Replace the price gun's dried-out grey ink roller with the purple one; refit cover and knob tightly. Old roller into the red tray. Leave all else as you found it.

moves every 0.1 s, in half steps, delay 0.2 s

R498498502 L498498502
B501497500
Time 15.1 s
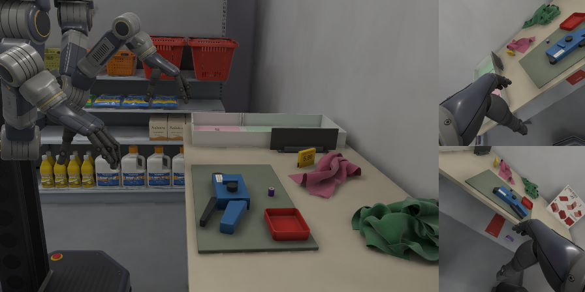C521 R433581442500600500600500504096t515488623i521606624m504606625r487607622l472604602e377585479 L466565528500600500400500496096t515512623i521394624m504394625r487393622l472396602e387566547

B503488500
B507476500
B510464500
B512455500
B514449500
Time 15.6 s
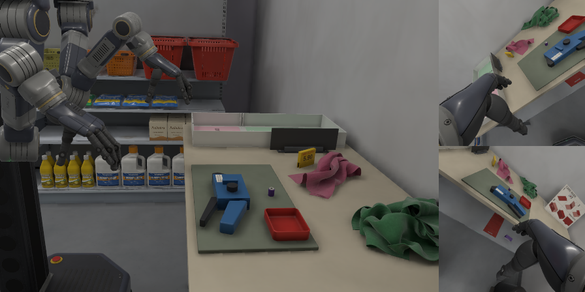C521 R435580434500600500600500504096t515488623i521606624m504606625r487607622l472604602e380585470 L469564520500600500400500496096t515512623i521394624m504394625r487393622l472396602e390566538

B515446500
B515445500
B514447500
B513451500
B511458500
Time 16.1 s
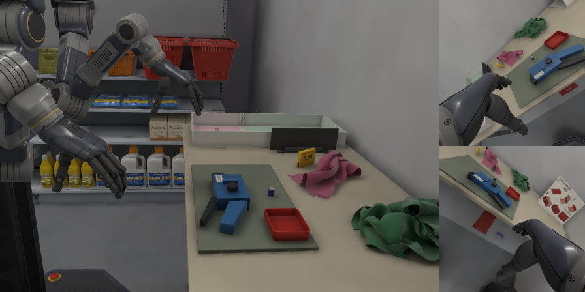C521 R445581404500600500600500504096t515488623i521606624m504606625r487607622l472604602e389585441 L478565490500600500400500496096t515512623i521394624m504394625r487393622l472396602e399566509

B509467500
B506479500
B503491500
hold
hold
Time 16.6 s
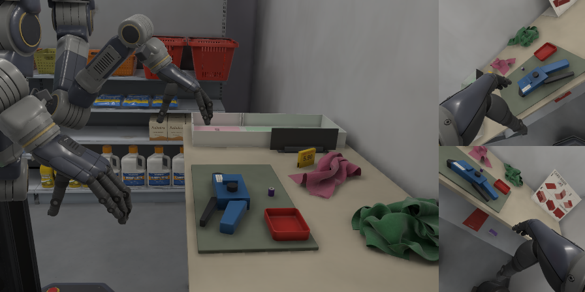C521 R450581388500600501600500504096t515488623i521606624m504606625r487607622l472604602e394585426 L483565475500600501400500496096t515512623i521394624m504394625r487393622l472396602e404566494

hold
hold
hold
hold
hold
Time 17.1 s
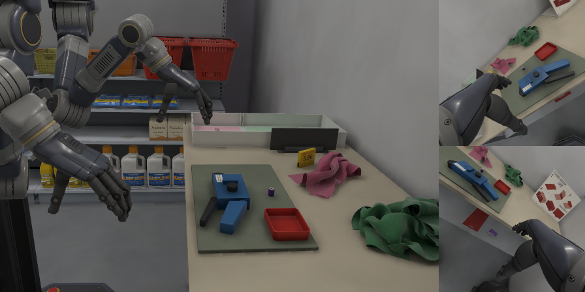C521 R450581389500600500600500504096t515488623i521606624m504606625r487607622l472604602e394585426 L483565475500600501400500496096t515512623i521394624m504394625r487393622l472396602e404566494

hold
hold
hold
hold
Ri501500500m501500500r500484501l500495502
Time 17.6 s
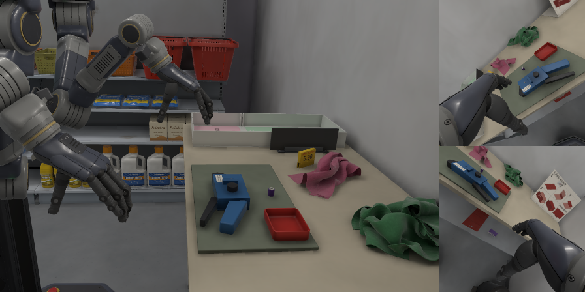C521 R450581389500600500600500504096t515488623i521606624m504606625r487607622l472604602e394585426 L483565475500600500400500496096t515512623i521394624m504394625r487393622l472396602e404566494

Ri502500500r500456492l502471507
Ri502500500m502500500r502438465l506442491
Rr503453448l507442463
Rr502479458l505468455
Rl501493470
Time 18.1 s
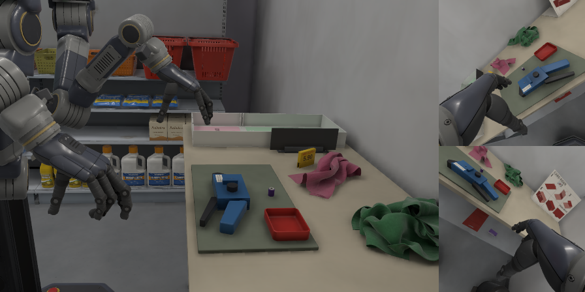C521 R450581389500600500600500504096t515488623i523606624m506606625r490540580l479539582e394585426 L483565475500600500400500496096t515512623i521394624m504394625r487393622l472396602e404566494

Rl500500490
Rr500500498l501500498
Rr500500498l501500498
Rr500500498 Li501500500r500516501l500505502
Rr500500498l500500498 Li502500500m501500500r500544493l502529507
Rl500500498 Li502500500m502500500r502562465l506558491
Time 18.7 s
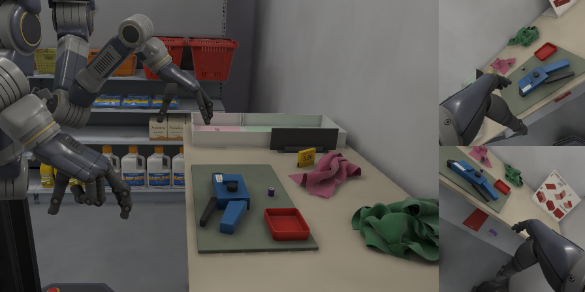C521 R450581389500600500600500504096t515488623i523606624m506606625r490540568l479539563e394585426 L483565475500600500400500496096t515512623i521394624m504394625r487394622l472396602e404566494

Lr503548448l507558463
Rr500501499 Lr502519457l505532455
Rl500500499 Lr501503481l501507470
Ll500500490
R500498502t500502501i500496501m500498500 Lt500498501i501504501m500502500r500501496l500500494
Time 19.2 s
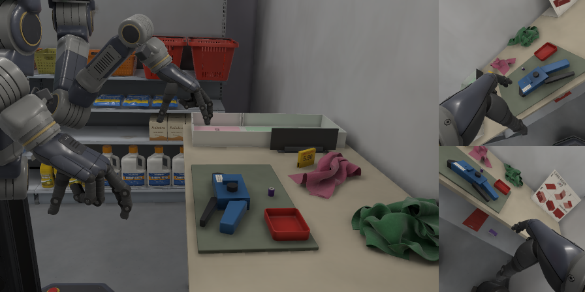C521 R450581389500600500600500504096t515488623i523606624m506606625r490540566l479539560e394585426 L483565475500600500400500496096t515512623i523394624m506394625r490459570l479461565e404566494

R511500517500506500500t500510501i500486501m500489500 L508506504498512498500t500489501i501514501m500511500r500500496
R529500533500514500500t500511501i501486501m500488500 L520514509496526496500t500489501i500514501m500512500
R544500550500522500500t500514501i501489500m500488500e518508543 L526518511496532496500t500487501i500511500m500512500
R553502560500528500500t500512500i500489500m500488500e518506549 L528518511494534494500t500488500i500511500m500512500
R559502567498530500500t500512500i500489500m500488500 L528520511494534494500t500488500i500511500m500512500
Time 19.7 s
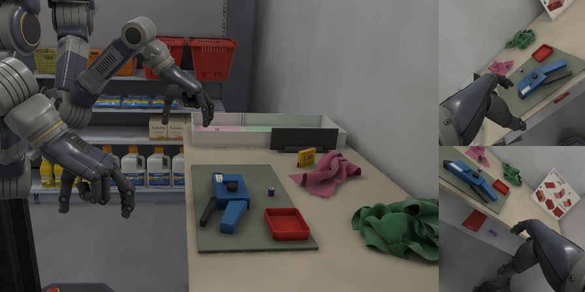C521 R454581393499600501600501497081t515498624i524592626m506596625r490540566l479539560e396586431 L486567476501600499400502508080t515502624i524408626m506405625r490460566l478461560e405569497

R561502569498532498500t500512500i500489500m500488500 L526520511494534494500t500489500i500511500m500512500
R563502569500532498500t500511500i500488500m500488500 L524518509496534494500t500489500i500512500m500512500
R565502571500534500500t500510500i500495500m500489500 L526518509496534496500t500490500i500512500m500512500
R567502571500534500500t500508500i500495500m500495500 L528520509494534496500t500491500i500506500m500512500
R567504571500534498500t500502500m500496500 L528520509494534494500t500490500i500506500m500505500
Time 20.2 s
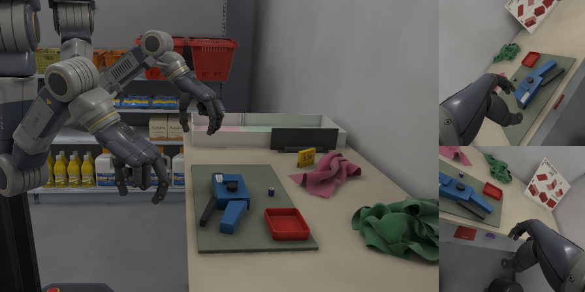C521 R473582413499600500594501466042t515517625i524574626m506575625r490540566l479539560e398586434 L494573478505600493410507542041t515483625i524428626m506425625r490460566l478461559e410572502

R567504571500534498500t500499500i500499500m500499500 L526520511494534494500t500497500m500505500
R565502573500534498500t500504499i500496499m500496499r500500499l500500499 L526518511494534496500t500496500e528494507
R565502573500534500500t500502500i500499500m500499500r500499500l501500500 L526518509496534496500t500495499i500504499m500504499r500500499e532492503
R565502571502534500500t500504499i500498499m500498499r500500499 L526518509496534494500t500498500i500500499m500501500e536492508
R567502571502534498500t499500500i500501500m500501500r500500501 L526520511496534494500t500499500i500499500e540490510
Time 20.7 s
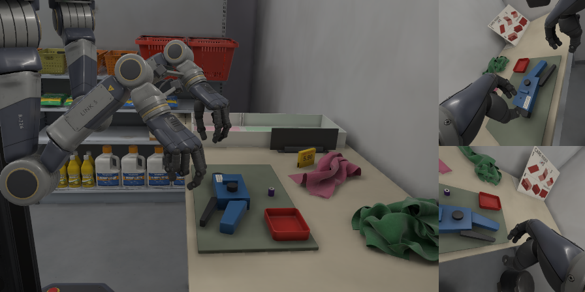C521 R492583433499600499579500438033t515523624i524570625m506570625r490540566l479539559e418581420 L502578480506599487428514568025t515474625i524434626m506434625r490460566l478461559e418571505

R567502573500532498500i500501500 L528520511494534496500
R563502571500532498500t500499501e584466552 L526520509494534496500
R557504565500530498500t500499500e561476575 L524520509494534494500
R542516552500524500500e537486568 L522522509494534494500
R528530539500520500500 L520526509496534494500
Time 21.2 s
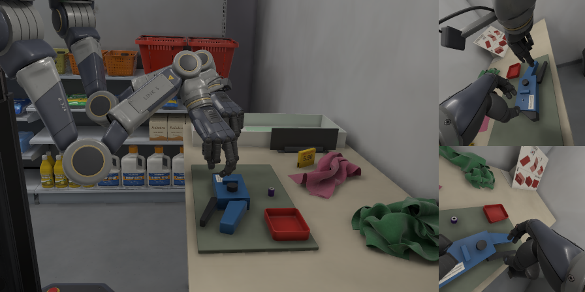C521 R508584449500600499558500419033t515522624i524571625m506571625r490540566l479539560e442572430 L510584482505598481452519585025t515473625i524433626m506434625r490460566l478461559e428568509

R515532521500516498500 L516528507496534494500
R506528508502512498500 L510530504496534496500
R500518502502518498500 L504524502496526496500
R500506500500528498500e502498538 L500514502498514498500
R500496500500534500500e495500574 L498506502498508498500
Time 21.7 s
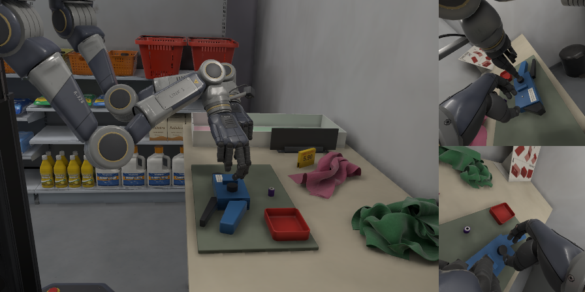C521 R514592456500600500544500410034t515522624i524571625m506571625r490540566l479539560e445571437 L514591483503597476482524595025t515473625i524433626m506434625r490460566l478461559e438564514

R496498502500536500500e488500588 L498506502498508498500
R496500502498536500500e492492584 L498508502498508498500
R496500500498538500500e499482578 L498506500500506500500
R498500498500548500500e506466584 L498502500
R498500498500558500500e516448587
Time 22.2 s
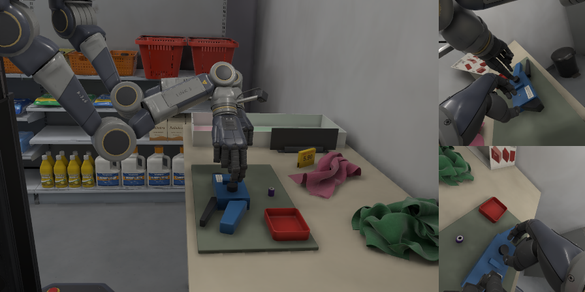C521 R514592456500600500512500401034t515522624i524571625m506571625r490540566l479539560e443569458 L514594483502597474491526596025t515473625i524433626m506434625r490460566l478461559e440563515

R496500502500560500500e523438577
R496500502500540500500
hold
hold
hold
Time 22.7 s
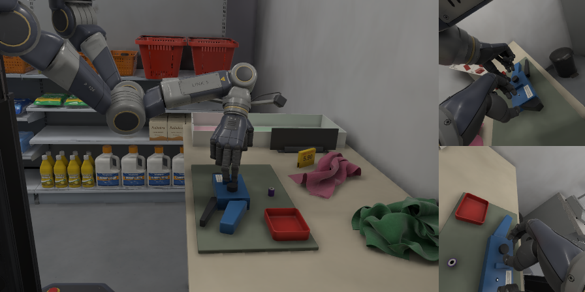C521 R514592457500600500470500405034t515522624i524571625m506571625r490540566l479539560e447559473 L514594484502597474491526596025t515473625i524433626m506434625r490460566l478461559e440563515

hold
R498498500
hold
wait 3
R496498500e500496508 L496498500
hold
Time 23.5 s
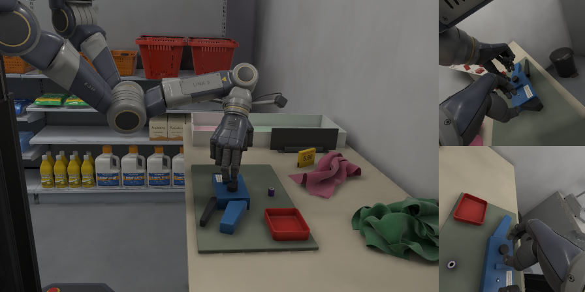C521 R514592456500600500470500405034t515522624i524571625m506571625r490540566l479539560e447559473 L514594483502597474491526596025t515473625i524433626m506434625r490460566l478461559e440563515

hold
hold
R496510498 L498512498
R494522498 L496526498
R496526498 L496532500
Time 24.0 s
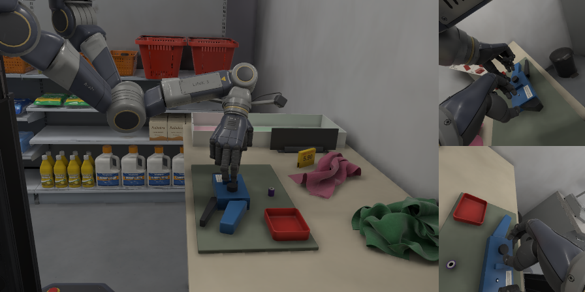C521 R514592456500600500470500405034t515522624i524571625m506571625r490540566l479539560e446559474 L514594483502597474491526596025t515473625i524433626m506434625r490460566l478461559e440564515

R498524500 L498530500
R498520500 L498524500500500498500
R496514500 L498516500
R496506500
hold
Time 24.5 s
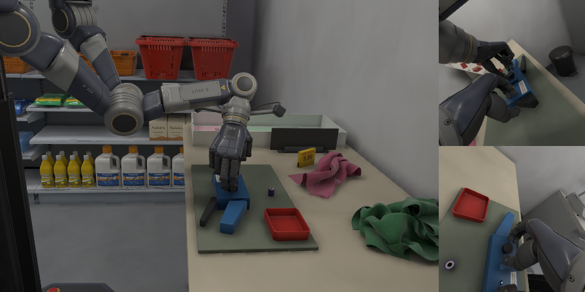C521 R514599456500600500470500405034t515522624i524571625m506571625r490540566l479539560e445561473 L514602483502597474491526596024t515473625i524433626m506434625r490460566l478461559e439565516

R500500500 Lm501499501
Li500501500
hold
L496506500
Lm500498501
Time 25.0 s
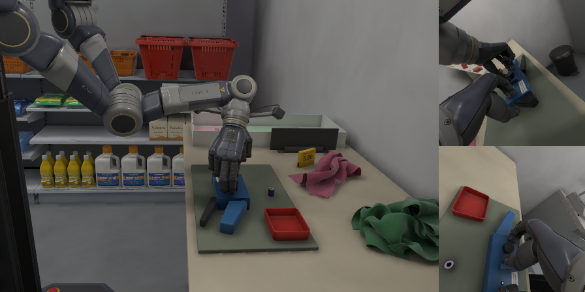C521 R514599456500600500470500405034t515522624i524571625m506571625r490540566l479539560e445561473 L514602483503596474491526596024t515473625i524433626m507434625r490460566l478461559e439565516

hold
Rt500504500i500496500m500497500
R500498500m500496500
Rt500504500i500495500m500496500 Li499501499
R500498500500498500500t500504500i500495500m500496500
Rt500501500i500495500m500496500 Lm500497502
R498500500500496500500t500498500i500495500m500496500
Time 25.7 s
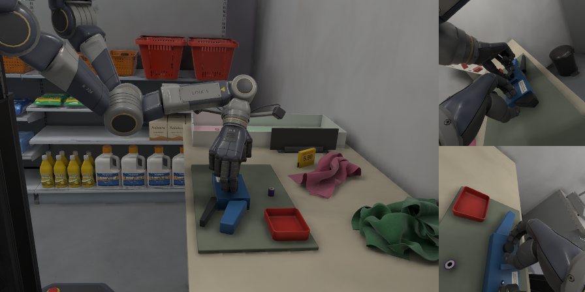C521 R514599456500600500470500404025t515526624i524566625m506567625r490540566l479539560e445561473 L514602483503596474491526596024t515473625i523434625m507434625r490460566l478461559e439565516

Ri500501500m500496500 Li501499501
R498500500500498500500t501501500i500499500m500501500 Lm499497502
R500500500500496500500t502515497i499492498m500495498r500500498l500500499
R500500500500488500500t503526492i498486495m500490495r500500497l500500497
R498498500500480500500t501517495i498491497m500493497l501500497
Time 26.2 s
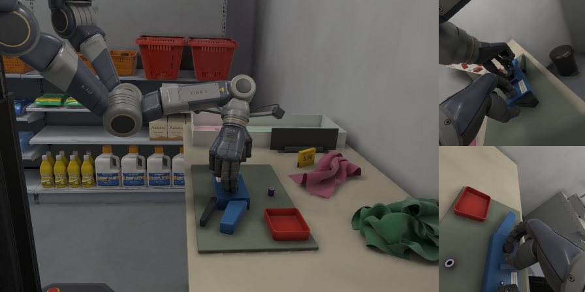C521 R514599456500600500473500404022t515526624i524564626m506564625r490540566l479539560e445561473 L514602483503596474491526596025t515473625i524433626m506434625r490460566l478461559e439565516

R498500500500472498500t501519495i498489497m500492497r500500497
R500502498500460498500t502522493i498487496m500491496r500500497l501501497 Lm501498501
R500502498500434500500t502524492i498486495m500490496
R500502500500410500500t502525491i497486495m500489496r500500497l500500498
R498502500500398500500t503529489i497485494m499488495r500500497l500500498
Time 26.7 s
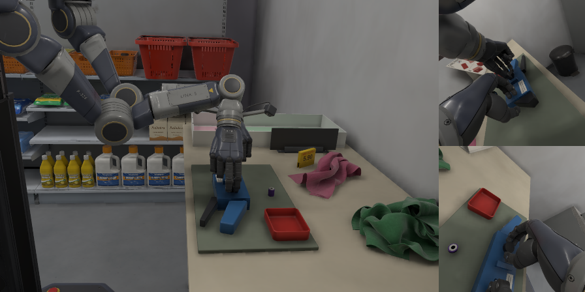C521 R514599456500600500518500402019t515528624i525562625m506563624r490540561l479540555e437569469 L514602483503596474491526596025t515473625i524433626m506433625r490460566l478461559e439565516

R498502500500396500500t504532487i497483494m499486494l500500498 Lm500499501
R498502500500394500500t504533486i497482493m499485493r500501498l500501498
R498500500500394500500r500501498 Li499501500
R498500500500396500500l500501499 Lm500500501
R498502500500396500500
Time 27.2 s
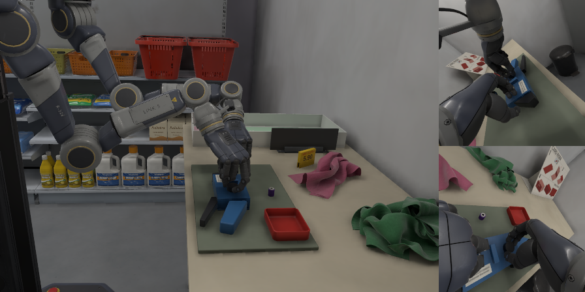C521 R514600456499600500592500460018t515529624i525563625m505563624r490541557l479540552e421581456 L514602483503596474491526596025t515473625i524434626m506433625r490460566l478461559e439565516

R498502500502396500500i496481493r499501499l500501499 Li500500499
R498500500502396500500
R498502500502394500500
R498502500502394500500r500502499e560478491 Lm500500501
R498500500500394500500 Li500500501
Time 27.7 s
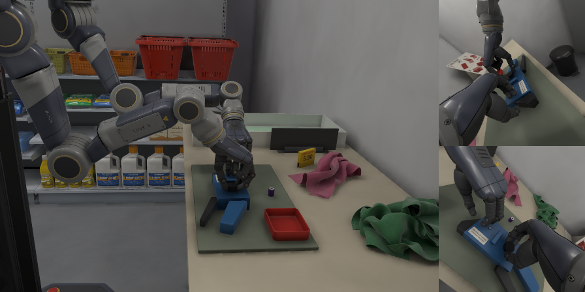C521 R514600456500600500589501545018t515529624i525563625m505563624r490541556l478541551e424582449 L514602483503596474491526596025t515473625i523434625m506433625r490460566l478461559e439565516

R498500502500396500500
R498500500502396500500
R498500500502394500500
R498500500500396500500
R498500500500398500500
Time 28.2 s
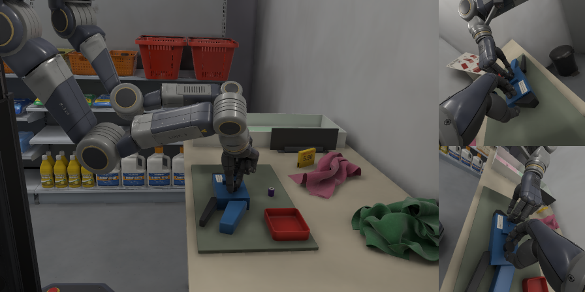C521 R514600456500600500512500599018t514529624i525562626m505563624r490543556l478541551e444571443 L514602483503596474491526596024t515473625i523434626m506434625r490460566l478461559e439565516

R498500500500404500500
R498500502500412500500
R498500502500436500500
R496500500502470500500t505529489i495482493m500486494
Rt504525491i495484494m501488495
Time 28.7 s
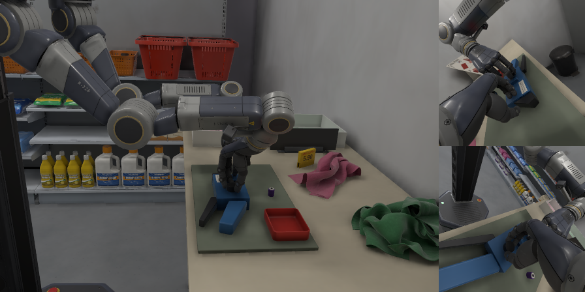C521 R514600456499600500435500576018t514530624i526563626m505563624r490543556l478541551e460555439 L514602483503596474491527596025t515473625i523434626m506433626r490460566l478461559e439565516

R498500500500500500500t504523492i496485494m501489496 Lm500501500
Rt505527489i497483493m501487494
Rt505531487i497481492m500486493
R498500500t502516495i498490497m500492497
R498498500t499500500i499500500m499500500e500498492
R498496500500510500500t499498500i499502500m499501500e492506490
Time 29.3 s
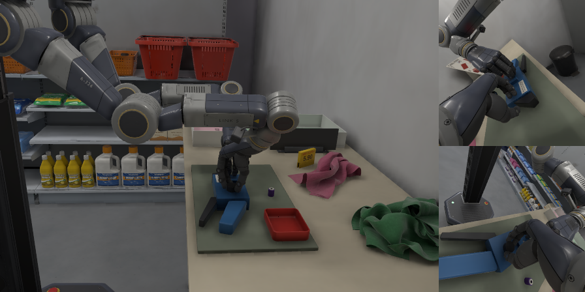C521 R514600456499600500433499574019t515529624i525563625m506563624r490543556l478541551e461554439 L514602483503596474491527596025t515473625i523434626m507433626r490460566l478461559e439565516

R498498500500526500500t500498500i499503500m500503500
R498500502500552500500t500497500i500503500m500504500
R498500502500582500500t500494500i500507500m501506500r500499502l500499501
R498498500500600500500t500496500r500497503l501497503 Lm499502500
R498498500500606500500i500503500m501505501r500498506l501498505 Li501499499
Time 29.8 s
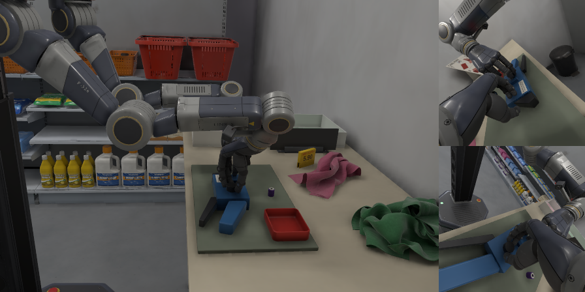C521 R514599456500600500465500594029t515524624i524569626m506567624r490543556l478541551e454563438 L514602483503596474491527596025t515473625i523434626m507433625r490460566l478461559e439565516

R498500502500608500500r500499504l500499503
R498500502500608500500m500501501l500500502
R498498502500606500500r500500502l500501503 Lm500502500
R498498502498606500500m500499500 Li499501501
R498498502498608500500r500500502
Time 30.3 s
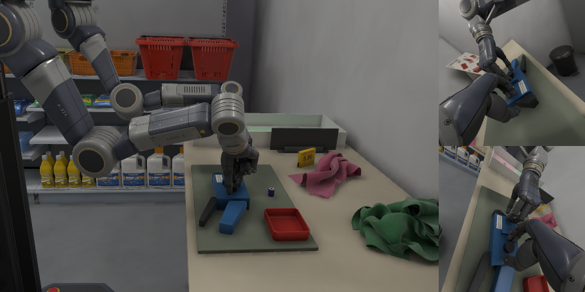C521 R514599456500600500552500585035t514522624i524572626m507572626r490541561l478539556e432579444 L514602483503596474491526596025t515473625i524433625m506433625r490460566l478461559e439565516

R498498502500608500500r500500502l500500501 Lm501502500
R500498502500606500500r500500502
R500500502500606500500r500500502
R500500504500608500500l501500501
R500500504500608500500r500500501
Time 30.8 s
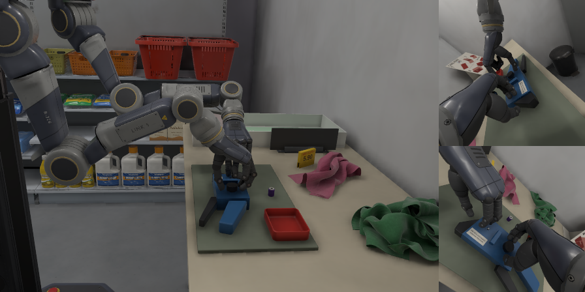C521 R514599456500600500600500492035t514522624i524572626m507571626r490540565l478540559e419583449 L514602483503596474491526596024t515473625i523434626m507434625r490460566l478461559e439565516

R500498502500608500500l501499501e542476552
R500500502498608500500 Li500500499
R498500502498608502500
R498498502500610502500 Lm499500500
R498498502500608502500
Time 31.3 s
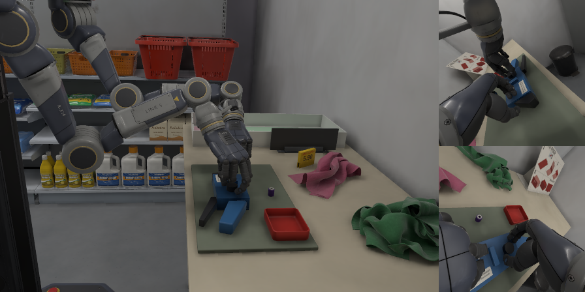C521 R514600456501600500555499417035t514522624i524572626m507571626r490540566l479539560e430577461 L514602483503596474491526596024t515473625i523434625m507434625r490460566l478461559e439565516

R498498502500608502500 L496506502i500500501
R498498500500584500500 Lm500500501
R498498500500540500500
hold
hold
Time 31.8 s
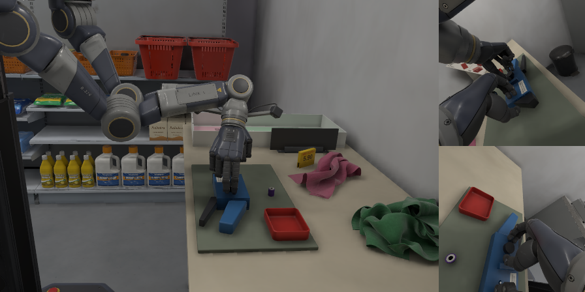C521 R514599456500600500470500405035t514522624i524572626m507571626r490540566l479539560e446562470 L514602483503596474491527596024t515473625i524434626m506434625r490460566l478461559e439565516

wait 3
R500500500
hold
R500500500
hold
Li501499499
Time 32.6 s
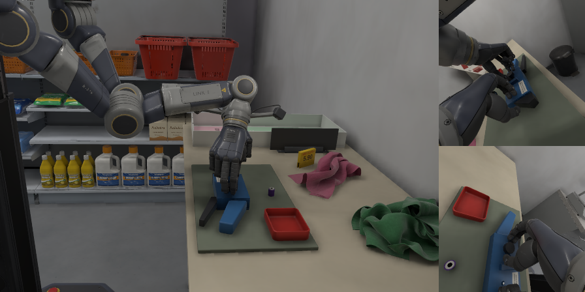C521 R514600456500600500470500405035t514522624i524572626m507571626r490540566l479539560e446562470 L514602483503596474491527596024t515473625i524434626m506434625r490460566l478461559e439565516

Rt501503501i500494500m500495500
R498498500t501504501m500494500
R498496500500498500500i500493500m500494500 Lm501500501
Rt500505500i500493500m500494500 Li499501501
R498500502500498500500t500506500i500493500m500494500 Lm501499501
Rt500501499m500499499 Lm500499501
R500500500500494500500t500507498i499496498m499497498l500500499
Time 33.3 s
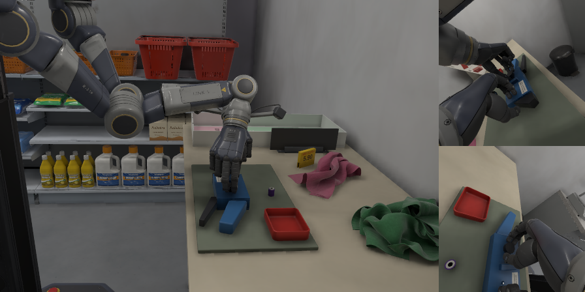C521 R514599456500600500471500404023t515526625i524563626m507564626r490540566l479539560e446562470 L514602483503596474491526596025t515473625i524433625m507434625r490460566l478461559e439565516

R500500500500482500500t501513496i498494497m499494497r500500497l500500498
R498502502500464498500t501516496i498493497m500493497l501500497
R498502500500434498500t501512497i499495498m500494498r500500497
R498500498500408500500i499494498r500500497l501501497
R498500500500396500500t500513497i499494498m500494498r500500497 Li500500499
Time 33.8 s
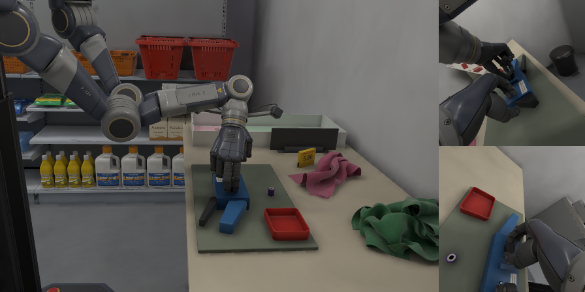C521 R514600456500600500500500400020t516527624i524562625m506563625r490540563l479539557e440568468 L514602483503596474491527596024t515473625i523434626m507434625r490460566l478461559e439565516

R498500500500392500500t500515496i499493498m500494498r500500497l500500498
R498500498500392500500t500516496i498492498m500493498r500500497l500500498
R498500498500394500500l500500498 Lm499498502
R498500498500394500500t499516496r500501497l500501498 Li500500501
R498500498500394500500m500493497l500501498
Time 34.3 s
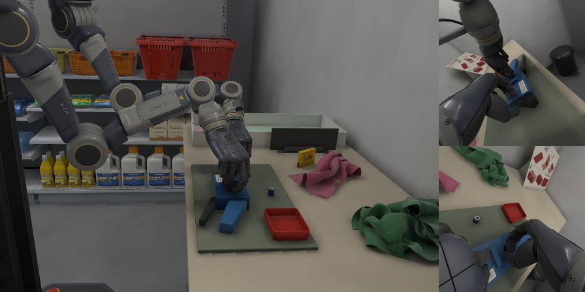C521 R514600456500600500584500445020t516528624i524562625m506563625r490540559l479540553e422581454 L514602483503596474491526596025t515473625i523434625m506434625r490460566l478461559e439565516

R498500498500394500500 Lm500499501
R498500496502392500500m500492497r499501499l500501499
R500500496502392500500
R500500498502394500500
R500500498500394500500t498515495r500502499e575472487
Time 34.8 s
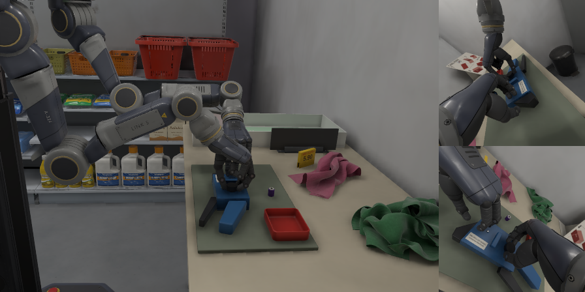C521 R514600456500600500591500541019t516528624i524562626m506563625r490541557l478541551e423582447 L514602483503596474491527596025t515473625i523434626m506433626r490460566l478461559e439565516

R500500498500392500500
R502500498502392502500
R502498498502392502500
R500498498500392502500 Lm501500500
R500498500500392502500 Lm501501500
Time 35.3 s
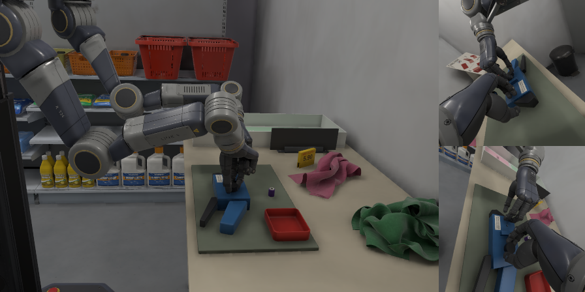C521 R514600456501600500515500599019t516527624i524561625m506562625r490543556l478541551e443572441 L514602483503596474491526596025t515473625i523434626m506433626r490460566l478461559e439565516

R500498500500392502500
R500498500500400502500
R500498500500438502500
R500498500500478500500
hold
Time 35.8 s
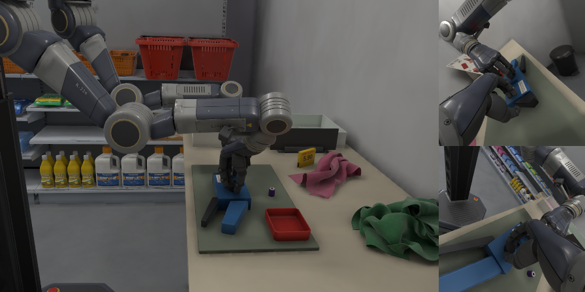C521 R514600456500600500434500575019t516527624i524561625m506562625r490543556l478541551e460555437 L514602483503596474491526596025t515473625i523434626m507433625r490460566l478461559e439565516

Li501499499
Rt498512497i499495498m500495498
R498496502t499504499i500498499m500498499 Lm499501500
R498496502498504502500t500499500i500501500m500501500
R498496502498518502500t500498500i500502500m500502500 Li499500501
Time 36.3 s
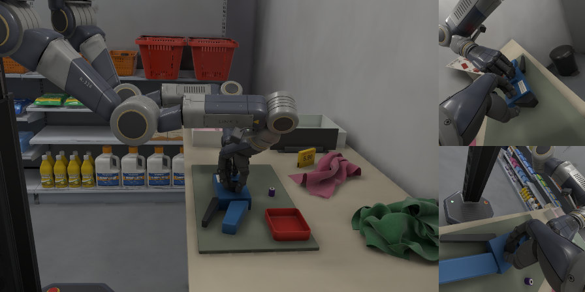C521 R514600456500600501433500574020t516527624i524561625m506563625r490543556l478541551e460555437 L514602483503596474491526596025t515473625i524433625m507433625r490460566l478461559e439565516

R498496500500536500500t500497500i500503500m500503500
R498498500500566500500t500496500i500504500m500504500
R498498500500594502500t500495500i500508500m500506500r500498504l500500503 Li500501500
R498498500500606502500t499499500r500499503l500499503
R498498500500608500500m500504500r500498507l501498506 Lm501500501
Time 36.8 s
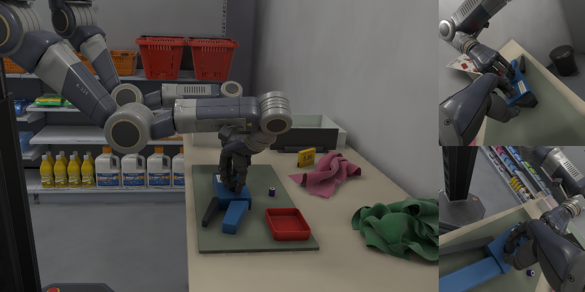C521 R515599456500600500474500597031t516522624i524567625m506568625r490543557l478541552e452565438 L514602483503596474491526596025t515473625i523433626m506434625r490460566l478461559e439565516

R498500500498608500500r500499504e420556532
R496500502500606500500r500500504l500500503
R498498502500606500500r500500502l500500502
R498498500500608500500r500500502l500500502
R498498502500608500500
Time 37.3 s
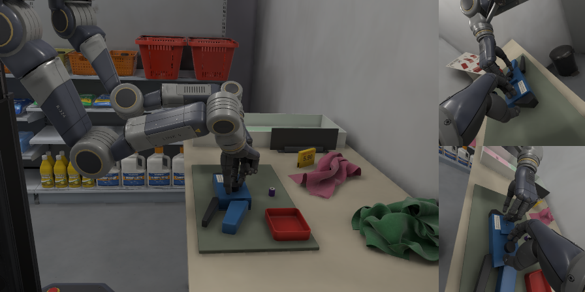C521 R514600456500600500560500580034t515522624i524572625m506572625r490541563l478540558e430580445 L514602483503596474491526596025t515473625i524433626m507434625r490460566l478461559e439565516

R498498502500606500500r500500502
R500498502500606500500r500499501
R500500502500608500500
R500500504498608500500
R500500504498608502500 Lm500499501
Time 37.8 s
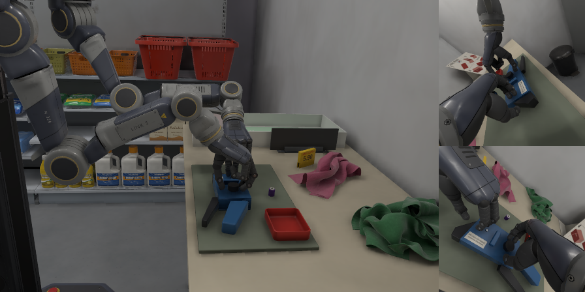C521 R514599456500600501598500482034t515522624i524572625m506572625r490540566l478539559e419583450 L514602483503596474491526596024t515473625i524434626m507434625r490460566l478461559e439565516

R500498502500608502500
R500498502500608500500
R498500502500608502500 Lm499499501
R498500502500608502500 Li500501499
R500498502500608502500
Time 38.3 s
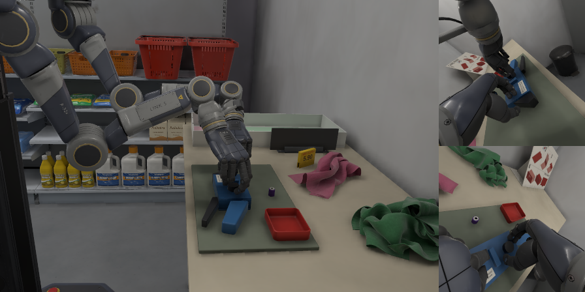C521 R514599456501600500546500411034t515522624i524572625m506572625r490540566l478539559e432575463 L514602483503596474491526596025t515473625i524434626m507434625r490460566l478461559e439565516

R498498502498600502500
R498498500498562500500 Li500499501
R498498498500522500500 Lm500500501
hold
R498498500
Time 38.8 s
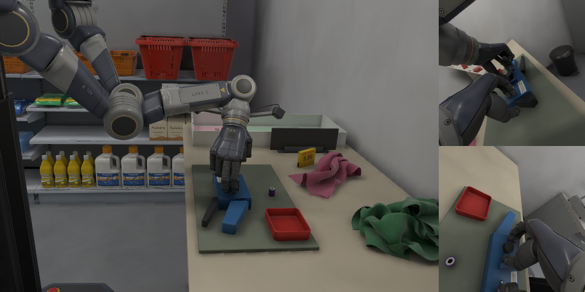C521 R514599456500600499470499405034t515522624i524572625m506572625r490540566l478539559e446562470 L514602483503596474491527596025t515473625i524434625m506433625r490460566l478461559e439565516

Rt500504500i500496500m500496500 Lm501500501
R502500500t500505500i500495500
R502500498i500495500m500495500
R500498498500498498500t500504500i500495500m500495500
Rt500499500i500495500m500495500
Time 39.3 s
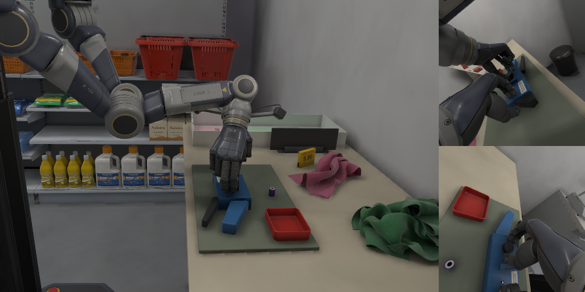C521 R515599456500600500470500405027t515526624i524568625m506568625r490540566l478539559e447561470 L514602483503596474491527596025t515473625i524434626m507433625r490460566l478461559e439565516

R498498500500498500500i500495500m500495500
R500500500500494500500i499500500m500498500
R500500500500482500500t501508499i499497499m500499499
R498502500500464500500t502515497i499495498m500497498r500500497l501500498e474524499
R498502500500434500500t501513497i499494498m500496498
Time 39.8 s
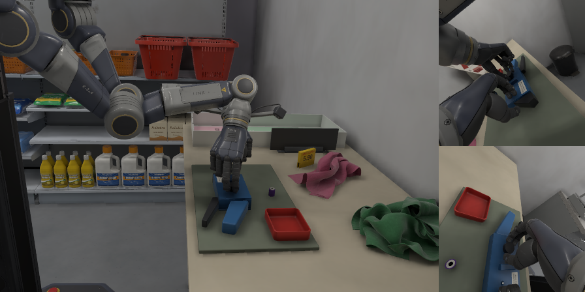C521 R515599456500600500474500403024t515525624i524564626m506563626r490540566l478539559e445563469 L514602483503596474491526596025t515473625i524434626m507434625r490460566l478461559e439565516

R498500500500408500500i499494498m500495498r500500497l501500497
R498500500500396500500i499493498r500500497 Lm499500500
R498500498500392500500t500511497m500495498l500500498
R498498498500392500500t500513497i499492498m500494498r500500497l500500498
R498498500500392500500t500515496i499491498m500494498r500500497l500500498
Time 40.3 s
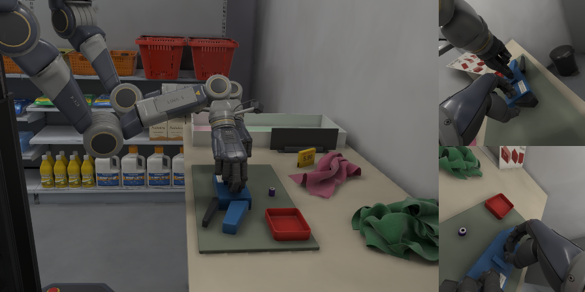C521 R515600456500600500556500417020t515528624i524563625m506563625r490540561l479539556e429577460 L514602483503596474491526596025t515473625i523434626m506433625r490460566l478461559e439565516

R498500500500394500500l500501498
R498500500500394500500m500493497r500501498l500501498
R498500500500394500500r500501498l500501498
R498500500502392500500
R498500500502392500500 Li500500499m501500501
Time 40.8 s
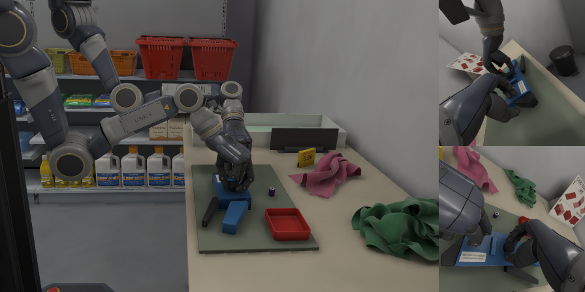C521 R515599456500600499600500492020t515528624i524564626m506563625r490540558l479540553e420583449 L514602483503596474491526596025t515473625i524434626m506433625r490460566l478461559e439565516

R498500500502392500500i498491497r499501499l500501499
R498500500502392500500
R500500500500392502500
R500498500500392500500r500502499 Li500500501
R498498500500392500500
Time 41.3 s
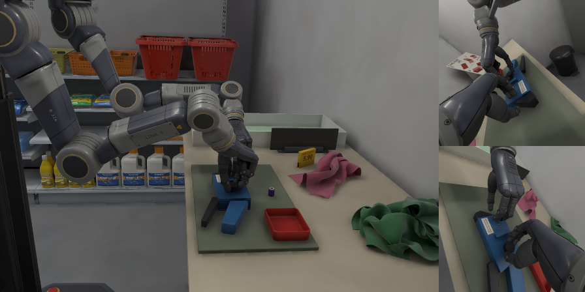C521 R515600456500600500560500580020t515528624i524563625m506563625r490541556l478542551e435577444 L514602483503596474491526596025t515473625i524434625m507434625r490460566l478461559e439565516

R498498500500394500500
R500498500500394500500
R500498500500394500500
R498498500500400500500
R498498500500438500500 Lm499500500
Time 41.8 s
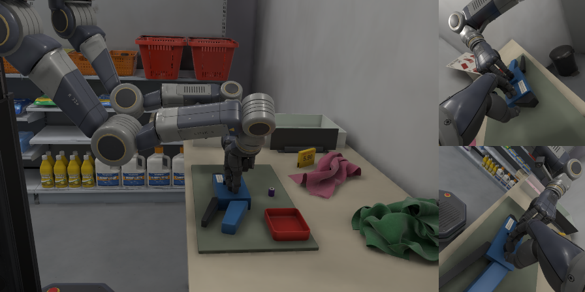C521 R515600456500600500456500590020t515528624i524563625m506562624r490543556l478542551e456560437 L514602483503596474491526596025t515473625i524433626m507433625r490460566l478461559e439565516

R498498500500478500500t501513497i499492498m500495499 Lm499501500
Rt501511497i499493498m500496499
Rt501510498
Rt501508498i499495499m500497499
R498498500t500503500i500498500m500499500 Li500501499
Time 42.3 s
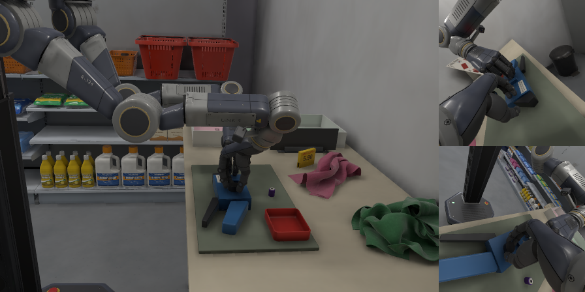C521 R515599456499600500433500574020t515528624i524563625m506563625r490543556l478542551e461553437 L514602483503596474491526596025t515473625i523433626m506433625r490460566l478461559e439565516

R498496500500504498500t500499500i500501500m500501500
R498496500500518498500t500498500i500502500m500502500
R498498502500536500500t500497499i500503499m500503499 Lm500502500
R498498502500566500500t500496500i500504500m500504500e462548508 Li500499501
R498500502500594500500i500506500m500506500r500498504l501498502
R496500500500606500500i500504500l501497503
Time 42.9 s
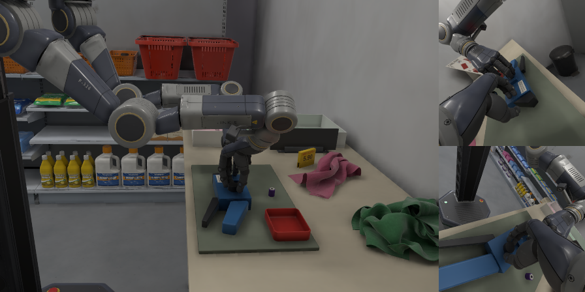C521 R515599456500600500449500586026t514525624i524566625m506566625r490543556l478542551e456560438 L514602483503596474491526596024t515473625i523434625m506433625r490460566l478461559e439565516

R498500500500608500500t501499500r500498507l500499504 Lm501502500
R498500502500606500500l500499503
R498498502500606500500r500500504
R498498502500608500500r500500502l500500502
R498498502500608500500r500500502l501500502
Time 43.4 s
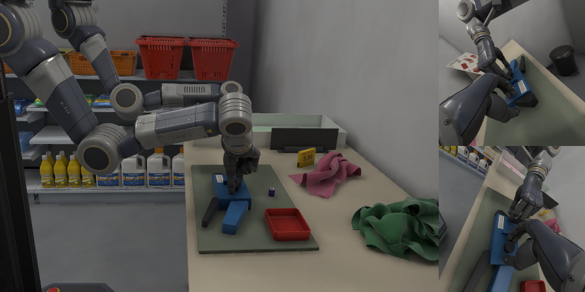C521 R515599456500600500552500585034t515522624i524571625m506572625r490540563l478539556e435577444 L514602483503596474491526596024t515473625i523434626m507434625r490460566l478461559e439565516

R498498502500606500500r500500502 Li501500500
R500498502500606500500l500500502 Lm500501501
R500498502500608500500l500500502
R500500502500608500500 Lm499501501
R500500502500608500500
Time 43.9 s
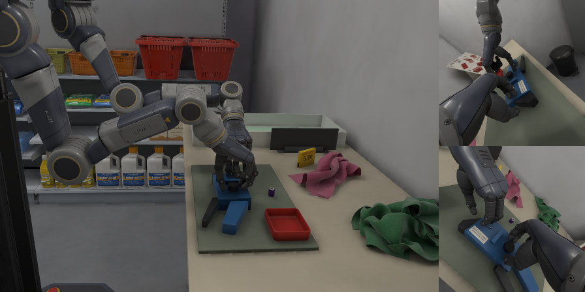C521 R515599456500600500599500512034t515522624i524571625m506572625r490541566l479539558e420583449 L514602483503596474491526596024t515473625i524434626m507434625r490460566l478461559e439565516

R500500502500608500500e532480549 Li499500500
R500500502498608502500 Lm500500501
R498500504500608502500
R498498502500608502500 Lm500499501
R498498502500608502500 Lm500499500
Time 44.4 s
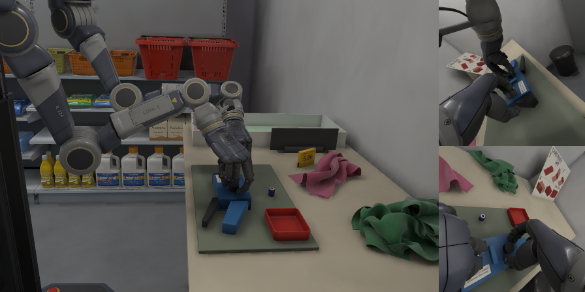C521 R515599456501600500563500422034t515522624i524571625m506572625r490541566l479539559e428577461 L514602483503596474491526596024t515473625i524434626m506435625r490460566l478461559e439565516

R498498502500608502500
R498498500500600502500
R498498500498562500500
R498498500498522500500 Lm500499501
R498498500500504500500
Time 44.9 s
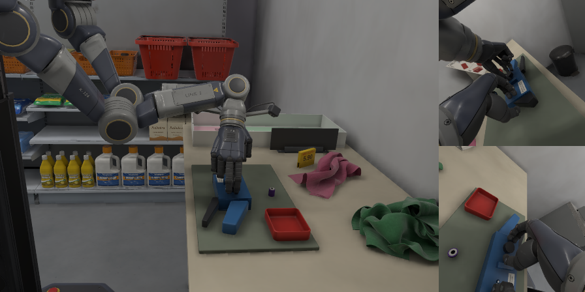C521 R515599456500600500474500404034t515522624i524571625m506572625r490541566l479539559e446561471 L514602483503596474491527596025t515473625i523434626m506434625r490460566l478461559e439565516

hold
R498500500t500504500i500496500m500496500
Rt500505500i500495500m500495500
R498500500500498500500i500495500m500495500
Rt500504500i500495500m500495500 Li501500499
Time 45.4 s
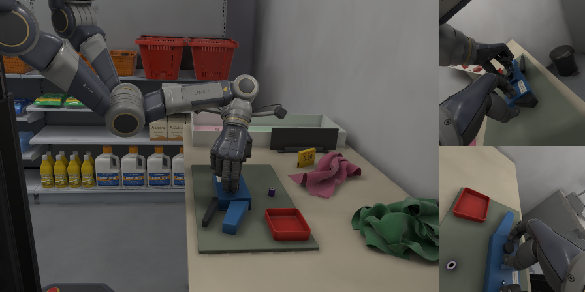C521 R515599456500600499470500405028t515525624i524568625m506569625r490541566l479539559e447561471 L514602483503596474491526596025t515473625i523433626m506434625r490460566l478461559e439565516

R498498500500496500500t500499500i500495500m500495500
Ri500499500m500495500
R500500500500496500500t500504499i499498499m500499499
R500500500500482500500t500511498i499496499m500497499r500500498l500500499 Li499500501
R498502500500464500500t501513497i499494498m500495497r500500497l501500497
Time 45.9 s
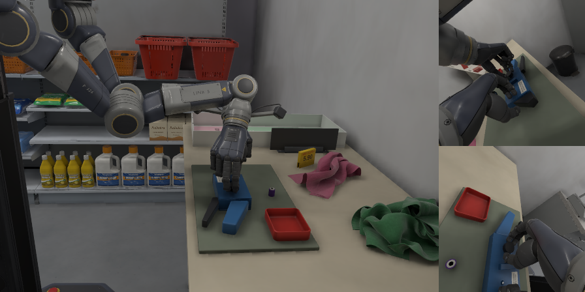C521 R515599456500600499472499404024t515525624i524564625m506564626r490541566l479539559e446561470 L514602483503596474491526596025t515473625i524434625m506434625r490460566l478461559e439565516

R498502500500434498500
R498500498502408500500i499493498m500494497r500500497l501501497
R498500498500396500500t500511497r500500497l501500497
R498500500500392500500t500513497i499493498m499493498l500500498
R498500500500392500500t500515496i499492498r500500497l500500498
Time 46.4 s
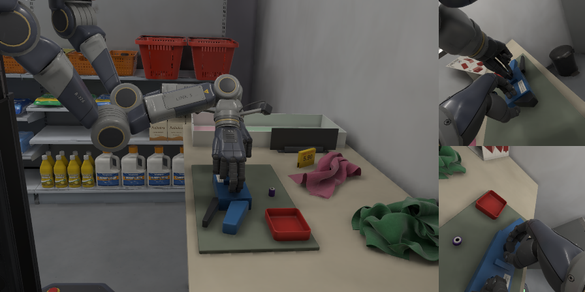C521 R515599456500600500538500407021t516528624i524563625m507563625r490540561l479540555e432575463 L514602483503596474491526596025t515473625i523433626m506433625r490460566l478461559e439565516

R498500500500392500500l500500498 Li500501499
R498500500500394500500m500493497r500501497l500501498
R498500500500394498500t499515496
R498500500500394498500
R498500500500392500500m500492497r499501499l500501499 Li500499501
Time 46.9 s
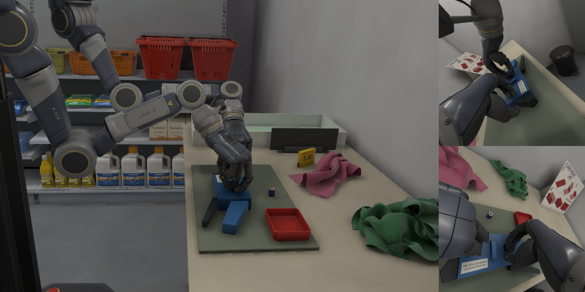C521 R515599456499600500596501472020t516528624i524564625m506563625r490541558l479540552e420583451 L514602483503596474491526596024t515473625i523434625m506434625r490460566l478461559e439565516

R500500500500392500500
R500500500502392500500
R500500500502392500500r500501499l500501499
R500500500500392500500
R500498500500392500500e585454480
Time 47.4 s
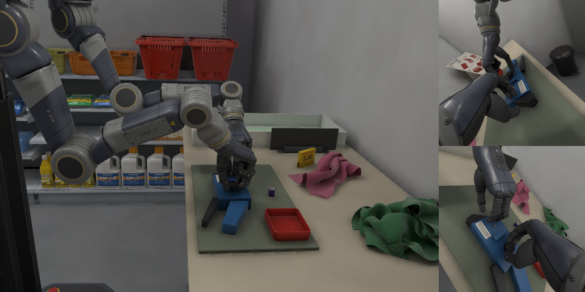C521 R515599456500600500568500573020t515528624i524563625m506563625r490542557l478541551e431579445 L514602483503596474491526596025t515473625i523434626m506434625r490460566l478461559e439565516

R500498500500394500500
R500500500502394500500
R498500500500392500500
R498500502500392498500
R498500502502402500500
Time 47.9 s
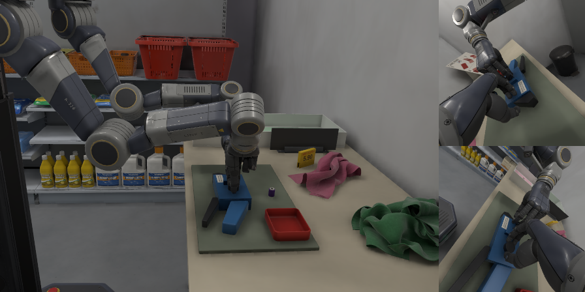C521 R515599456500600500474500597020t515528624i524563625m506563625r490543556l478542551e453564438 L514602483503596474491526596025t515473625i523433626m506434625r490460566l478461559e439565516

R498498500502440500500 Li501501499
R498498500500478500500
hold
hold
Li499499501
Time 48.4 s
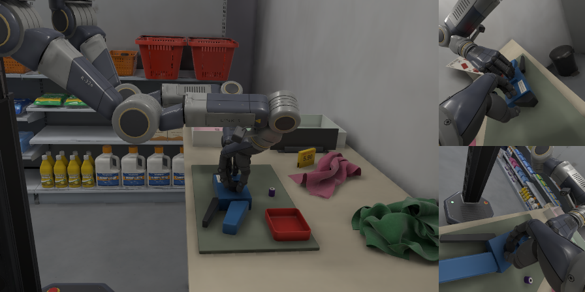C521 R515599456500600500433500574020t515528624i524563625m506563625r490543556l478542551e461553437 L514602483503596474491526596024t515473625i524435625m506433625r490460566l478461559e439565516

Lm500500502
R496498502
R496498504
Lm500500501
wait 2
R498496502t501508498i499496499m500496499 Lm500499501
R498496502500504500500t499500500i500499500m500499500
R498496502500518500500t500499500i500501500m500501500 Lm500498500
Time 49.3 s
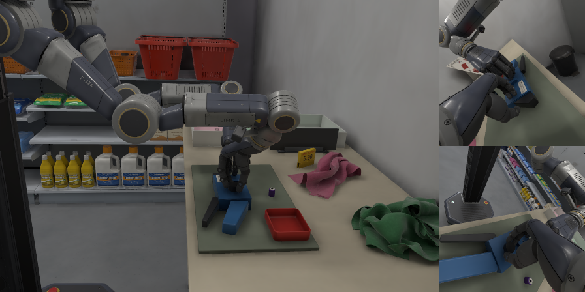C521 R515599456500600500433500574020t515528624i524563625m506563625r490543556l478542551e461554438 L514602483503596474491527596024t515473625i523433626m506434626r490460566l478461559e439565516

R498496500500536500500t500498500i500503500m500503500
R498498500500566500500t500497500i500504500m500504500
R498498500500592500500t501495500i500507500m500506500r500499502l500499501
R496500500500606500500r500497503l501497503
R496500502500608500500t500499500r500498506l500499504
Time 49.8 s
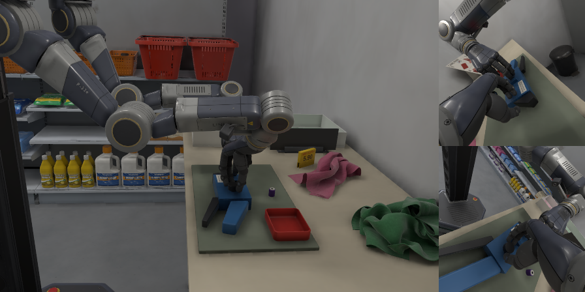C521 R515599456500600500465500594028t514524624i524567626m506567626r490542556l478542551e453564438 L514602483503596474491526596025t515473625i523433626m506433625r490460566l478461559e439565516

R498498502500608500500r500499504l500499503e422556533
R500498500500606500500t500501500r500500503l501499506 Li501501499
R498500500500606500500r500500502
R498498502498608500500r500500502
R498498502498608500500r500500502
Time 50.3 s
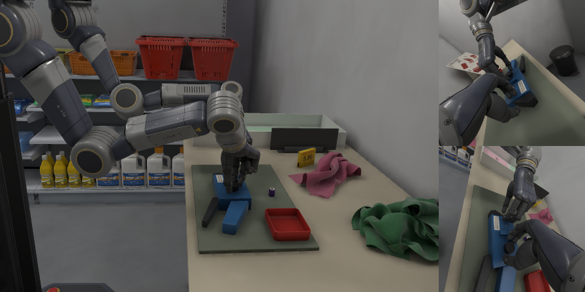C521 R515599456500600500568500573034t515522624i524571626m506571626r490540563l479539558e431579445 L514602483503596474491526596025t515473625i524434625m506433625r490460566l478461559e439565516

R500498502500606500500r500500502
R500498502500606500500r500500502 Li499499501
R500500502500608500500
R500500504500608500500
R500500504500608500500 Lm501500501
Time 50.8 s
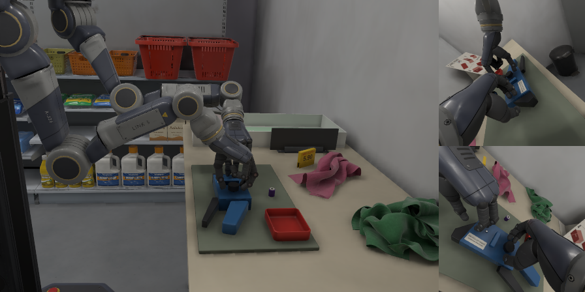C521 R515599456500600500600500492034t515522624i524572626m506571626r490540565l479539559e420583450 L514602483503596474491526596025t515473625i524434625m506433625r490460566l478461559e439565516

R500500502498608500500
R498500502498608502500 Li500501500
R498498502500608502500
R498498502500608502500
R498498502500608502500 Lm499501501
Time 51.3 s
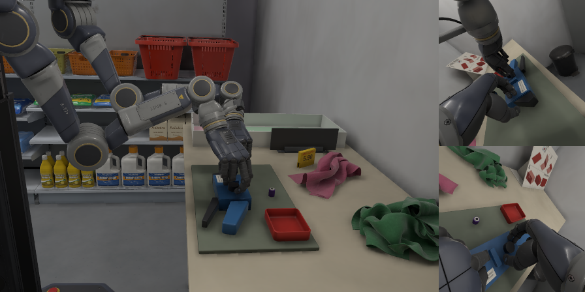C521 R515599456501600500546500411034t515522624i524572626m506571626r490540566l479539559e432575463 L514602483503596474491526596025t515473625i524433626m507433625r490460566l478461559e439565516

R498498502500600500500 Li500501499
R498498500500562500500
R498498498500522500500
R498498500500504500500
Li500499501
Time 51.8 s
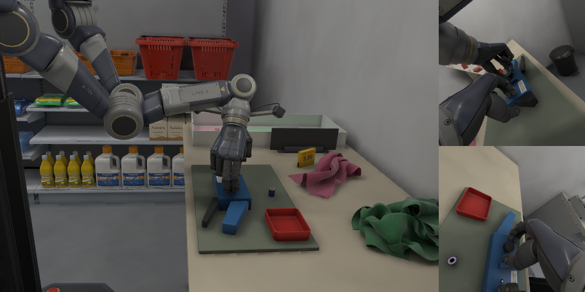C521 R515599456500600500470500405034t515523624i524572626m506571626r490540566l479539559e446561470 L514602483503596474491527596024t515473625i523434625m506433626r490460566l478461559e439565516

hold
hold
hold
R500502498
hold
R498500498
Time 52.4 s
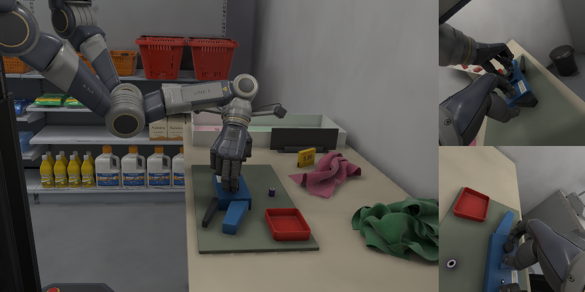C521 R515599456500600500470500405034t515523624i524572626m506571626r490540566l479539559e447561470 L514602483503596474491527596025t515473625i524433626m506434626r490460566l478461559e439565516

hold
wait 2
R500498500t500505500i500494500m500494500 Lm501500500
R500498498500498500500
Rt500505500i499494500m500494500
R498500500500498500500t500500499i499494500m500494500
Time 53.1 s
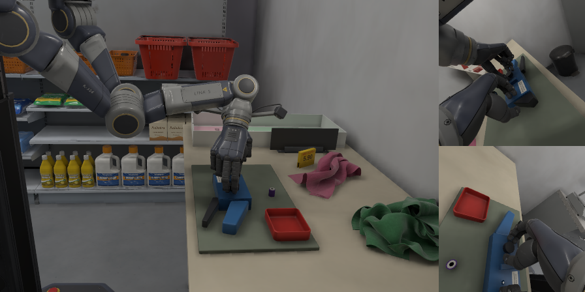C521 R515599456500600500471500404025t515526625i524566626m506566626r490540566l479539559e447561470 L514602483503596474491527596025t515473625i524433626m507434625r490460566l478461559e439565516

R498498500500498500500i500494500m500494500
R498498500500494500500t500501500i500499500m500498499 Li500501499
R498500500500482500500t501508499i500498499m500497498 Lm499500500
R500502502500464500500t501515497i499496498m500495497r500500497l500500498e472524499
R498502500500434500500t501518496i499493498m500493497l501500497
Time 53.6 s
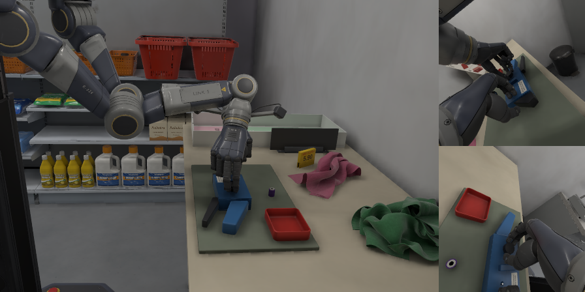C521 R515599455500600500477500403023t515525624i524563626m506563626r490540566l479539559e445563469 L514602483503596474491526596024t515473625i524434625m507434625r490460566l478461559e439565516

R498500500500408500500i499493498r500500497 Lm500500501
R498500500500396498500m499492497r500500497l501501497 Lm500500501
R498500498500392498500r500500497 Li500500501
R498500498500392500500r500500497l500500498
R498500500500394500500t499516495r500500497l500500498 Lm500500501
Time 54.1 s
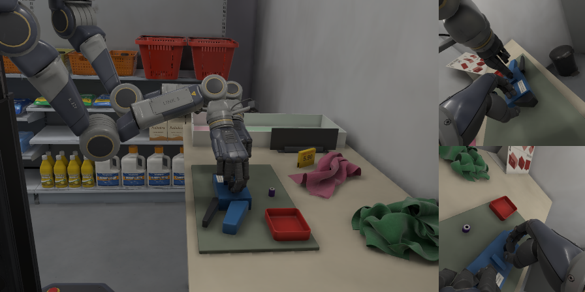C521 R515599456500600500564500423020t517528624i524562625m506563625r490540561l479540555e428577461 L514602483503596474491526596025t515473625i524434625m506433625r490460566l478461559e439565516

R498500500500394500500
R498500498500392500500r500501498l500501498
R498500498500392500500 Li500499500
R498500498502394500500
R500500498502394500500t498515496i499492498r500501499l500501499
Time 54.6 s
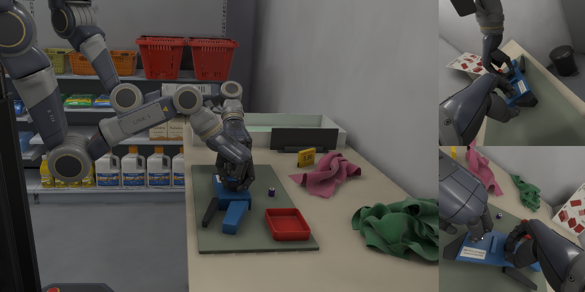C521 R515599456500600499599500512019t517528624i524563625m506563625r490541558l479540552e420583449 L514602483503596474491526596025t515473625i524434626m506433625r490460566l478461559e439565516

R500500498502392500500
R500500500502392502500
R500500500500392502500r499501499l500501499
R500500500500392500500
R498498498502392502500e587442478
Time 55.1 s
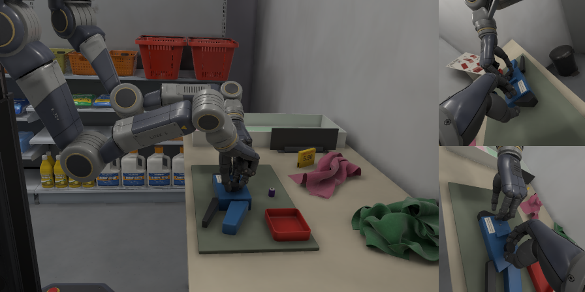C521 R515599456500600499552500585019t515528624i524562625m506563625r490541557l478541551e435577444 L514602483503596474491526596025t515473625i524433626m506433625r490460566l478461559e439565516

R498498498502392502500 Lm501501501
R500498500500392502500 Li500501500
R500498500500394502500
R498498500500400502500 Lm500501500
R498496500500438502500
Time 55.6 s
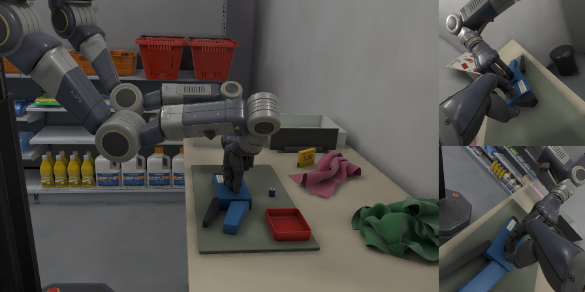C521 R515599456500600500456500590019t515528624i524562625m506563625r490542556l478542551e456560438 L514602483503596474491526596024t515473625i524434626m507434626r490460566l478461559e439565516

R498492500500478502500
R498490500
R498490500e504492490
R496492500
hold
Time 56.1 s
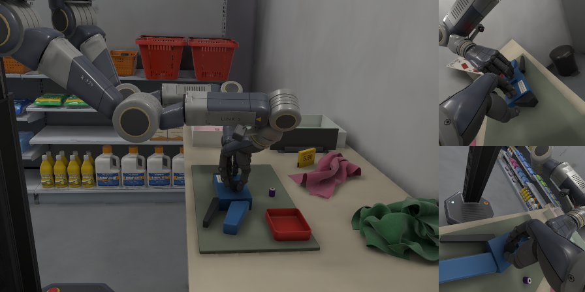C521 R515598456500600500433500574019t514528624i524561625m506563626r490542556l478542551e462553437 L514602483503596474491526596024t515473625i524434626m507434625r490460566l478461559e439565516

R498498502500500500500 Li500499499m499500500
hold
R498496500
R498484498e505490476 Lm500500501
R500472492500502500500e506484458 Li500500501
R505476474500510500500e502486460
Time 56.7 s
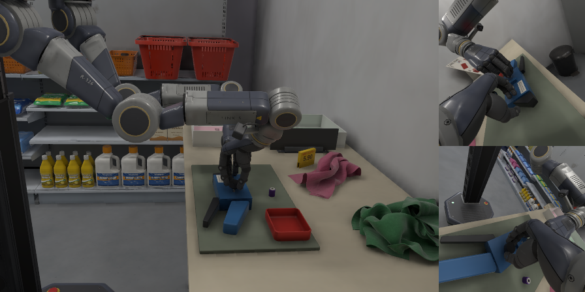C521 R515597456500600500433499574019t514528624i524561625m506563626r490542556l478542551e462553435 L514602483503596474491526596025t515473625i524433625m506434625r490460566l478461559e439565516

R508488456500522500500 L496504502
R510496448500530500500 L496492502i500501500
R510498446500532500500 L496478500
R510498446500534500500 L498458492510500500500
R508498448500536500500 L497450480518500501500
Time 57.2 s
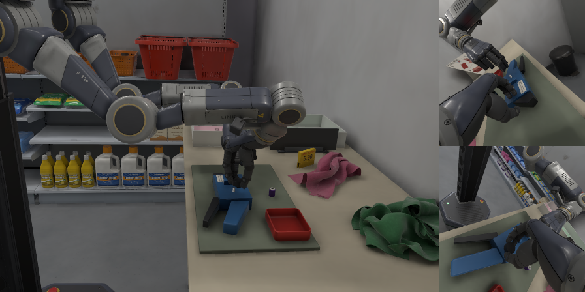C521 R518593446500600500446500584019t514528624i524561625m506563626r490542556l478542551e461552425 L514601483502597474491526596025t515473625i524433626m506434626r490460566l478461559e439565516

R508498448500534500500 L496464458524500503500
R510498446498534498500 L495484440526500503500e510470466
R512498446498534498500 L495494438524500503500r500500501
R510500448500534500500 L494498448520500501500
R510506450500534500500 L496498464
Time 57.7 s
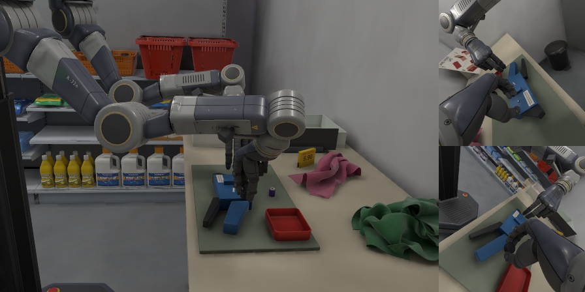C521 R522593429500600500480500598019t514528624i524561625m506563626r490542556l478542551e458553418 L513593471500600495491505599024t515473625i524434626m506434626r490460566l478461559e441559509

R510514456498534500500 L495498478502500500500
R505530468498534500500 L496498490500500500500
R501544482500530500500
R498548492500518498500
R498544498t502515495i498493497m501492497r500501500
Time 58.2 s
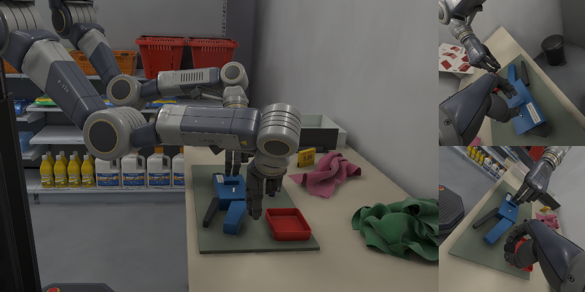C521 R524598419499600500508500600019t514528624i524561625m506563626r490542556l478542551e454557415 L513593466500600500491500600024t515473625i524434626m506434626r490460566l478461559e441557507

R498534502
R498522504
R498510504t501511497i499495498m500495498
Ri499495499
Rt501511498
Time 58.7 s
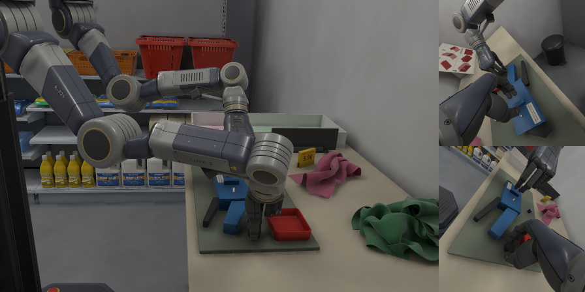C521 R524608418500600500513500599019t515528624i524561625m507563626r490543556l478542551e452558415 L513593466500600500491500600024t515473625i524434626m506434626r490460566l478461559e441557507

hold
hold
hold
R496496504
L498498504
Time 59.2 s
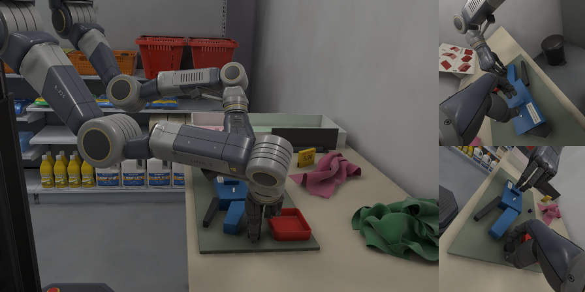C521 R524608418500600500513500599020t515528624i524562625m507564626r490543556l478542551e452558415 L513593466500600500491500600024t515473625i524434626m506434626r490460566l478461559e441557507

hold
hold
hold
Rt500505499i499497499m500497499 L502510502500498500500
Rt500500499i500499500m500499500 L504520500500496500500
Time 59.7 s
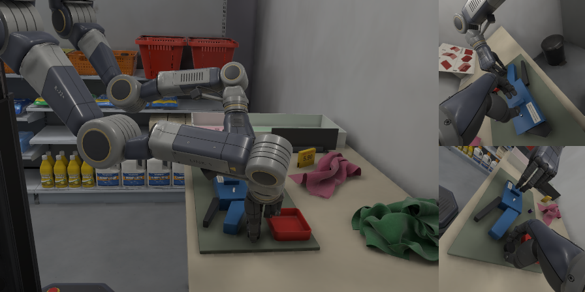C521 R524608418500600500513500599020t515528624i524562625m507564626r490543556l478542551e452559415 L513593466500600500491500600024t515473625i524434626m506434626r490460566l478461559e441557507

Rt500499500i500502500m500502500 L502524502500496500500
R498494502t500498500i500503500m500503500 L500524502
R498484502t500497500i500504500m500504500 L500520502498498500500
R498472502t500493500i500509500m500508500r500499502l500499501 L498512502
R496458502t500495500r500499504l501497503 L498506502
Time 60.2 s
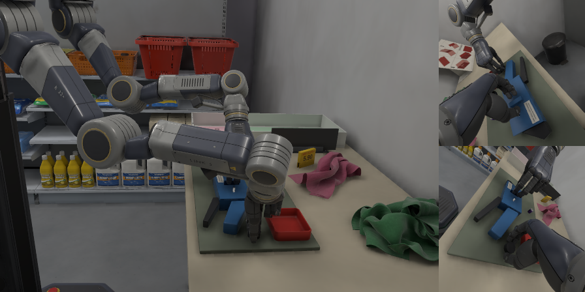C521 R524607418500600500513500599026t515525624i524565625m507567626r490543556l478542551e452559415 L514599466500600500488500599024t515473625i524434626m506434626r490460566l478461559e441558508

R496452502t500498500l500499504
R498450502m499501499r500499506l500499503
R498456502l500501504
R498472504r500499505l501499504
Rr500500502l501499504
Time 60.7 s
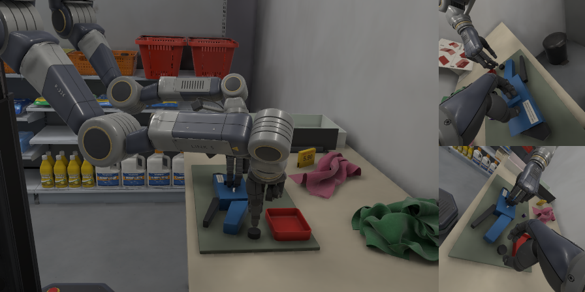C521 R524595418500600500513500599037t515521624i524573625m506573625r490541563l478540556e453557414 L514600466500600500488500599024t515473625i524434626m506434626r490460566l478461559e441558508

Rr500500502
hold
Lt500495500i500505500m500505500
Li500506500m500506500
Lt500495500i500506500m500506500
Lt500495500i500506500m500506500
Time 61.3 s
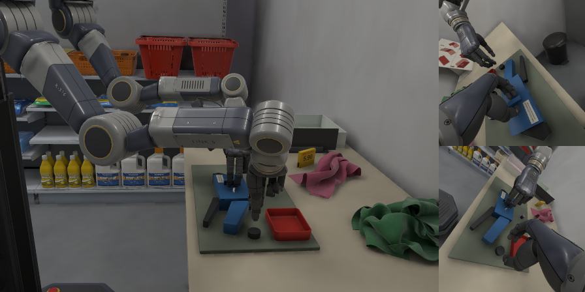C521 R524594419500600500513500599037t515521624i524573625m506573625r490541566l479539559e453557414 L514600466500600500488500599016t515469625i524438626m506438626r490460566l478461559e441558508

Lt500495500i500506500m500506500
Lt500495500m500502499
Lt500498499i500503499m500503498
Lt500493498i499504498m500504498r500500498l501500499
Lt501491497i499505498m500506498r500500497l501499497
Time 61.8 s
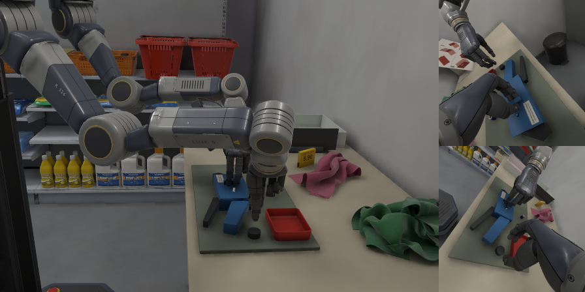C521 R524594418500600500513500599037t515521624i524573625m506573625r490541566l479539559e453557414 L514600465500600500488500599009t515466625i524442626m506442626r490460566l478461559e441558508

Lr500500497
Rt500496501i499505501m500496498 Lr500500497l501500497
Rt500487502i497516502m499483488 Lr500500497l500500498
Rt500476500i495525500m499472468 Li499506498r500500497l500500498
Rt501473498i495526497m500477459
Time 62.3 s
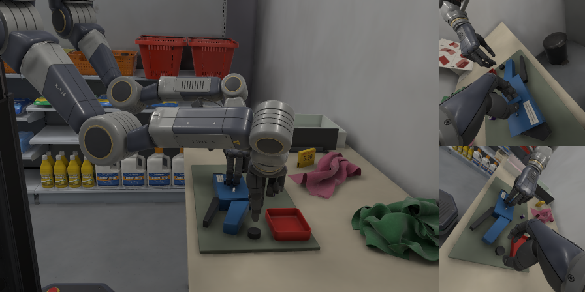C521 R524594419500600500513500599045t514512626i522584627m505561617r490541566l479539559e453557414 L514600466500600500488500599008t515465624i524442626m507442626r490460562l479460555e441558508

Rt501480497i494517496m501489465 Lr500500497l500499498
Rm501498481
Rt500496499
Lr500499498l500499498
Rt500508501i500493502m500500499
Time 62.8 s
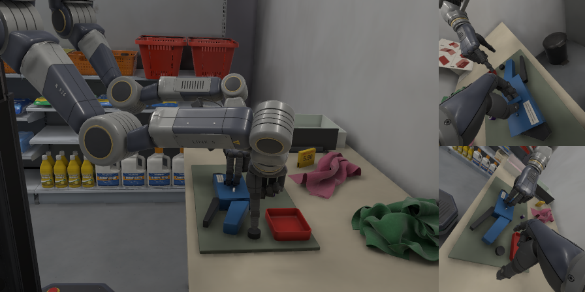C521 R524594419500600500513500599072t515488623i515605623m506544575r490541566l479539559e453557415 L514600466500600499488500599008t516465624i525442626m507442626r490460558l478459553e441558508

Rt500513502i500482502 L498494504
Rt500513501 L498490504r499499499
Rt500512500i500488500 L498484502
Rt500510500i500489500 L496480500
Rt500511500i500488500 L496476502r500498499
R496496504t500512500i500488500 L498472502
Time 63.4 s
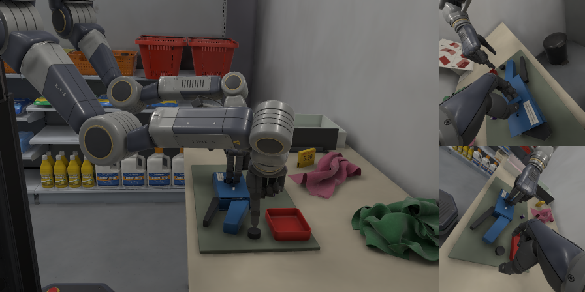C521 R524594419500600500513500599045t515505625i515586625m506544574r490541566l479539559e453557415 L514598466500600500488500599008t515465625i524443626m507442626r490459556l478459551e441558508

R493492524500506500500t500510500i500488500 L498464504
R488488550500512500500t500509500i500495500 L496458510
R485486567500516500500t500509500i500494500 L491458528
R483482575500518500500t500499500i500497500 L486462547
R482482579500518500500t500504499i500491499m500500499r500500499l500500499 L483472567e496510510
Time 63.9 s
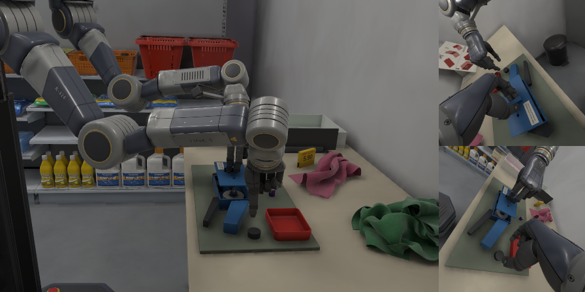C521 R523593425500600500519500598022t515520625i515571626m506544574r490541566l479539559e450563419 L514589467500600500488500599008t515466625i524443626m507443626r490457556l478459551e441557507

R484484579500518500500t500505500i500498500m500500501r500499500l500500501 L480484581
R485488577500520502500t500508499i500495499m500500499r500500499l500500499 L478490587
R485492577500520502500t500501500i500502500m500500501r500500501l500500501 L476492589
R486494579500518500500t500501500 L478492587
R486498581500518500500 L478492583
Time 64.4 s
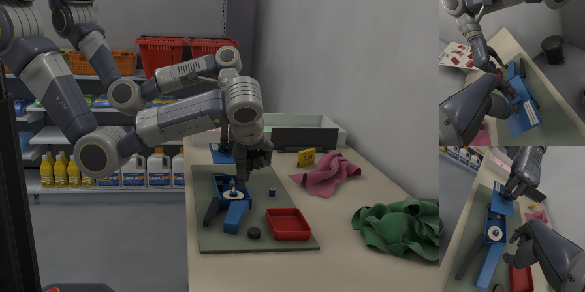C521 R519589448499600500538500592011t515527624i516564625m506543574r490540566l478539559e444571429 L509584489500600499488501599008t515466625i524443626m507443626r490457556l478459551e439562512

R486502579502518500500 L481492573
R487504577502518500500 L483494561e505504516
R489508566500516498500 L488494550e506502510
R492512552500514498500 L490496538
R493518532500510500500 L493498522
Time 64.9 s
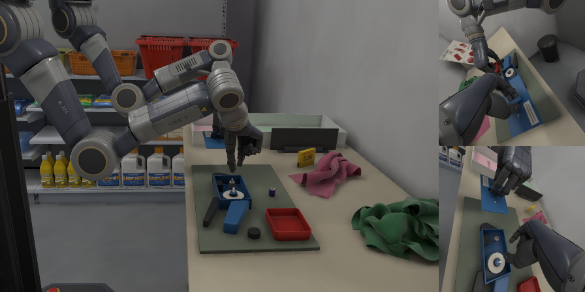C521 R516590469500600500553500585012t515527624i516566625m506543575r490540566l478539560e438575437 L504582508500600499488501599008t515466625i524443626m507443626r490457556l478459551e440565518

R495520514500506500500
R498514502
R498504498500502500500
hold
R498498500
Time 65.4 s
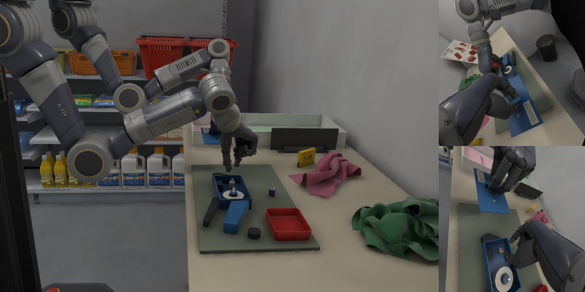C521 R515594473500600500557500582012t515527624i516566625m506543575r490540566l478539560e436577438 L504582511500600499488501599008t515466625i524443626m507443626r490457556l478459551e440565519

hold
Lt502491497i498505498
hold
hold
hold
hold
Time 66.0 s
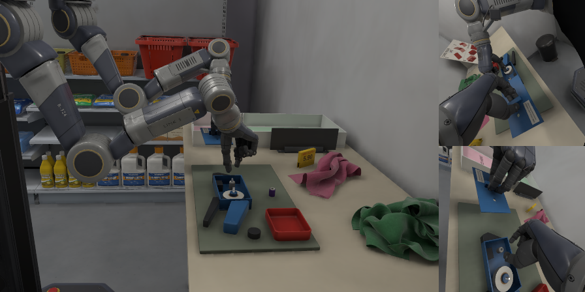C521 R515594473499600500558500582012t515527624i516566625m506543575r490540567l478539560e436577438 L504582510499600499488500599008t516466624i523443626m507443626r490457556l478459551e440565519

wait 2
R498510502
R498524504
R496532504
R496534502500500498500
R498532500
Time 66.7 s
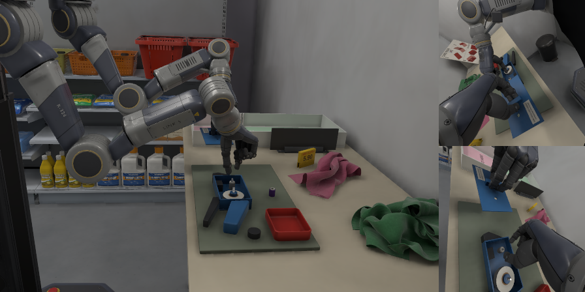C521 R515597473499600500558500582012t515527624i516566625m506543575r490540567l478539560e434578438 L504582510500600499488500599008t516466624i523443626m507443626r490457556l478459551e440565519

R498528500
R498520500
R498514500
Lt500491497m500504498
hold
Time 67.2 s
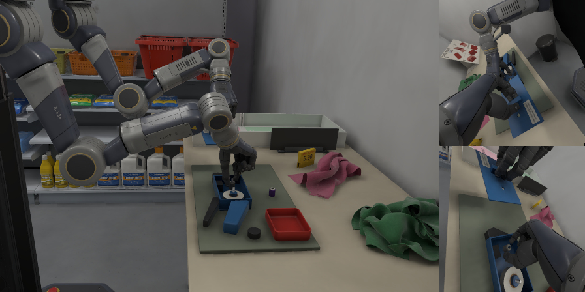C521 R515605473500600500558500582012t515527624i516566625m506543575r490540567l478539560e431579438 L504582510500600499488500599008t516466624i523443626m507443626r490457556l478459551e440565519

R498498502
hold
Rt500504500i500497500 Li500504498m499504498
Rt500505500i500496500
Rt500505500i500496500
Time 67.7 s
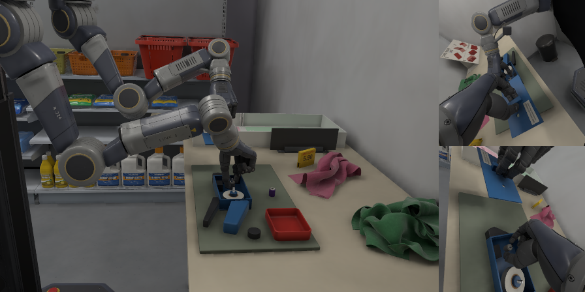C521 R515605473500600500558500582011t515528624i516566625m506543575r490540566l478539560e431580438 L504582510499600499488500599008t516466624i524443625m507443626r490457556l478459551e440565519

Rt500505500i500496500
Rt499504500i500496500
Rt499500500i500499500
Rt500504498i500496498m500500499r500500499l501500499
Rt501508497i501492497m500500497r500500497l501500497
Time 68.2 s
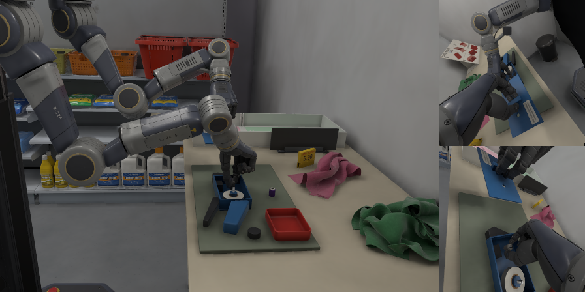C521 R515605473500600500558500582004t515533625i515562626m506543575r490540567l478539560e431580438 L504582510500600499488500599008t516466624i524443625m506443626r490457556l478459551e440565519

Rt501509497
R498494500m500500497r500500497l501500497
R498488500t501507498m500500497r500500497l501500497
R498480500m500500497r500500497
R498476500m500500497r500500497l500500498
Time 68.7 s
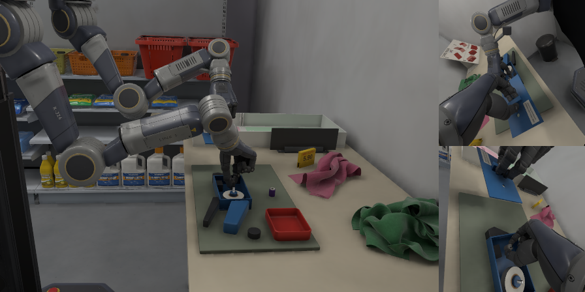C521 R515605473500600500558500582003t515534624i516560625m506544571r490540563l479539557e431579438 L504582510499600499488500599008t516466624i524443625m506443626r490457556l478459551e440565519

R498468500m500500497r500500497l500500498
R500460500
R504456490t500507498m500500497r500501497l500501498
R513458477
R528472453m500500497
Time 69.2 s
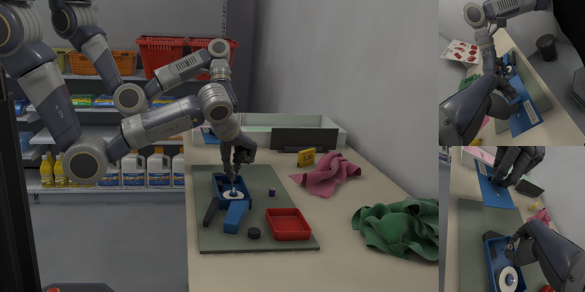C521 R515597473500600500558500582003t516534624i516560625m506544567r490540559l479539553e435578438 L504582510500600499488500599008t516466624i524443625m506443626r490457556l478459551e440565519

R543492430
R550502416m500501498r499501499l500501499
R552502412
R554502412
R554502412m500500499r500502499l500501499
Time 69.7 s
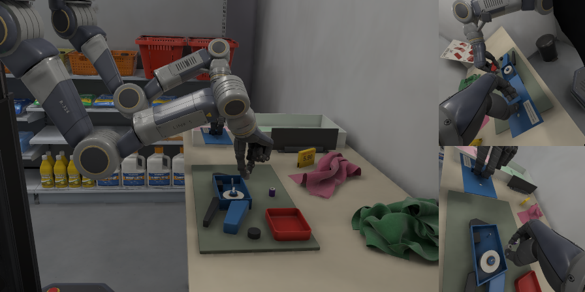C521 R527593454500600500558500582003t516534624i516560625m507545563r490541557l478541551e445571432 L504582510500600499488500599008t516466624i524443625m506443626r490457556l478459551e440565519

R552502416
R545502424
R537508436
R528514451
R517520473
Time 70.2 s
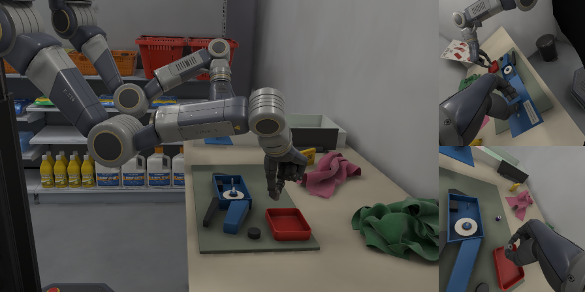C521 R541594432500600501558500582003t516534624i516560625m507545562r490543556l478542550e455559424 L504582510500600500488500599008t516466624i524443625m506443626r490457556l478459551e440565519

R507520488
R498514498
hold
hold
hold
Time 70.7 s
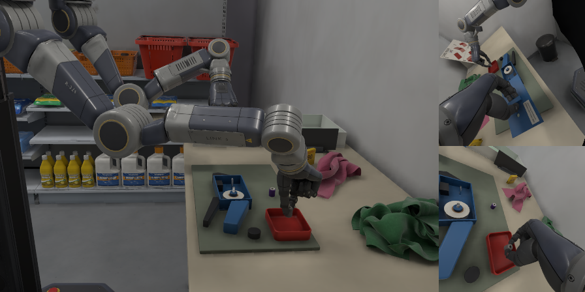C521 R544599428500600500558500582003t516534624i516560625m507545562r490543556l478542550e457556422 L504582510500600500488500599008t516466624i524443625m506443626r490457556l478459551e440565519

hold
hold
hold
R498496502
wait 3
R498510502
R498520502
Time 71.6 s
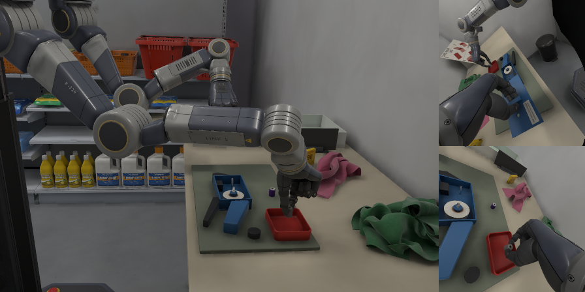C521 R544598428500600500558500582003t516534624i516560625m507545562r490543556l478542550e457556422 L504582510499600500488500599008t516466624i524443625m506443626r490457556l478459551e440565519

R498524502
R498522502
R496518502
R496512502
hold
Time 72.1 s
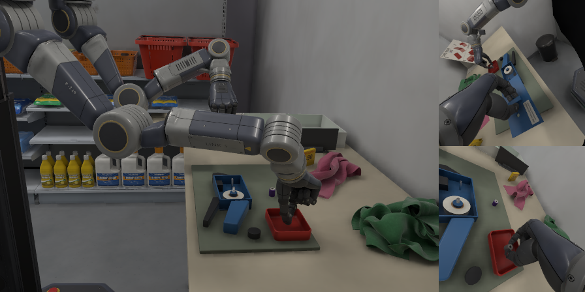C521 R544604428500600500558500582003t516534624i516560625m507545562r490543556l478542550e457556422 L504582510499600500488500599008t516466624i524443625m506443626r490457556l478459551e440565519

R498500502
R498498502
hold
Rt500505499i501495499
Rt500502500i500498500
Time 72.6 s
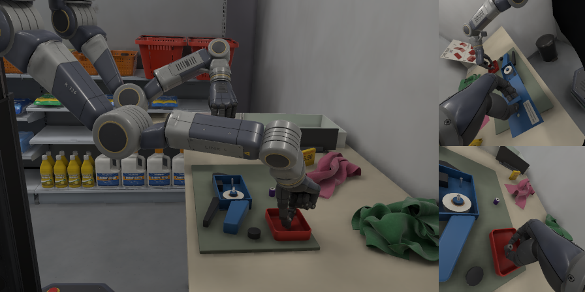C521 R544605428500600500558500582003t516534624i516560625m507545562r490543556l478542550e457556422 L504582510500600500488500599008t516466624i524443625m506443626r490457556l478459551e440565519

Rt500499500i500501500
Rt500498500i500502500
R498496502t500497500i500503500
R498482502t500497500
R496464504t500497500m500500502r500499502l500499501
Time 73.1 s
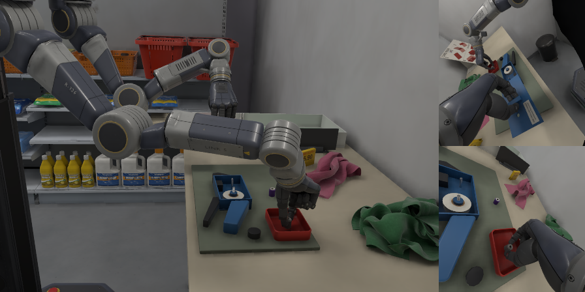C521 R544605428500600500558500582008t515531624i516563625m507545562r490543556l478542550e457556422 L504582510499600500488500599008t516466624i524443625m506443626r490457556l478459551e440565519

R495450514t500497500i500502500m500499507r500496504l501498505
R495450528m500499505r500499505l500499504
R493466558m500499507r500499503l501498504
R490486584t500499500m500500505r500501505l501499504
R490496598m500500505l501499504
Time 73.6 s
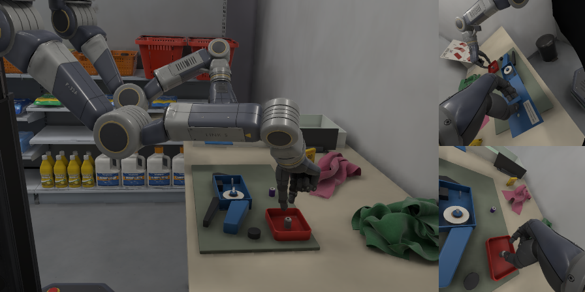C521 R543595434500600500558500582011t515528624i516566625m507543569r490541560l478540555e457557425 L504582510500600500488500599008t516466624i524443625m506443626r490457556l478459551e440565519

R490498598 Lt500490497i499504499
R490498590r500500502l500500502 L498498502500500498500
R492498580m499500501
R493502566r500499501
R494506552r500499501
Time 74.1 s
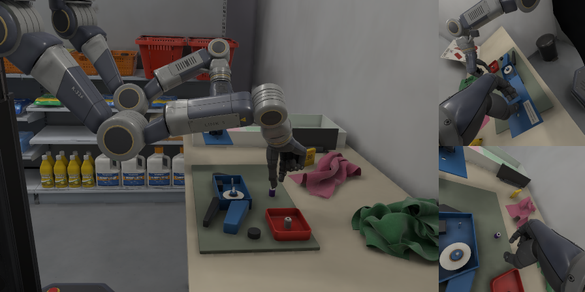C521 R541595461500600500558500582012t515528624i516566625m506543574r490541565l479539560e454562435 L504582510500600500488500599008t515465624i524442625m506443626r490457556l478459551e440565519

R495510532
R495512516
R498508504
hold
hold
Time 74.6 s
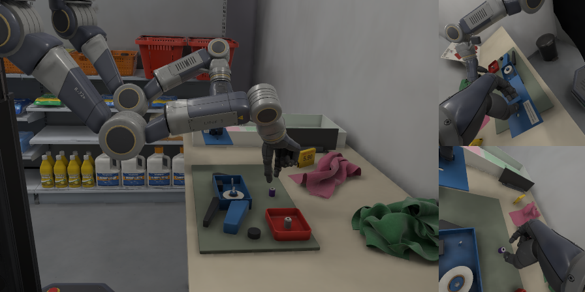C521 R541597467500600500558500582012t515528624i516566625m506543574r490540566l479539560e453563438 L504582510500600500488500599008t515465624i524442625m506443626r490457556l478459551e440566519

hold
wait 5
R498512500
R498526500
R496532502
R498530502
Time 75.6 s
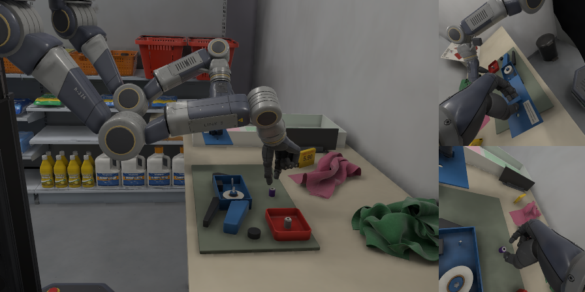C521 R541601466500600500558500582012t515528624i516566625m506543574r490540566l479539560e453564438 L504582510500600500488500599008t515465624i524442625m506443626r490457556l478459551e440566519

R498524500
R498516500
R498508502
hold
hold
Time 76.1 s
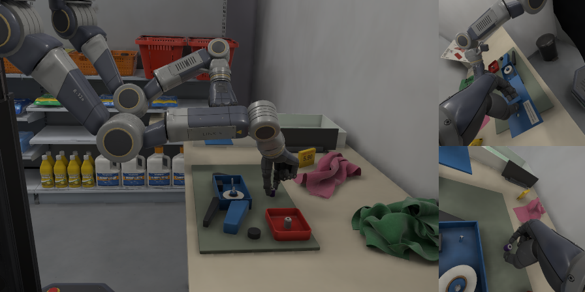C521 R541606467500600500558500582012t515528624i516566625m506543574r490540566l479539560e452565438 L504582510500600500488500599008t515465624i524442625m506443626r490457556l478459551e440566519

hold
Rt500504500i500496500
hold
Rt500504500i500495500
Rt500504500i500495500
Ri500495500
Rt499504500i500495500
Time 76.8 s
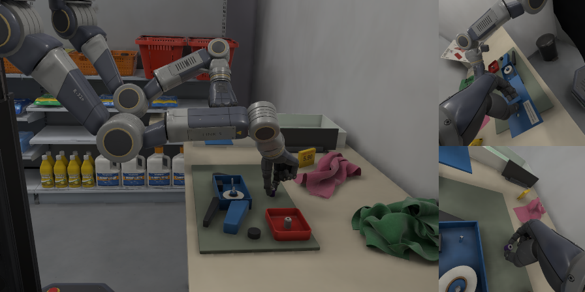C521 R541606467500600500558500582004t515532624i516561626m506543574r490540566l479539560e452565438 L504582510500600500488500599008t515465624i524442625m506443626r490457556l478459551e440566519

Rt500503499i500496499
Rt501507498i501493497m500500497r500500497l500500498
R498490500t501508497i501492497l501500497
R498476500t501510497i501491497m501500497r500500497
R496458500m501500497r500500497l501501497
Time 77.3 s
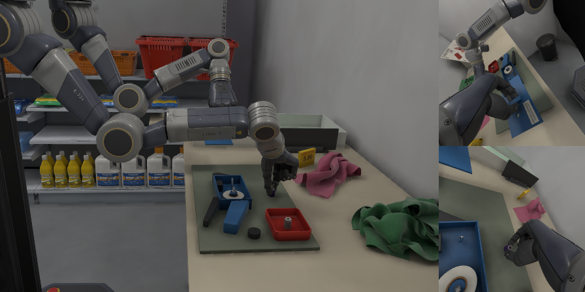C521 R541605467500600500558500582003t515533624i516558625m506544572r490540564l479539557e452565438 L504582510500600500488500599008t515465624i524442625m506443626r490457556l478459551e440566519

R492446502m500500497r500500497
R480444505m500500497r500500497l500500498e500498492
R456450510m500500497r500500497l500500498
R433466517
R421484521m500500497r500501497l500501498
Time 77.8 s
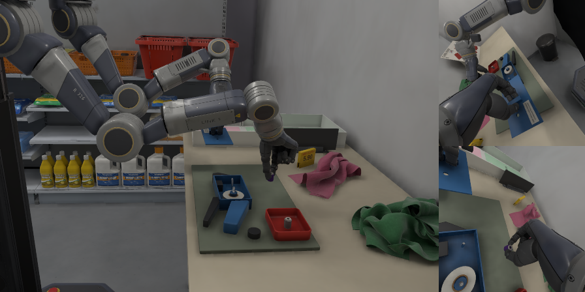C521 R536593468500600500558500582003t515533624i516559625m507544568r490540560l479539554e451566437 L504582510500600500488500599008t515465624i524442625m506443626r490457556l478459551e440565519

R421496521
R429500519m500500497l500501498
R443508515
R464520510m500501498r499501499l500501499
R480524505
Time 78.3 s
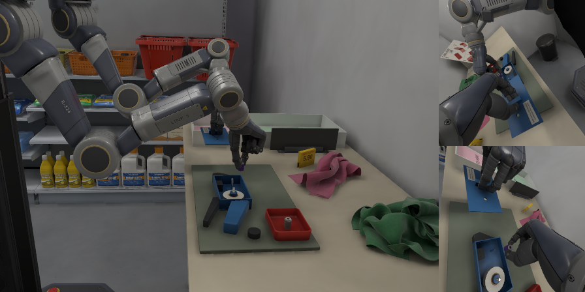C521 R517592473501600500558499582003t515533624i516559625m507544564r490541557l478541551e438576438 L504582511500600500488500599008t515465624i524442625m506443626r490457556l478459551e440565519

R490520502
R496514502r500502499
hold
hold
hold
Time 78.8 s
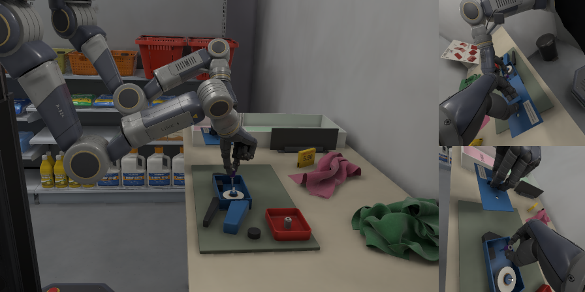C521 R515597473500600500558500582003t515533624i516559625m507545563r490543556l478542551e434578438 L504582510500600500488500599008t515465624i524442625m506443626r490457556l478459551e440565519

hold
R498498500
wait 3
R500502502
R502504502
R500506502
R498508502
R498512502
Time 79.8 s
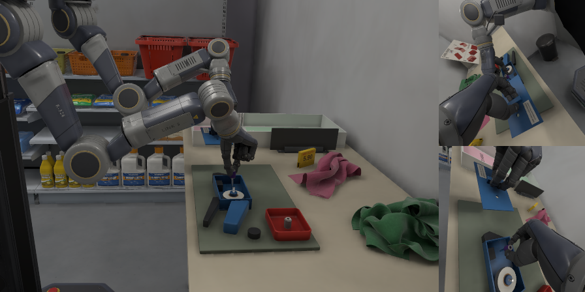C521 R515597473500600500558500582003t515533624i516559625m507545563r490543556l478542551e434578438 L504582510500600500488500599008t515465624i524442625m506443626r490457556l478459551e440565519

R498510500
R496510500
R498510500
R498510500
R498510500
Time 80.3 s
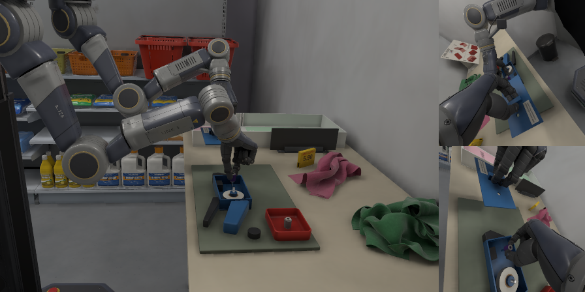C521 R515601474500600500558500582003t515533624i516559625m507545563r490543556l478542551e433578438 L504582510500600500488500599008t515465624i524442625m506443626r490457556l478459551e440565519

R498510500
R498510502
R498510502
R498508500
R498508500
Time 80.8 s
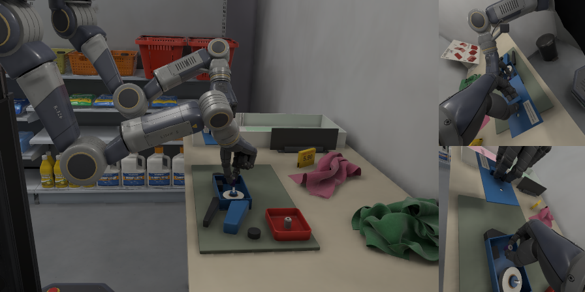C521 R515603474500600500558500582003t515533624i516559625m507545563r490543556l478542551e432579438 L504582510500600500488500599008t515465624i524442625m506443626r490457556l478459551e440565519

R498506500
hold
R498500500t502510498
hold
hold
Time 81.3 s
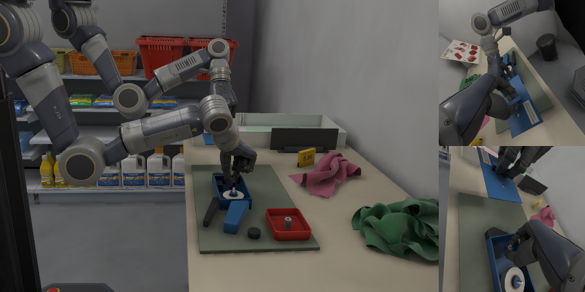C521 R515605474500600500558500582003t515533624i516559625m507545563r490543556l478542551e431579438 L504582510500600500488500599008t515465624i524442625m506443626r490457556l478459551e440565519

Rt501504499i501495499
Rt499500500i500499500
Rt499498500i500501500
R498496502t500497499i500502499
R498484502t500496499i500504499
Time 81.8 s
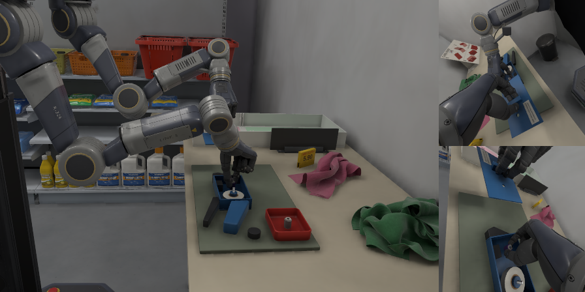C521 R515605473500600500558500582005t515532625i516560626m507545563r490543556l478542551e431579438 L504582510500600500488500599008t515465624i524442625m506443626r490457556l478459551e440565519

R498468500t500495500i499506500m500500502r500499502l500499501
R498452500t500497500m500497504r500496503l501497503
R500442494m500500505r500499505l501498505
R503452468500498500500i500501500m500498505r500499504
R509468436500492500500m499500507r500501505l500500502 L498500496
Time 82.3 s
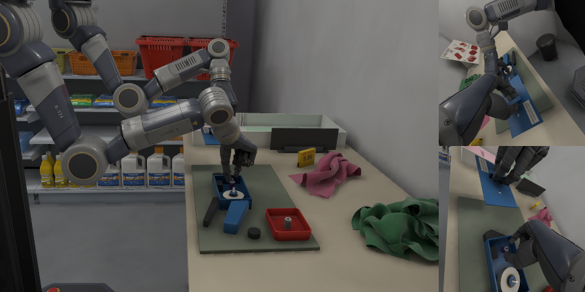C521 R515598473500600500558500582012t515527624i515566626m507543566r490540558l478539553e435578438 L504582510500600500488500599008t515465624i524442625m506443626r490457556l478459551e440565519

R512484414500484500500l500500502 L503502474
R512494404500478500500m500501504r500500503 L508502450
R512498402500476502500m500501502r500500502 L513504433
R512498404500474500500l500500502 L515506423498502500500
R512498404498474500500r500499501 L518506417
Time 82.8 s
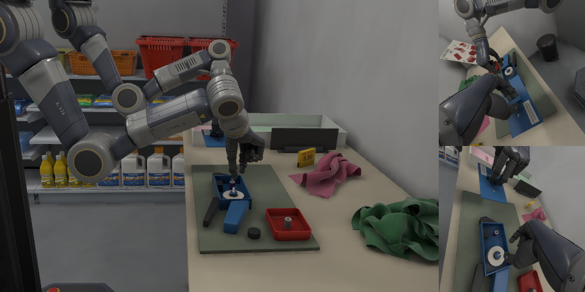C521 R518592454500600500547500588012t515528624i515567626m506543573r490541564l478539557e441573430 L505583503500600500488500599008t515465624i524442625m506443626r490457556l478459551e439564516

R514500407498476500500r500499501 L518506417498500498500
R512498412500476500500l501500501 L518506417498500496500e503478470
R510498418500478500500 L518508417496502498500
R509504432498480500500 L516510421
R506510448498484500500 L513518431498500498500
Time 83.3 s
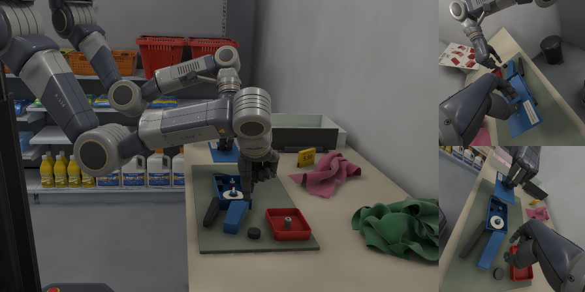C521 R522592428500600500525500597013t515527624i515567626m506544574r490540566l479539559e450562418 L511585480501600498489502599008t515465624i524442625m506443626r490457556l478459551e440559509

R503518472500488500500 L510530452
R500520490500492498500 L505538474498500498500
R498514500 L500534492
L498524502498500498500
R496498502498500500500 L498510504
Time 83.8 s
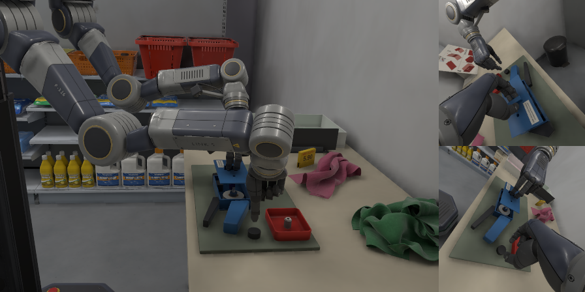C521 R524596418500600501513499599013t515527624i515567626m506544574r490540566l479539559e453557414 L514593466501600497490503599008t515465624i524442625m506443626r490457556l478459551e441558507

hold
hold
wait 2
R498498504
hold
R498498504
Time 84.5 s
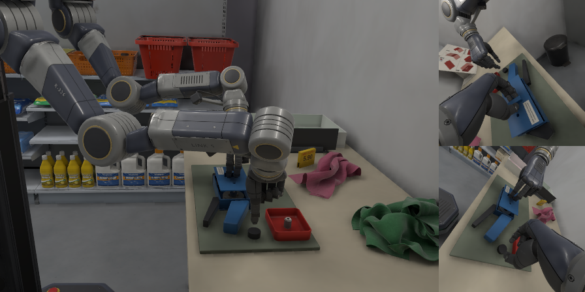C521 R524597418500600500513500599013t515527624i515567626m506544574r490540566l479539559e453557414 L514595466502600497490504599008t515465624i524442625m506443626r490457556l478459551e440558508

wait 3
Rt500499501i500502500m500500501
Rt500491502i500511502m499501512
Rt500477502i501524502m498513534
Rt500467499i504531499m498544547
Rt500470497i508526497m499557537
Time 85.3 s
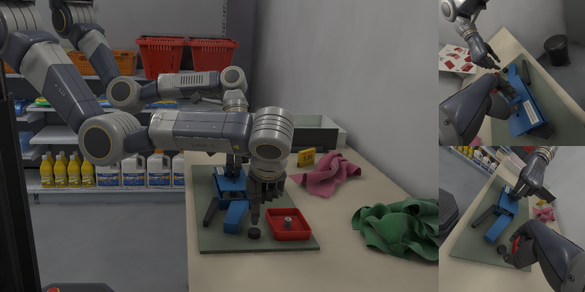C521 R524597418500600500513500599029t515518626i515579628m505544589r490540566l479539559e453557414 L514595466502600497490504599008t515465624i524442625m506443626r490457556l478459551e440558508

Ri507516497m502544516
Rm502525502
Rm502510499
hold
hold
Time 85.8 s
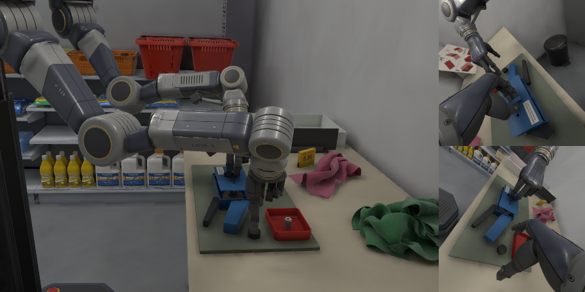C521 R524597418500600500513500599096t515488623i523604625m506605625r490540566l479539559e453557414 L514595466502600497490504599008t515465624i524442625m506443626r490457556l478459551e440558508

Rt500509501i500495501m500495500 L496502500
Rt500516501i500488501m500488500 L496506500498500498500
Rm500488500 L496508502
Rt500512500i501494499m500488500 L498506502
Rt500513500i501493499m500488500 L498506502
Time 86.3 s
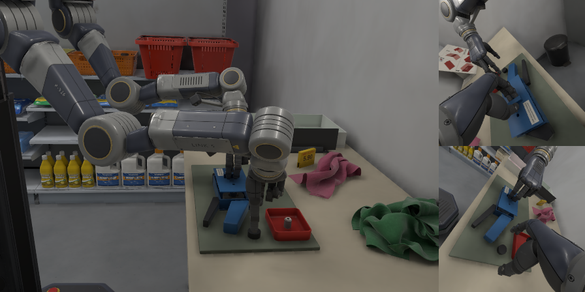C521 R524597418500600500513500599075t515504624i523592626m506594625r490540566l479539559e453557414 L514596466503600496490504599008t515465624i524442625m506443626r490457556l478459551e439559508

Rt500514500i500491499m500488500 L498506502
Rt500513500i500490500m500488500 L498506502
Rt500509500i500488500m500488500 L498506502
Rt500502500i500488500m500495500 L498506502
Rt500502500i500495500m500495500 L498506502
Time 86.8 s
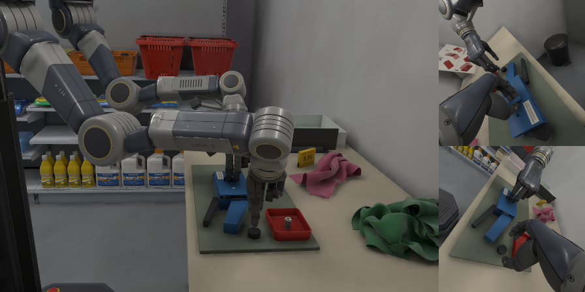C521 R524597418500600500513500599041t515521624i524578626m506575625r490540566l479539559e453557414 L514599466503600496490504599008t515465624i524442625m506443626r490457556l478459551e439560508

Rt500498500m500499500 L498506502
Rt500504499i500499499m500497499r500500499l500500499 L498504502
Rt500501500i500497500m500498500r500500501l500500501 L498504502
Rt500503500m500498500r500501500l500500499
Rt500507499i500496500m500497500r500500497l500500498
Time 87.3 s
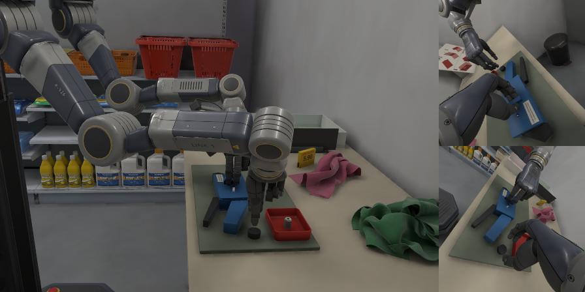C521 R524597418500600500513500599035t515523624i524573625m506572625r490540566l479539559e453557414 L514600466503600496490504599008t515465624i524442625m506443626r490457556l478459551e439560509

Rt500499500i500499500m500499500r499500500l501500500
Rt500498500m500501500r500500501l500500501
Rm500501500
Ri500501500
hold
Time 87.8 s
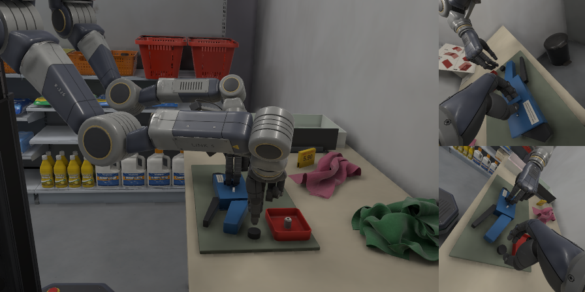C521 R524597418500600500513500599033t515523624i524571625m506571625r490540566l478539559e453557414 L514600466503600496490504599008t515465624i524442625m506443626r490457556l478459551e439560509

hold
R498514506 Lt501495499i499503500m500503499
R500530508 Lt500499500i500501500m500501500
R498540506 Lt500502500i500498500m500498500
R498538502 Lt500503500i500497500m500497500
R498532502 L498488504t500504500i500496500m500496500
R498520502 L498476506t500507500i500493500m500492500r500501502l500501501
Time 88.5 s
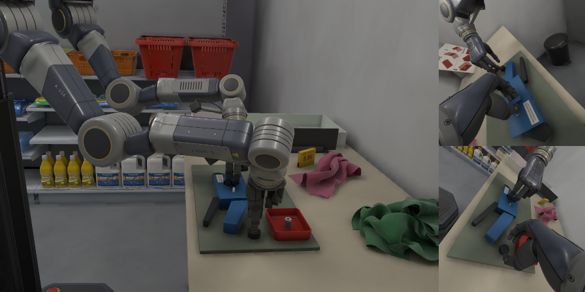C521 R524603419500600500513500599034t515523624i524571625m506571625r490540566l478539559e453558415 L514600466503600496490504599011t515467624i524441626m506441626r490457556l478459551e439560509

R496510502 L497472520494500500500t500504500m500494499r500503503l500501504
L498478536486500499500r500502506l500501503
L500490554480498499500r500501504l501501505
L499500566478498501500e499514520
L499508564478498501500r500500502l500500503
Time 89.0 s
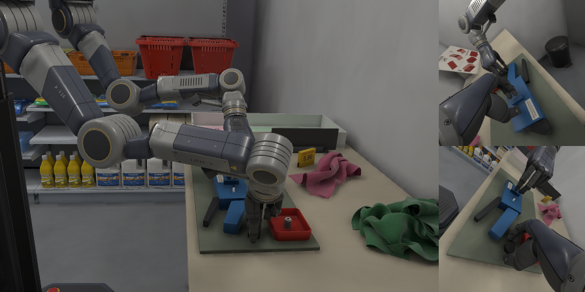C521 R524608419500600500513500599034t515523624i524571625m506571625r490540566l478539559e452559415 L514595472503599487490513599024t515472624i524434626m506434625r490460561l478460555e439562511

L498514554482498499500r500500502l500500502
L496522534490500500500r500500502
L497528514r500500502
L498526502498500500500r500500502l501500501
L498518500r500500502
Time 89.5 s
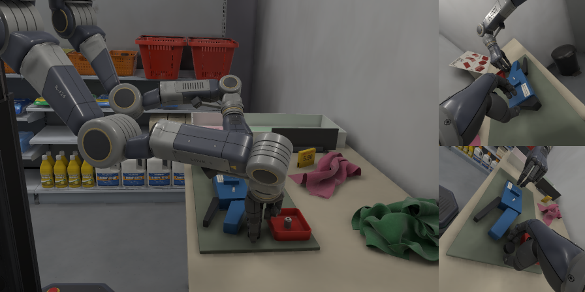C521 R524608419500600500513500599034t515523624i524571625m506571625r490540566l478539559e452559415 L514600483503597474489526596024t515472624i524434626m506434625r490460564l478460559e438565516

L498508502500500500500
hold
hold
hold
hold
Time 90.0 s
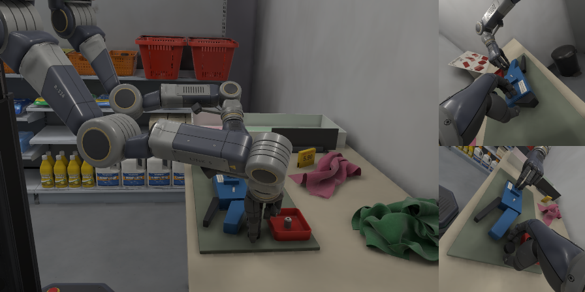C521 R524608419500600500513500599034t515523624i524571625m506571625r490540566l478539559e452558415 L514602483503596473489527596024t515472624i524433626m506433625r490460566l479460559e438566516

Rt500504500i500495500m500496500 Li499501499m500501501l500501500
hold
Rt500504500i500495500m500496500
Rt500504500i500495500m500495500
Ri500495500 Li500499501
Rt500499500i500495500m500501500
Rt500502499i500499499m500499499 Lm500500501
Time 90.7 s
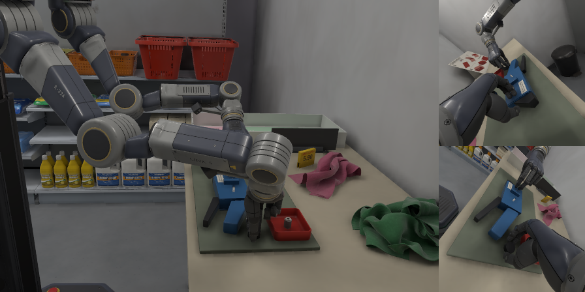C521 R524608419500600500513500599023t515527624i524565626m506566625r490540566l478539559e452558415 L514602483503596473489527596024t515472624i523434625m506434625r490460566l479461559e438566516

Rt501509498i499498499m500496499r500500498l501500499
Rt501512497i499497498m500495498r500500497l501500497
Rt501509498i499497499m500496499
R498488502t500509498i499495499m500495498r500500497l501500497
R498470502r500500497l501500497
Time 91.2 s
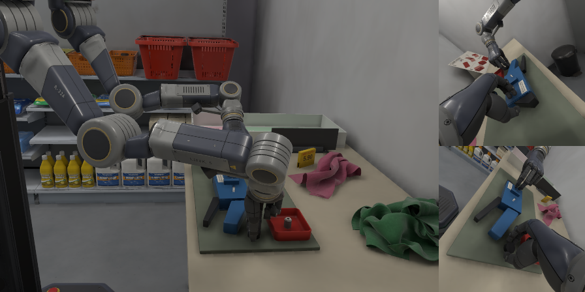C521 R524608419500600500513500599021t515528624i524563625m506565625r490540563l479539557e452558415 L514602483504596473489527596024t515472624i523433626m506434625r490460566l479461559e438566516

R498454502500492500500t500509498
R498442502500478500500t501510498r500500497l500500498
R498438508500468500500l500500498
R495440520500464500500r500501497
R490454536500464500500t501511497l500501498
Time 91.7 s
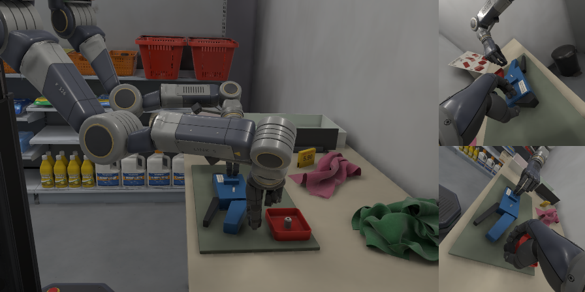C521 R524597419500600500503500600021t515528624i523563625m507565625r491540560l479539554e456553414 L514602483504596473489527596024t515472624i523433626m506434625r490460566l479461559e438566516

R486472551500464502500m499494498
R483488559500464502500r499501498
R483496563500462500500i500495498l500501499
R483500563500462500500t501511497r499501499 Lm499500501
R483500563502464500500t500512497r500502499l500501500
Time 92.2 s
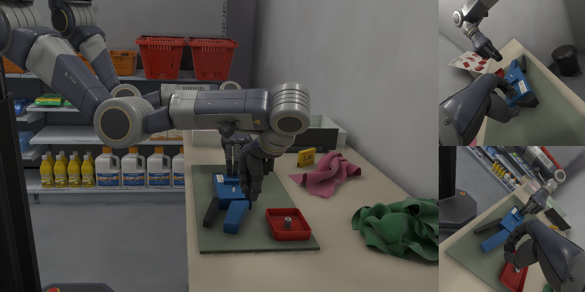C521 R521589432500600500465500594021t515528624i524563625m506565625r490542556l479540551e460550420 L514602483504596473489527596024t515472624i523433626m506434625r490460566l479461559e438566516

R483500563502464500500i499495499l500501500e511490521
R483502565500464500500e512486511 L498508502
R483502559500470500500t501513497m500493498e514488511
R486500553500480500500e507496516 Lm500500501
R488498544500488500500e505498516
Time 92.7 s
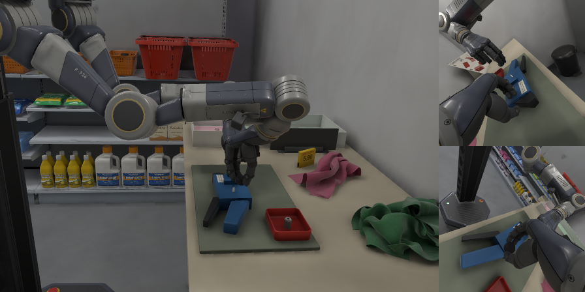C521 R517590449500600500436500577020t515529624i524563625m506565625r490543556l478542551e463549425 L514602483504596473489527596024t515472624i523433626m506434625r490460566l479461559e438566516

R491500532 Lm501500501
R495500518
hold
R498498502
hold
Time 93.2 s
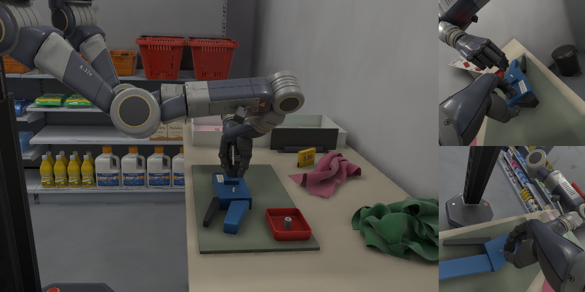C521 R515590456500600500432500574020t515529624i524563625m506565625r490543556l478542551e463549428 L515602483504596473489527596024t515472624i523433626m507434625r490460566l479461559e438565516

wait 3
R498500500
hold
R498500500 Lm499500500
R498500500
hold
hold
R498502500 Lm501500500
R498504500 Li501501499
R496508500
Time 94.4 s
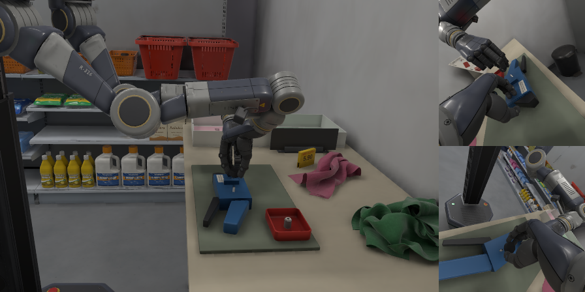C521 R515590456500600500432500574020t515529624i524563625m506565625r490543556l478542551e463549427 L515602483504596473489527596024t515472624i523433626m506433625r490460566l479461559e438565516

R496508502 Lm500501501
R498508502 Li500501500
R498508502
R498510502
R498510502
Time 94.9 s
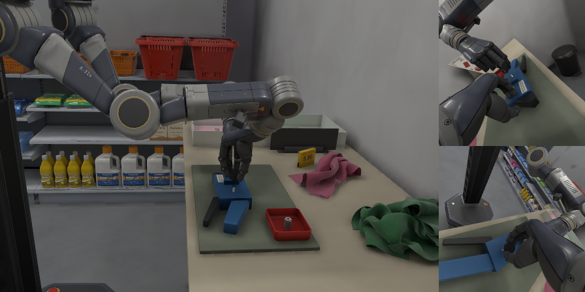C521 R515593456500600500432500574020t515529624i524563625m506565625r490543556l478542551e462550428 L515602483504596473489527596024t515472624i524434625m506434625r490460566l479461559e438565516

R498508502
R498508500
R498510500
R498510502
R498510502
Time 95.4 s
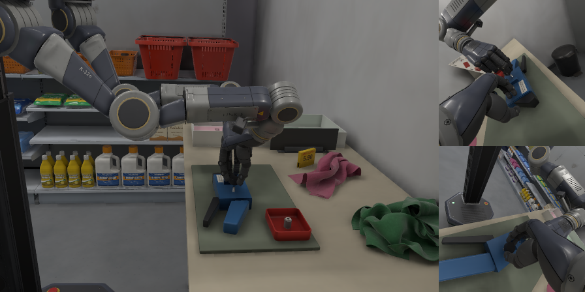C521 R515595456500600500432500574020t515529624i524563625m506565625r490543556l478542551e462550428 L515602483504596473489527596024t515472624i524434625m506434625r490460566l479461559e438565516

R498508502 Lm500500501
R498508502
R498510500
R498508500
hold
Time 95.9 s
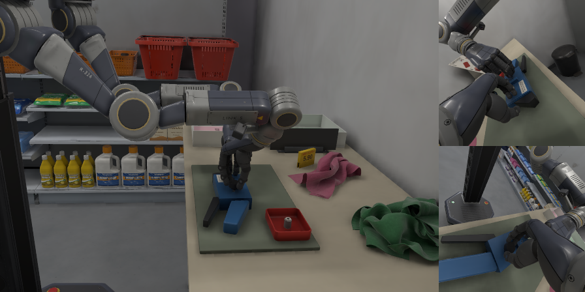C521 R515598456500600500432500574020t515529624i524563625m506565625r490543556l478542551e462551428 L515602483504596473489527596024t515472624i524434625m506433625r490460566l479461559e438565516

Rt500512497i499493498m500492497
hold
hold
R498500502500516500500t500513496i498493498m500492496
R498500502500538500500
R498500500500568500500
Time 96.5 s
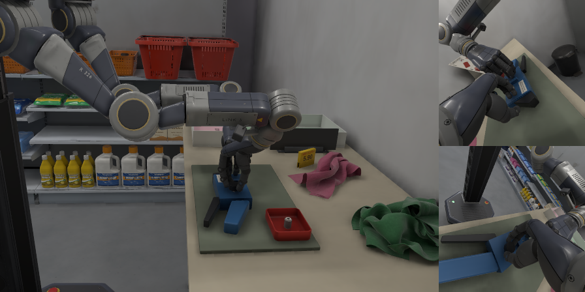C521 R515599456500600500436500577020t515529624i524563625m506565625r490543556l478542551e461552428 L515602483504596473489527596024t515472624i524434625m506433625r490460566l479461559e438565516

R498500500500592500500m500492497
R498500500502606500500
R498500500502608500500 Lm500501501
R500498500500608500500
R500498500498608500500 Lm500501501
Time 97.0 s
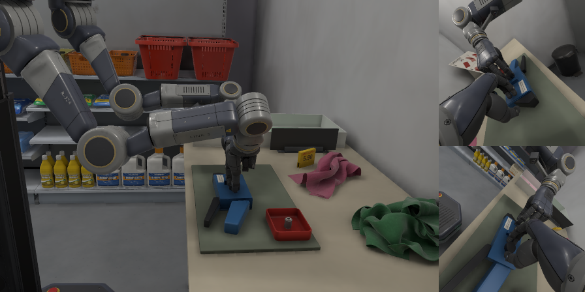C521 R515599456500600500513500599020t514529624i523563625m506565625r490543556l478542551e443571426 L515602483504596473489527596024t515472624i524434625m506433625r490460566l479461559e438565516

R500500500500608500500
R498500500500608500500
R498498500500608500500 Lm500503500
R498500500500608500500
R498500500500608500500
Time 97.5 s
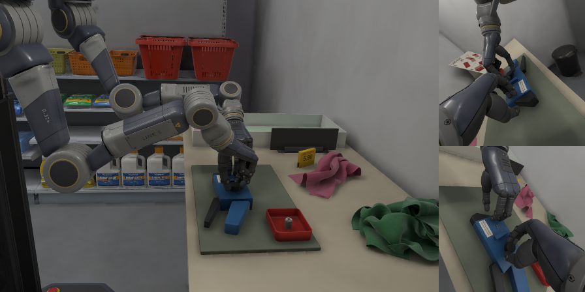C521 R515599456500600500595500532020t515529624i523563625m506566625r490543556l478542551e424582434 L515602483504596473489527596024t515472624i524434625m506432626r490460566l479461559e438565516

R498500500500608500500
R498500498498608500500 Lm500504499
R498500498498608502500
R498498498500610502500e567472533
R498498498500610500500 Lm500503500
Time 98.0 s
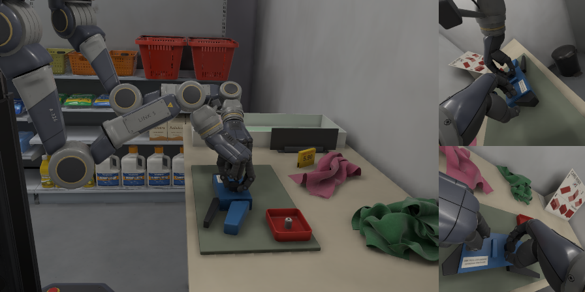C521 R515599456500600500584500445020t515529624i523563626m506565625r490543556l478542551e427581442 L515602483504596473489527596024t515472624i524434625m506434625r490460566l479461559e438565516

R498498498498608500500
R498498500500604500500 Lm500501500
R496498500500586500500 Lm500500501
R498496500500568500500e535456558 Lm500499501
R498498498500558500500e523456573
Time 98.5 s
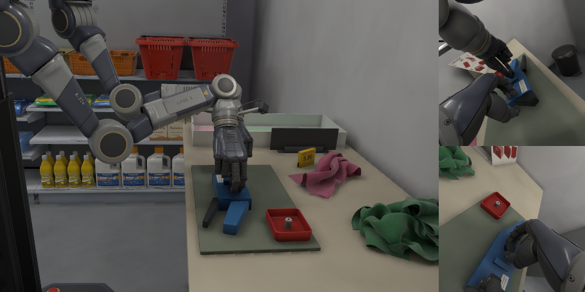C521 R515599456500600500504500400020t515529624i523563625m506565625r490543556l478542551e444570454 L515602483504596473489527596023t515473624i524434625m506436624r490460566l479461559e438566516

R496498502500548500500e519458567
R496498504500528500500 Lm500498501
R498498502 Lm500498502
Li500499500m500497502
hold
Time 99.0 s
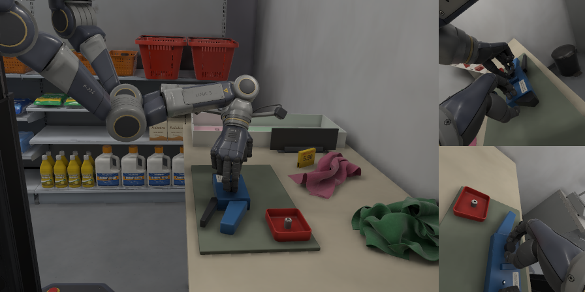C521 R515599456500600500470500405020t514529624i523563625m506565625r490543556l478542551e448562466 L515602483504596473489527596023t515473624i524434625m506436624r490460566l479461559e438566516

Rt501509498i499495499m500494498 Lm500496502
R500496500500498500500t500502500i500499500m500499500
R500496500500492500500t500499500i500501500m500501500 Lm500495503
R498496500500480500500t500498500i500502500m500502500
R498498500500458500500t500497500i500503500m500503500
R498498500500428500500t500495500i500506500m500504500r500499501l500500501
R498500500500404500500i500506499m500504499r500498504l500498504 Lm500495502
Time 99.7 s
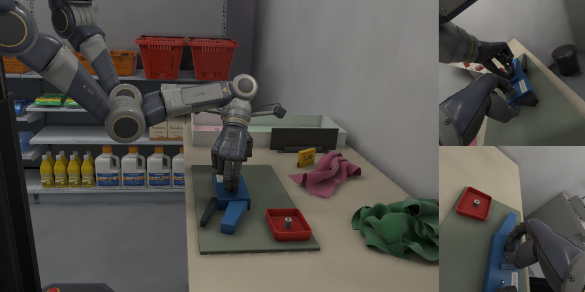C521 R515599456500600500486500401026t514527624i524566626m506568625r490543556l478542551e445566464 L515602483504596473489527596024t515473624i524433625m506435625r490460566l479461559e438566516

R498500498500394500500i500504499m500502500r500499503l500499503 Lm500495502
R498500498500392500500i500501500r500498506l501498505
R498500500500392500500r500499504l500500503
R498500500500392498500r500500504l500500503
R498498500500394498500r500500502l500500502 Lm500499501
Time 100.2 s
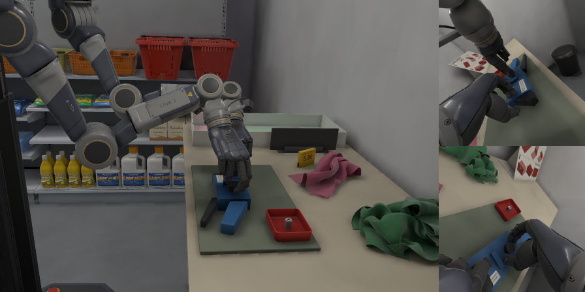C521 R515599456499600500566501425034t514523624i524572625m507572625r490541561l478540556e427580452 L515602483504596473489527596025t515473624i524433625m506431626r490460566l479461559e438566516

R500498500500394500500r500500502
R500500498500392500500r500500502l501500501 Lm501500501
R500500498500392500500r500500502l501500501 Lm501501501
R498500498502394500500
R498500500502392500500l500499501 Lm500501501
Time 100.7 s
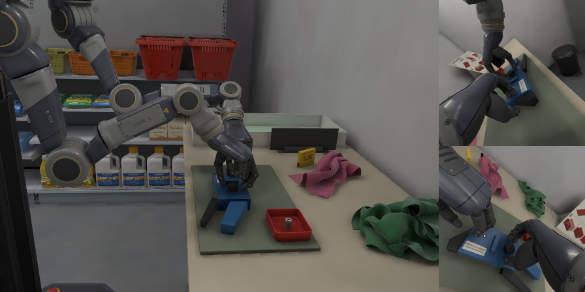C521 R515599456500600499599500516034t514522624i524571626m507572625r490541565l478540558e422583443 L515602483504596473489527596025t515472624i524433625m506431626r490460566l479461559e438565516

R500498500500392500500e571470481 Lm500501501
R500498500500392500500 Lm500501501
R500498500502392500500
R498500500502392500500 Lm500501500
R498500502500392500500
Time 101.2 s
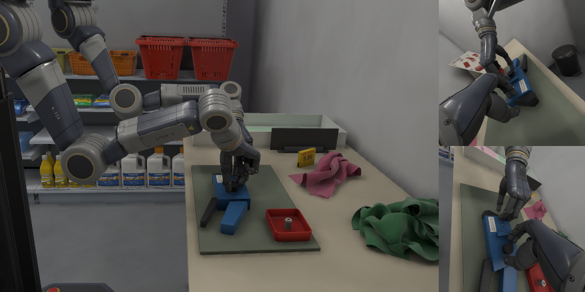C521 R515599456500600500530500595034t514522624i523571626m507572625r490541566l478539560e440574437 L515602483504596473489527596025t515472624i524433625m507433626r490460566l479461559e438566516

R498498502500392500500 Lm499502500
R498498502500392500500
R498498500500406500500
R498500500500448500500
hold
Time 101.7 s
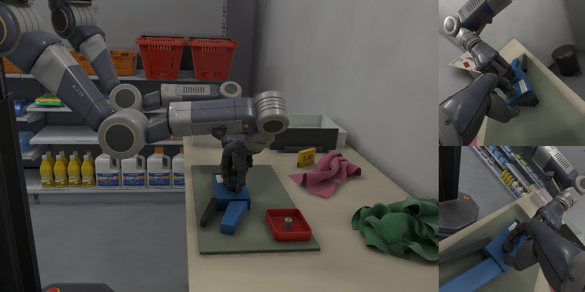C521 R515598456500600500438500578034t514522624i524571626m506571625r490541566l478539560e460554434 L515602483504596473489527596024t515472624i524433625m506433625r490460566l479461559e438566516

hold
R496500498t501501500i500497500m500498500 Lm500502500
R494500498t501504500i500494500m500495500
R494500498500502500500i500494500m500495500
Rt500504500i500494500m500495500 Lm500502500
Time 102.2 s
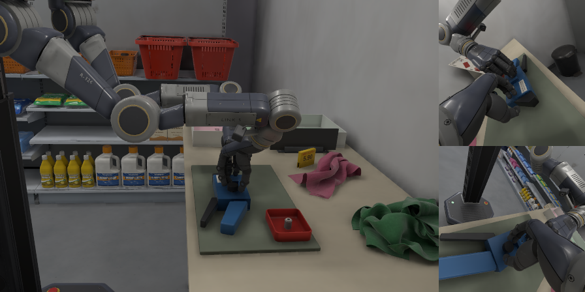C521 R515599455500600500433500574030t515523624i524568626m506569625r490541566l478539560e461553434 L515602483504596473489527596024t515472624i524433625m506433625r490460566l479461559e438566516

R498500502500502500500t500503501i500494500m500495500 Lm500503500
R498500502500506500500t500503501i500499500m500500499
R498500500500518500500t500501500i500497499m500499499
R500502500500536500500t500507498i499495498m500496499r500500499l501500499
R500502502498566498500t501512496i499491497m499492498r500500497l501500497
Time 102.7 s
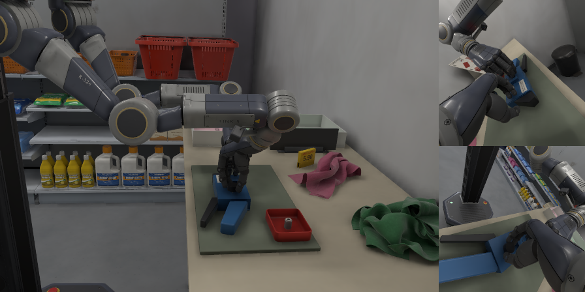C521 R514599455499600500436499577023t515527625i524564626m506566625r490541566l478539560e460555433 L515602483504596473489527596024t515472624i524433625m506433626r490460566l479461559e438566516

R500502500498594498500t502515495i498490497m499491497
R498500500500606500500r500500497l501500497
R498498500500606500500t501514496m500492497r500500497l501500497 Lm501503500
R500498500500606500500i499490497
R500498500500608500500r500500497l500500498
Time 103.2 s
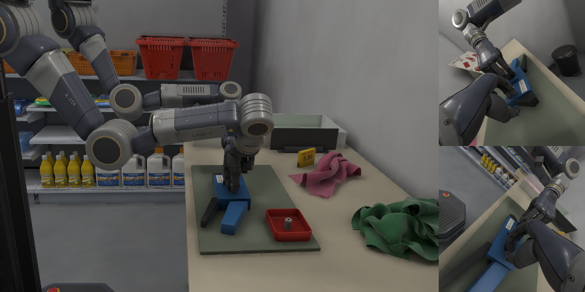C521 R514599455500600500516500599019t515529624i524563625m506564625r490540562l479539556e443573435 L515602483504596473489527596024t515472624i524433625m506433626r490460566l479461559e438566516

R500498500500608500500r500500497l500500498
R498498500500606500500
R498498500500606500500r499501498l500501498 Lm499503499
R498498500500608500500
R498498500500608500500
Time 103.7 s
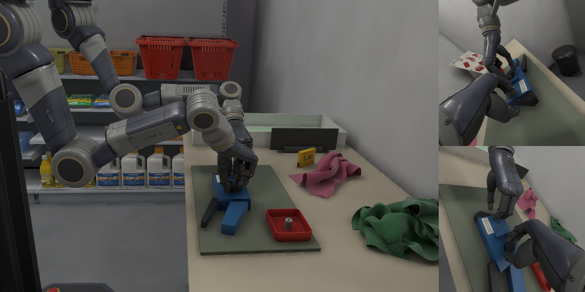C521 R514599455500600500587500549019t515529624i525562625m506564625r491540558l479539553e423583442 L515602483504596473489527596024t515472624i524433625m507434625r490460566l479461559e438565516

R498498500498608500500t502514496r500501499l500501499
R500498500498608500500
R500498500500608500500 Lm499501501
R500498500500608500500t502515496r500501499l500501500
R500498500500608500500
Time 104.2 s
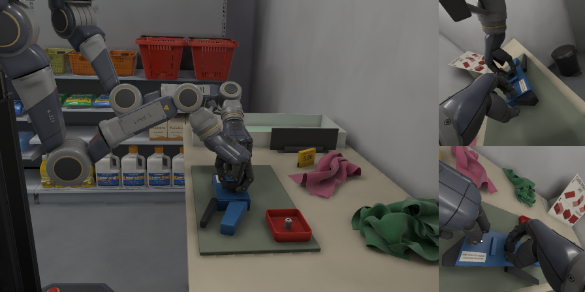C521 R514600455500600500588500453019t515529624i525562625m506564625r490542557l478541551e424582449 L515602483504596473489527596023t515473624i524433625m506435624r490460566l479461559e438566516

R498498500498608500500 Lm500500501
R498498500500608500500
R498498500500606500500
R498498500500598500500e570428547 Lm500499501
R498498502500562502500 Lm500499502
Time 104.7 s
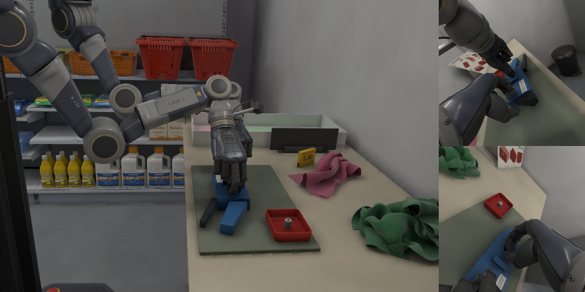C521 R514600455500600500507500400019t515529624i525562625m506564625r490542556l478542551e442569462 L515602483504596473489527596023t515473624i524433625m506435625r490460566l479461559e438566516

R498498502500522500500 Lm500498502
hold
hold
R498496500t502512497i498494498m500494498 Lm501497502
R498494500500496500500t501504499i499498499m500498499
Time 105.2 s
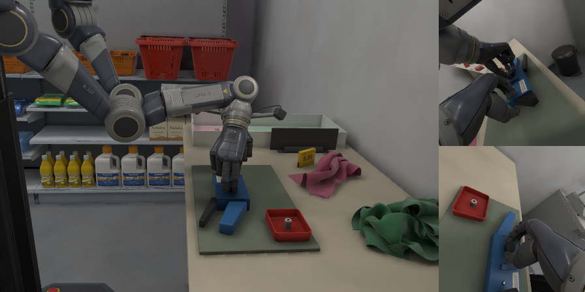C521 R514599455500600500470500405019t515529624i525562625m506564625r490542556l478542551e447563466 L515602483504596473489527596023t515473624i524433625m506435625r490460566l479461559e438565516

R500494500500482500500t500499500i500501500m500501500 Lm501496502
R500496500500464500500t500498500i500502500m500502500 Lm500496502
R498496500500434500500t500497500i500502500m500503500
R498498500500406500500t500496500i500503500m500504500
R498500500500394500500t500495500i500507500m500505500r500499502l501498502
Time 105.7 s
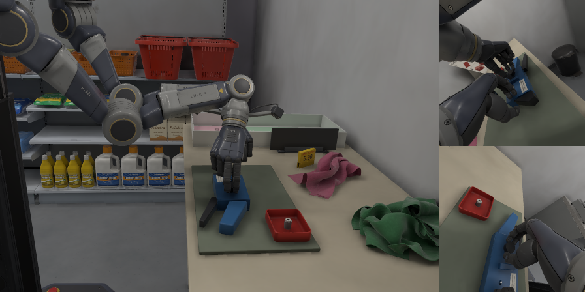C521 R515599455500600500498500400025t515526624i525565625m506567625r490542556l478542551e442568463 L515602483504596473489527596024t515473624i524433625m506434625r490460566l479461559e438565516

R498500498500392500500t500497500i499506500r500498506l501497503 Lm500497502
R498500498500392500500t500499500m500502500r500500505l500498505
R498500500500394500500r500499503
R498500500500394500500r500500502l500500503
R498500500500392500500r500500502
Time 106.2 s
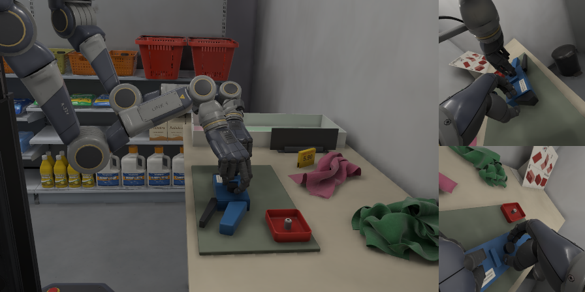C521 R514599455500600500583500444035t515522624i524572626m506572626r490541562l478539556e424581450 L515602483504596473489527596024t515473624i524433625m506434625r490460566l479461559e438565516

R498500498500392500500r500500502l501500502
R500500498502394500500r500500502
R500498498502394500500r500500502l500500502
R500498498502392500500r500500502
R500500500500392500500l500500501
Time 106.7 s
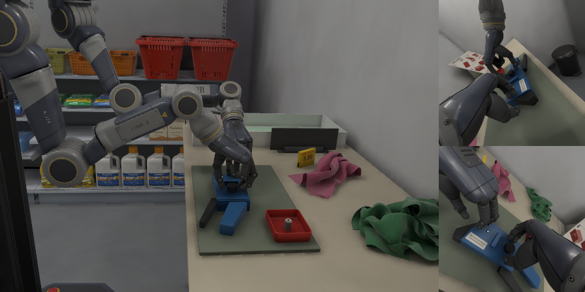C521 R514599455500600500592500540034t515522624i524572626m506572626r490541565l479539559e423582443 L515602483504596473489527596024t515473624i524433625m506433625r490460566l479461559e438565516

R500500500500392500500r500499501
R498498500502392500500
R498498500502392500500
R498498502500392500500i500501500
R500498502500392500500
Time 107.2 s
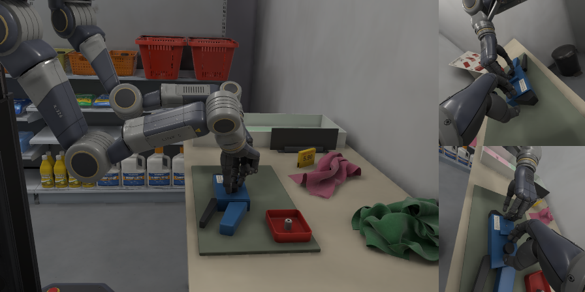C521 R514599455500600500525500597034t515522624i523571625m506572626r490540566l478539559e443572435 L515602483504596473489527596024t515473624i524433625m506433625r490460566l479461559e438565516

R500500502500392500500 Lm500499501
R498500502500400500500
R496500500500438500500
hold
hold
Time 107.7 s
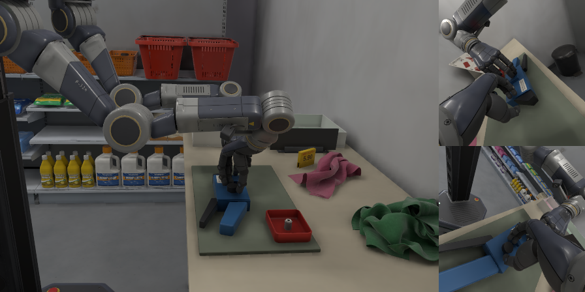C521 R515599455500600500435500576034t515522624i523572625m506571625r490540566l478539559e461554434 L515602483504596473489527596024t515473624i524433625m506433625r490460566l479461559e438565516

R498500500500500500500
hold
hold
R498498500t500504500i500496500m500495500
R496500496500502500500i500495500 Lm500500501
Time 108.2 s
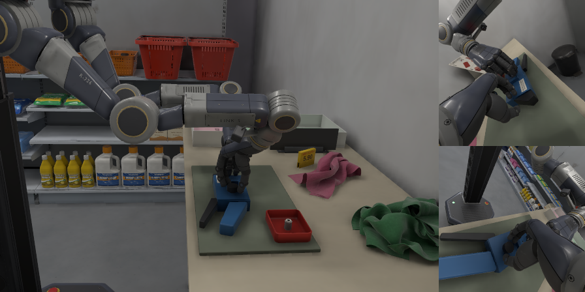C521 R514599455500600500432500574034t515522624i523571625m506571625r490540566l478539559e461553434 L515602483504596473489527596024t515473624i524433625m506433625r490460566l479461559e438565516

Rt500504500i500495500m500495500
R498500500500502500500t500504500i500495500m500495500
R498498502500504498500t500504500i500495500m500495500
R498498502500506498500t500504500i500499500m500499500
R498500500500518500500t500505499i500498499m500497498r500500499
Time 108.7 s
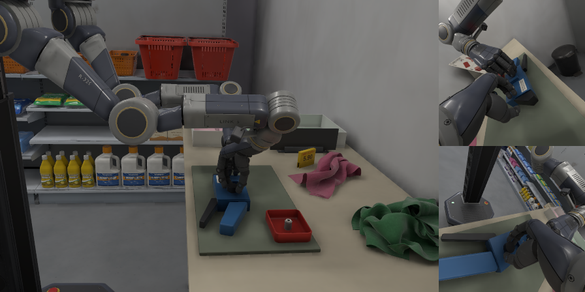C521 R514599454500600500434500575023t515527624i524565626m506565626r490540566l478539559e460554433 L515602483504596473489527596024t515473624i524433625m506433625r490460566l479461559e438565516

R498502500500536500500t501511497i499496498m500495497r500500497l501501498
R498502500500566500500t502515495i499492497m500491496
R498502500500592500500i499493498r500500497l501500497
R498500502500604500500t502515496i499492498r500500497l500500498e427572519
R498500502500608500500r500500497l500500498
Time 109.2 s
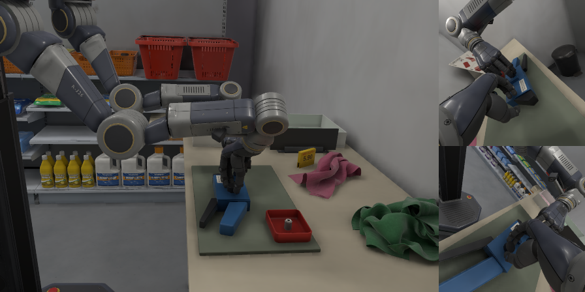C521 R514600454500600500485500599020t515529624i524564625m507564625r490540563l479539557e451565433 L515602483504596473489527596024t515473624i524433625m506433625r490460566l479461559e438565516

R498500502500608500500r500500497l500500498 Lm501500501
R498500500500606500500
R498500500500606500500r500501497l500501498
R498500500500606500500
R498498500500608500500t502514496r500501498l500501498 Lm500501501
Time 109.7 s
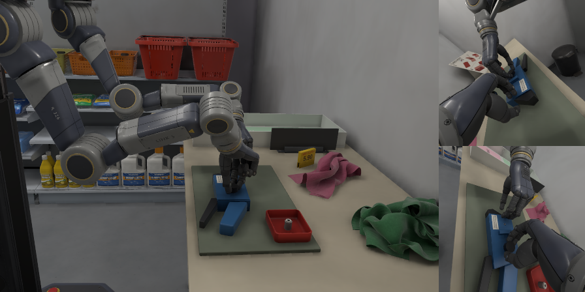C521 R514600454500600500576500565020t515529624i524564625m507564625r490540559l479540554e430580440 L515602483504596473489527596024t515473624i524433625m507433626r490460566l479461559e438566516

R500498502500608500500
R500500502500606500500r499501498l500501498
R500500500500606500500
R500500500500608500500 Lm499501500
R500498500498608500500m499492498r500502499
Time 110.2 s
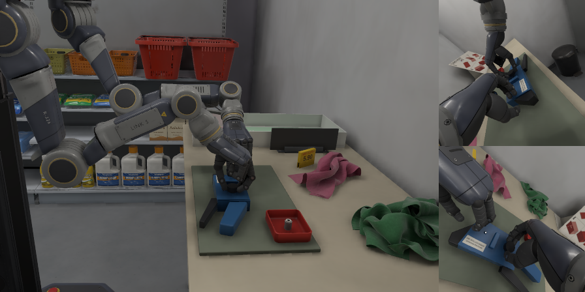C521 R514600455499600500596501472020t516529624i524564625m507564625r490542556l478542551e420583446 L515602483504596473489527596024t515473624i524433625m507433626r490460566l479461559e438565516

R500498500498608500500
R500498498498608498500
R500500498498608500500
R500500498500608500500
R498498498500608500500
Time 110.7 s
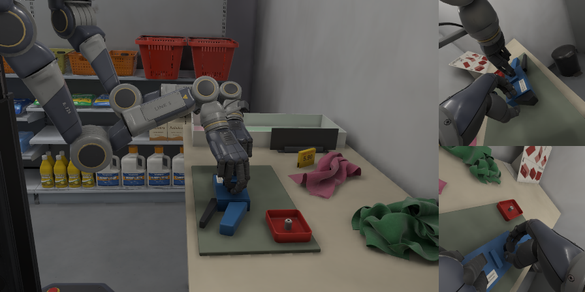C521 R514600455500600500527500404020t515528624i524564625m506563625r490543556l478542551e434576457 L515602483504596473489527596024t515473624i524433625m506433625r490460566l479461559e438566516

R498498500500600500500
R498498500500562500500 Lm501501500
R498498500500522500500
R498498498500504500500
hold
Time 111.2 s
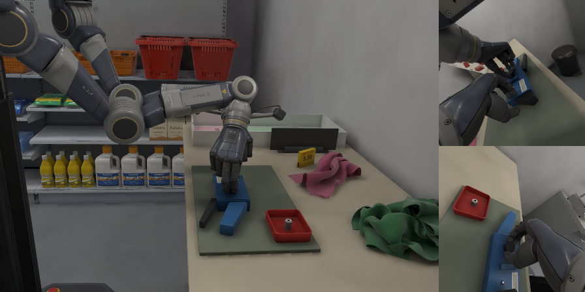C521 R514600455500600500470500405020t516528624i524564625m506563626r490543556l478542551e447563465 L515602483504596473489527596024t515473624i524433625m507433625r490460566l479461559e438566516

Rt501512497i499495499m500495498
R498496500t500504499i500498499m500498499 Lm500502500
R498496500500496500500t500499500i500501500m500501500 Lm499502501
R498496500500482500500t500498500i500502500m500502500
R500496500500464498500t500497500i500503500m500503500
R500498500500434498500t500496500i500504500m500504500
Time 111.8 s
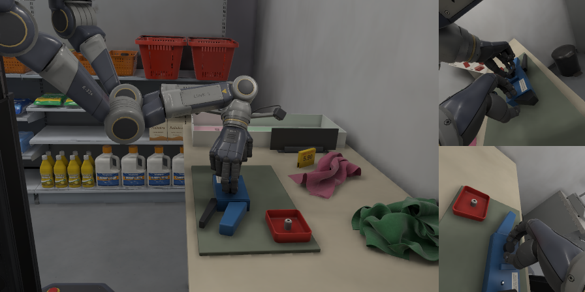C521 R514599454499600500475500403024t516526624i524565625m506565626r490543556l478542551e446564465 L515602483504596473489527596024t515473624i524433625m506434625r490460566l479461559e438566516

R498500500500406500500t500496500i500505500m500506500r500498504l501498502
R498500500500394500500t500498500l501498505
R498500500500392500500r500498507l500499504
R498500500500392500500r500500504l500499503
R498500500500394500500r500500502l500500502
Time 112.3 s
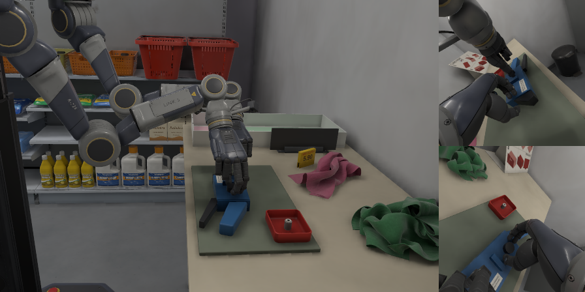C521 R514599455500600500563500422034t515522624i524571625m506572626r490541561l478540555e430578455 L515602483504596473489527596024t515472624i524433625m506434625r490460566l479461559e438566516

R498498500500394500500r500500502
R498498500500392498500l500500502 Lm501501500
R500500500500392498500r500500502
R500500500500394500500r500500502l500500502
R500500500500392500500
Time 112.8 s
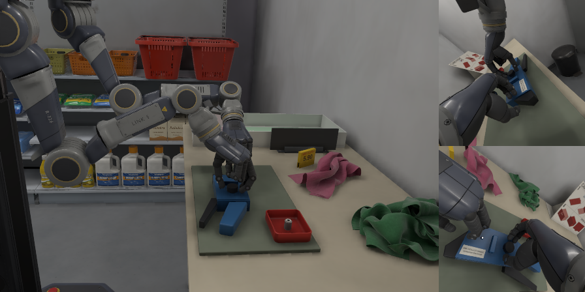C521 R514599455500600500599500511034t515522624i524571625m506572626r490541564l478539558e420583444 L515602483504596473489527596024t515472624i524433625m507434625r490460566l479461559e438565516

R498500500500392500500l501500501
R498500498500392500500
R500498500502392500500
R500498500502392500500e585452480 Lm499501500
R498498500500392500500
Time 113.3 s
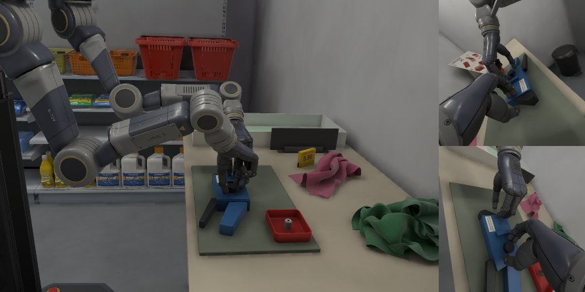C521 R514599454500600500552500585034t515522624i524571625m506572626r490541566l479539559e434578438 L515602483504596473489527596024t515472624i524433625m507434625r490460566l479461559e438566516

R498498502500392500500 Lm499501501
R498498502500392500500
R498498502500392500500
R498500502500400500500 Lm500500501
R498500500500438500500
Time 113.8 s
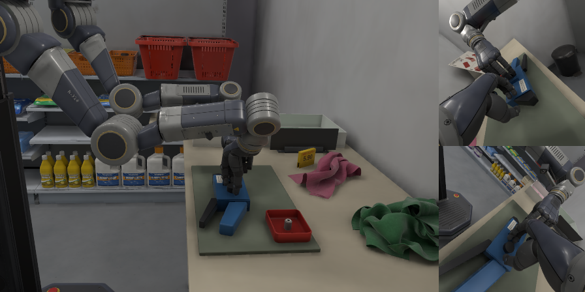C521 R514599454500600500447500585034t515522624i524571625m506572626r490541566l479539559e456560433 L515602483504596473489527596024t515473624i524433625m506434625r490460566l479461559e438565516

R498498500
hold
hold
R498502502t500504500i500497500m500495499
R498502502500502500500i500496500m500494499
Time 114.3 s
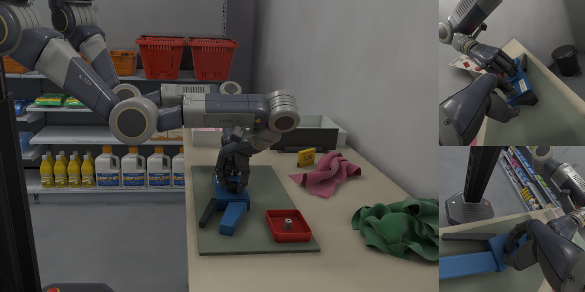C521 R514599454500600500433500574034t515522624i524571625m506572626r490541566l479539559e461554434 L515602483504596473489527596024t515472624i524433625m506434625r490460566l479461559e438565516

Rt500504500i500496500m500494500 Lm501500501
R498498500500502500500t500504500i500496500m500495500
R498498500500504500500i500496500m500495500
R498500500500506500500t499501500i500496500m500500499
R498502500500518500500t500501500i499500500m500499499 Lm500500501
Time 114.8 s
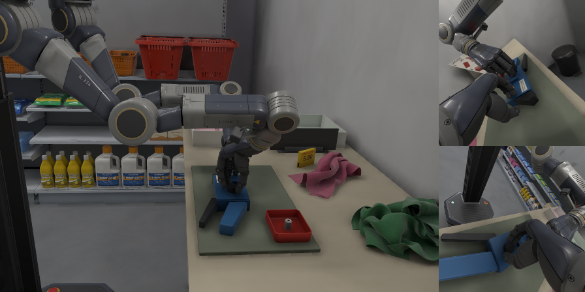C521 R514599454500600500434499575023t515527624i524565625m506565626r490541566l479539559e460554434 L515602483504596473489527596024t515473624i524433625m507434625r490460566l479461559e438565516

R498502500500536500500t500507498i499498499m500496498r500500499l500500499
R498502502500566500500t501512497i499496499m500493498r500500497l500500497
R500500502498592500500t501508498i499497499m500495499
R498500500500604500500t501509498i499496499m500495499r500500497
R498500500500606498500t501510498i499495499m500494498r500500497l501501498 Lm499499501
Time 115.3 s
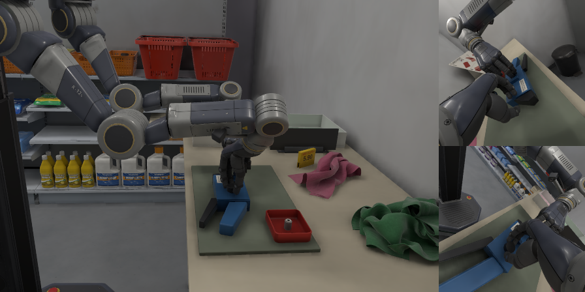C521 R514600454500600500476500597021t515528624i524565625m506565625r490541563l479539557e451565434 L515602483504596473489527596024t515472624i524433625m507434625r490460566l479461559e438565516

R498500502500608500500t502512497i499494498m500493497l501501498
R500498500500608500500t502513496i499493498m499492497r500500497l501501498
R500498500500606500500t502514496l500500498
R498498500500606500500r500501497l500500498
R498498502500608500500l500500498
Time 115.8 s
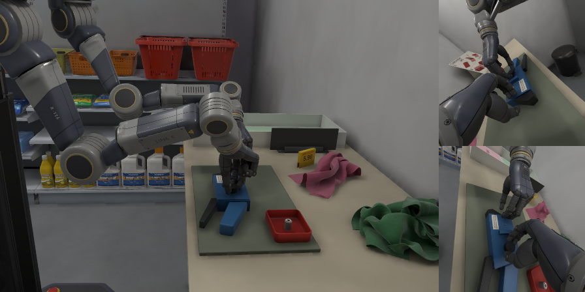C521 R514600454500600500576500565020t515529624i524565625m506564625r490541559l479540553e429580440 L515602483504596473489527596024t515472624i524433625m506433625r490460566l479461559e438565516

R498498502500608500500
R500498502500606500500r499501498l500501499 Lm501501500
R500498500500606500500
R500498500500608500500
R500498500498608500500
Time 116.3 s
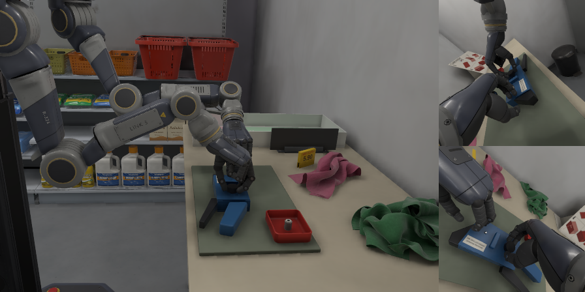C521 R514600454500600501596500472020t515529624i524565625m506564625r490542556l478541551e419583445 L515602483504596473489527596025t515472624i524433625m507433625r490460566l479461559e438565516

R500498500498608500500
R500498500500608500500
R500498500500608502500 Lm500502500
R498498500500608502500
R498498500500608502500
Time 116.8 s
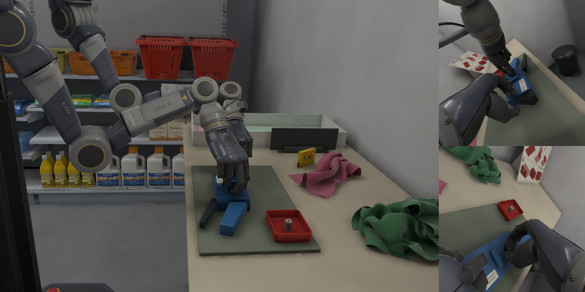C521 R514600455500600500528500404020t515529624i524564625m506564625r490542556l478541551e433576457 L515602483504596473489527596025t515472624i524433625m507433625r490460566l479461559e438565516

R498498500500602500500 Lm499502501
R498496500500564500500 Lm499503501
hold
hold
R498498498500500500500
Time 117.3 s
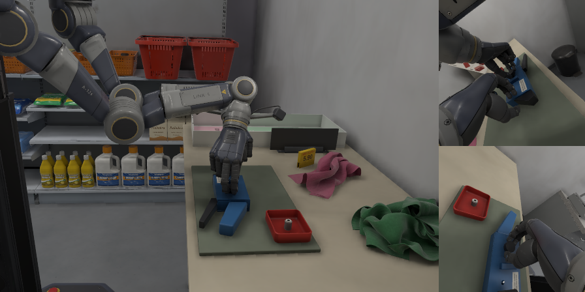C521 R514600455500600500470500405020t515529624i524564625m506564625r490542556l478541551e447563465 L515602483504596473489527596024t515472624i524433625m506434626r490460566l479461559e438565516

hold
R498496500t501510497i499495498m500495498
Rt500503499i500498499m500498499 Lm500502500
R498494500500496500500t500499500i500501500m500501500
R498494500500482500500t500498500i500502500m500502500
R498496500500464500500t500498500i500504500m500503500
R498500500500434500500t500497500i500505500m500504500
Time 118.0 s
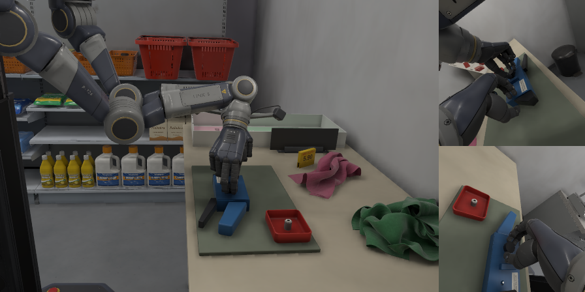C521 R514599455500600500475500403024t515526624i524566625m506565625r490542556l478541551e446564465 L515602483504596473489527596024t515472624i524433625m506434626r490460566l479461559e438565516

R500500500500406500500t500496500m500505500r500500503l500499502
R498500500500394500500r500499504l501498506
R498500500500392500500t500498500m501502500r500498507 Lm500501499
R498500500500392500500l500499502
R498498500500394500500r500499505l500500502
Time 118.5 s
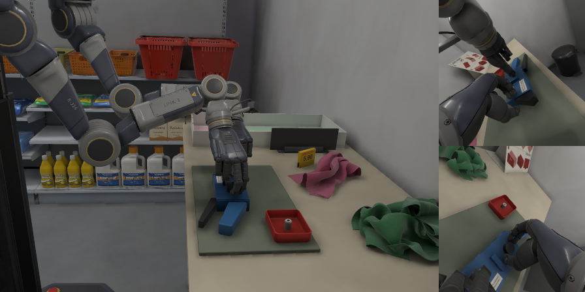C521 R514599454500600500555500416033t515522624i524571625m506571625r490541561l479539556e430578454 L515602483504596473489527596024t515472624i524433625m506434625r490460566l479461559e438565516

R498498500500394498500r500500502l500500502
R498500500500392498500r500500502
R498500500500392500500 Lm501501501
R500498498500394500500l501500501 Li499501501
R500500498502394500500
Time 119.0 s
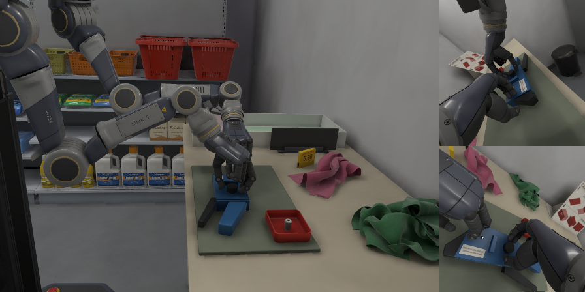C521 R514599455500600499599500511034t515522624i524571625m507571625r490540566l478539559e420583444 L515602483504596473489527596024t515472624i524433625m506434625r490460566l479461559e438565516

R500500500502392500500
R500498500500392500500
R500498500500392500500
R498500500502392500500e585454478 Li500500499
R498500500502392500500 Lm499500501
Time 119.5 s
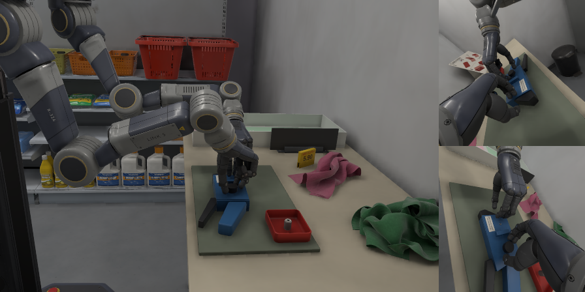C521 R514599454500600499553500585034t515522624i524571625m507571625r490540566l479539559e434578438 L515602483504596473489527596024t515472624i523434626m507434625r490460566l479461559e438565516

R500498502500392500500
R500498502498392500500
R498498502500392500500 Lm500499501
R498498500500400500500m500501500
R498498500500438500500
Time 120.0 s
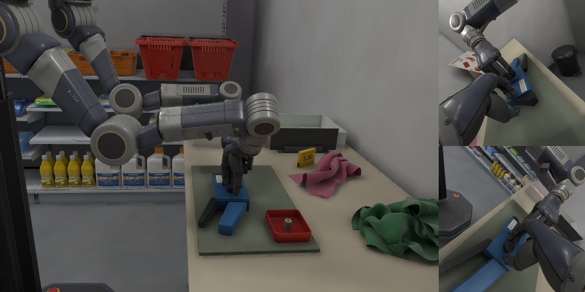C521 R514599454500600500447500585034t515522624i524571625m507571625r490540566l479539559e456560433 L514602483504596473489527596023t515473624i523434625m506434625r490460566l479461559e438565516

R498500500500478500500
hold
hold
R496500502500502500500t500504500i500497500m500496500
Rm500495500 Lm499499501
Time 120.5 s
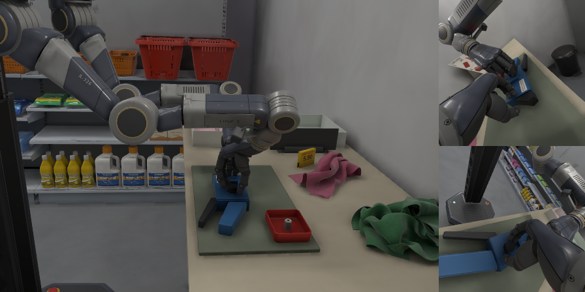C521 R514599454500600500432500574034t515522624i524571625m507572625r490540566l479539559e461554434 L514602483504596473489527596024t515473624i523434625m506434625r490460566l479461559e438565516

R496500502500504500500t500504500i500497500m500495500 Lm499498502
Rt500504500i500497500m500495500
Ri500497500m500495500
R500498500500502500500t500499500i500496500m500499500
Rm500500499
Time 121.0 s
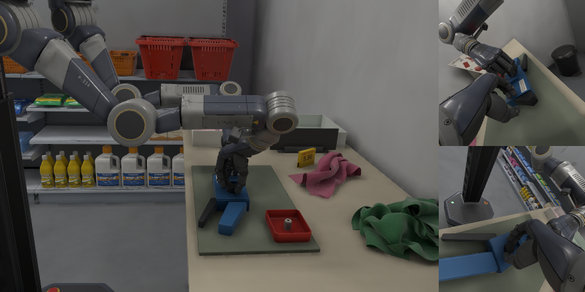C521 R514599454500600500434500575024t515527624i524565625m507565626r490540566l479539559e460555434 L514602483504596473489527596024t515473624i523434625m506434625r490460566l479461559e438565516

R498500500500506500500i500496500
R498502500500518500500t501511498i499497499m499493498r500500499l500500499 Lm500498501
R500504500500536500500t502520495i499493498m499489497r500500497l500500497
R500504500500564498500 Lm501498501
R498502500500588498500t501519494i499491497m500489496r500500497l501500497
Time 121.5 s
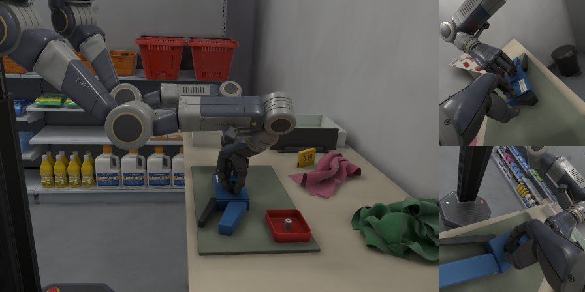C521 R514600454500600500451500587020t516529624i524564625m506565625r490540564l479539557e458558433 L514602483504596473489527596024t515473624i523434625m506433625r490460566l479461559e438565516

R498502500500600500500t501521493i498490497m500488495r500500497l501501498 Lm501499502
R498502500500604502500t502524491i498489496m500486494l501501498
R498502500500604500500t502526490i497488496m499485494r500500497l500500498 Lm500499502
R500500500500602500500l500500498
R500500500498602500500r500501497l500500498
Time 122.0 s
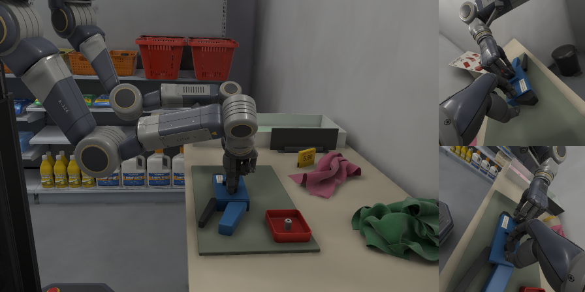C521 R514600455500600500532500595019t515530624i524563625m506564625r490540561l479540554e438575437 L515602483504596473489527596024t515473624i523434625m507434626r490460566l479461559e438565516

R500500498498602500500l500501498
R498500498500602500500
R498500498500602500500i498487495r500501498l500501499 L496508500
R498500500500602500500
R498500500500604502500 Lm500501500
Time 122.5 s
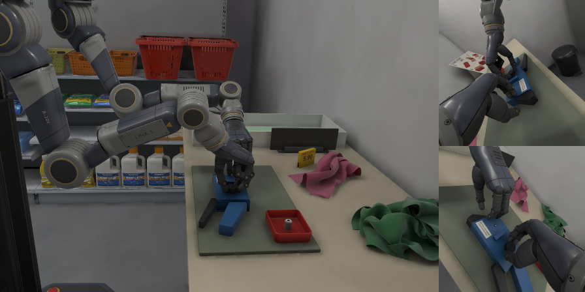C521 R514600455500600500598500520019t516530624i523564625m505564625r490541557l478541552e420583443 L515602483504596473489527596025t515473624i523434625m507432626r490460566l479461559e438565516

R498500500500604502500t501525490m501485493r500502499l500501499
R500500500498602500500
R498500498498602500500 Lm499501500
R498500498500602500500
R498498500500596500500
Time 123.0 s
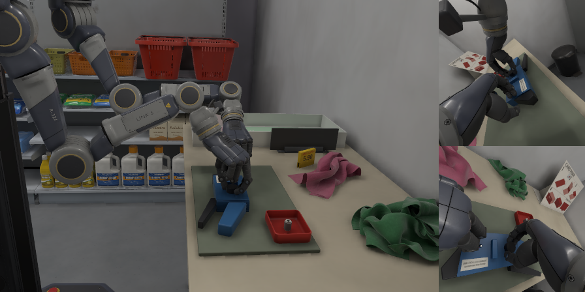C521 R514600454500600500573500431019t514530624i523563624m507564625r490543556l478542551e424582450 L514602483504596473489527596025t515472624i523434625m506432626r490460566l479461559e438565516

R498498500500588502500t503526490i498489497 Lm500502499
R498498500500580502500
R498498500500572500500 Lm500503500
R496498500502564500500t509527490
R496498500502558500500
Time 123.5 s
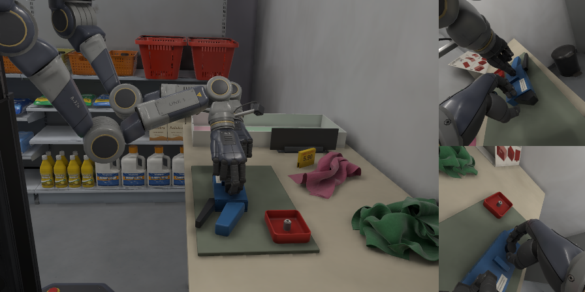C521 R514600454500600499506499400018t508530623i523561624m508565625r490543556l478542551e438572460 L514602483503596473489527596024t515472624i523434625m506432625r490460566l479461559e438565516

R498498500500552500500t513527490m498484493 Lm500503500
R500498500500542500500 Lm500503500
R500498500500524500500t515527490m498483493
R498498500500510500500
R498498500
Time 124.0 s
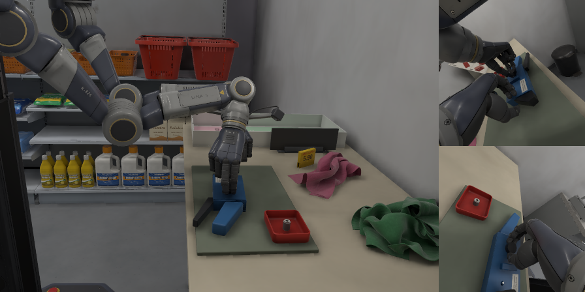C521 R514600454500600499470499404017t515530624i523559624m507565625r490543556l478542551e447564465 L515602483504596473489527596024t515472624i523434625m506434625r490460566l479461559e438565516

hold
Rt504520493i499495498m499487495
R500498500502496498500t501507498i500498499m500495498 Lm500502501
R500498500502492498500t500499500i500501500m500501500
R498498500500492500500t500498500i500502500m500502500 Lm500501501
R498498500500492500500t500497500i500504500m500503500
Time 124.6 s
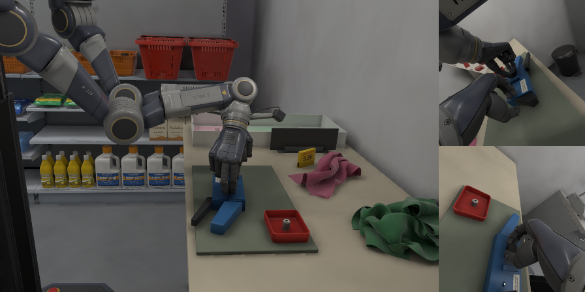C521 R514600454500600500472500404017t516530624i523559624m507565625r490543556l478542551e446564465 L515602483504596473489527596023t515472624i523434625m506434625r490460566l479461559e438565516

R498498500500490500500t500497500i500504500m500504500
R498496500500492500500t499491500i500510501m500508500r500498504l500498503
R498482500500496500500i501510501m500506500r500499504l500499503e500498508
R498466500500496500500t499495500i501508501r500498507l501498506e501492520 L496504502m500500501
R496448500500492500500l501499503e497488532 L496492502
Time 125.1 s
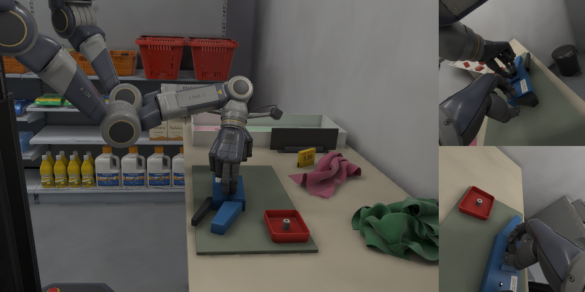C521 R514598454500600500480500402036t516521624i523570625m507573625r490542559l478541553e445566465 L515602483504596473489527596023t515472624i523434625m506435625r490460566l479461559e438566516

R492438496500486500500i500502501r499500504l501498503e490488534 L496474500m500499500
R479438483500476500500r500500502l501499503e479504519 L496452500502498500500
R467444471498466500500r500500502e468520507 L490438504504494500500
R458456462498462500500l500500502e460528504 L477432515510488502500
R452464458500462500500r500500501e456528506 L463432526516480505500
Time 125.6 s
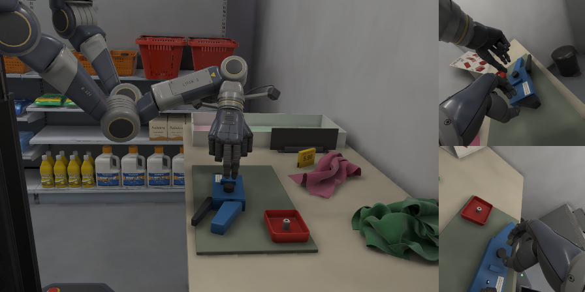C521 R511585452500600500494500400040t515519624i524574626m507574625r490541564l479539558e440566471 L514595484503597474487526596024t515473624i523434625m506434626r490460566l479461559e438565514

R450468456500462500500e456526506 L450442540518476507500
R450470456498464500500e458520506 L442452549520476507500
R454472458498466500500e464512508 L442458549518478507500
R460476462498470500500e471506511 L446464546516480507500
R475486477500480502500e486502509 L454470540514482505500
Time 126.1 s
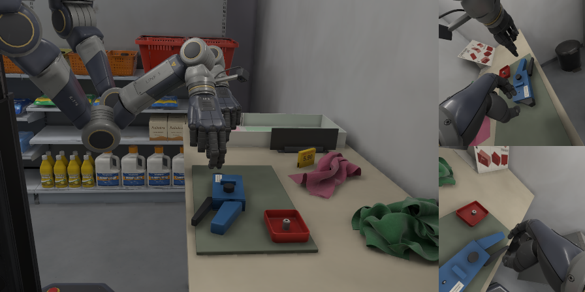C521 R499575440500600500529500404040t515519624i524574626m507574625r490541566l479539559e428573472 L503579494503599490468511594024t515473624i523434625m506434626r490460566l479461559e431569512

R490494494 L465474530512486505500
R498498500 L479486517508492504500
hold
L498500502
hold
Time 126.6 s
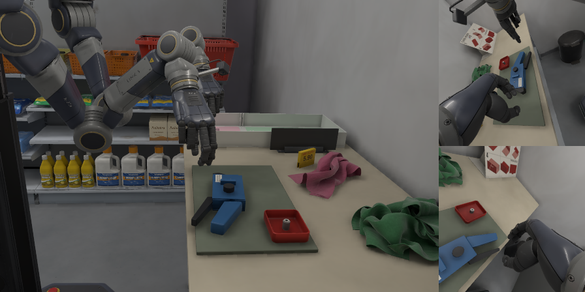C521 R495573436500600500540500408040t515519624i524574626m507574625r490541566l479539559e426573473 L493573502500600500456500590024t515473624i523434625m506434626r490460566l479461559e429570512

hold
hold
hold
hold
hold
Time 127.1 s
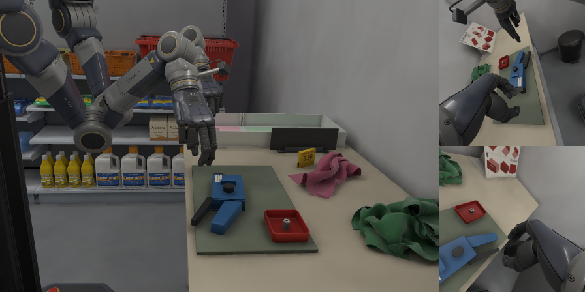C521 R494573436500600500540500408040t515519624i524574626m507574625r490541566l479539559e426573473 L493573502500600500456500590024t515473624i523434625m506434626r490460566l479461559e429570512

hold
hold
hold
hold
hold
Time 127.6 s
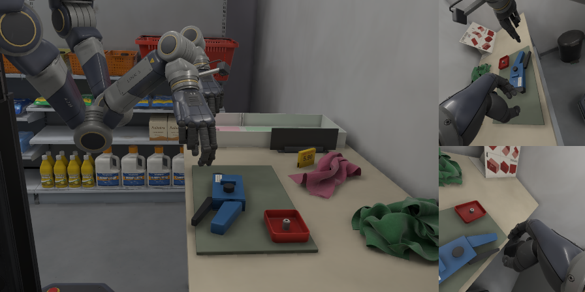C521 R495573436500600500540500408040t515519624i524574626m507574625r490541566l479539559e426573473 L494573502500600500456500590024t515473624i523434625m506434626r490460566l479461559e429570512

done
